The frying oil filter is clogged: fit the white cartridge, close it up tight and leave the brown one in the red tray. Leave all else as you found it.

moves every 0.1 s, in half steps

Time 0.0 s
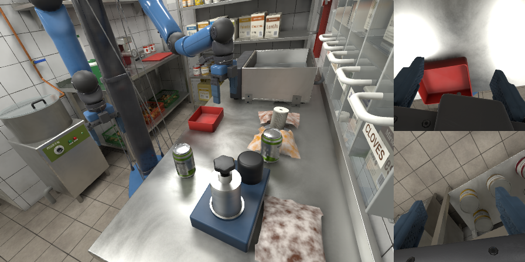C534 R403598398500600499570501571094e361562463 L521577416500600500430500429094e477532481

hold
R512492497498498499500 L495498497495502497500
R529480494493496496500 L489494489490508493500
R554464487487494489500 L480490479482514486500
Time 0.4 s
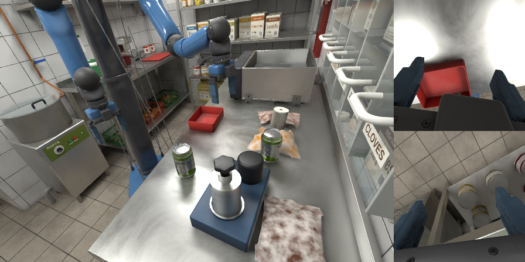C534 R408595397502600495569502573094e362562462 L520576414504600494427499432094e475534482

R578450482483490484500 L471486471472518481500
R590442479483490482500 L464486468469520478500
R594440478482492480500 L463482465466522476500
R596438479481494478500 L463480465466522476500
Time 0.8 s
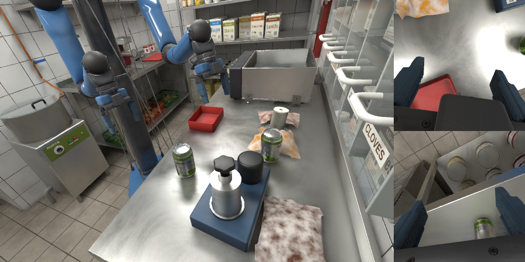C534 R428582393517597482564503577094e368562455 L512572406518593468416498445094e466544489

R598438479483496478500 L464482467467520478500
R596438479483496478500 L469484471472518481500
R594438478485496477500 L475488478479514485500
R578448482488498478500 L486492487487508491500
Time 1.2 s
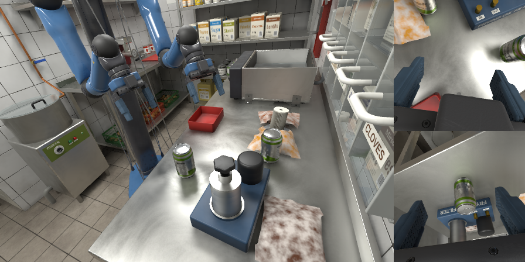C534 R449569388534590472562502578094e377560448 L506569401525582449410500456094e459550497

R559462488491500484500
R533478493495500491500
R512490497
R500498500
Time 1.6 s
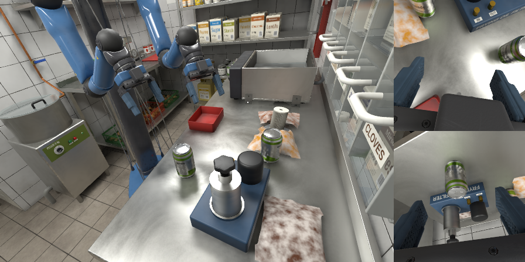C534 R456565387539587469562500578094e381559446 L506569400525582448410500457094e458551498

hold
hold
hold
B500499501
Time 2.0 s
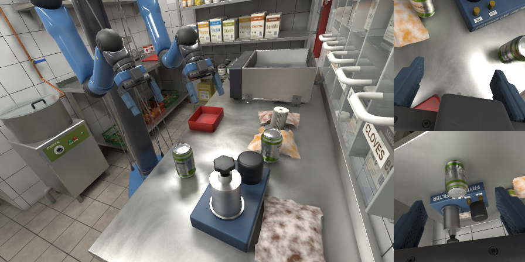C534 R455565387539587469562500578094e381559446 L505569400525582448410500456094e458551497

B503494504
B508485509
B513475514
B518465520
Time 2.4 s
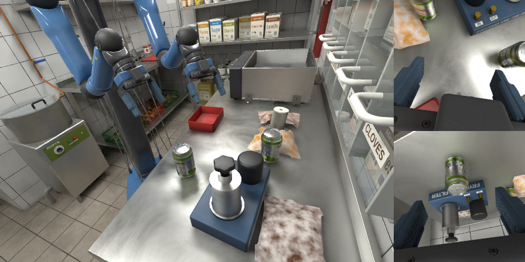C534 R457564382540587470560501580094e381559439 L507569397527582449411499453094e457551493

B523457525
B526451528
L498502494 B528448531
B530445533
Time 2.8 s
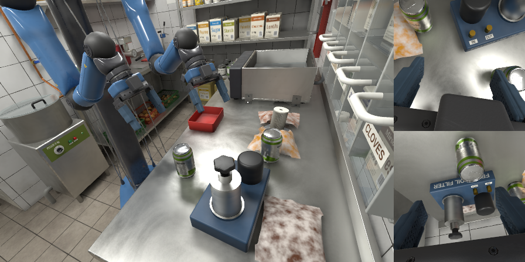C534 R462565363542587474552500585094e381559416 L510569383531582452416500446094e452551476

B531444534
B530445533
B529448532
B527451530
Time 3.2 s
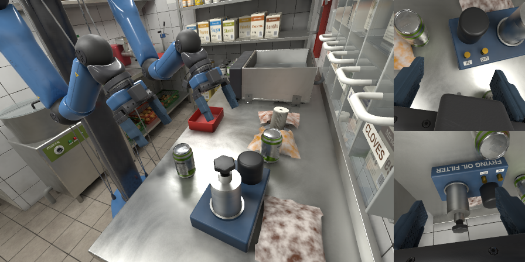C534 R470565344545587479543500590094e384559388 L515569369536582455422500437094e448551455

B523457526
B519464521
R500496508 B514473516
B509482512
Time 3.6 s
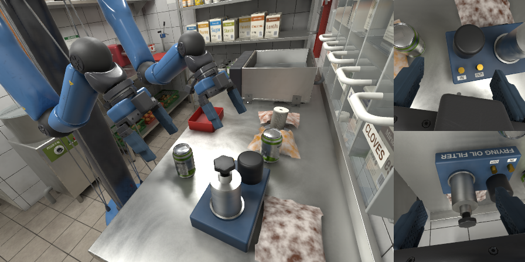C534 R476565333546587482537500593094e387559370 L519569360539582458426500433094e447551441

B504491506
hold
hold
hold
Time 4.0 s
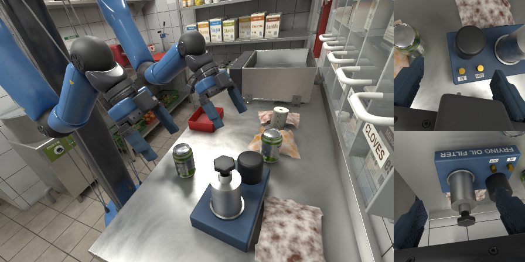C534 R476564334546587481537500593094e388559368 L520569361539582458427500432094e446551440

hold
hold
R509502493510518499500 B500500500
R516500491523540500500
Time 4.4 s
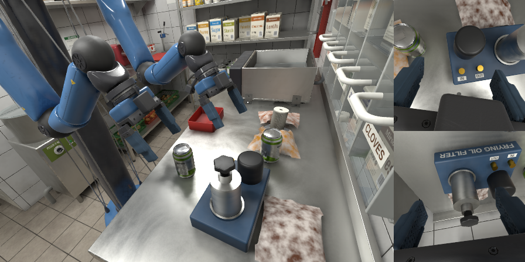C534 R477565333544588482546495589094e389559368 L520569361539582458427500432094e446551440

R526498489533560499500
R534498486539576499500
R537498485542586501500
R539498483542590501500
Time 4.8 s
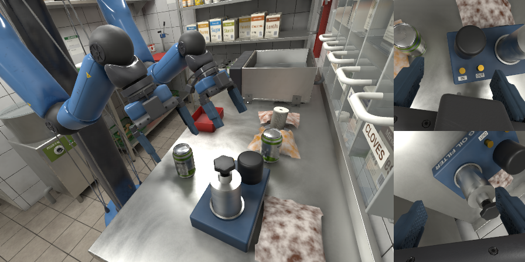C534 R485564330535593486587474543094e400555363 L520569361539582458427500432094e446551440

R536498482538592502500
R536498482535592505500
R537498483533594505500
R537498483528596505500
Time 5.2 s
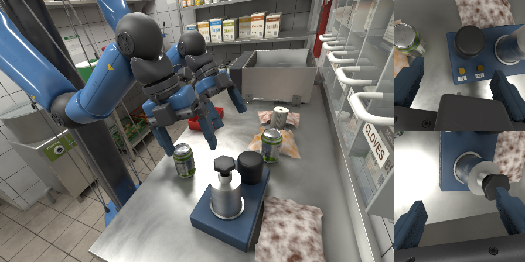C534 R493565326522597490592476468094e413547358 L520569361539582458427500432094e446551440

R535500484526596505500
R537500483522594506500
R537504483519596509500
R537510483517596510500
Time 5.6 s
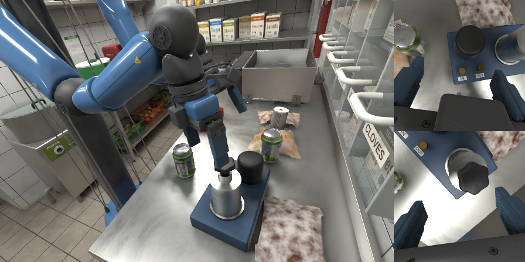C534 R502566322510599495546491412094e425537353 L520569361539582458427500432094e446551440

R535516484515596510500
R533520485511592511500
R528520488507574509500
R519516493504552507500
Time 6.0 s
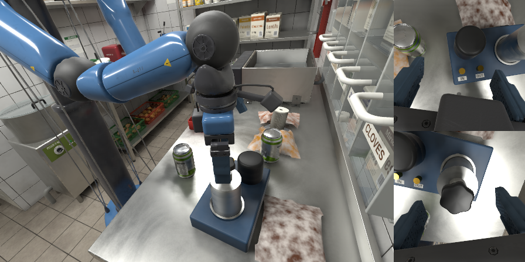C534 R508569319501600499490499400094e434525349 L520569361539582458427500432094e446551440

R507508496501526504500
R502500499500508500500
hold
hold
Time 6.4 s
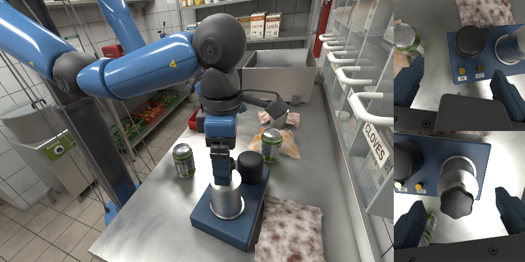C534 R509571319500600500478500402094e436523348 L520569361539582458427500432094e446551440

R499510502500498500466
R501522502
R501526504
R501522504
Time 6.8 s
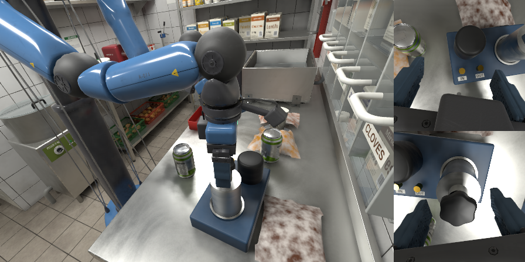C534 R509575319499600500479500402074e436523348 L520569361539582458427500432094e446551440

R501514502
hold
hold
R498498501
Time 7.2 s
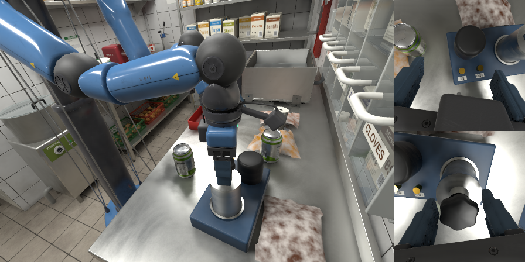C534 R509576319500600500479500402060e436523349 L520569361539582458427500432094e446551440

hold
hold
R500500500500498500475
hold
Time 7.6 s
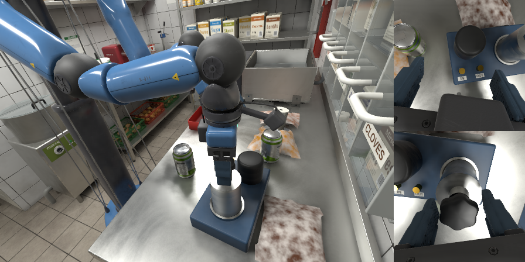C534 R509576319500600500480500402060e435523349 L520569361539582458427500432094e446551440

hold
hold
hold
hold
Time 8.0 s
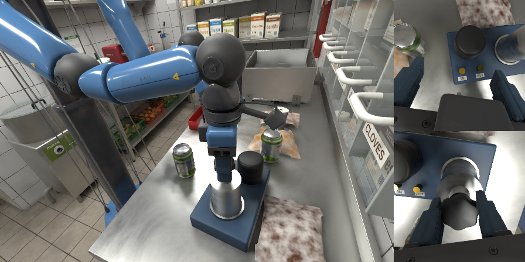C534 R509576320500600500480500402044e436523349 L520569361539582458427500432094e446551440

hold
hold
R499498498500494500500
R499498498499454498500
R499498498499410498500
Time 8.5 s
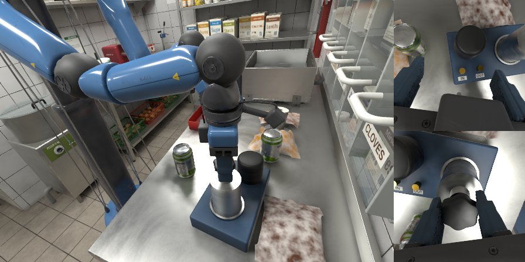C534 R509576320500600500495500400044e435524349 L520569361539582458427500432094e446551440

R499498498499392498500
R499498496499390498500
R499496496499388498500
R501496496501388498500
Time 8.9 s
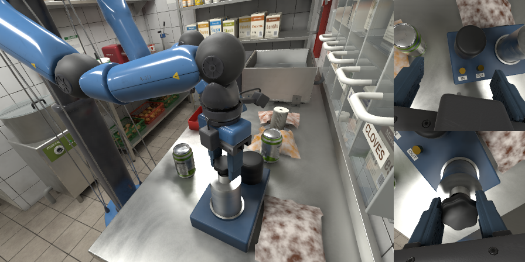C534 R509576320499600500570500429044e435524349 L520569361539582458427500432094e446551440

R500496494501388498500
R500496494501390498500
R502496493499390498500
R502496493499388498500
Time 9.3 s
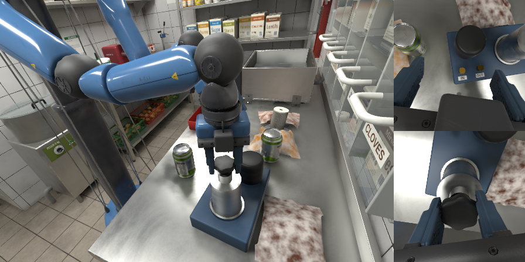C534 R509576320499600500600501505044e435524349 L520569361539582458427500432094e446551440

R504496493499388498500
R504496493501388498500
R504494493501388498500
R507494494501390498500
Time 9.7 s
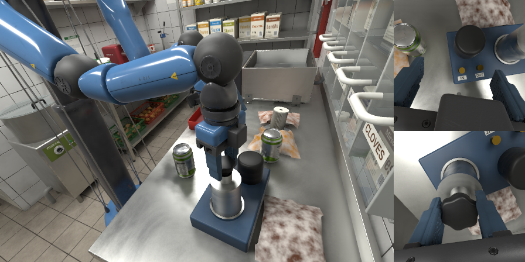C534 R508576320499600499562501579044e435524349 L519569361539582458427500432094e446551440

R507494494501390498500
R507494496501388498500
R507494496503388497500
R508494498504388499500
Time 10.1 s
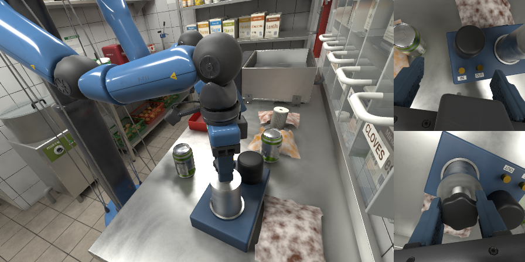C534 R508576320499600499482501598044e435525349 L519569361539582458427500432094e446551440

R508494498504388499500
R508494498504388499500
R506492500504390501500
R506492500504388501500
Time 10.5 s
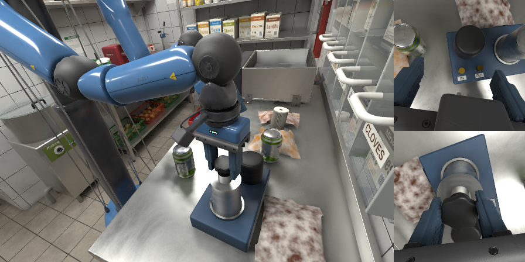C534 R509576319500600498414501552044e435525349 L519569361539582458427500432094e446551440

R504492501502388501500
R504492501502388501500
R505492503502388501500
R502492501501388502500
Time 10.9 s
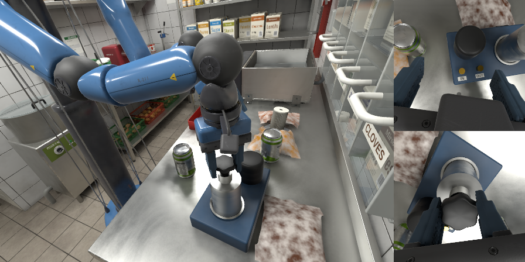C534 R509576319501600500405501469044e435525349 L520569361539582458427500432094e446551440

R502492501501390502500
R501490502500396500500
R501490502500436500500
R500490500500478500500
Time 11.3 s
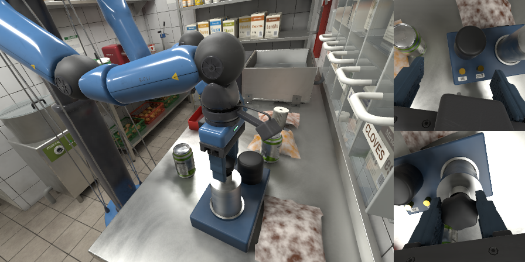C534 R509576319500600500446500416044e435524349 L520569361539582458427500432094e446551440

hold
hold
R498498501
hold
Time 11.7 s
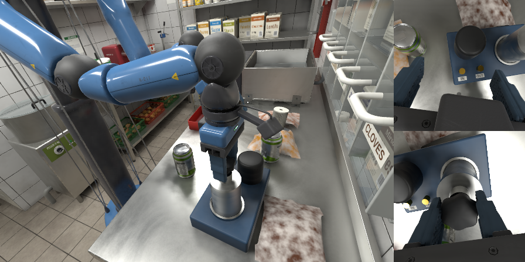C534 R509576319500600500448500415044e435524349 L520569361539582458427500432094e446551440

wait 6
R498498501500500500511
R500496500
R500492500500504500500
R500492500500508500500
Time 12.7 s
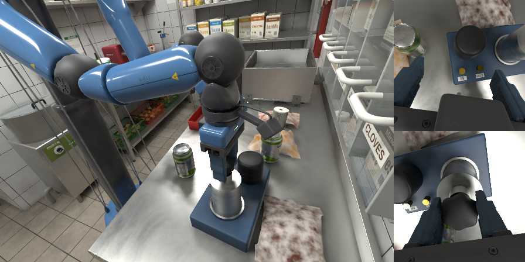C534 R510576319500600500446500416050e435524349 L520569361539582458427500432094e446551440

R500492500500516500500
R496496501500552500500
R498500501500590500500
R500502500501606502500
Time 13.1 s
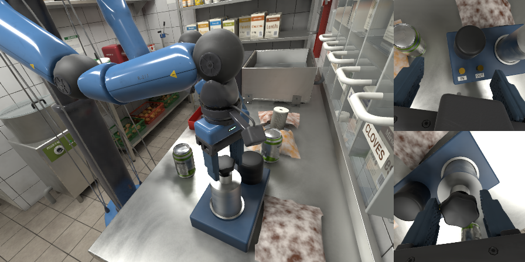C534 R509575319500600500413500451055e435524349 L520569361539582458427500432094e446551440

R500500500501608502500
R500500500499608502500
R498500501498610501500
R499498502500610500500
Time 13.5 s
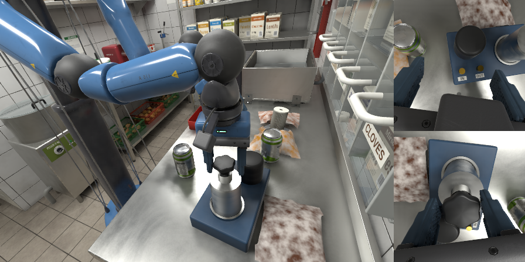C534 R509575319500600500405500532055e435524349 L520569361539582458427500432094e446551440

R499500502500608500500
R500500500500608500500
R500500500500610500500
R500500500501610502500
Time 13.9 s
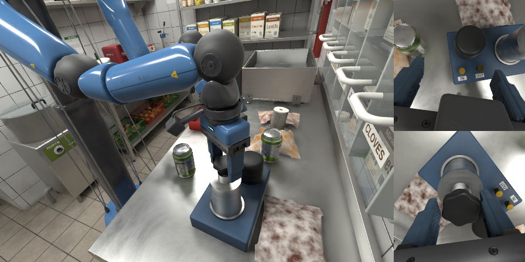C534 R509575319500600500461500592055e435524349 L520569361539582458427500432094e446551440

R500500500501610502500
R500500500500608500500
R498498501498608501500
R498498501498610501500
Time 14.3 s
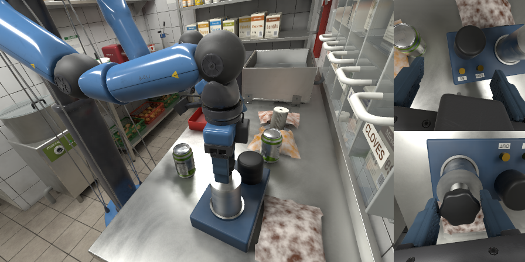C534 R509575319500600499543501591055e435524349 L520569361539582458427500432094e446551440

R500500500500610500500
R500502500500608500500
R500500500500608500500
R500500500500608500500
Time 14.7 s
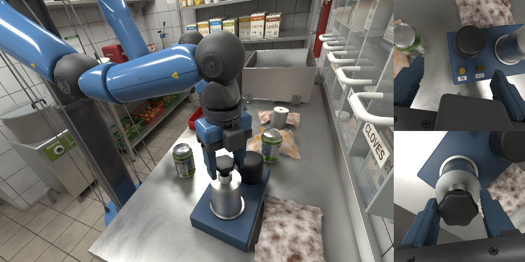C534 R509576319500600500596500529055e435524349 L520569361539582458427500432094e446551440

R500500500500610500500
R498498501500610500500
R498498501500610500500
R500500500500608500500
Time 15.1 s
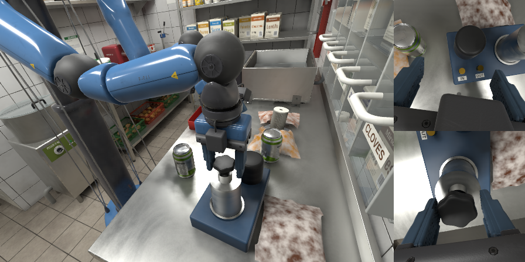C534 R509576319500600500585500447055e435524349 L520569361539582458427500432094e446551440

R500500500500608500500
R500500500500610500500
R500500500499610502500
R498500501499608502500
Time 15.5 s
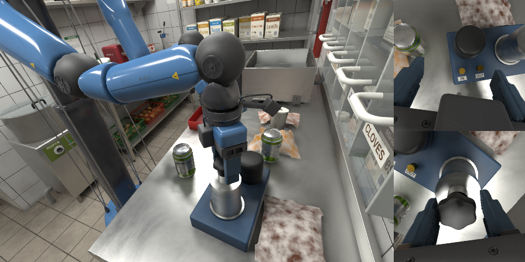C534 R509576319499600500517500402055e435523349 L520569361539582458427500432094e446551440

R501498502500600500500
R501500502500562500500
R500500500500522500500
hold
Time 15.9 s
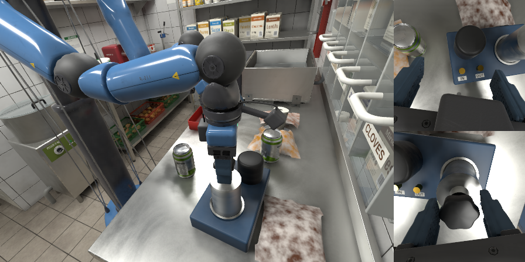C534 R509576319500600500479500402055e436523349 L520569361539582458427500432094e446551440

hold
R498498501500500500480
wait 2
R500500500
hold
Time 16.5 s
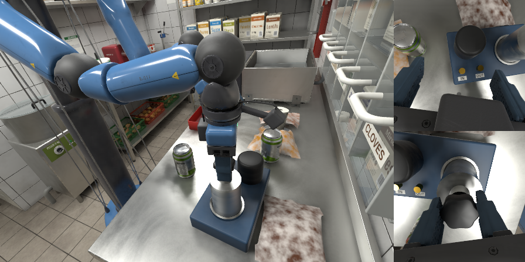C534 R509576320500600500479500402044e435523349 L520569361539582458427500432094e446551440

hold
R499500498500492500500
R499500498499452498500
R499500498499410498500
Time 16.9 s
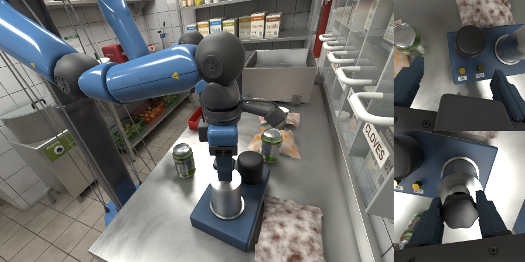C534 R509576320500600500495500400044e435524349 L520569361539582458427500432094e446551440

R499498498499392498500
R499498498499390498500
R501498496499388498500
R501498496499388498500
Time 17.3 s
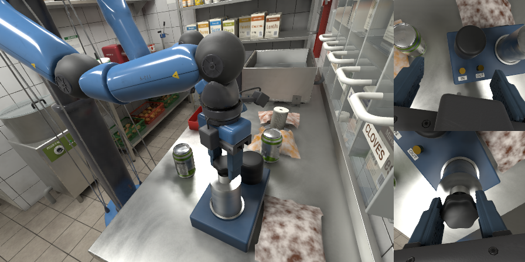C534 R509576320499600500570500429044e435524349 L520569361539582458427500432094e446551440

R501498496501388498500
R501498496501388498500
R502498493501388498500
R502498493499390498500
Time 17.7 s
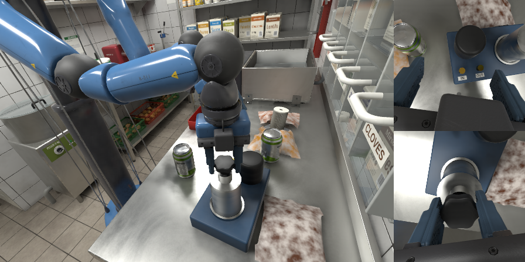C534 R509576320499600500600501506044e435524349 L520569361539582458427500432094e446551440

R502496493499390498500
R505496495501388498500
R505496495501388498500
R505496495501388498500
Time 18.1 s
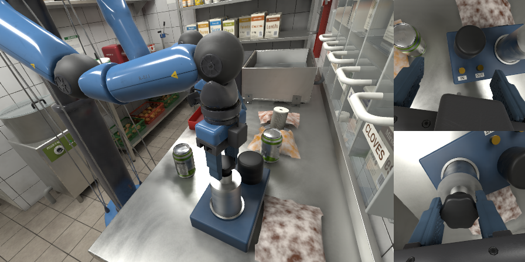C534 R508576320499600500570501572044e435524349 L519569361539582458427500432094e446551440

R507496494501388498500
R507496496501388498500
R507496496503388497500
R508494498503388497500
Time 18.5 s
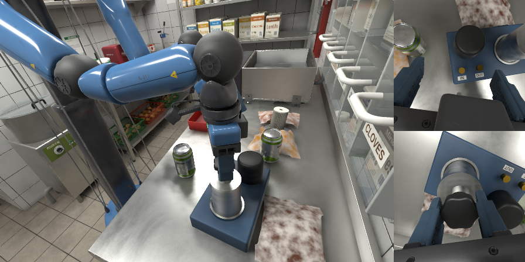C534 R508576320499600499492501600044e435524349 L519569361539582458427500432094e446551440

R506494498504388499500
R506494498504388499500
R506494500504390499500
R506494500504390501500
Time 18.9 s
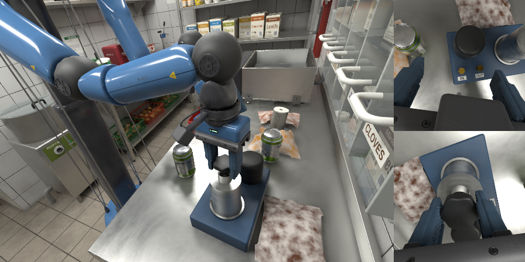C534 R509576319500600498414501552044e435525349 L519569361539582458427500432094e446551440

R504494501502388501500
R504494501502388501500
R502494501502388501500
R502492501501388502500
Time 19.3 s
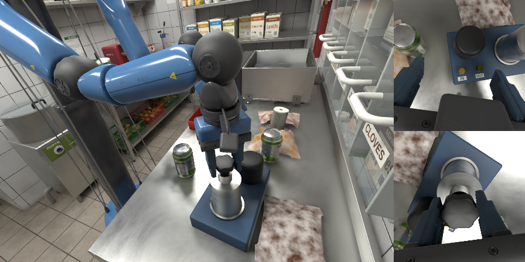C534 R509576319501600500405500469044e435525349 L520569361539582458427500432094e446551440

R502492501501388502500
R502492501500396500500
R500492500500436500500
R500492500
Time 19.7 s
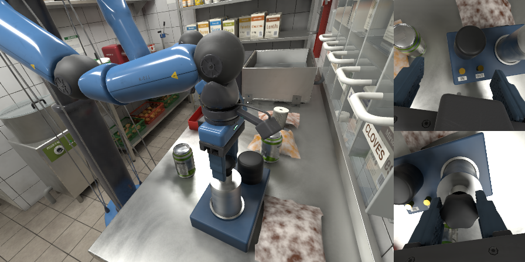C534 R509576319500600500447500415044e435524349 L520569361539582458427500432094e446551440

hold
hold
R498498501
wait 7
R500496500500500500511
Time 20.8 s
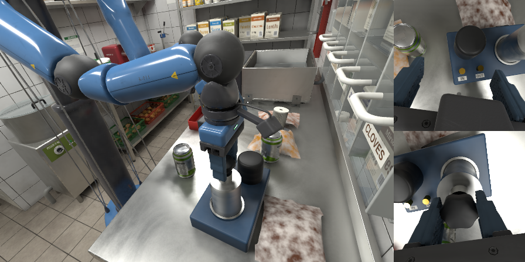C534 R509576319500600500447500415044e435524349 L520569361539582458427500432094e446551440

R500494500500502500500
R500492500500506500500
R500492500500516500500
R498498501500552500500
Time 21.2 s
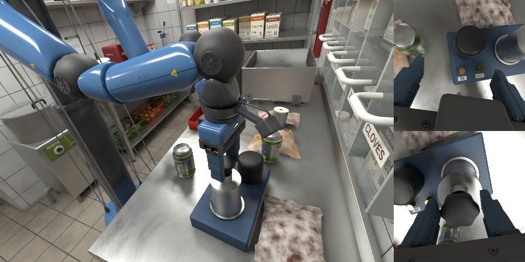C534 R509575319500600500438500422055e435524349 L520569361539582458427500432094e446551440

R498502501499590502500
R500502500499606502500
R501500502500608500500
R500498500500608500500
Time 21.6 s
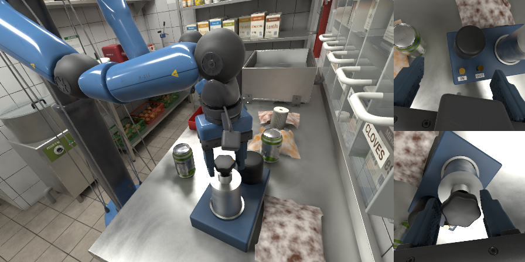C534 R509575319500600500402500480055e435524349 L520569361539582458427500432094e446551440

R498500501500610500500
R498500501500610500500
R500500500500610500500
R500500500500610500500
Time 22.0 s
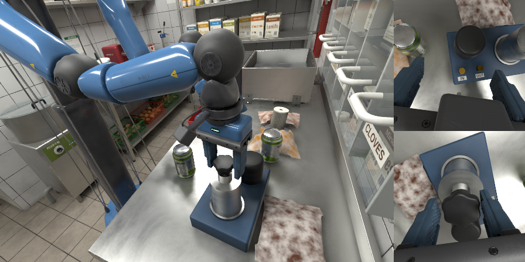C534 R509575319500600500427500568055e435524349 L520569361539582458427500432094e446551440

R500500500501608502500
R498500501501608502500
R500498500498610501500
R500500500498610501500
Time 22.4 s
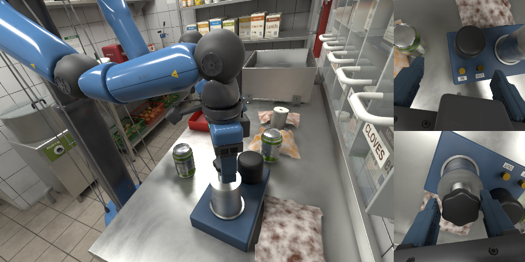C534 R509575319500600499502501600055e435524349 L520569361539582458427500432094e446551440

R501500502500608500500
R498500501500608500500
R498498501500608500500
R500500500500610500500
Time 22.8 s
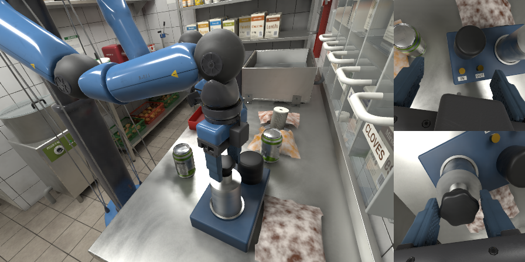C534 R509575319500600500576500565055e435524349 L520569361539582458427500432094e446551440

R500500500500610500500
R500500500500610500500
R498500501500608500500
R498500501500608500500
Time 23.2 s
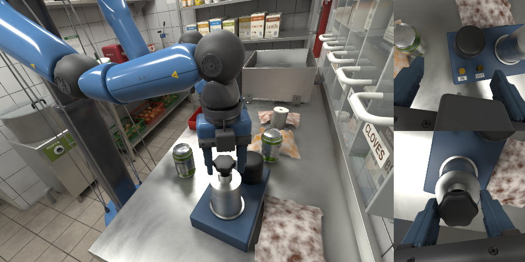C534 R509575319500600500599500487055e435524349 L520569361539582458427500432094e446551440

R500500500500610500500
R500500500500610500500
R500498500500610500500
R500498500500608500500
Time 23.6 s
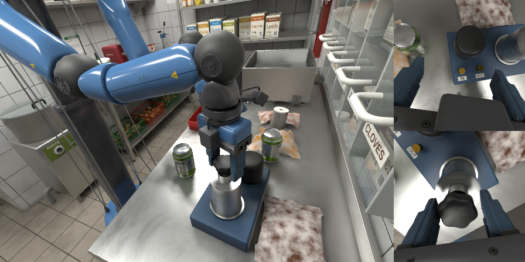C534 R509575319500600500556500417055e435524349 L520569361539582458427500432094e446551440

R500500500500608500500
R498500501500608500500
R498500501501602502500
R501500502501564502500
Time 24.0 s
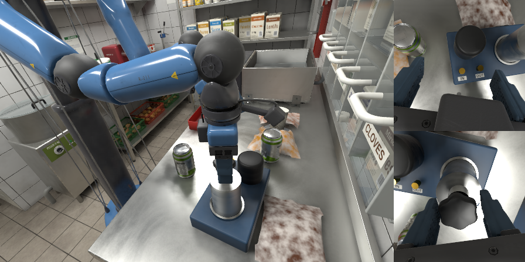C534 R509576319500600500483500401055e435524349 L520569361539582458427500432094e446551440

hold
R500498500
hold
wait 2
R500500500500500500480
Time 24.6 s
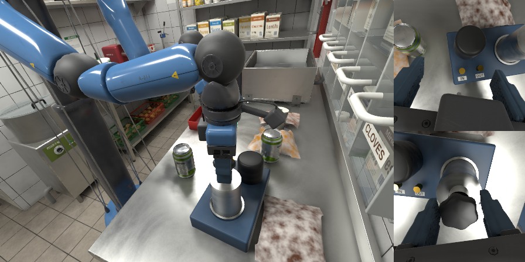C534 R509576319500600500480500402055e435523349 L520569361539582458427500432094e446551440

hold
hold
hold
hold
hold
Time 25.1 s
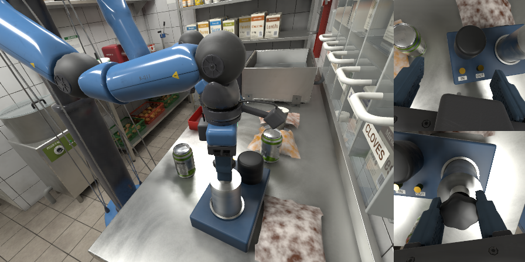C534 R509576320500600501480501402044e436523349 L520569361539582458427500432094e446551440

R498498499498474499500
R498498499498430499500
R498498499500400500500
R499498498499390498500
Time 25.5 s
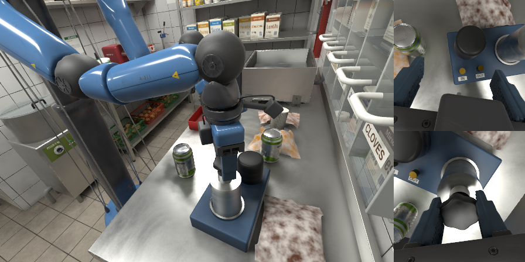C534 R509576320500600500514500401044e435524349 L520569361539582458427500432094e446551440

R499498496499390498500
R499498496499388498500
R501496496499388498500
R500496494499388498500
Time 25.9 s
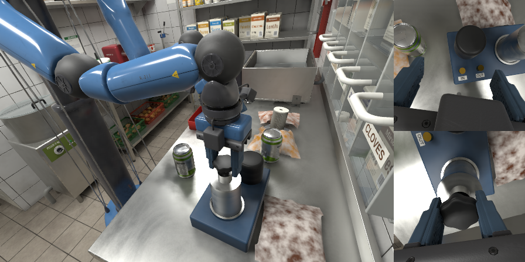C534 R509576320499600500589501455044e435524349 L520569361539582458427500432094e446551440

R500496494499390498500
R502496493499390498500
R502496493501388498500
R504496493501388498500
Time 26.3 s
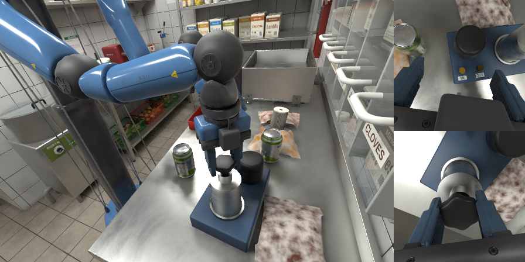C534 R509576320499600500593501536044e435524349 L519569361539582458427500432094e446551440

R504496493501388498500
R507496494501388498500
R507494494501388498500
R507494496501388498500
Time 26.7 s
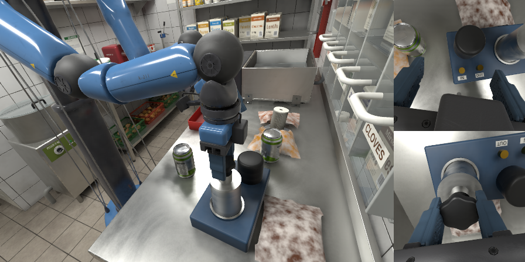C534 R508575320499600499534501594044e435524349 L519569361539582458427500432094e446551440

R507494496501390498500
R508494498503388497500
R508494498503388497500
R508494500504390499500
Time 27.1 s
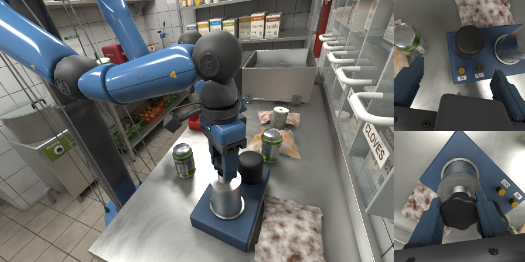C534 R508575319500600498452501588044e435525349 L519569361539582458427500432094e446551440

R506494500504388499500
R506494500504388499500
R505492503502388501500
R505492503502388501500
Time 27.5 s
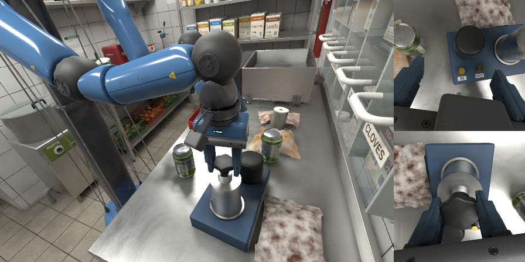C534 R509575319501600499405501533044e435525349 L520569361539582458427500432094e446551440

R505492503502388501500
R503492503501388502500
R503492503501388502500
R501492504501388502500
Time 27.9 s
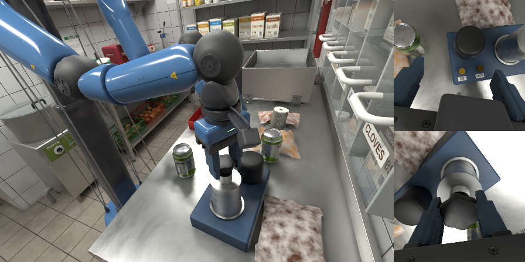C534 R509575319500600500419500441044e435524349 L520569361539582458427500432094e446551440

R501492502500414500500
R501492502500460500500
hold
hold
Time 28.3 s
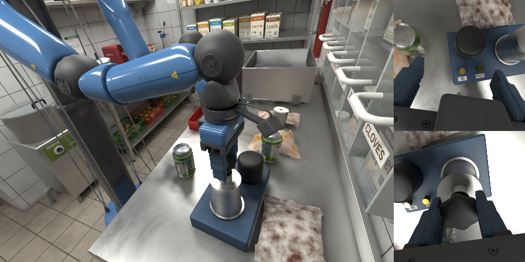C534 R509575319500600500448500415044e435524349 L520569361539582458427500432094e446551440

R498498501
hold
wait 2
R498494501500502500511
R498492501
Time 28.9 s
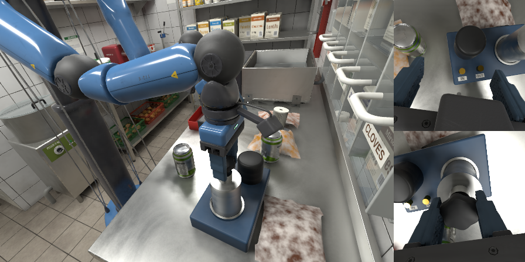C534 R509575319500600500447500415044e435524349 L520569361539582458427500432094e446551440

R498492501500506500500
R498492501500516500500
R498494501500552500500
R499500502501590502500
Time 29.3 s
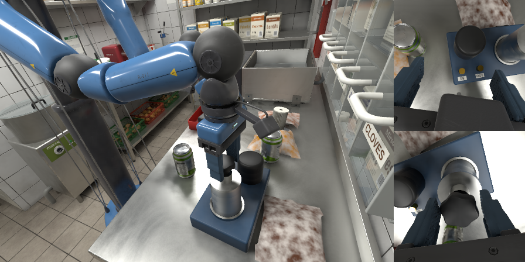C534 R509574319501600500438500422055e435524349 L520569361539582458427500432094e446551440

R500502500501606502500
R500502500500610500500
R500502500498610501500
R498500501501608502500
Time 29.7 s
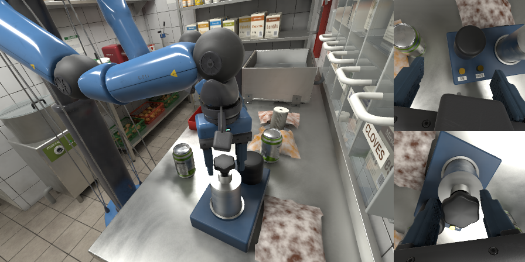C534 R509575319500600500400500491055e435524349 L520569361539582458427500432094e446551440

R499498502500608500500
R498498501500610500500
R500500500500610500500
R500500500501608502500
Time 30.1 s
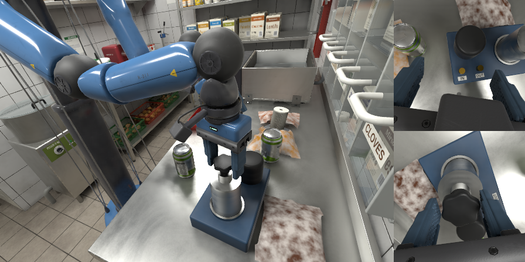C534 R509575319500600500434500575055e435524349 L520569361539582458427500432094e446551440

R500500500501608502500
R500500500500610500500
R500500500500610500500
R498500501500608500500
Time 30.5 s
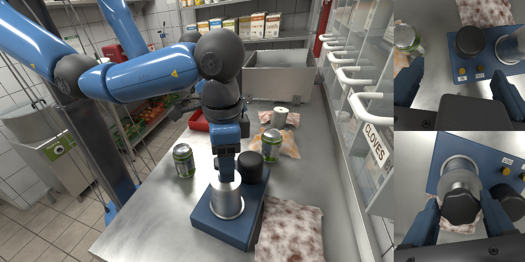C534 R509575319500600500513500599055e435524349 L520569361539582458427500432094e446551440

R498498501500608500500
R498500501501610502500
R500500500501610502500
R500500500498608501500
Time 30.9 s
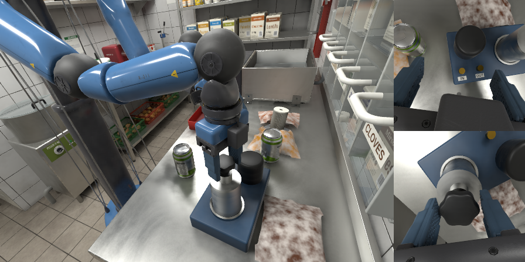C534 R509575319500600500582500557055e435524349 L520569361539582458427500432094e446551440

R500500500498608501500
R501500502500610500500
R500498500500610500500
R498498501500608500500
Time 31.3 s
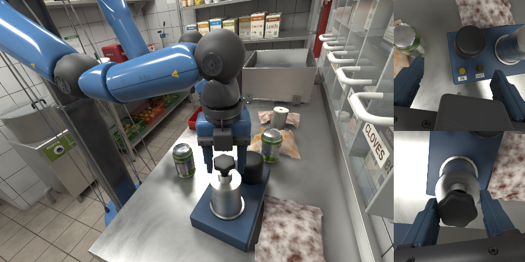C534 R509575319500600500597500476055e435524349 L520569361539582458427500432094e446551440

R498500501500608500500
R500500500500610500500
R500500500500610500500
R500500500498608501500
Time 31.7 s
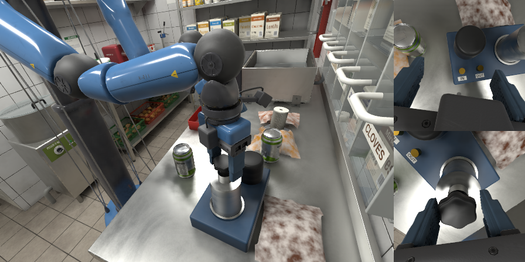C534 R509575319500600500547500412055e435524349 L520569361539582458427500432094e446551440

R500500500498608501500
R501500502500602500500
R498500501500562500500
R498498501500522500500
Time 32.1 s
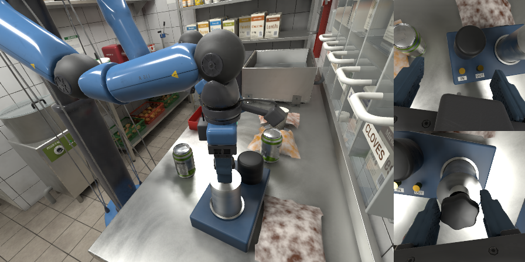C534 R509575319500600500483500401055e435524349 L520569361539582458427500432094e446551440

hold
R500500500
hold
R500500500500498500480
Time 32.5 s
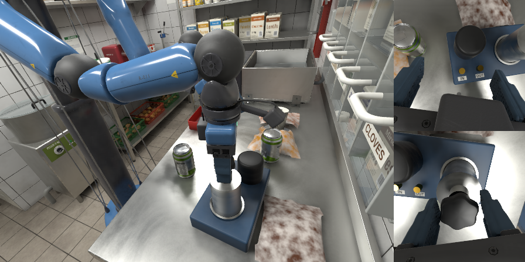C534 R509575319500600500479500402055e435524349 L520569361539582458427500432094e446551440

hold
hold
hold
hold
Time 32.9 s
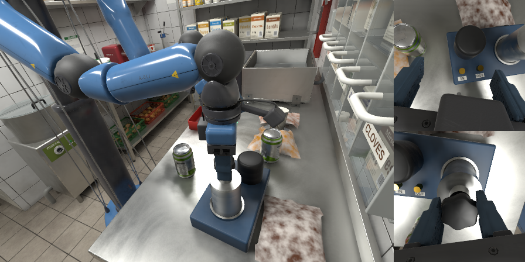C534 R509575320500600500480500402044e435524349 L520569361539582458427500432094e446551440

hold
R499498498500492500500
R499498498500454500500
R499498498500412500500
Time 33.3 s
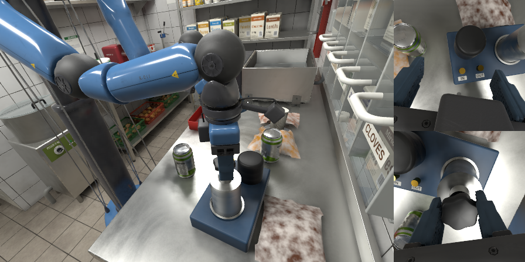C534 R509575320500600500504500400044e435524349 L520569361539582458427500432094e446551440

R499498498500394500500
R499496498500390500500
R499496498500388500500
R499496496502388499500
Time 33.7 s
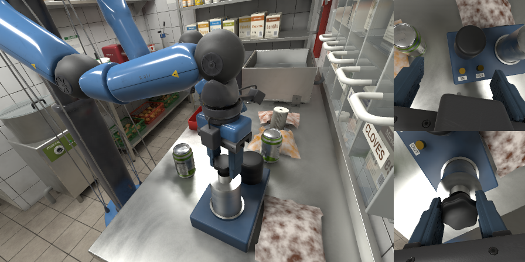C534 R509575320500600500577500437044e435524349 L520569361539582458427500432094e446551440

R501496496502388499500
R501496496502388499500
R501496496502390499500
R502496493502390499500
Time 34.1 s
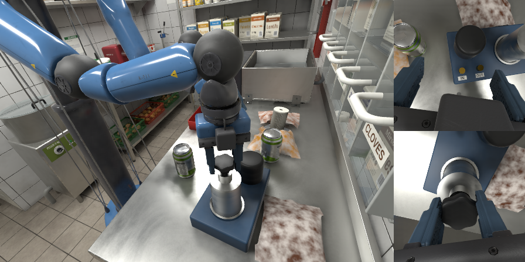C534 R509575320500600500599500516044e435524349 L520569361539582458427500432094e446551440

R503496495502388499500
R505496495499388498500
R505494495499388498500
R505494495499388498500
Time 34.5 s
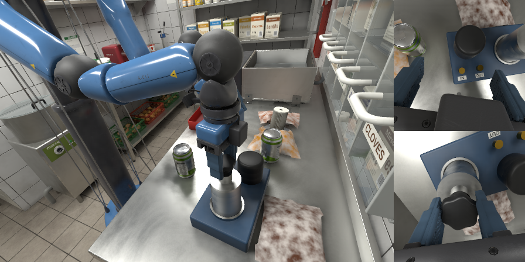C534 R508575320499600500553501585044e435524349 L519569361539582458427500432094e446551440

R507494496501390498500
R507494496501390498500
R507494496501388498500
R508494498501388498500
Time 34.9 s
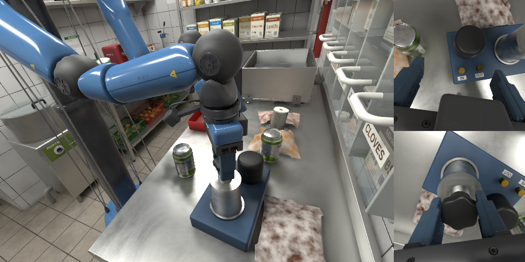C534 R508575320499600499482501598044e435524349 L519569361539582458427500432094e446551440

R508494498502388499500
R506494500502388499500
R506492500504388499500
R506492500504388499500
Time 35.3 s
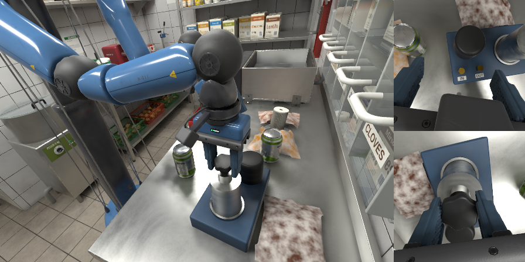C534 R509575319500600499409500542044e435525349 L520569361539582458427500432094e446551440

R504492501502390499500
R505492503502388499500
R503492503502388499500
R503492503502388499500
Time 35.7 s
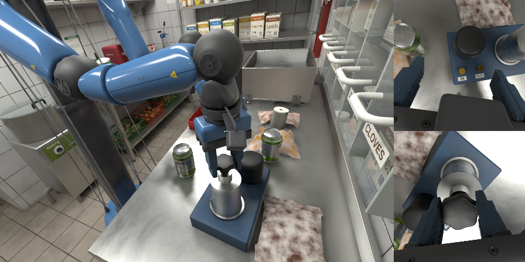C534 R509575319500600500409500459044e435524349 L520569361539582458427500432094e446551440

R502492501500388500500
R501492502500398500500
R501492502500438500500
R501492502500478500500
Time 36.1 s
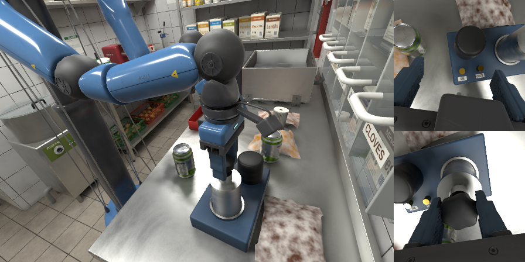C534 R509575319500600500446500416044e435524349 L520569361539582458427500432094e446551440

hold
hold
R499498502
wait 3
R498494501500502500511
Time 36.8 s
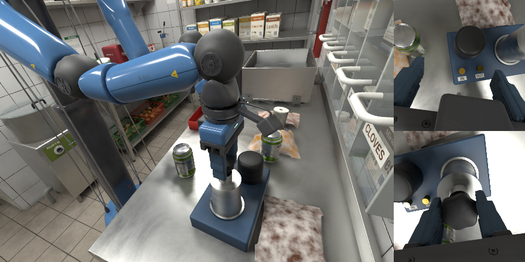C534 R509575319500600500448500415044e435524349 L520569361539582458427500432094e446551440

R500492500
R500492500500506500500
R498496501500516500500
R498500501500548500500
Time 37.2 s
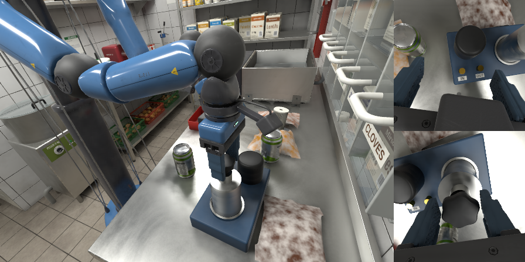C534 R510574319500600500443500418055e435524349 L520569361539582458427500432094e446551440

R498502501500580500500
R500502500501592502500
R500502500501594502500
R500500500500596500500
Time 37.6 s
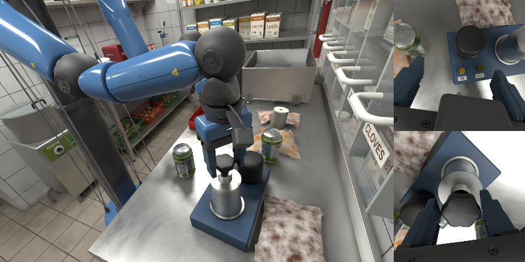C534 R509574319500600500404500471055e436523349 L520569361539582458427500432094e446551440

R498500501500596500500
R498500501500596500500
R498502501500596500500
R500502500500596500500
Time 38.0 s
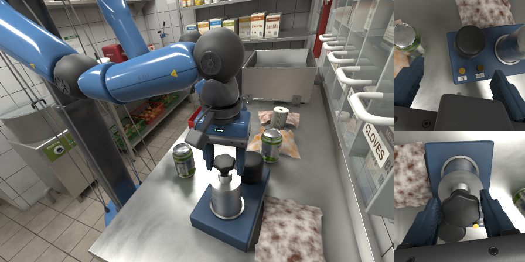C534 R509575319500600500410500543055e435524349 L520569361539582458427500432094e446551440

R500500500501590502500
R501500502501554502500
R501500502500518500500
hold
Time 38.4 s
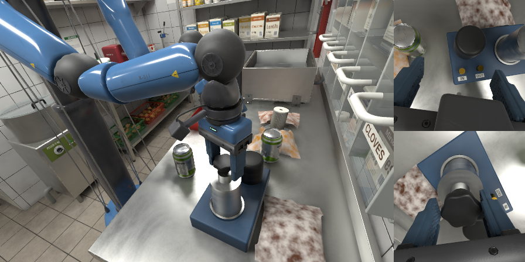C534 R510575319500600500436500577055e435524349 L520569361539582458427500432094e446551440

R498498501
hold
R500500500500500500480
R500500500
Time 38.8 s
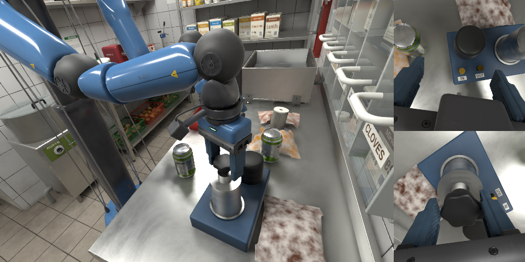C534 R509575320500600500436500577055e435524349 L520569361539582458427500432094e446551440

hold
hold
hold
hold
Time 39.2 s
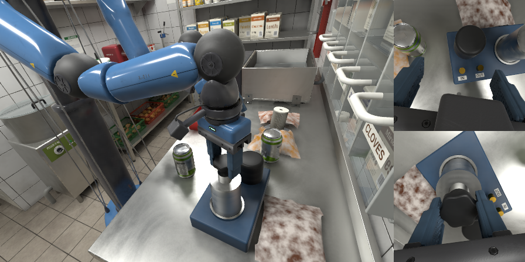C534 R509575320500600501436499577044e435524349 L520569361539582458427500432094e446551440

R501498498498492499500
R501498498498458499500
R501496498499420498500
R501496498499404498500
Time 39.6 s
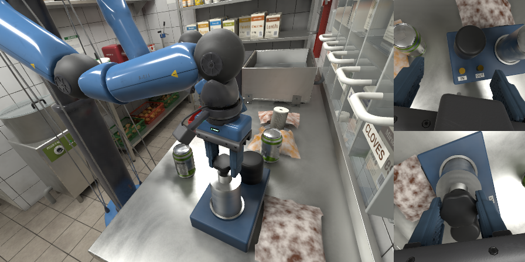C534 R509575320499600501415499553044e435524349 L520569361539582458427500432094e446551440

R503496495499402498500
R503494495499400498500
R503494495499400498500
R503494497499400498500
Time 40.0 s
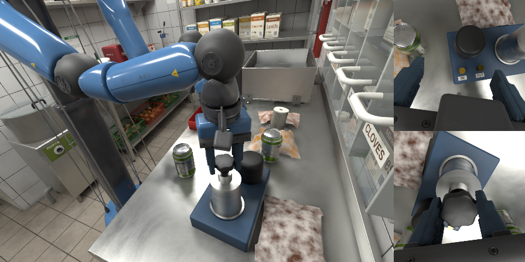C534 R509575320499600500402499481044e435524349 L520569361539582458427500432094e446551440

R503492497501400498500
R505492496501400498500
R505492496501406498500
R503496497499442496500
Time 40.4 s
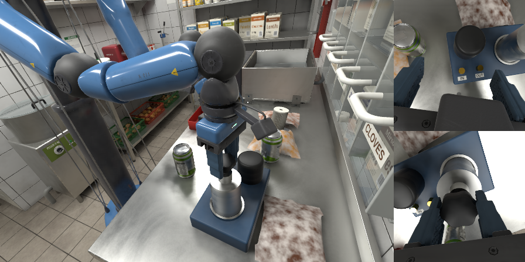C534 R509574320499600500441500419044e436523349 L519569361539582458427500432094e446551440

R503496497499480498500
hold
hold
R504484499
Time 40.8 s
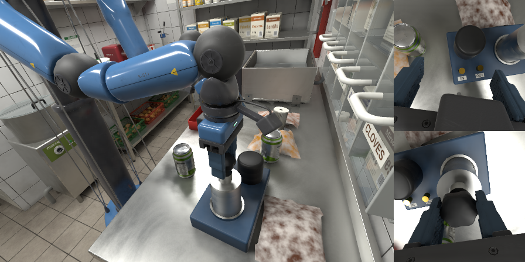C534 R509574320499600500448500415044e435524349 L520569361539582458427500432094e446551440

R504472499
R504478499
hold
hold
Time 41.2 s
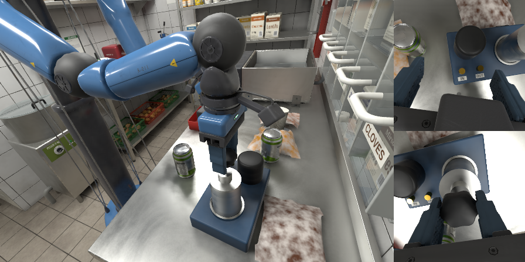C534 R509570320500600500448500415044e436523349 L520569361539582458427500432094e446551440

hold
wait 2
R498498501
hold
hold
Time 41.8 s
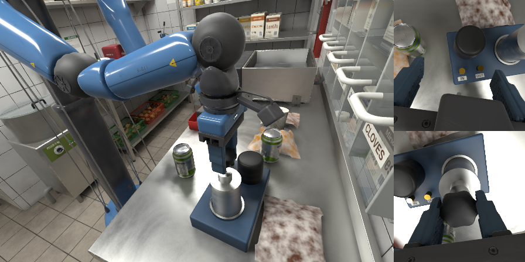C534 R509570320500600500448500415044e436523349 L520569361539582458427500432094e446551440

R485498492499502496500 L487506485500504500500
R468498482496506493500 L473512464498508499500
R448500469495510489500 L457520441497512497500
R432498457494514485500 L442528427497516497500
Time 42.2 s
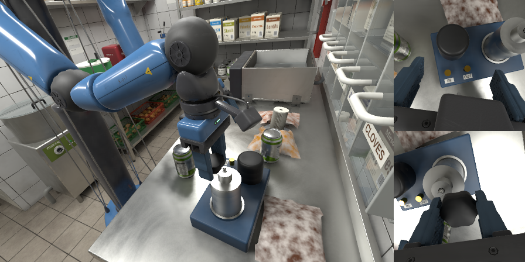C534 R503570316505600497444501417044e429531348 L515572353537581455423500436094e444551438

R422498451493516483500 L438530420497518497500
R420498450491516484500 L441528423497518497500
R420496450489516484500 L452522441498514499500
R420496452489518484500 L468516459498508499500
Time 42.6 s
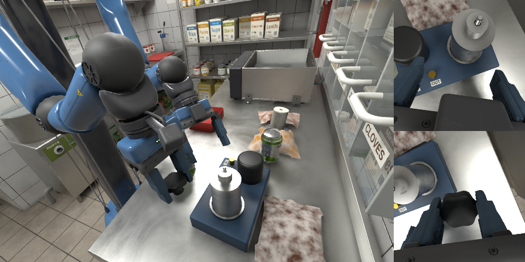C534 R483569303519597488433504425044e412545348 L501579336533579449415500447094e441550433

R420498452489518484500 L484506480498504499500
R420498450487518485500 L495502495498502501500
R422496451488518487500 L501498502
R427496454488518487500
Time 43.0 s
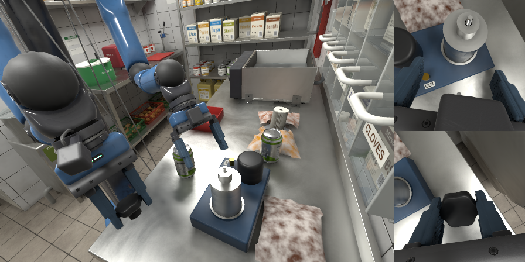C534 R465569292528593477424507435044e397553351 L500579334532579447414500448094e441549432

R442498464489516491500
R462498475492510494500 L500500500
R482498486497506497500
hold
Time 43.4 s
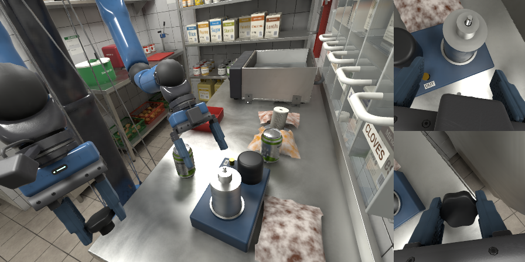C534 R458568287531590470420507440044e391556353 L500579334532579447414500448094e441549432

hold
hold
hold
hold
hold
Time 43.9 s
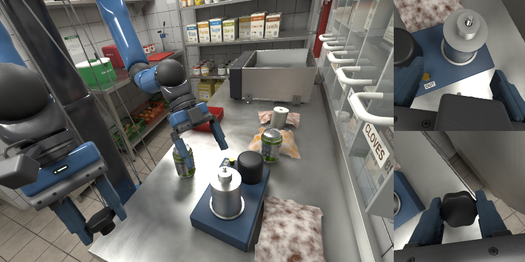C534 R458568287530591470420507440044e391555353 L500579334532579447414500448094e441549432

hold
L500498500
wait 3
L507508488498500499500
L515520471495500497500
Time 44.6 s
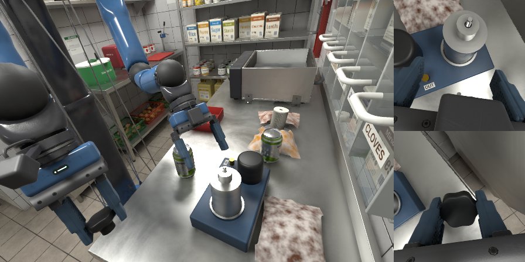C534 R458568287530591470420507440044e391555353 L501580333532578447414500448094e441549432

L526536453493500496500
L535544438492500494500
L535544438492500494500
L530538444490502494500
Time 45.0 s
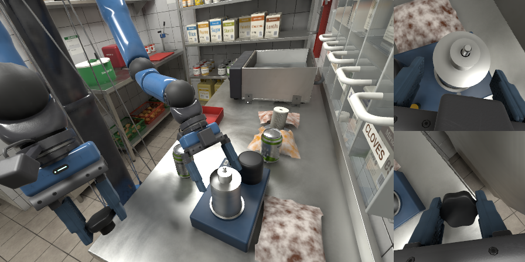C534 R458568287530591470420507440044e391555353 L508589321535574442415500448094e446542423

L522528461493502496500
L514516477495500497500
L506506490
hold
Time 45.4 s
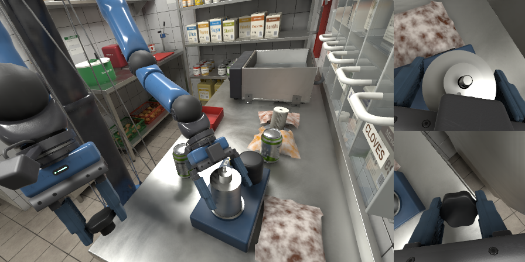C534 R458569287530591470420507440044e391555353 L511593315536571439414500449094e449536417

hold
L500500500
hold
hold
L500500500500500500472
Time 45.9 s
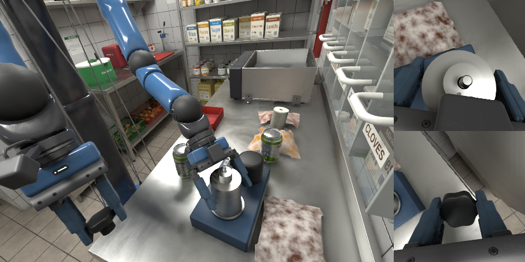C534 R458568287530591470420507440044e391555353 L511594314536571439414500449094e449536417

hold
L498498501
hold
hold
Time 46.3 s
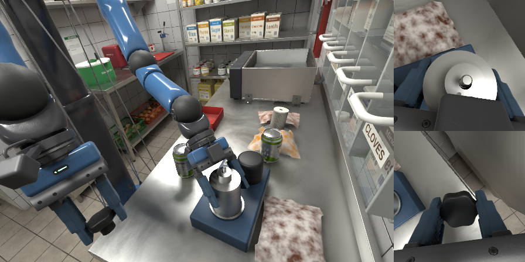C534 R458568287530591470420507440044e391555353 L511594314536571439414500449076e449536417

hold
L500496500
L500482500
L500464500
L500440500
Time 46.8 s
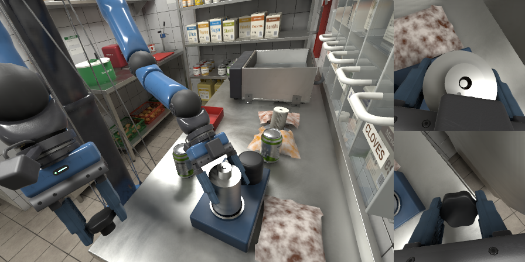C534 R458569287530591471420507440044e391555353 L511589314536571439414500449076e449537418

L498420501
L499408502
L498404501
L500404500
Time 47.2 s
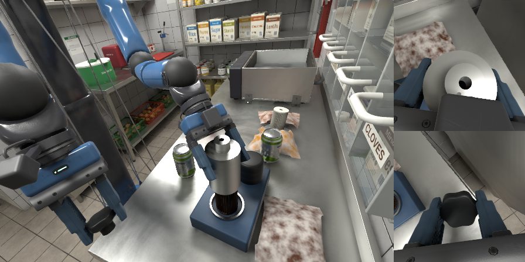C534 R458568287530591470420507440044e391555353 L511569315536571439414500449076e449537419

L500412500
L500432500
L500452500
L500474500
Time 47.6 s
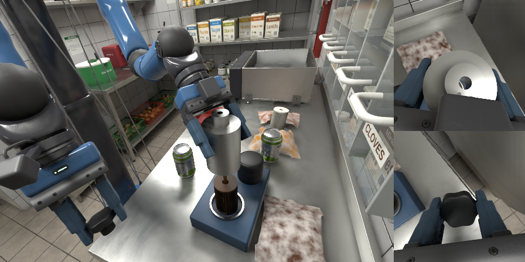C534 R458568287530591470420507440044e391555353 L511556315536571439414500449076e450535417

hold
L500498500
hold
L496494501
L485482506500498500500
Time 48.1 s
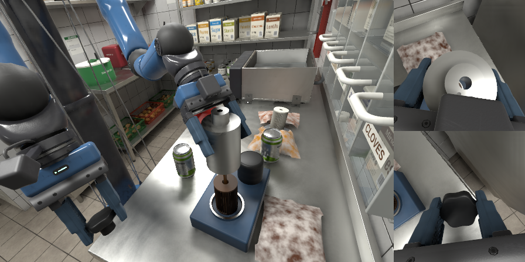C534 R458569287530591470420507440044e391555353 L511555315536571439414500448076e450535416

L468474511500494500500
L442492516502488501500
L425520521502486501500
L427554520502488499500
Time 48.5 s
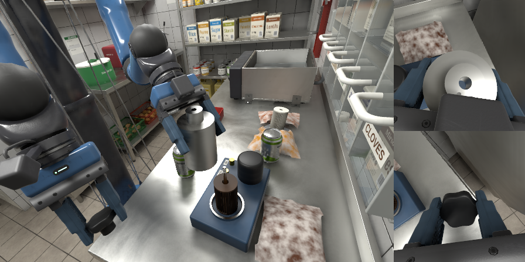C534 R458568287530591471420507440044e391555353 L498556318541572443419500441076e443540419

L438578517500488500500
L445590518500490500500
L445590518500490500500
L445590518500490500500
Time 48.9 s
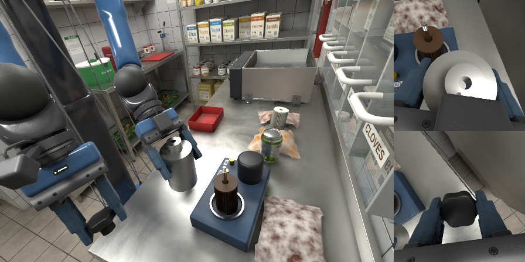C534 R458568287530591470420507440044e391555353 L485576322546572447424500434076e433548426

L444590516500492500500
L448590515498494501500
L454590513498494499500
L470582511
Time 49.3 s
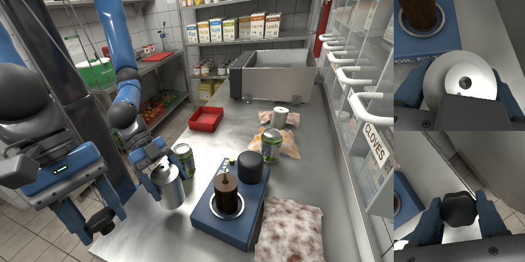C534 R458568287530591470420507440044e391555353 L475594324549571449428500431076e427552432

L487570506500498500500
L496546501
L498526501
L499510502
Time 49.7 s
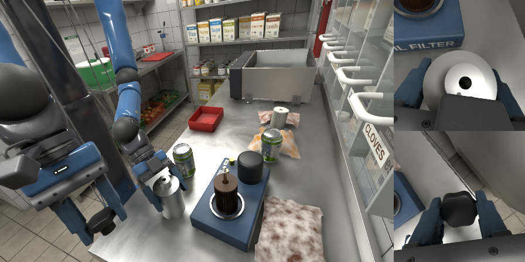C534 R458568287530591470420507440044e391555353 L474606325549571449428500430076e426552432

hold
hold
hold
L500498500
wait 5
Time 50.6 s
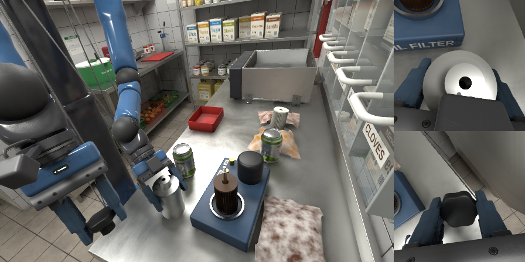C534 R458568287530591470420507440044e391556353 L473606325549571449428500430076e426552432

hold
hold
L498498501500500500518
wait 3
L501500502
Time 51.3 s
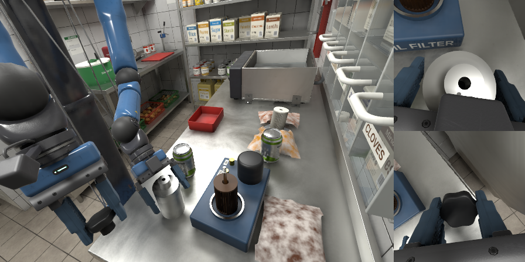C534 R458568287530591470420507440044e391555353 L473606325549571449428500430094e426552432

hold
hold
L493496506
L484488517
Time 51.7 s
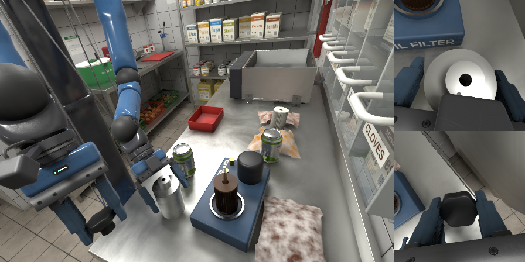C534 R458569287530591471420507440044e391555353 L472605326549571449428500430094e426553432

L473470528
L463452539
L479440520502502499500
L510434485502502501500
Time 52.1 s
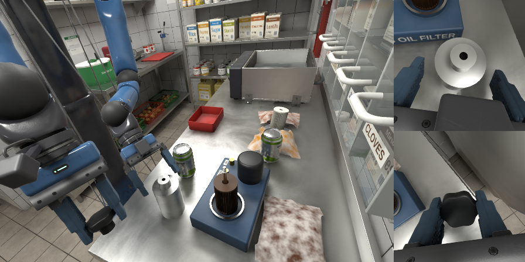C534 R458568287530591470420507440044e391555353 L467594331549571449428500431094e423556440

L544436463505504503500
L562446462507508504500
L574456482508512506500
L580466511508516506500
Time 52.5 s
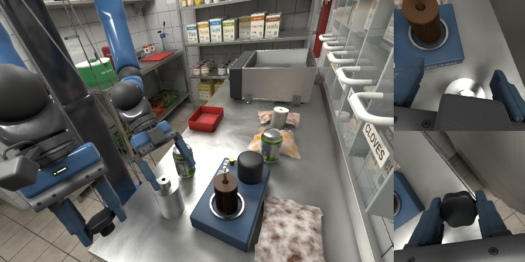C534 R458569287530591471420507440044e391555353 L482583325542576450423501437094e430551430

L579474532505518505500
L576482541504518505500
L562486537503516503500
L544490525502510501500
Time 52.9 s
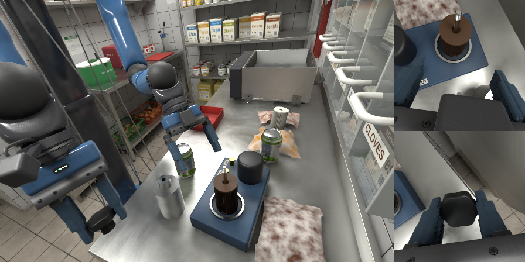C534 R458568287530591470420507440044e391555353 L497579334533578447415500447094e438550432

L527496513501506502500
hold
hold
hold
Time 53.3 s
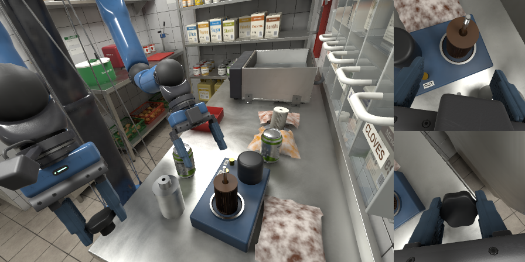C534 R458569287530591471420507440044e391555353 L499579334531579447414500449094e440550433

L500500500499500498488
L507508488
L517520472495500497500
L528534453493500496500
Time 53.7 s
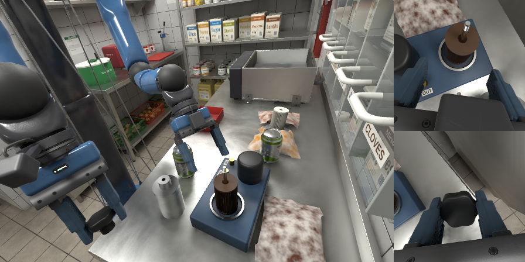C534 R458568287530591470420507440044e391555353 L502583330533577445414500449082e441548431

L537546438490500494500
L538544435490500494500
L532540445490500494500
L524528460493500496500
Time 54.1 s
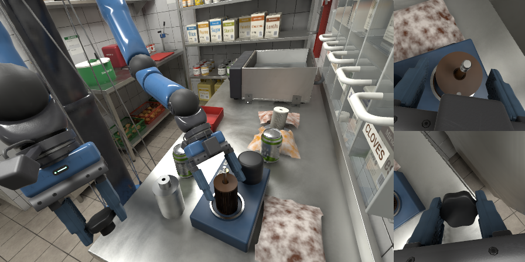C534 R458569287530591470420507440044e391555353 L510592317536572440414500449082e447540421

L514516477495500497500
L506506490
hold
L500498500
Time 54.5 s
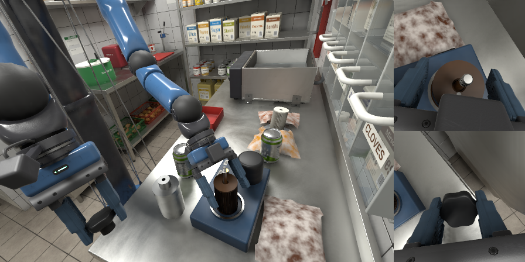C534 R458568287530591470420507440044e391555353 L511594315536570439414500449082e449536418

hold
L500500500500498500471
hold
hold
hold
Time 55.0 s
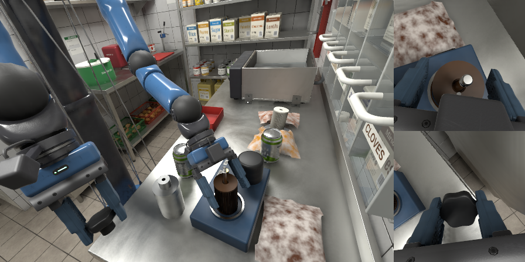C534 R458568287530591470420507440044e391555353 L511594315537570439415500448082e449536418

hold
hold
hold
hold
L500496500500500500495
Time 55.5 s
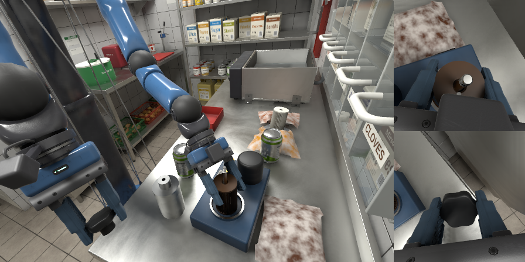C534 R458568287530591470420507440044e391555353 L511594315537570439415500448057e449536418

L500484500
L500464500
L500440500
L499422502
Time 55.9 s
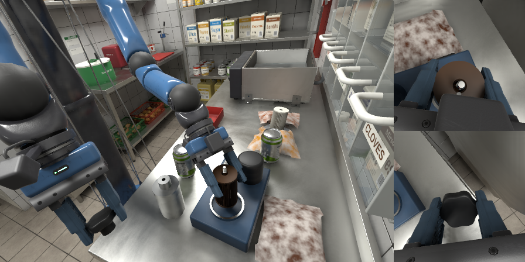C534 R458568287530591471420507440044e391555353 L511586314537570439415500448057e449537419

L499410502
L500406500
L499408498
L500414500
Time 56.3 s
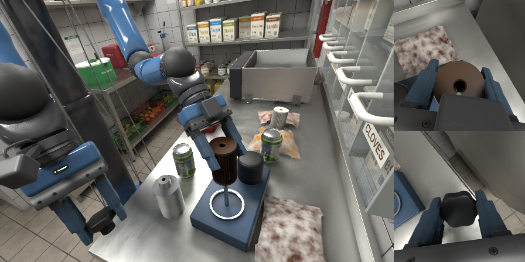C534 R458568287530591470420507440044e391555353 L511564315537570439414500448057e449537418

L500432500
L500454500
L500476500
hold
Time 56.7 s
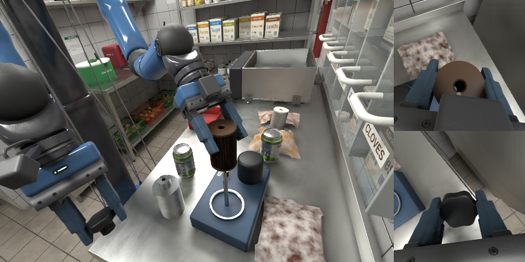C534 R458568287530591470420507440044e391555353 L511555315537570439414500448057e450535417

hold
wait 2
L495498520
L491498544500498500500
L491500571502496499500
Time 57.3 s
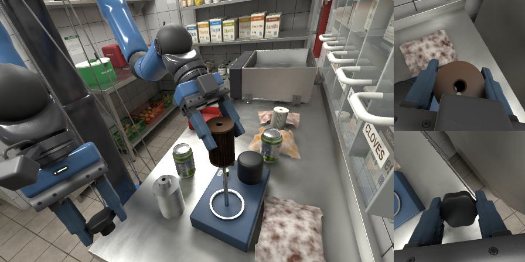C534 R458569287530591471420507440044e391555353 L510555319537570439415500448057e449539420

L488500591502494501500
L485500602501492502500
L485502604502492501500
L485502604502492501500
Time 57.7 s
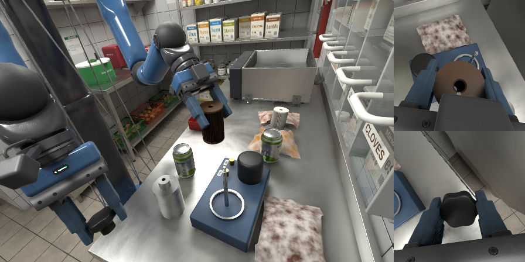C534 R458568287530591471420507440044e391555353 L507556341540571442418500443057e443549434

L483502604502490501500
L483504604502490501500
L485504604502490501500
L485508604502488501500
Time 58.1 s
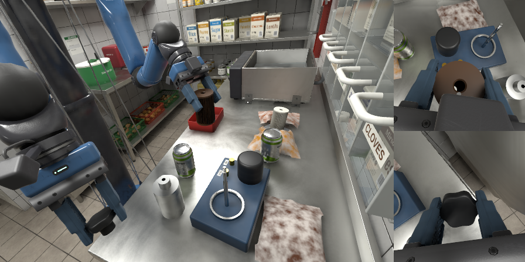C534 R458568287530591471420507440044e391555352 L504556364543573446422500438057e436557448

L485514604502486501500
L485520604502486501500
L485526604502486501500
L487530601501486502500
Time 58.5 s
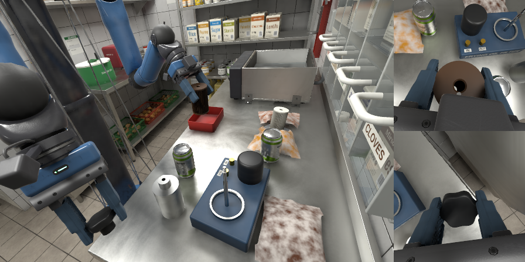C534 R458568287530591471420507440044e391555353 L500560387548574452429500430057e426561463

L486536599501484502500
L488540597502482501500
L488542597502482501500
L488542597502480501500
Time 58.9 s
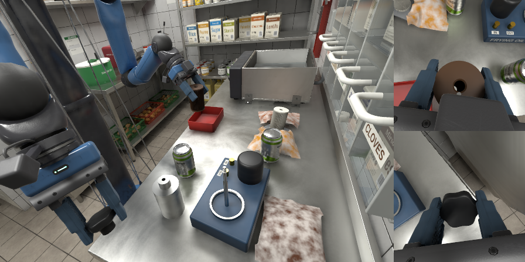C534 R458568287530591470420507440044e391555353 L498569409552575459438500421057e411562477

L486542597502478501500
L486542597502476501500
L488542597501476502500
L487542595501474502500
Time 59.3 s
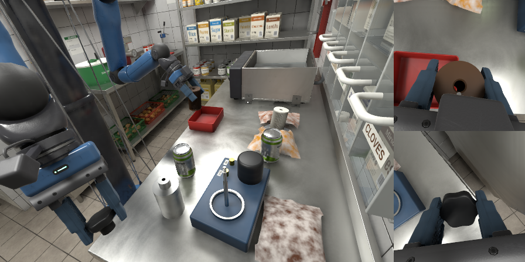C534 R458568287530591470420507440044e391555353 L495579431557576469453500412057e393558484

L487538589502474501500
L489530572502478501500
L493522550500484500500
L497510526500492500500
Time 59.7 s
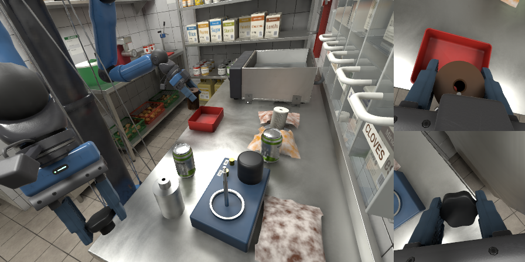C534 R458568287530591470420507440044e391555353 L492586447561576479468500405057e382554484

L500502506
hold
hold
hold
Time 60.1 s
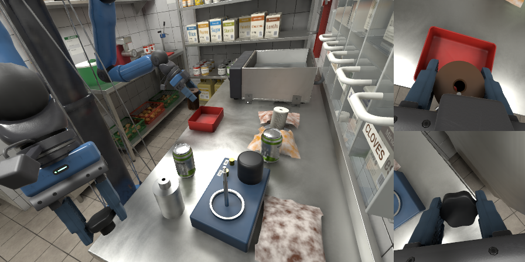C534 R458568287530591470420507440044e391555353 L492586447561576480469500405057e381554483

hold
L521502494499500496500
L544510486498500492500
L559534481497500490500
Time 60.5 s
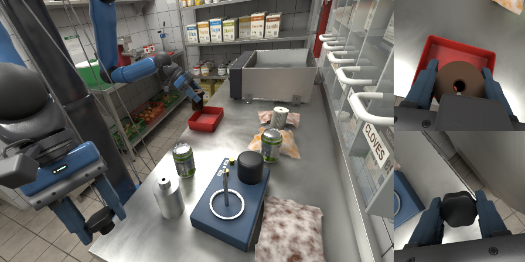C534 R458568287530591470420507440044e391555353 L499588445564574479469500405057e385556482

L561558481497500488500
L540568487
L511568495
L498550501
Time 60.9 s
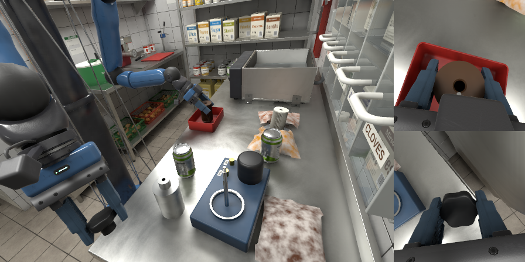C534 R458569287530591470420507440044e391555353 L506603443567571478469500405057e391558481

L496528501
L498510501
L498502501
hold
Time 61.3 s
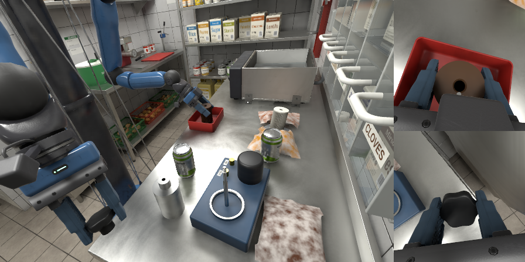C534 R458568287530591470420507440044e391555353 L506605443567571478469500405057e391558481

hold
L500502500500500500525
hold
hold
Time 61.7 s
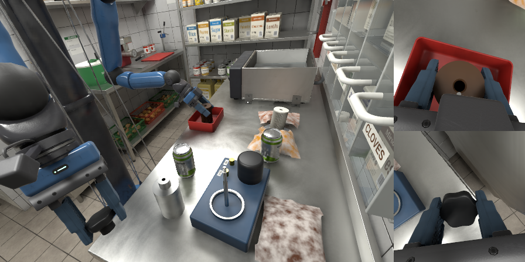C534 R458568287530591470420507440044e391555353 L506605443567571478469500405057e390558480

hold
hold
L500500500
hold
hold
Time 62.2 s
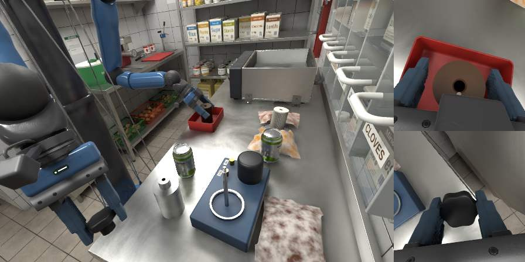C534 R458568287530591470420507440044e391556353 L506606443567571478469500405082e390558481

L496498501
L485488504
L472476510
L458458514
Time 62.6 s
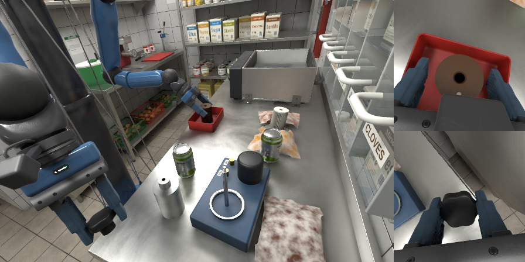C534 R458568287530591470420507440044e391555353 L503603444567571478469500405082e387557482

L458442512
L503438495
L556446476501502502500
L583456464501502504500
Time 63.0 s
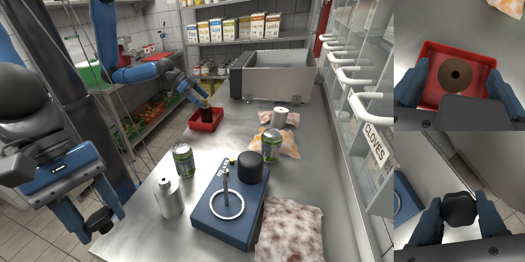C534 R457568287531590470420507440044e391555353 L503590443567571478468500405082e389557481

L591464462501502504500
L593474460501502504500
L591484460501502504500
L588496459501502504500
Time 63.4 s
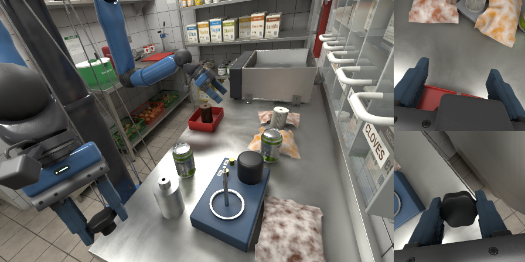C534 R458569287530591470420507440044e391556353 L524585434564573477467500406082e413562473

L588506457502502506500
L587514455504504505500
L587518455504504505500
L586520457502502506500
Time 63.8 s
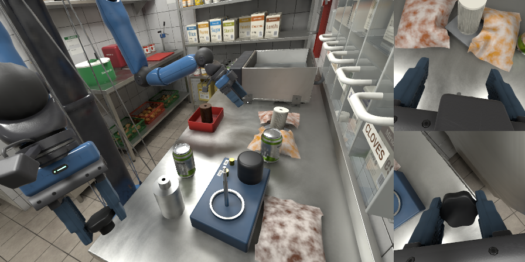C534 R458568287530591470420507440044e391555353 L543587424560576477465500406082e435560465

L580520461502502506500
L562514468
L540508479501500502500
L518504491
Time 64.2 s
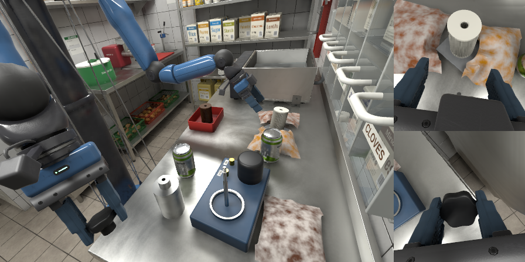C534 R458569287530591470420507440044e391555353 L558591417557579478464500407082e450555459

hold
hold
hold
hold
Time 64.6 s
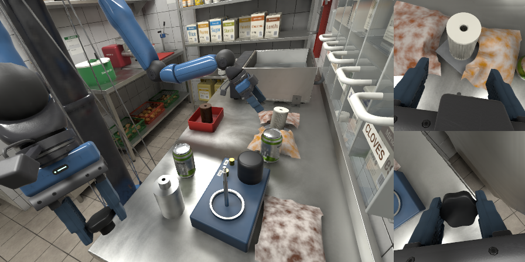C534 R458568287530591470420507440044e391555353 L558591417558579478464500407082e450555459

hold
L500500500
L500502500
hold
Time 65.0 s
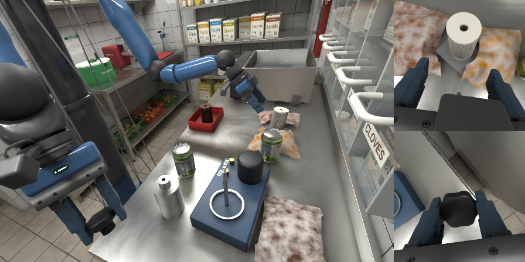C534 R458568287530591470420507440044e391555353 L558591417558579478464500407082e450555459

hold
hold
L515504494495500504500
L532512487490502507500
L552526479490502507500
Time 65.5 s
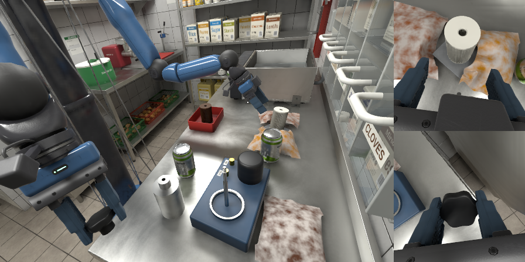C534 R458568287530591470420507440044e391555353 L562593415555579474463495407082e455553458

L565538473490500503500
L563540472493500498500
L556536476495500495500
L541526484496500495500
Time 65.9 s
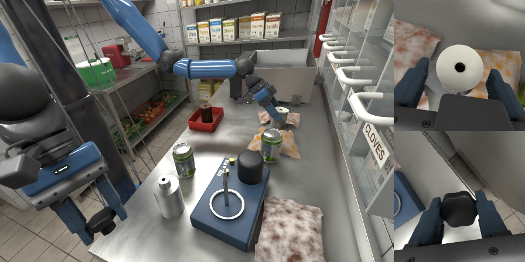C534 R458568287530591470420507440044e391556353 L574600410555578470463490408082e468544454

L525516491498500494500
L511506495
hold
hold
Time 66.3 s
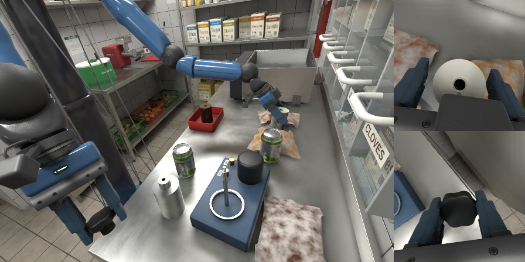C534 R458568287530591470420507440044e391555353 L579603408557576469463490408082e472540452

hold
hold
hold
hold
L499500502500500500471
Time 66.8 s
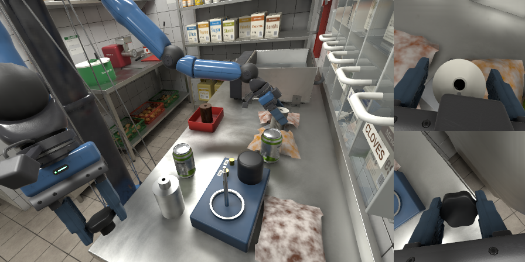C534 R458568287530591470420507440044e391555353 L579604408557576469463490408082e472540452

hold
hold
hold
hold
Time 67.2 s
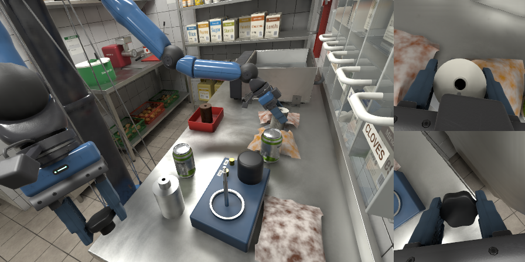C534 R458568287530591470420507440044e391555353 L579604408557576469463490408059e472541452

hold
hold
L500490500500500500493
L502478501500500500504
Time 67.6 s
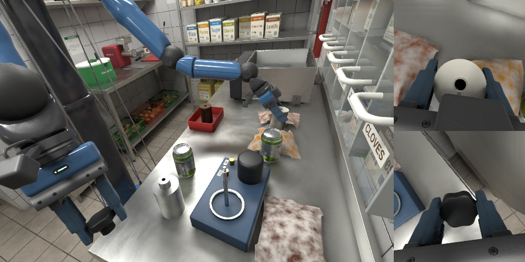C534 R458568287530591470420507440044e391555353 L579602408557576469463490408059e472541453

L504464501
L505452503
L505454503
L505464503
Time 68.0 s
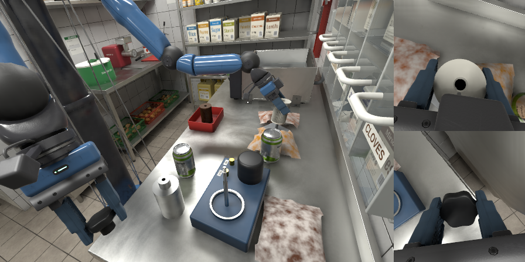C534 R458568287530591470420507440044e391555353 L580594409557576469463490408059e471541453

L502476501
hold
hold
L500500500
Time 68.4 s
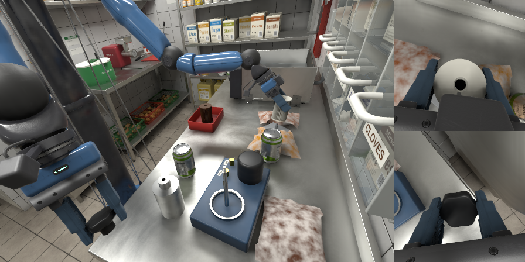C534 R458568287530591470420507440044e391555353 L580591409557576469463490408059e471541453

hold
hold
hold
hold
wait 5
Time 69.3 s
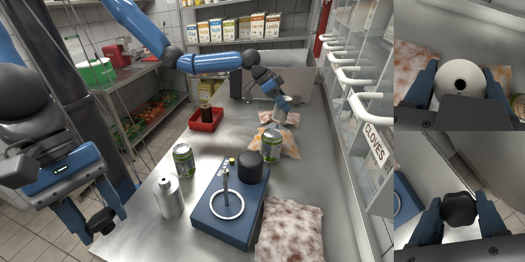C534 R458568287530591470420507440044e391555353 L581591409557576469463490408059e471541453

L487488489500502500500
L471478477499504498500
L452464462501508498500
L436454449501512498500
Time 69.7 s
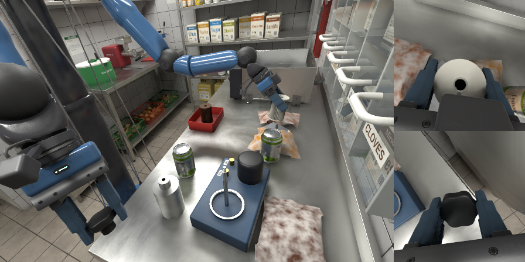C534 R458568287530591470420507440044e391555353 L574587404557576467460491409059e467545452

L431448445501514496500
L428448441501514496500
L429448441499514496500
L429448441499516496500
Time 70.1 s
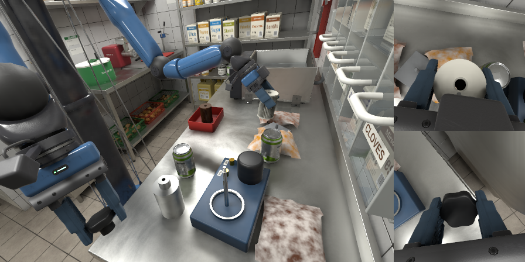C534 R458568287530591470420507440044e391555353 L559575391556574462450493414059e457550450

L429450441499516498500
L429450439499516498500
L429454433501516496500
L432458428501518496500
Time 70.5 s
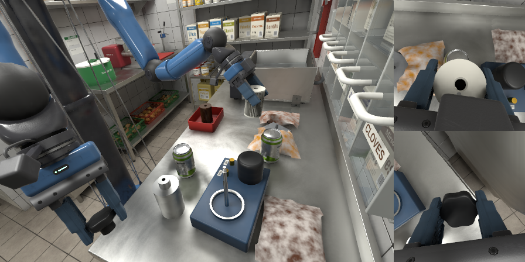C534 R458568287530591470420507440044e391555353 L543565377553573456440495420059e452551447

L439466422499518496500
L443472414499518496500
L446478411499518496500
L451486408499518496500
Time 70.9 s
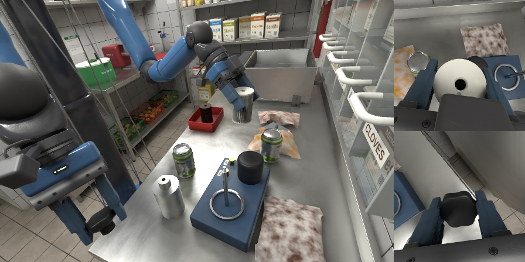C534 R458568287530591470420507440044e391555353 L530558359548571449429497429059e449550440

L455492405499518496500
L457494404499518496500
L459494404499516496500
L459496406497514497500
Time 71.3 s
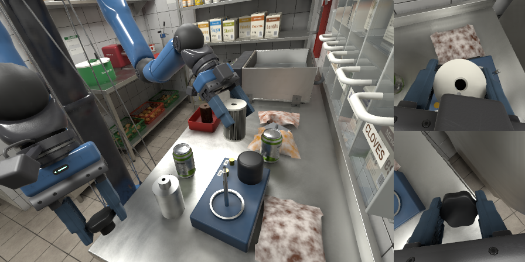C534 R458568287530591470420507440044e391555353 L520557337543569442421499439059e449545430

L460496407497514497500
L463496411499514496500
L470496429499510498500
L479496454498508499500
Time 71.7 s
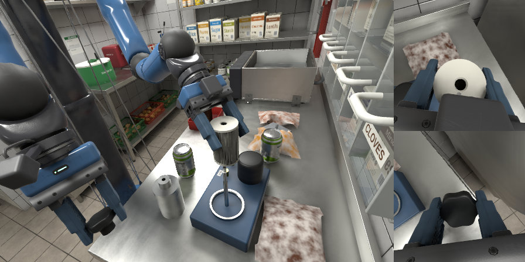C534 R458568287530591470420507440044e391555353 L512557318539568438415500447059e449538420

L490498478
hold
hold
hold
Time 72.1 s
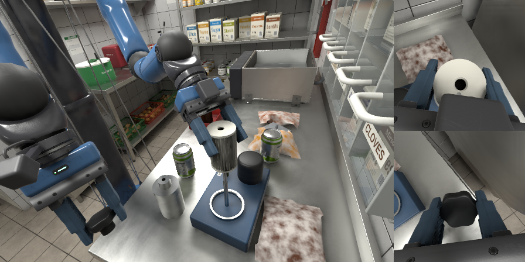C534 R458568287530591470420507440044e391555353 L511556315538567436414500449059e449537418

hold
hold
L500512500
L500528500
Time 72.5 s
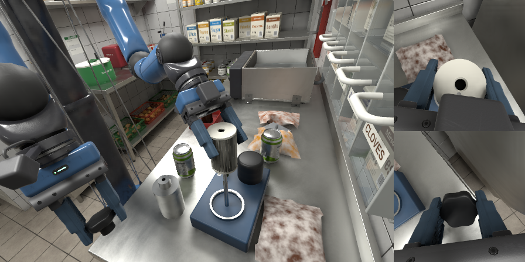C534 R458568287530591470420507440044e391555353 L511559315538567436414500449059e449537419

L501542502
L501550502
L498558501
L498566501
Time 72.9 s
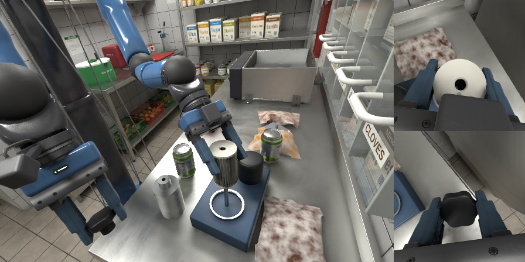C534 R458568287530591470420507440044e391555353 L511571315538567436414500449059e448539420

L500576500
L500582500
L501578502
L499570502
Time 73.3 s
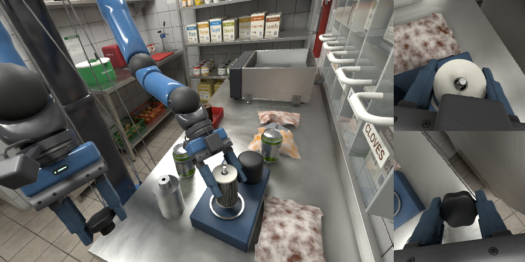C534 R458568287530591470420507440044e391555353 L511589315538567436414500449059e448539420

L499548502
L498528501
hold
L498502501
hold
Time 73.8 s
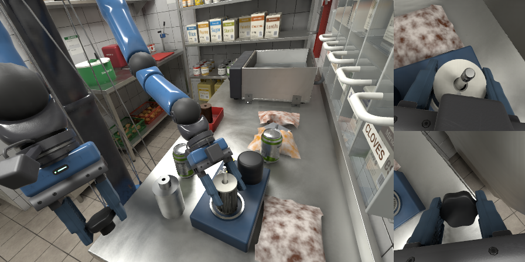C534 R458568287530591470420507440044e391555353 L511594315538567436414500449059e448538419

hold
L500500500500500500535
hold
hold
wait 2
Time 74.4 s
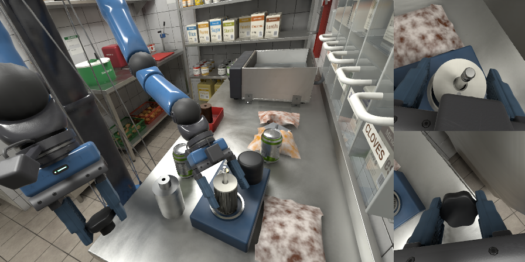C534 R458568287530591470420507440044e391556353 L511594315538567436414500449086e449538419

hold
hold
hold
L496492509
L487482522
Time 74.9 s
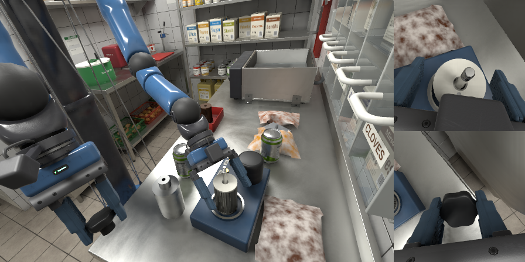C534 R458568287530591470420507440044e391555353 L511593315538567436414500449094e448539420

L471472539
L452458553502498501500
L432462548505494505500
L412476527508488508500
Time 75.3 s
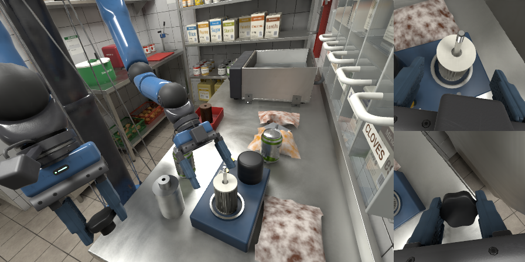C534 R458568287530591471420507440044e391555352 L503587324538568438415500447094e439549431

L399490510511484509500
L394498500511482509500
L396508506510484507500
L398514522507486504500
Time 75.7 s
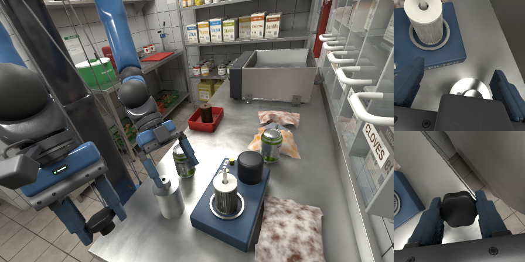C534 R458569287530591470420507440044e391555353 L478585327540576449423498437094e430552432

L408520542507488502500
L421524557505490503500
L438524559502494501500
L457520547502496501500
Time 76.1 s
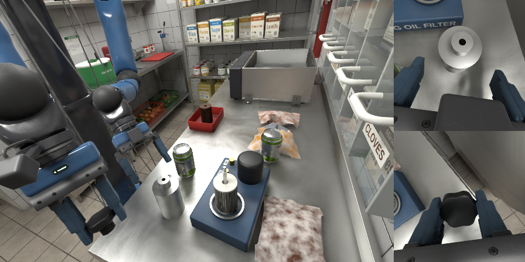C534 R458568287530591470420507440044e391555353 L460590338543578455428500431094e422557442

L476512527
L492506508
L498502501
hold
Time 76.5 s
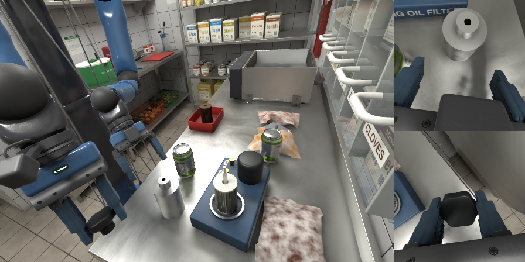C534 R458568287530591470420507440044e391555353 L457592342543579456429500430094e420558446

hold
L511508489499500498500
L524520475497500497500
L539534460492500494500
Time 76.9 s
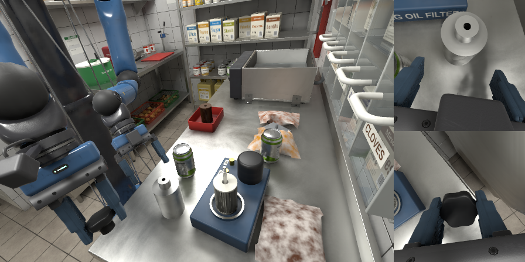C534 R458568287530591470420507440044e391555353 L460594339544578455429500430094e421557444

L550544449492500492500
L550544447492500492500
L545538452492500494500
L533528468495500495500
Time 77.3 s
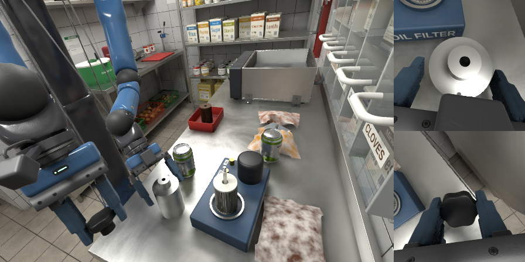C534 R458569287530591470420507440044e391556353 L470604328548573451429500430094e425554435

L519518480496502495500
L510508491
hold
hold
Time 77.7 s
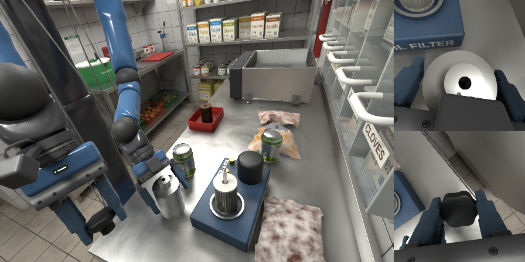C534 R458568287530591470420507440044e391555353 L473606325549571449428500430094e426552432

hold
L498500501500500500472
hold
L500500500
hold
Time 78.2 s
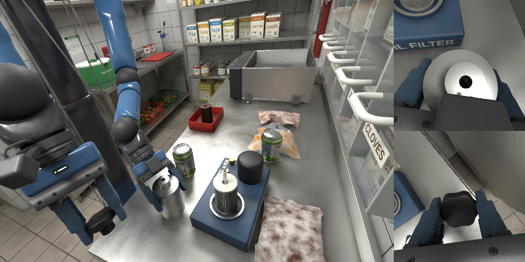C534 R458568287530591470420507440044e391555353 L473606325549571449428500430076e426552432

hold
hold
L500488500
L500470500
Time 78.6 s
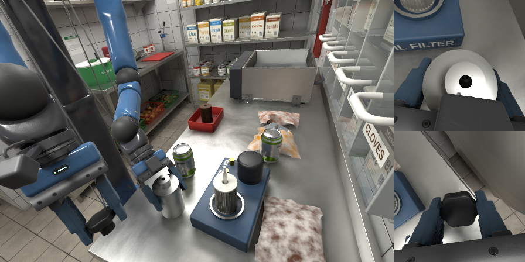C534 R458568287530591470420507440044e391556353 L473605325549571449428500430076e426552432

L500456500
L498450501
L498460501
hold
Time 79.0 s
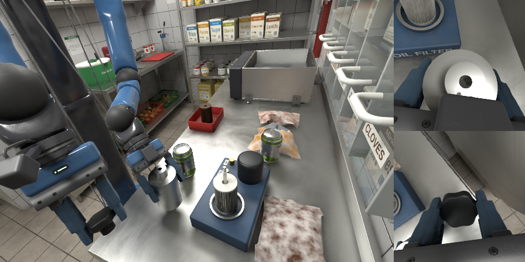C534 R458568287530591470420507440044e391555353 L473596325549571449428500430076e426553433

L500496500
hold
hold
hold
hold
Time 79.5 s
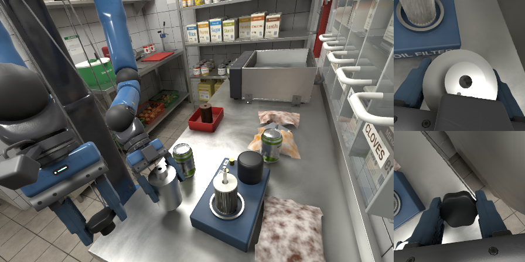C534 R458568287530591470420507440044e391555353 L473596325549571449428500430076e426553433

L499496502
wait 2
L500498500
hold
L502494499
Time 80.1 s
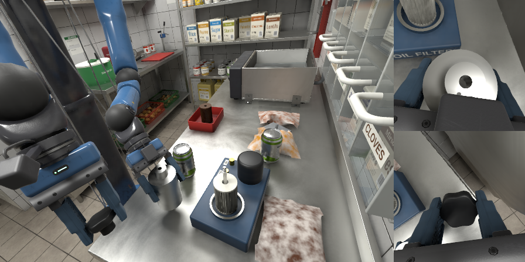C534 R458568287530591470420507440044e391555353 L473596325549571449428500430076e426553433

L508482498
L520464497501502502500
L533442493501506502500
L544424488500508500500
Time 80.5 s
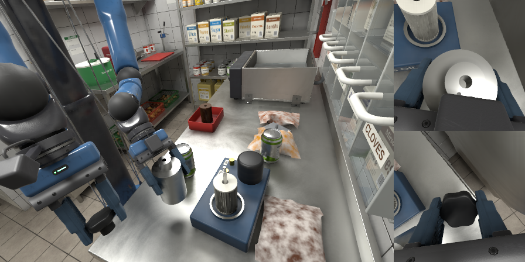C534 R458568287530591470420507440044e391555353 L479586324547571448426500433076e428552431

L551416488502508499500
L551412488501508502500
L550412486501508502500
L550412486500508500500
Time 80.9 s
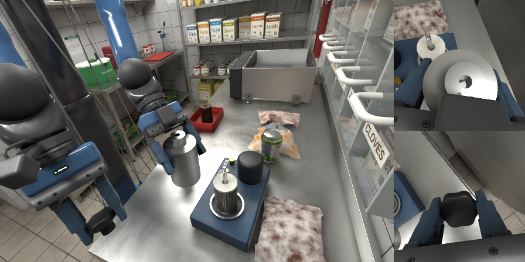C534 R458568287530591470420507440044e391555353 L491567320543572446422500438076e435547425

L551412488499508498500
L554418487499510498500
L564442482498512499500
L569474481498514499500
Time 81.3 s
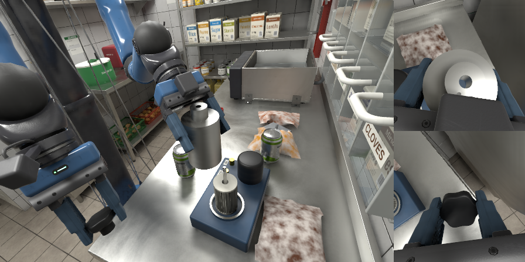C534 R458568287530591470420507440044e391555353 L504553317539571441417500444076e444539418

L558502486498510499500
L537518492498506499500
L514516498
L501504502
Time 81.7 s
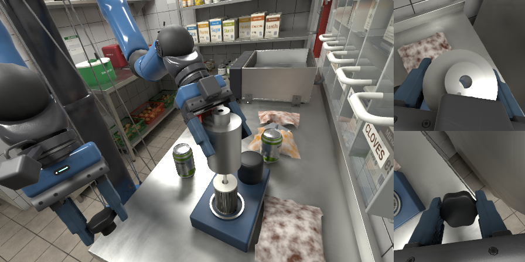C534 R458569287530591470420507440044e391556353 L511556315537570439415500448076e450536417

hold
hold
L498516501
L500540500
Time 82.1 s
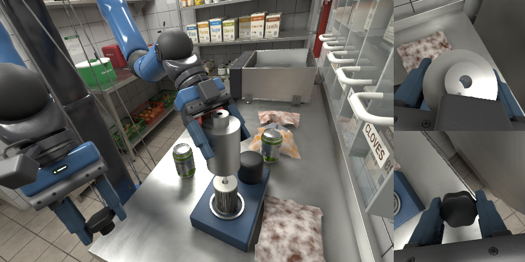C534 R458568287530591470420507440044e391555353 L511559315537570439415500448076e449536417

L500560500
L498570501
L499570502
L499564502500502500500
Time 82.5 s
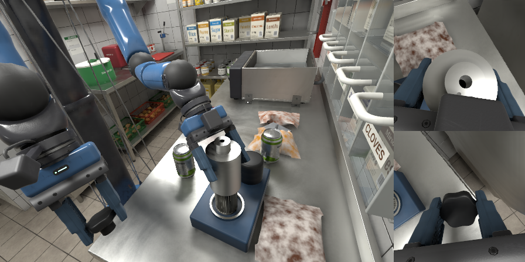C534 R458568287530591470420507440044e391555353 L511574315537570439414500448076e448538419

L499558502
L499552502
L498540501
L498532501
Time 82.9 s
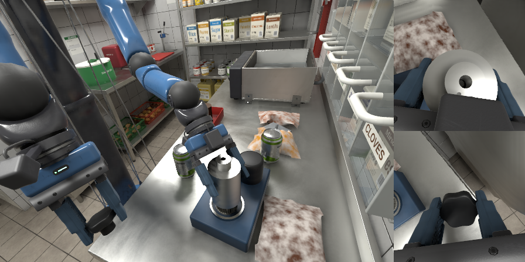C534 R458568287530591470420507440044e391555353 L511585315537570439414500449076e448538419

L498534501
L499536502
L501530502
L501520502
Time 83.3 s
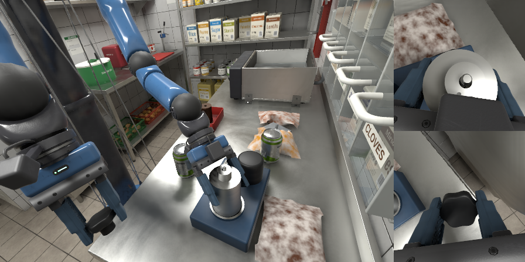C534 R458568287530591470420507440044e391555353 L511593315537570439414500449076e449537418

L498508501
hold
hold
hold
L500498500500500500519
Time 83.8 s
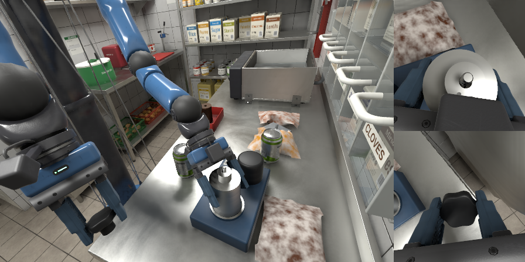C534 R458568287530591470420507440044e391555353 L511594315537570439414500449076e449537418

hold
hold
L499498502
hold
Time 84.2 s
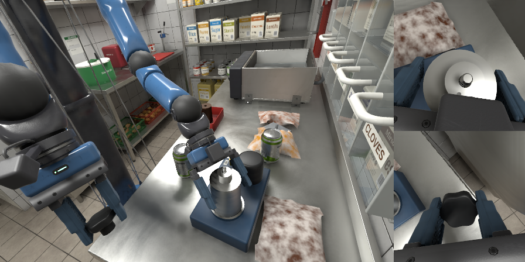C534 R458568287530591470420507440044e391555353 L511594315537570439414500449094e449537418

hold
R508500506501498502500 L496494507
R523500514503494503500 L487484522
R541500528506488507500 L475472544
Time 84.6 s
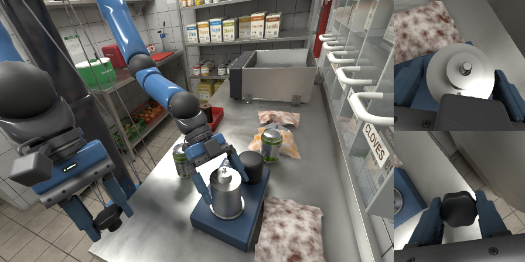C534 R462569289529592473422507438044e392555352 L509591318537570439414500449094e447540421

R561500541510484512500 L464460566502498501500
R572500550512482513500 L460464582510498506500
R579500553513482515500 L462480594517498510500
R581502552511482516500 L470494585518498512500
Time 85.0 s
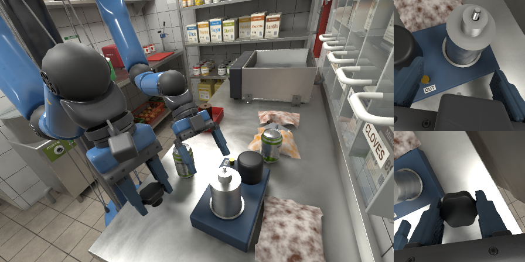C534 R478569300521596485430504428044e404549349 L500585337534577446415500447094e440551434

R580502550511480516500 L478502564516496512500
R578502549511482516500 L488504539512498507500
R578502549511484516500 L494502516507500502500
R576502549511484516500
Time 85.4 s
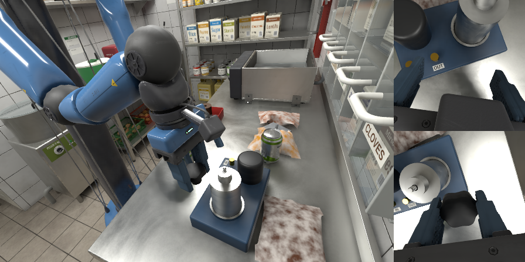C534 R496570311510599495441502420044e420539348 L498585344531582452416500446094e438553439

R576500547509484516500
R563498541506488513500
R546498531505492509500 L501500502
R526500518504496505500
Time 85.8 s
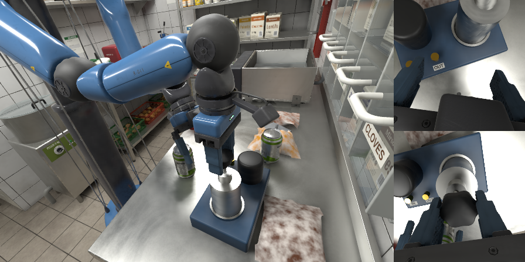C534 R508570320500600500447500415044e434525349 L498585344531582452416500446094e438553438

R508498508
hold
hold
hold
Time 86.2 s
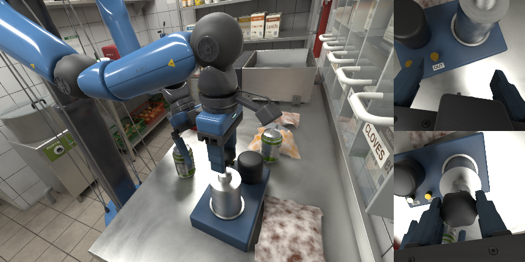C534 R509570320500600500447500415044e435524349 L498585344531582452416500446094e438553439

hold
R500500500
R502500499
hold
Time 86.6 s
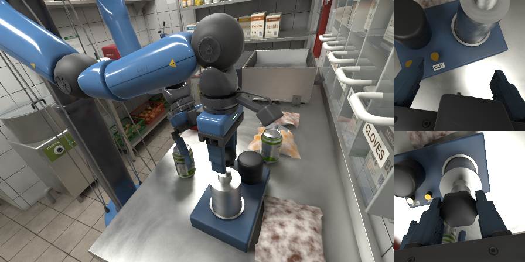C534 R509570320500600500447500415044e435524349 L498585344531582452416500446094e438553439

hold
hold
R500508500
R500518500
R500522500
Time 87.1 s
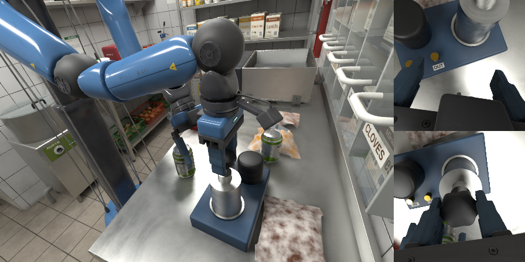C534 R509572320500600500447500415044e435524349 L498585344531582452416500446094e438553439

R498520501500506500500
R500518500500546500500
R504512499500588500500
R504502501500606500500
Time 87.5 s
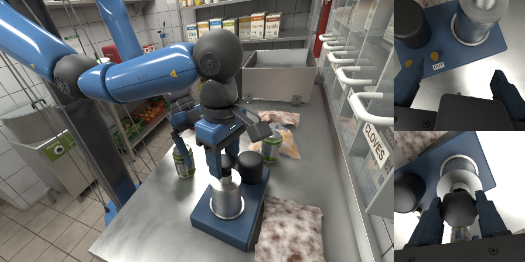C534 R509575320500600500422500438044e435524349 L498585344531582452416500446094e438553439

R504502501500610500500
R504502499500612500500
R506502498498612501500
R506502498498612501500
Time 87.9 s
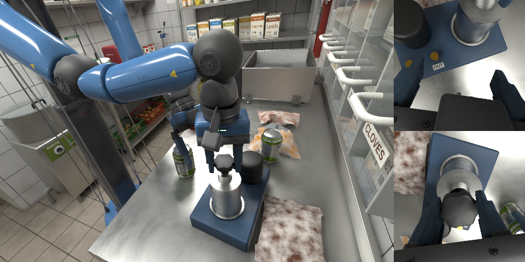C534 R509575320500600500402500518044e435524349 L498585344531582452416500446094e438553439

R506502498500612500500
R506502498500610500500
R506502498501610502500
R506502498501610502500
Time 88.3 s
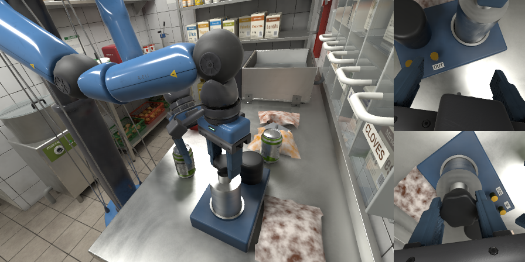C534 R509575320501600500448500585044e435524349 L498585344531582452416500446094e438553439

R505502496501612502500
R503502497501612502500
R503502497500612500500
R503502497500610500500
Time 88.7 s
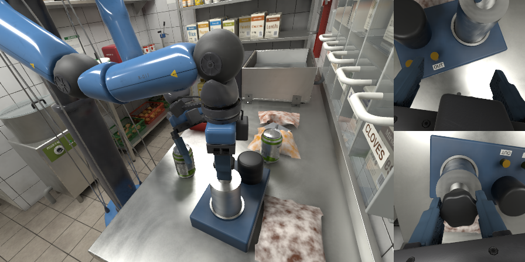C534 R509575320500600499530500595044e435524349 L498585344531582452416500446094e438553439

R503502497500610500500
R503502497500612500500
R503502497500612500500
R503502497500612500500
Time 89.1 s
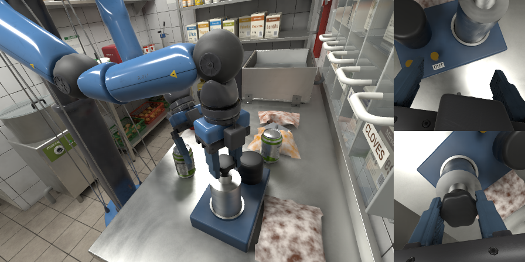C534 R509575319500600499591500541044e435524349 L498585344531582452416500446094e438553439

R503502497500610500500
R502502499500610500500
R502502499500612500500
R502502499500612500500
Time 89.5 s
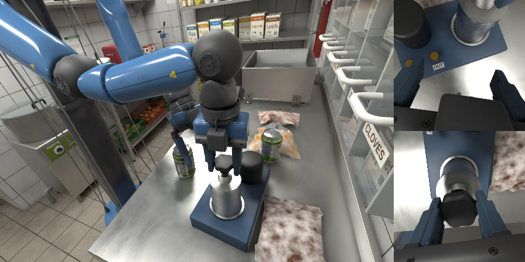C534 R509575319500600499591499458044e435524349 L498585344531582452416500446094e438553439

R502502499500612500500
R502502499500610500500
R502502499500610500500
R502502501500612500500
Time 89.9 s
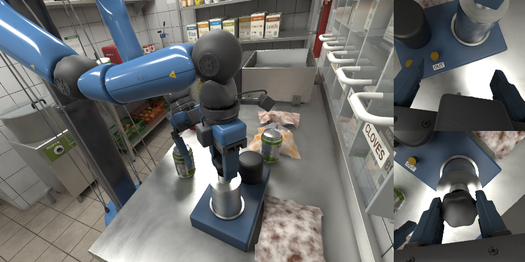C534 R509575320500600499529499404044e435525349 L498585344531582452416500446094e438553439

R502502501500604500500
R504502499502564499500
R504502499502522499500
hold
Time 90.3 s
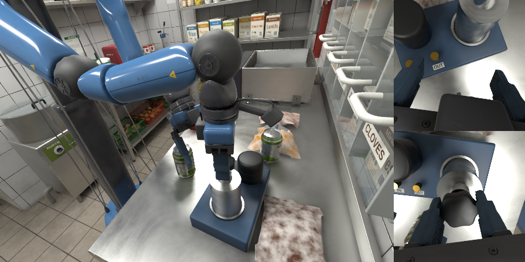C534 R509575320500600499480499402044e435525349 L498585344531582452416500446094e438553439

hold
R502502499500500500500
hold
hold
hold
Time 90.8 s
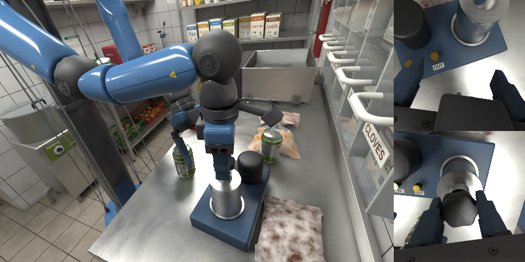C534 R509575320500600499479499402044e435525349 L498585344531582452416500446094e438553439

R502502499500498500511
R504502499
R504502499502494499500
R502502499502484499500
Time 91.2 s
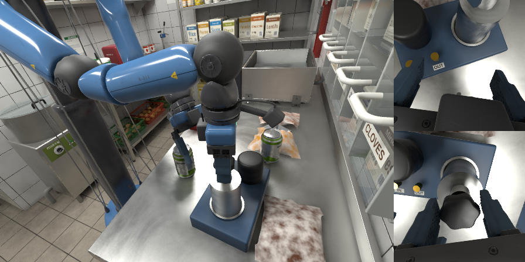C534 R509576320500600500483500401055e435524349 L498585344531582452416500446094e438553439

R500500500500448500500
R498498501500410500500
R498496501500394500500
R498498501500390500500
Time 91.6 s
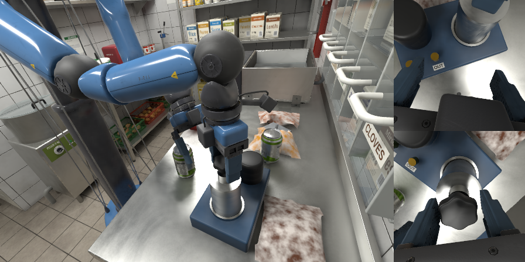C534 R509576319500600500539500408055e435524349 L498585344531582452416500446094e438553439

R501500502500390500500
R500500500500390500500
R500498500502392499500
R500498500502392499500
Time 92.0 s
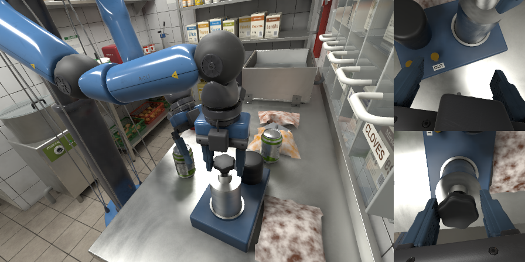C534 R509575320500600500598500478055e435524349 L498585344531582452416500446094e438553439

R500498500499390498500
R500500500499390498500
R498500501500392500500
R500498500500392500500
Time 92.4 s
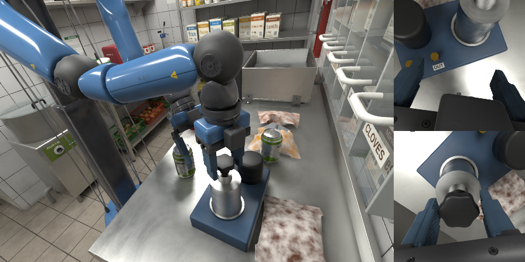C534 R509575320500600500581500558055e435524349 L498585344531582452416500446094e438553439

R500500500500390500500
R500500500500390500500
R500498500500392500500
R500498500500392500500
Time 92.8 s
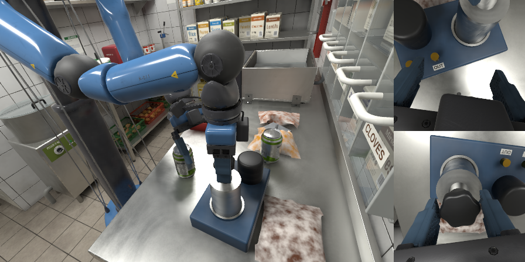C534 R509575319500600500511500599055e435524349 L498585344531582452416500446094e438553439

R499500502500392500500
R501500502500390500500
R500498500500390500500
R500498500500392500500
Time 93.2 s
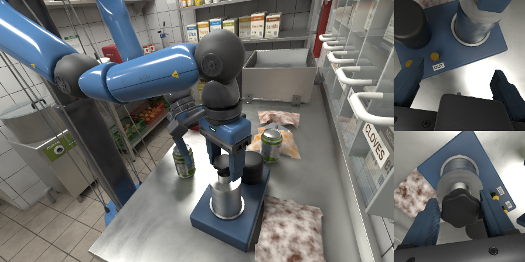C534 R509575320500600500433500574055e435524349 L498585344531582452416500446094e438553439

R500498500500392500500
R500498500502390499500
R500498500502390499500
R500500500499392498500
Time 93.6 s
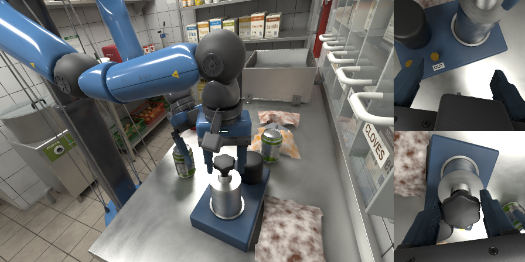C534 R509575319500600500400500500055e436523349 L498585344531582452416500446094e438553439

R500500500499390498500
R498498501500390500500
R500498500500392500500
R500500500499400498500
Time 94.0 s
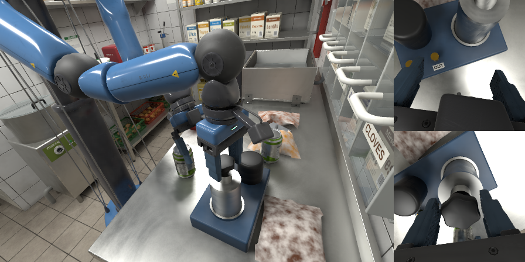C534 R510575319500600500433500426055e435524349 L498585344531582452416500446094e438553439

R500500500500438500500
R500500500500478500500
hold
hold
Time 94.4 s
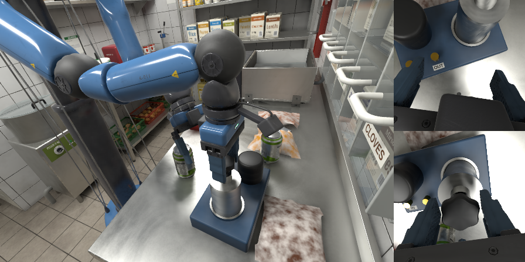C534 R510575319500600500448500415055e435524349 L498585344531582452416500446094e438553439

R498498501500502500480
hold
hold
hold
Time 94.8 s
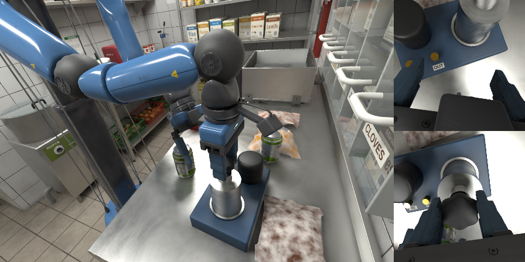C534 R509575319500600500447500415045e435524349 L498585344531582452416500446094e438553439

hold
hold
R501500502500506500500
R501500502500546500500
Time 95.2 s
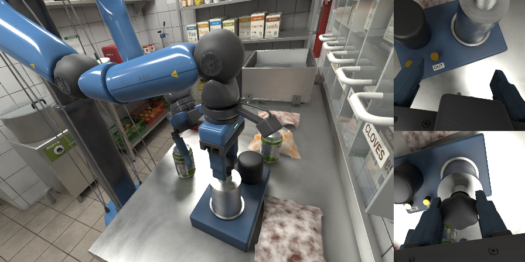C534 R509575319500600500442500419044e435524349 L498585344531582452416500446094e438553439

R501500502500588500500
R501500502500608500500
R501500502500610500500
R501500502500610500500
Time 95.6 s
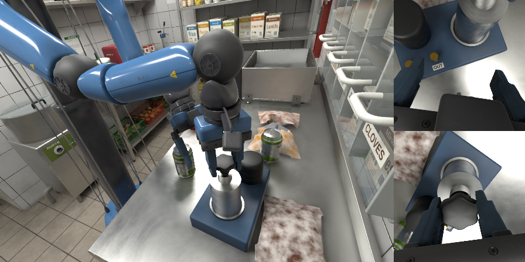C534 R509575319500600500403500476044e435524349 L498585344531582452416500446094e438553438

R503500503500610500500
R503500503500610500500
R505500503500610500500
R505500503500610500500
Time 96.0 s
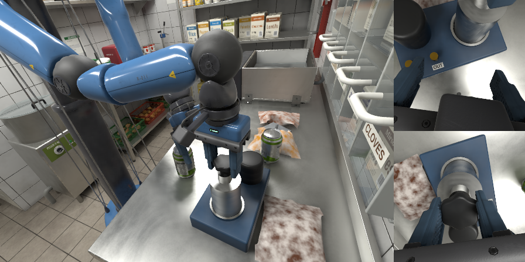C534 R509575319500600499424501565044e435524349 L498585344531582452416500446094e438553438

R507500502500610500500
R507500502500610500500
R507500502500610500500
R508500500502610499500
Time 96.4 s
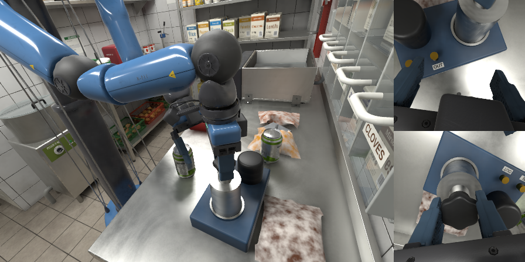C534 R508575320500600499499501600044e435525349 L498585344531582452416500446094e438553439

R508500500500610500500
R508500500500612500500
R508500498500612500500
R508500498500610500500
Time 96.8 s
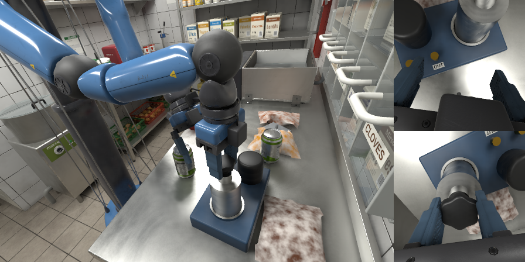C534 R508575320500600500567500574044e435524349 L498585344531582452416500446094e438553439

R507500496500610500500
R507500496500610500500
R507500496500610500500
R505500495500610500500
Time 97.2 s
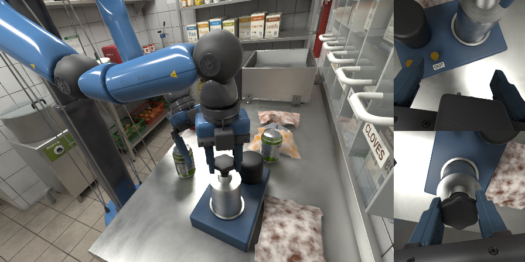C534 R509575320500600500599500489044e435524349 L498585344531582452416500446094e438553439

R505500495500610500500
R503500495500610500500
R503500495501610502500
R501500496501610502500
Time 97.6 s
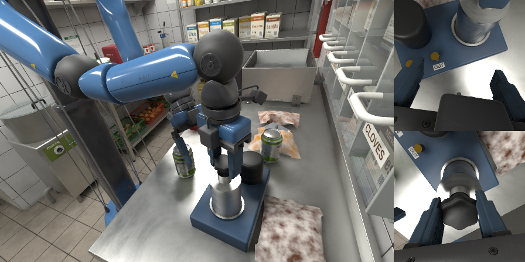C534 R509575320501600500557500418044e435524349 L498585344531582452416500446094e438553439

R501500496501612502500
R499500498501612502500
R499500498501602502500
R499500498500562500500
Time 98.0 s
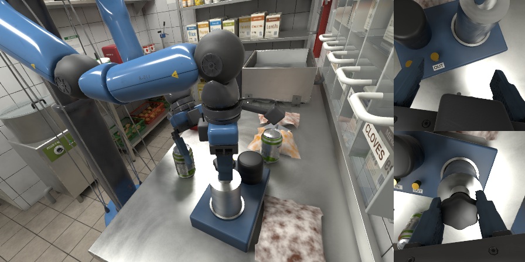C534 R509575320500600500484500401044e435524349 L498585344531582452416500446094e438553438

R500500500500522500500
hold
hold
R500500500500498500511
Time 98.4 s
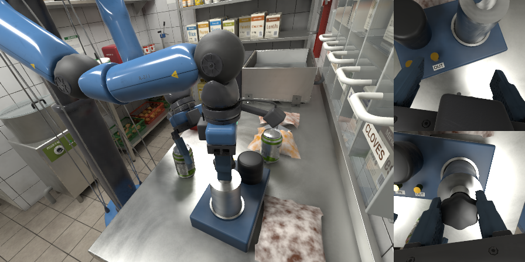C534 R509575320500600500480500402044e435524349 L498585344531582452416500446094e438553438

hold
R500500500500494500500
R500500500500484500500
R500500500500448500500
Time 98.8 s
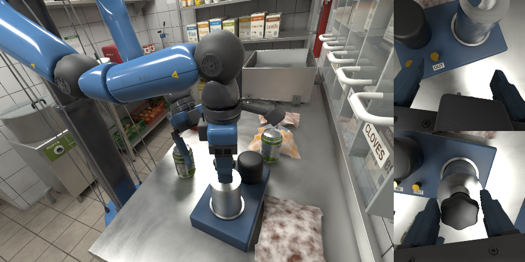C534 R510575320500600500486500401055e435524349 L498585344531582452416500446094e438553439

R500500500500410500500
R498498501500394500500
R498498501502390499500
R500500500502390499500
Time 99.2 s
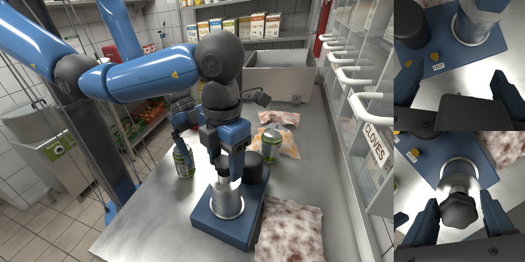C534 R509576320500600500566500425055e435524349 L498585344531582452416500446094e438553439

R500500500500390500500
R500498500500392500500
R500498500499392498500
R500498500499390498500
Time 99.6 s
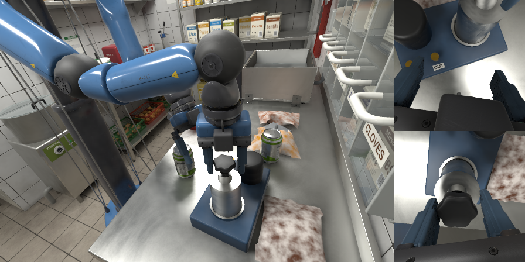C534 R510575319500600500600500499055e435524349 L498585344531582452416500446094e438553439

R498500501500390500500
R498500501500392500500
R500500500500392500500
R500500500500390500500
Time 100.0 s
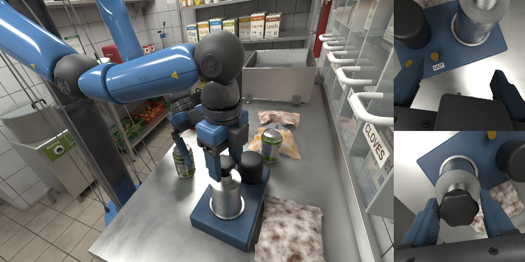C534 R509576319500600500567500574055e435524349 L498585344531582452416500446094e438553439

R500498500500392500500
R498498501500392500500
R498498501500390500500
R501500502500390500500
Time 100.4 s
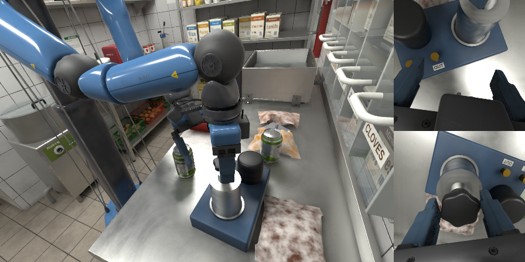C534 R509575319500600500489500599055e435524349 L498585344531582452416500446094e438553439

R501500502500392500500
R500500500500392500500
R500498500500390500500
R500498500500390500500
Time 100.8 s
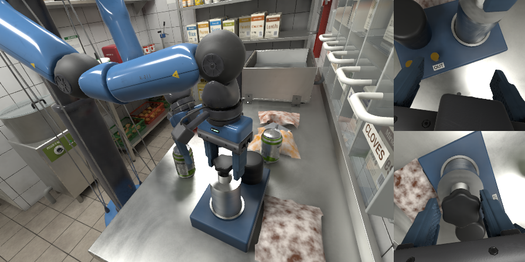C534 R510575320500600500419500558055e436524349 L498585344531582452416500446094e438553439

R500498500501392498500
R498500501501392498500
R498500501500390500500
R500500500500390500500
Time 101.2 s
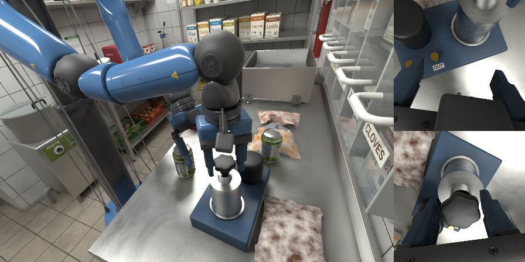C534 R509575320500600500402500479055e435524349 L498585344531582452416500446094e438553439

R500500500500390500500
R500498500499390498500
R500498500499400498500
R498500501500438500500
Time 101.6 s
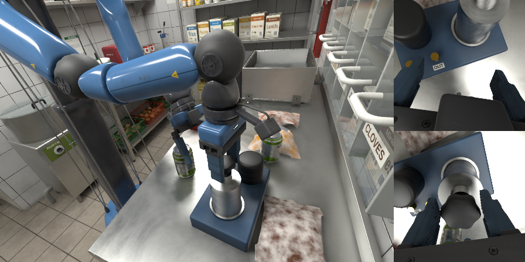C534 R510575319500600500444500417055e435524349 L498585344531582452416500446094e438553439

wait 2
R500498500500500500500
hold
R500500500500500500480
hold
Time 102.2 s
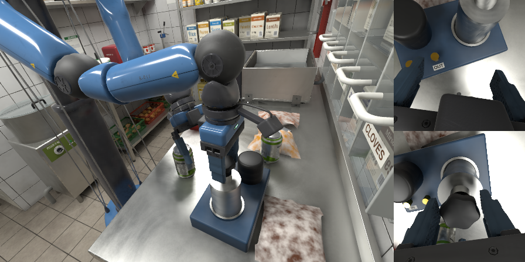C534 R509576319500600500448500415055e435524349 L498585344531582452416500446094e438553439

hold
hold
hold
hold
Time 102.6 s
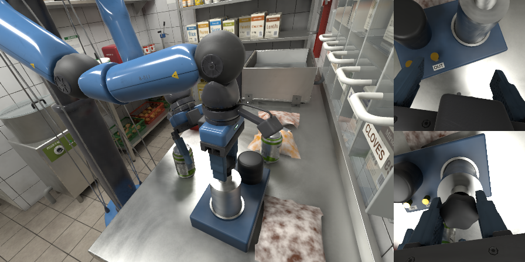C534 R509576319500600500448500415044e435524349 L498585344531582452416500446094e438553439

R501498502500508500500
R501498502500548500500
R501498502500588500500
R501498502500606500500
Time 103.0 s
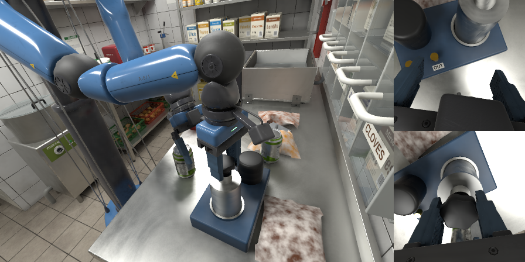C534 R509576319500600500421500438044e435524349 L498585344531582452416500446094e438553438

R501498502500610500500
R501498502500610500500
R503498503500610500500
R503498503501612502500
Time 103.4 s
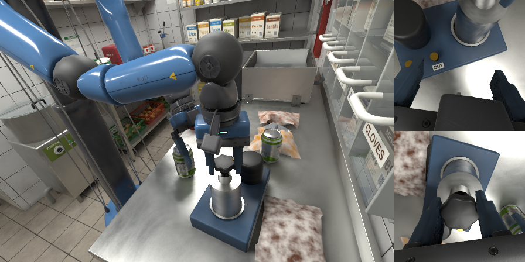C534 R509576319501600500402501518044e435524349 L498585344531582452416500446094e438553438

R503498503501612502500
R505498503501610502500
R505498503501610502500
R507498502501612502500
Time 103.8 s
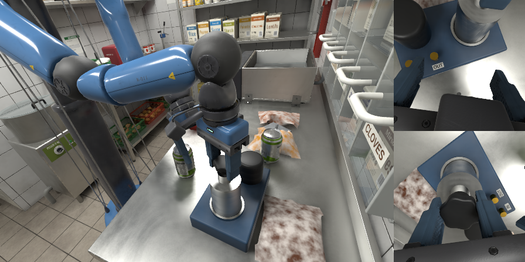C534 R508576319500600499448501585044e435525349 L498585344531582452416500446094e438553439

R507498502501612502500
R508498500502610499500
R508498500502610499500
R508498500500612500500
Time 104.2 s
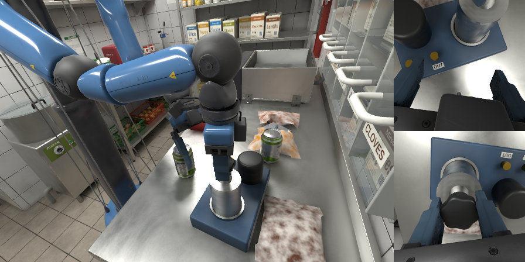C534 R508576320500600499530501596044e435524349 L498585344531582452416500446094e438553439

R508498498500612500500
R508498498500610500500
R507498496500610500500
R507498496500612500500
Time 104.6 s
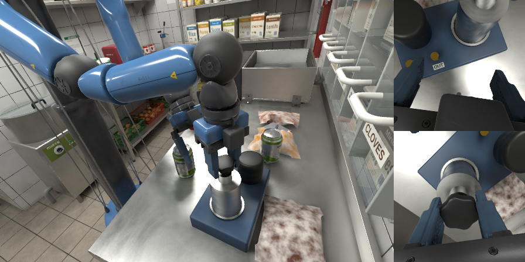C534 R509576320500600500591500541044e435524349 L498585344531582452416500446094e438553439

R507498496500612500500
R505498495500612500500
R505498495498612501500
R503498495498610501500
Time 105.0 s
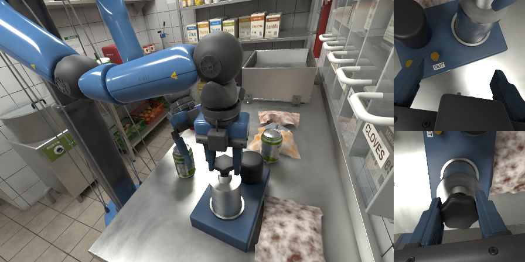C534 R509576320500600500591500458044e435524349 L498585344531582452416500446094e438553439

R503498495501610502500
R501498496501612502500
R501498496501612502500
R499498498501610502500
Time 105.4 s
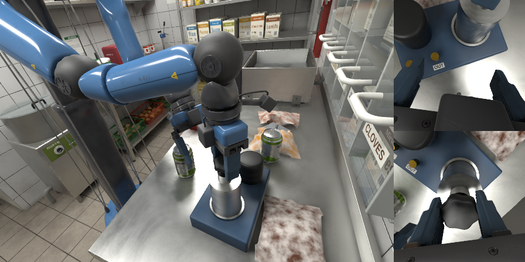C534 R509576320501600500528500404044e435524349 L498585344531582452416500446094e438553439

R499498498501602502500
R499498498501564502500
hold
hold
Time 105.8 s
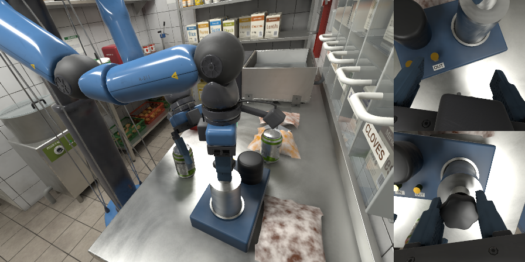C534 R509576320500600500480500402044e435524349 L498585344531582452416500446094e438553438

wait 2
R500498500500500500511
R500498500500498500500
R500498500501494502500
R500498500500484500500
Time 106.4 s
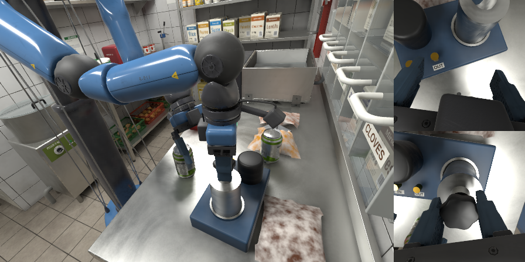C534 R510576319500600499482499402051e435524349 L498585344531582452416500446094e438553439

R498500501502446499500
R498500501502410499500
R498500501500394500500
R500500500500392500500
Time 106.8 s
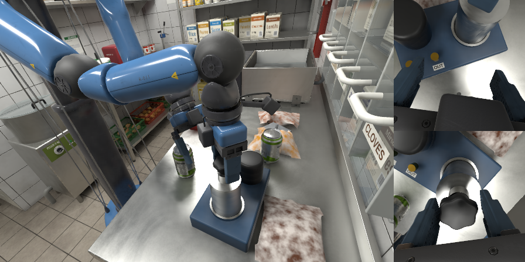C534 R509576319500600500540500408055e435524349 L498585344531582452416500446094e438553439

R501500502500392500500
R500498500499390498500
R498498501500390500500
R498500501500390500500
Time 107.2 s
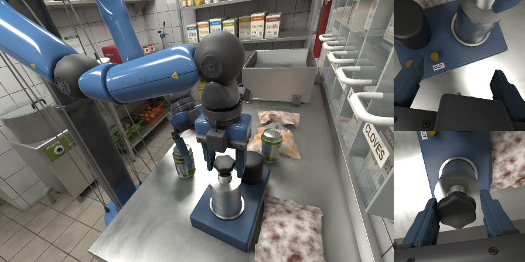C534 R509576319500600500595500468055e435524349 L498585344531582452416500446094e438553439

R500500500500392500500
R500500500500392500500
R500498500500390500500
R501498502502390499500
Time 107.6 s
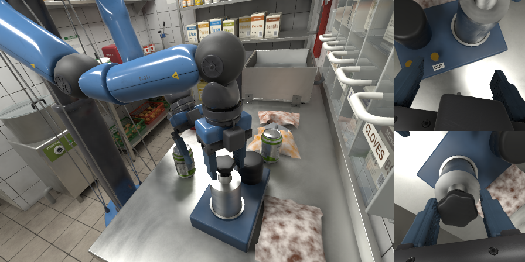C534 R509576319500600500587500550055e435524349 L498585344531582452416500446094e438553439

R501498502502392499500
R498500501499392498500
R498500499499390498500
R498500501500390500500
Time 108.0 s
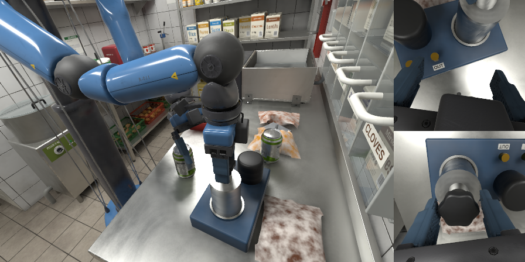C534 R509576320501600500521500598055e435524349 L498585344531582452416500446094e438553439

R500498500500392500500
R500498500500392500500
R500500500500390500500
R500500500500390500500
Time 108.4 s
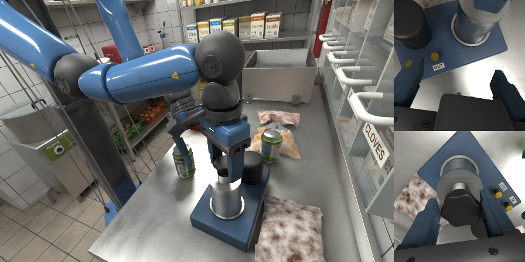C534 R509576319500600500450500587055e435524349 L498585344531582452416500446094e438553439

R500498500499392498500
R500498500499392498500
R498500501500390500500
R499500502500390500500
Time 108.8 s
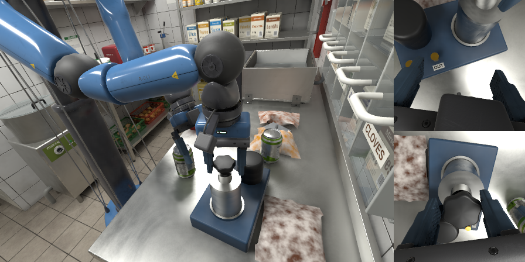C534 R509576319500600500400500510055e435524349 L498585344531582452416500446094e438553439

R501498502500392500500
R500498500500392500500
R500500500501390498500
R500500500501398498500
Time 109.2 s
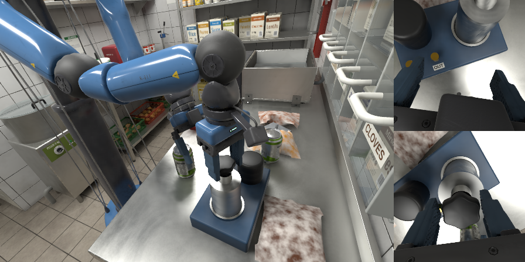C534 R510576320500600500426500432055e435524349 L498585344531582452416500446094e438553439

R498500501500438500500
hold
R500498500
R500498500500500500500
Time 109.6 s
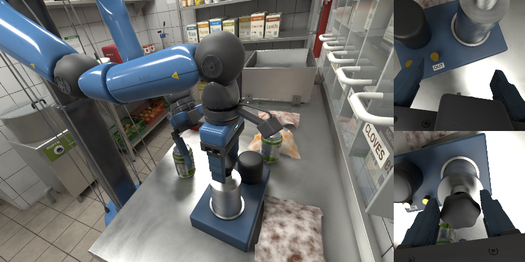C534 R509576320500600500448500415055e435524349 L498585344531582452416500446094e438553439

hold
R500500500500500500480
hold
hold
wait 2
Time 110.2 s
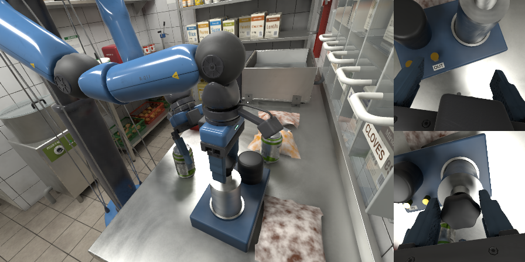C534 R509576319500600500448500415046e435524349 L498585344531582452416500446094e438553439

hold
R501498502500508500500
R501498502500548500500
R501498502500588500500
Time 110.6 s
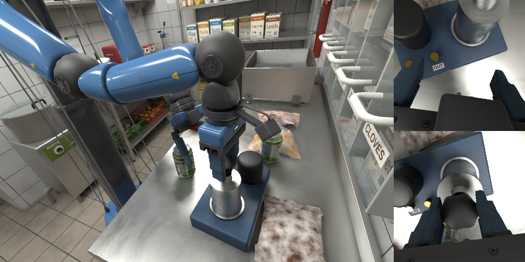C534 R509576319500600500435500424044e435524349 L498585344531582452416500446094e438553439

R501498502500606500500
R501498502500610500500
R501498502500610500500
R503500503500610500500
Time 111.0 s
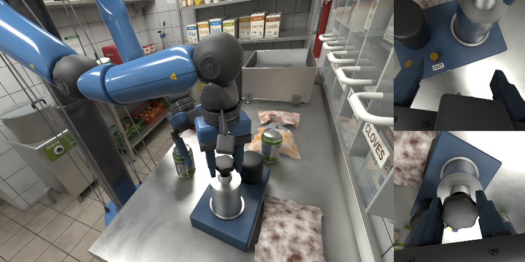C534 R509576319500600500401500486044e435524349 L498585344531582452416500446094e438553438

R503500503501612502500
R503500503501612502500
R505498503501610502500
R505498503501610502500
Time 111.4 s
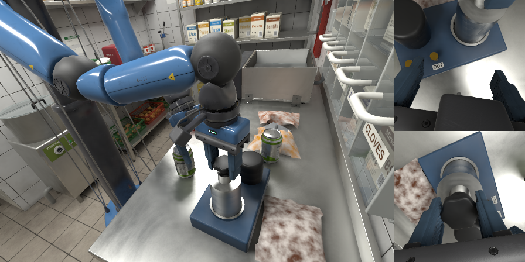C534 R508576319501600500431501573044e435525349 L498585344531582452416500446094e438553439

R507498502501610502500
R507498502501610502500
R508498500502612501500
R508498500502612499500
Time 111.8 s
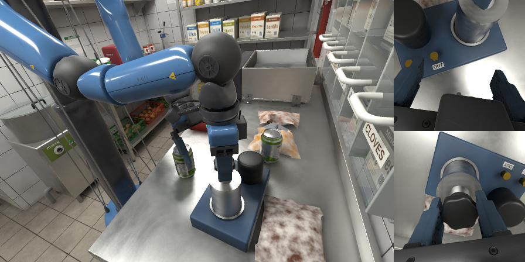C534 R508576320500600499498501600044e435525349 L498585344531582452416500446094e438553439

R508500500500612500500
R508500498500610500500
R508500498500610500500
R507500496500612500500
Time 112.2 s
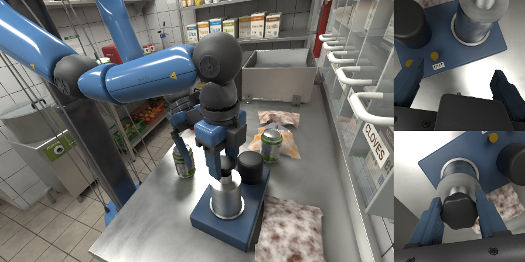C534 R508576320500600500574500567044e435524349 L498585344531582452416500446094e438553439

R507500496500612500500
R507500494500610500500
R505500495500610500500
R505500495500612500500
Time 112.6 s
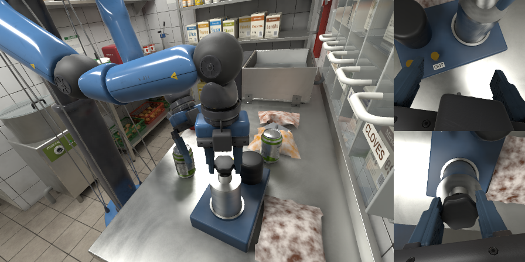C534 R509576320500600500598500479044e435524349 L498585344531582452416500446094e438553439

R503500495500612500500
R503500495501610502500
R501500496501610502500
R501500496501612502500
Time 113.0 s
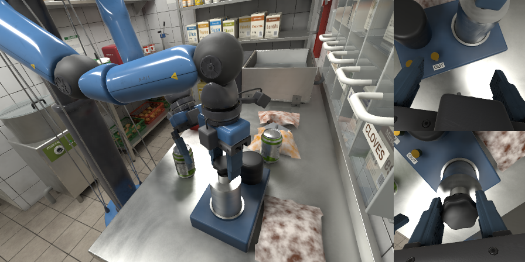C534 R509576320501600500548500412044e435524349 L498585344531582452416500446094e438553439

R499500496501612502500
R499500498501602502500
R499498498501562502500
R500498500501522502500
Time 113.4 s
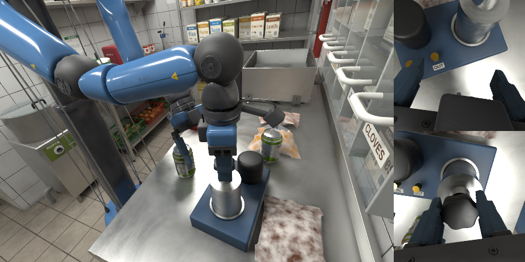C534 R510576320501600500481500402044e435524349 L498585344531582452416500446094e438553438

hold
hold
R498498501500498500511
hold
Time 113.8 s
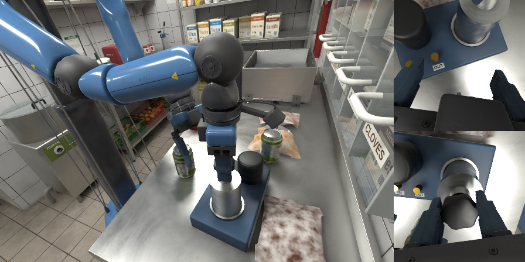C534 R510576320500600500480500402044e435524349 L498585344531582452416500446094e438553439

R498498501501494502500
R498498501500484500500
R500500500500450500500
R500500500500414500500
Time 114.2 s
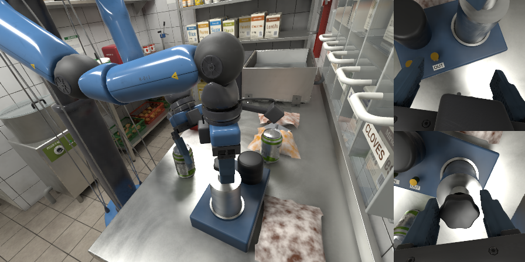C534 R509576320500600499508499400055e435524349 L498585344531582452416500446094e438553439

R500500500500398500500
R500500500500396500500
R498500501500396500500
R498498501502396499500
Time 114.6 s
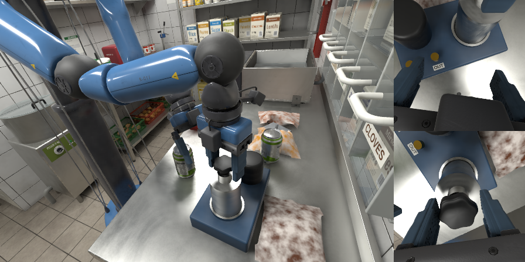C534 R509576320500600500577500436055e435524349 L498585344531582452416500446094e438553439

R498500501502396499500
R500500500500396500500
R500500500500396500500
R501498502500394500500
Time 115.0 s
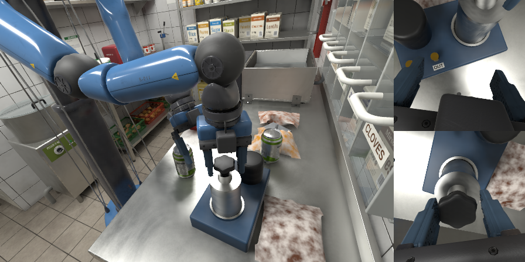C534 R509576319500600500599500512055e435524349 L498585344531582452416500446094e438553439

R500498500500396500500
R500498500499404498500
R500498500499440498500
R498500501500480500500
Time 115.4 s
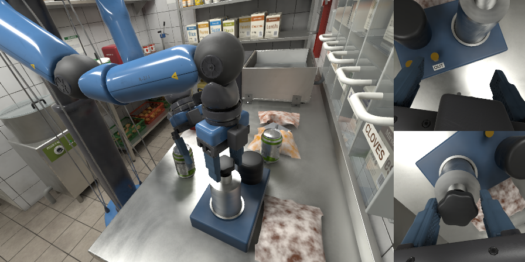C534 R510576319500600500577500563055e435524349 L498585344531582452416500446094e438553439

hold
hold
R500500500500500500475
hold
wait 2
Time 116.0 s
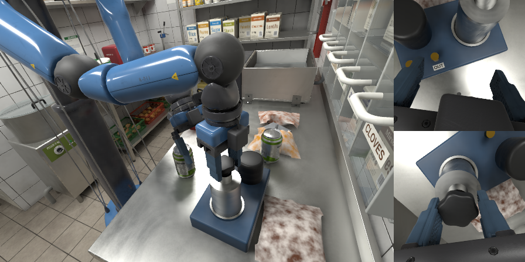C534 R509576319500600500577500563045e435524349 L498585344531582452416500446094e438553439

hold
R501498502
R501498502500506500500
R501498502500538500500
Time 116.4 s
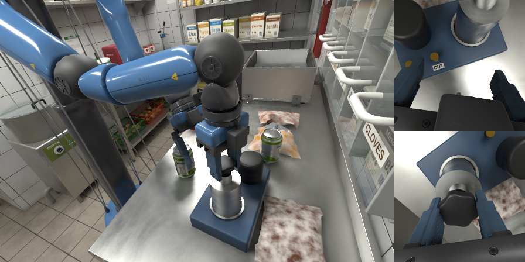C534 R509576319500600500581500559044e435524349 L498585344531582452416500446094e438553439

R501498502500572500500
R501498502500586500500
R502498501500590500500
R503498503500590500500
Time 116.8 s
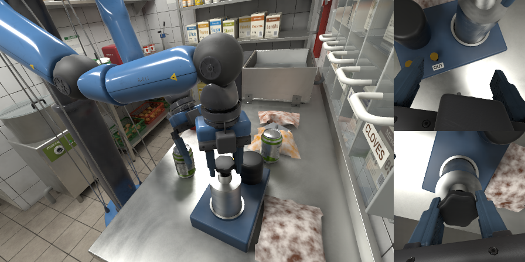C534 R509576319500600500600500497044e435524349 L498585344531582452416500446094e438553438

R503498503500590500500
R503498503500590500500
R505498503501588502500
R505498503501574502500
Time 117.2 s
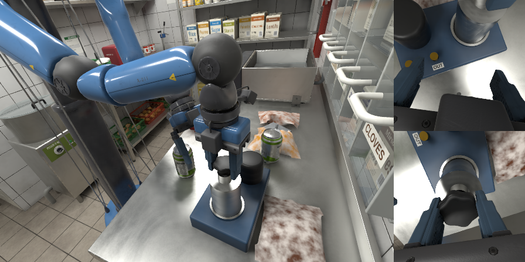C534 R509576319500600500577499436044e435524349 L498585344531582452416500446094e438553438

R505498503500558500500
R507498502501550502500
R507498502501546502500
R507498502502542499500
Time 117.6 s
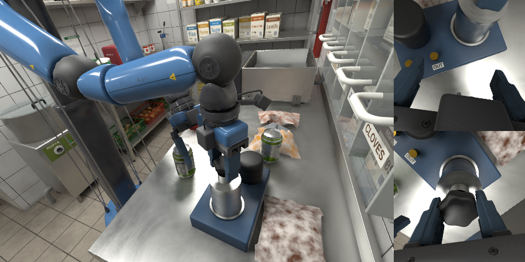C534 R508576319500600499549499413044e435524349 L498585344531582452416500446094e438553439

R507498502502538499500
R506498500502532499500
R508498500502528499500
R508498500500520500500
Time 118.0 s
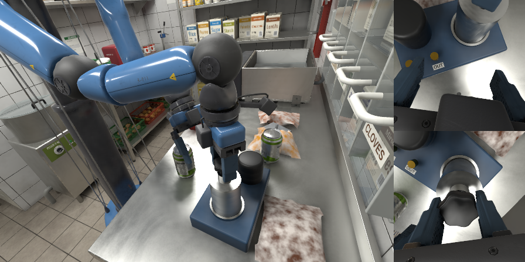C534 R508576320500600500532500405044e435524349 L498585344531582452416500446094e438553439

R508498500500514500500
hold
R506498500500510500500
R506498500500510500500
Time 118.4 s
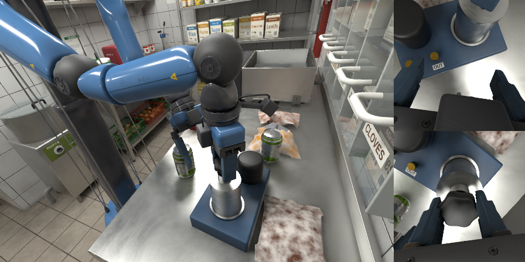C534 R509576320499600500528500404044e435524349 L498585344531582452416500446094e438553439

R506498500499510498500
hold
hold
R502500501500500500500
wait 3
R500500500
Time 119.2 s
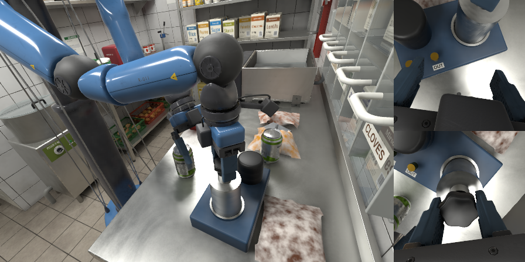C534 R509576320500600500527500404044e435524349 L498585344531582452416500446094e438553439

hold
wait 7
R500500500500500500538
hold
hold
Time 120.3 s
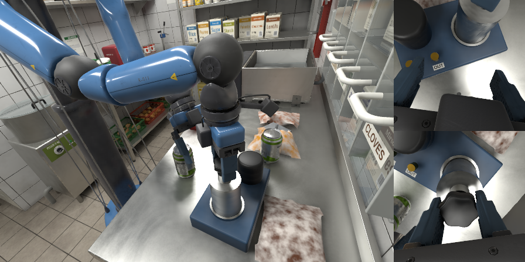C534 R509576320500600500527500404044e435525349 L498585344531582452416500446094e438553439

hold
hold
hold
hold
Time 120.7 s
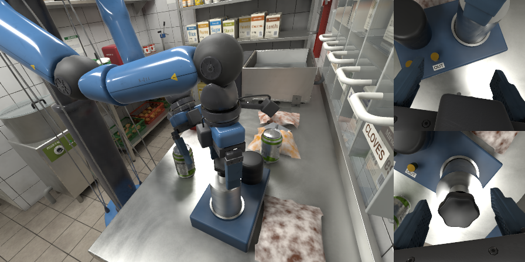C534 R509576320500600500527500404082e435525349 L498585344531582452416500446094e438553439

R498498501
R498490501499502498500
R498470501499506496500
R492456502497506490500
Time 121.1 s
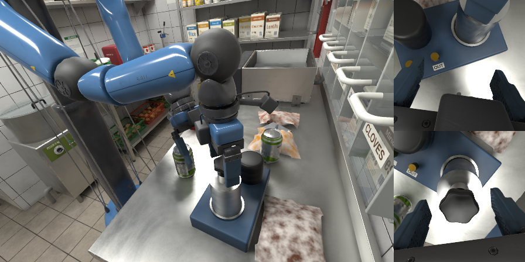C534 R508573320501600499525499403082e434525349 L498585344531582452416500446094e438553439

R476452505493502483500
R462454504490502478500
R454450507489502474500
R446446509488502470500
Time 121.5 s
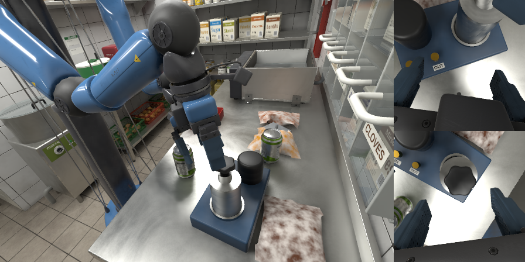C534 R501562321517598493522489403082e424538353 L498585344531582452416500446094e438553439

R444444507487502468500
R450450508488502472500
R464464506490502480500
R482482501495502489500
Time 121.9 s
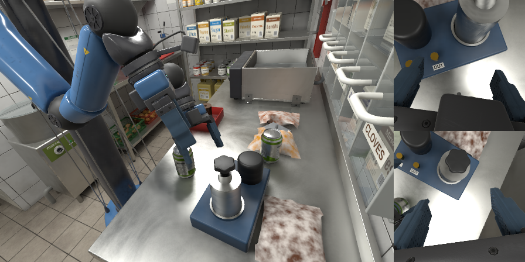C534 R491552322538591484516476404082e411548357 L498585344531582452416500446094e438553439

hold
R500500500
hold
hold
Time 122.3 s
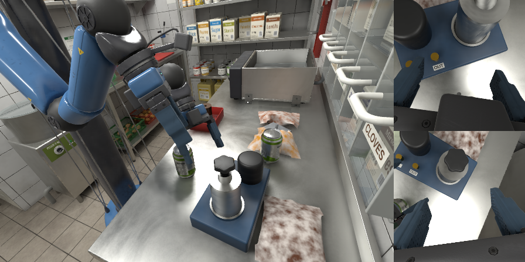C534 R490551322539591483516475404082e411548357 L498585344531582452416500446094e438553439

hold
hold
hold
hold
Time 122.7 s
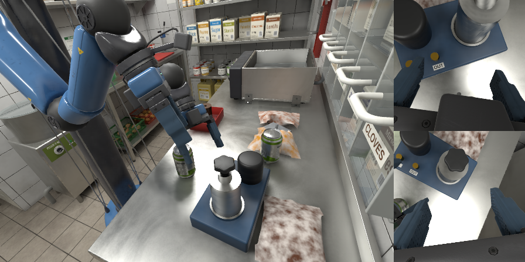C534 R490551322539591483516475404082e411548357 L498585344531582452416500446094e438553439

hold
hold
hold
hold
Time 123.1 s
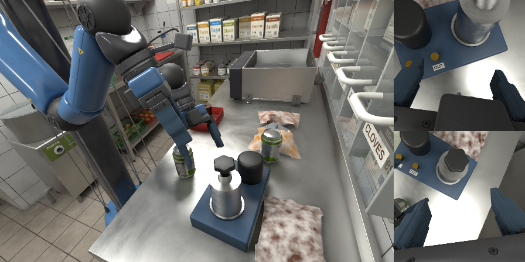C534 R490551322539591483516475404082e411548357 L498585344531582452416500446094e438553439

hold
hold
hold
hold
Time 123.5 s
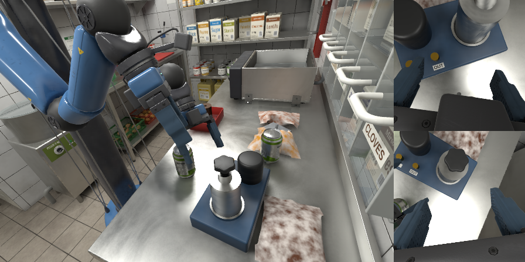C534 R490551322539591483516475404082e411548357 L498585344531582452416500446094e438553439

done
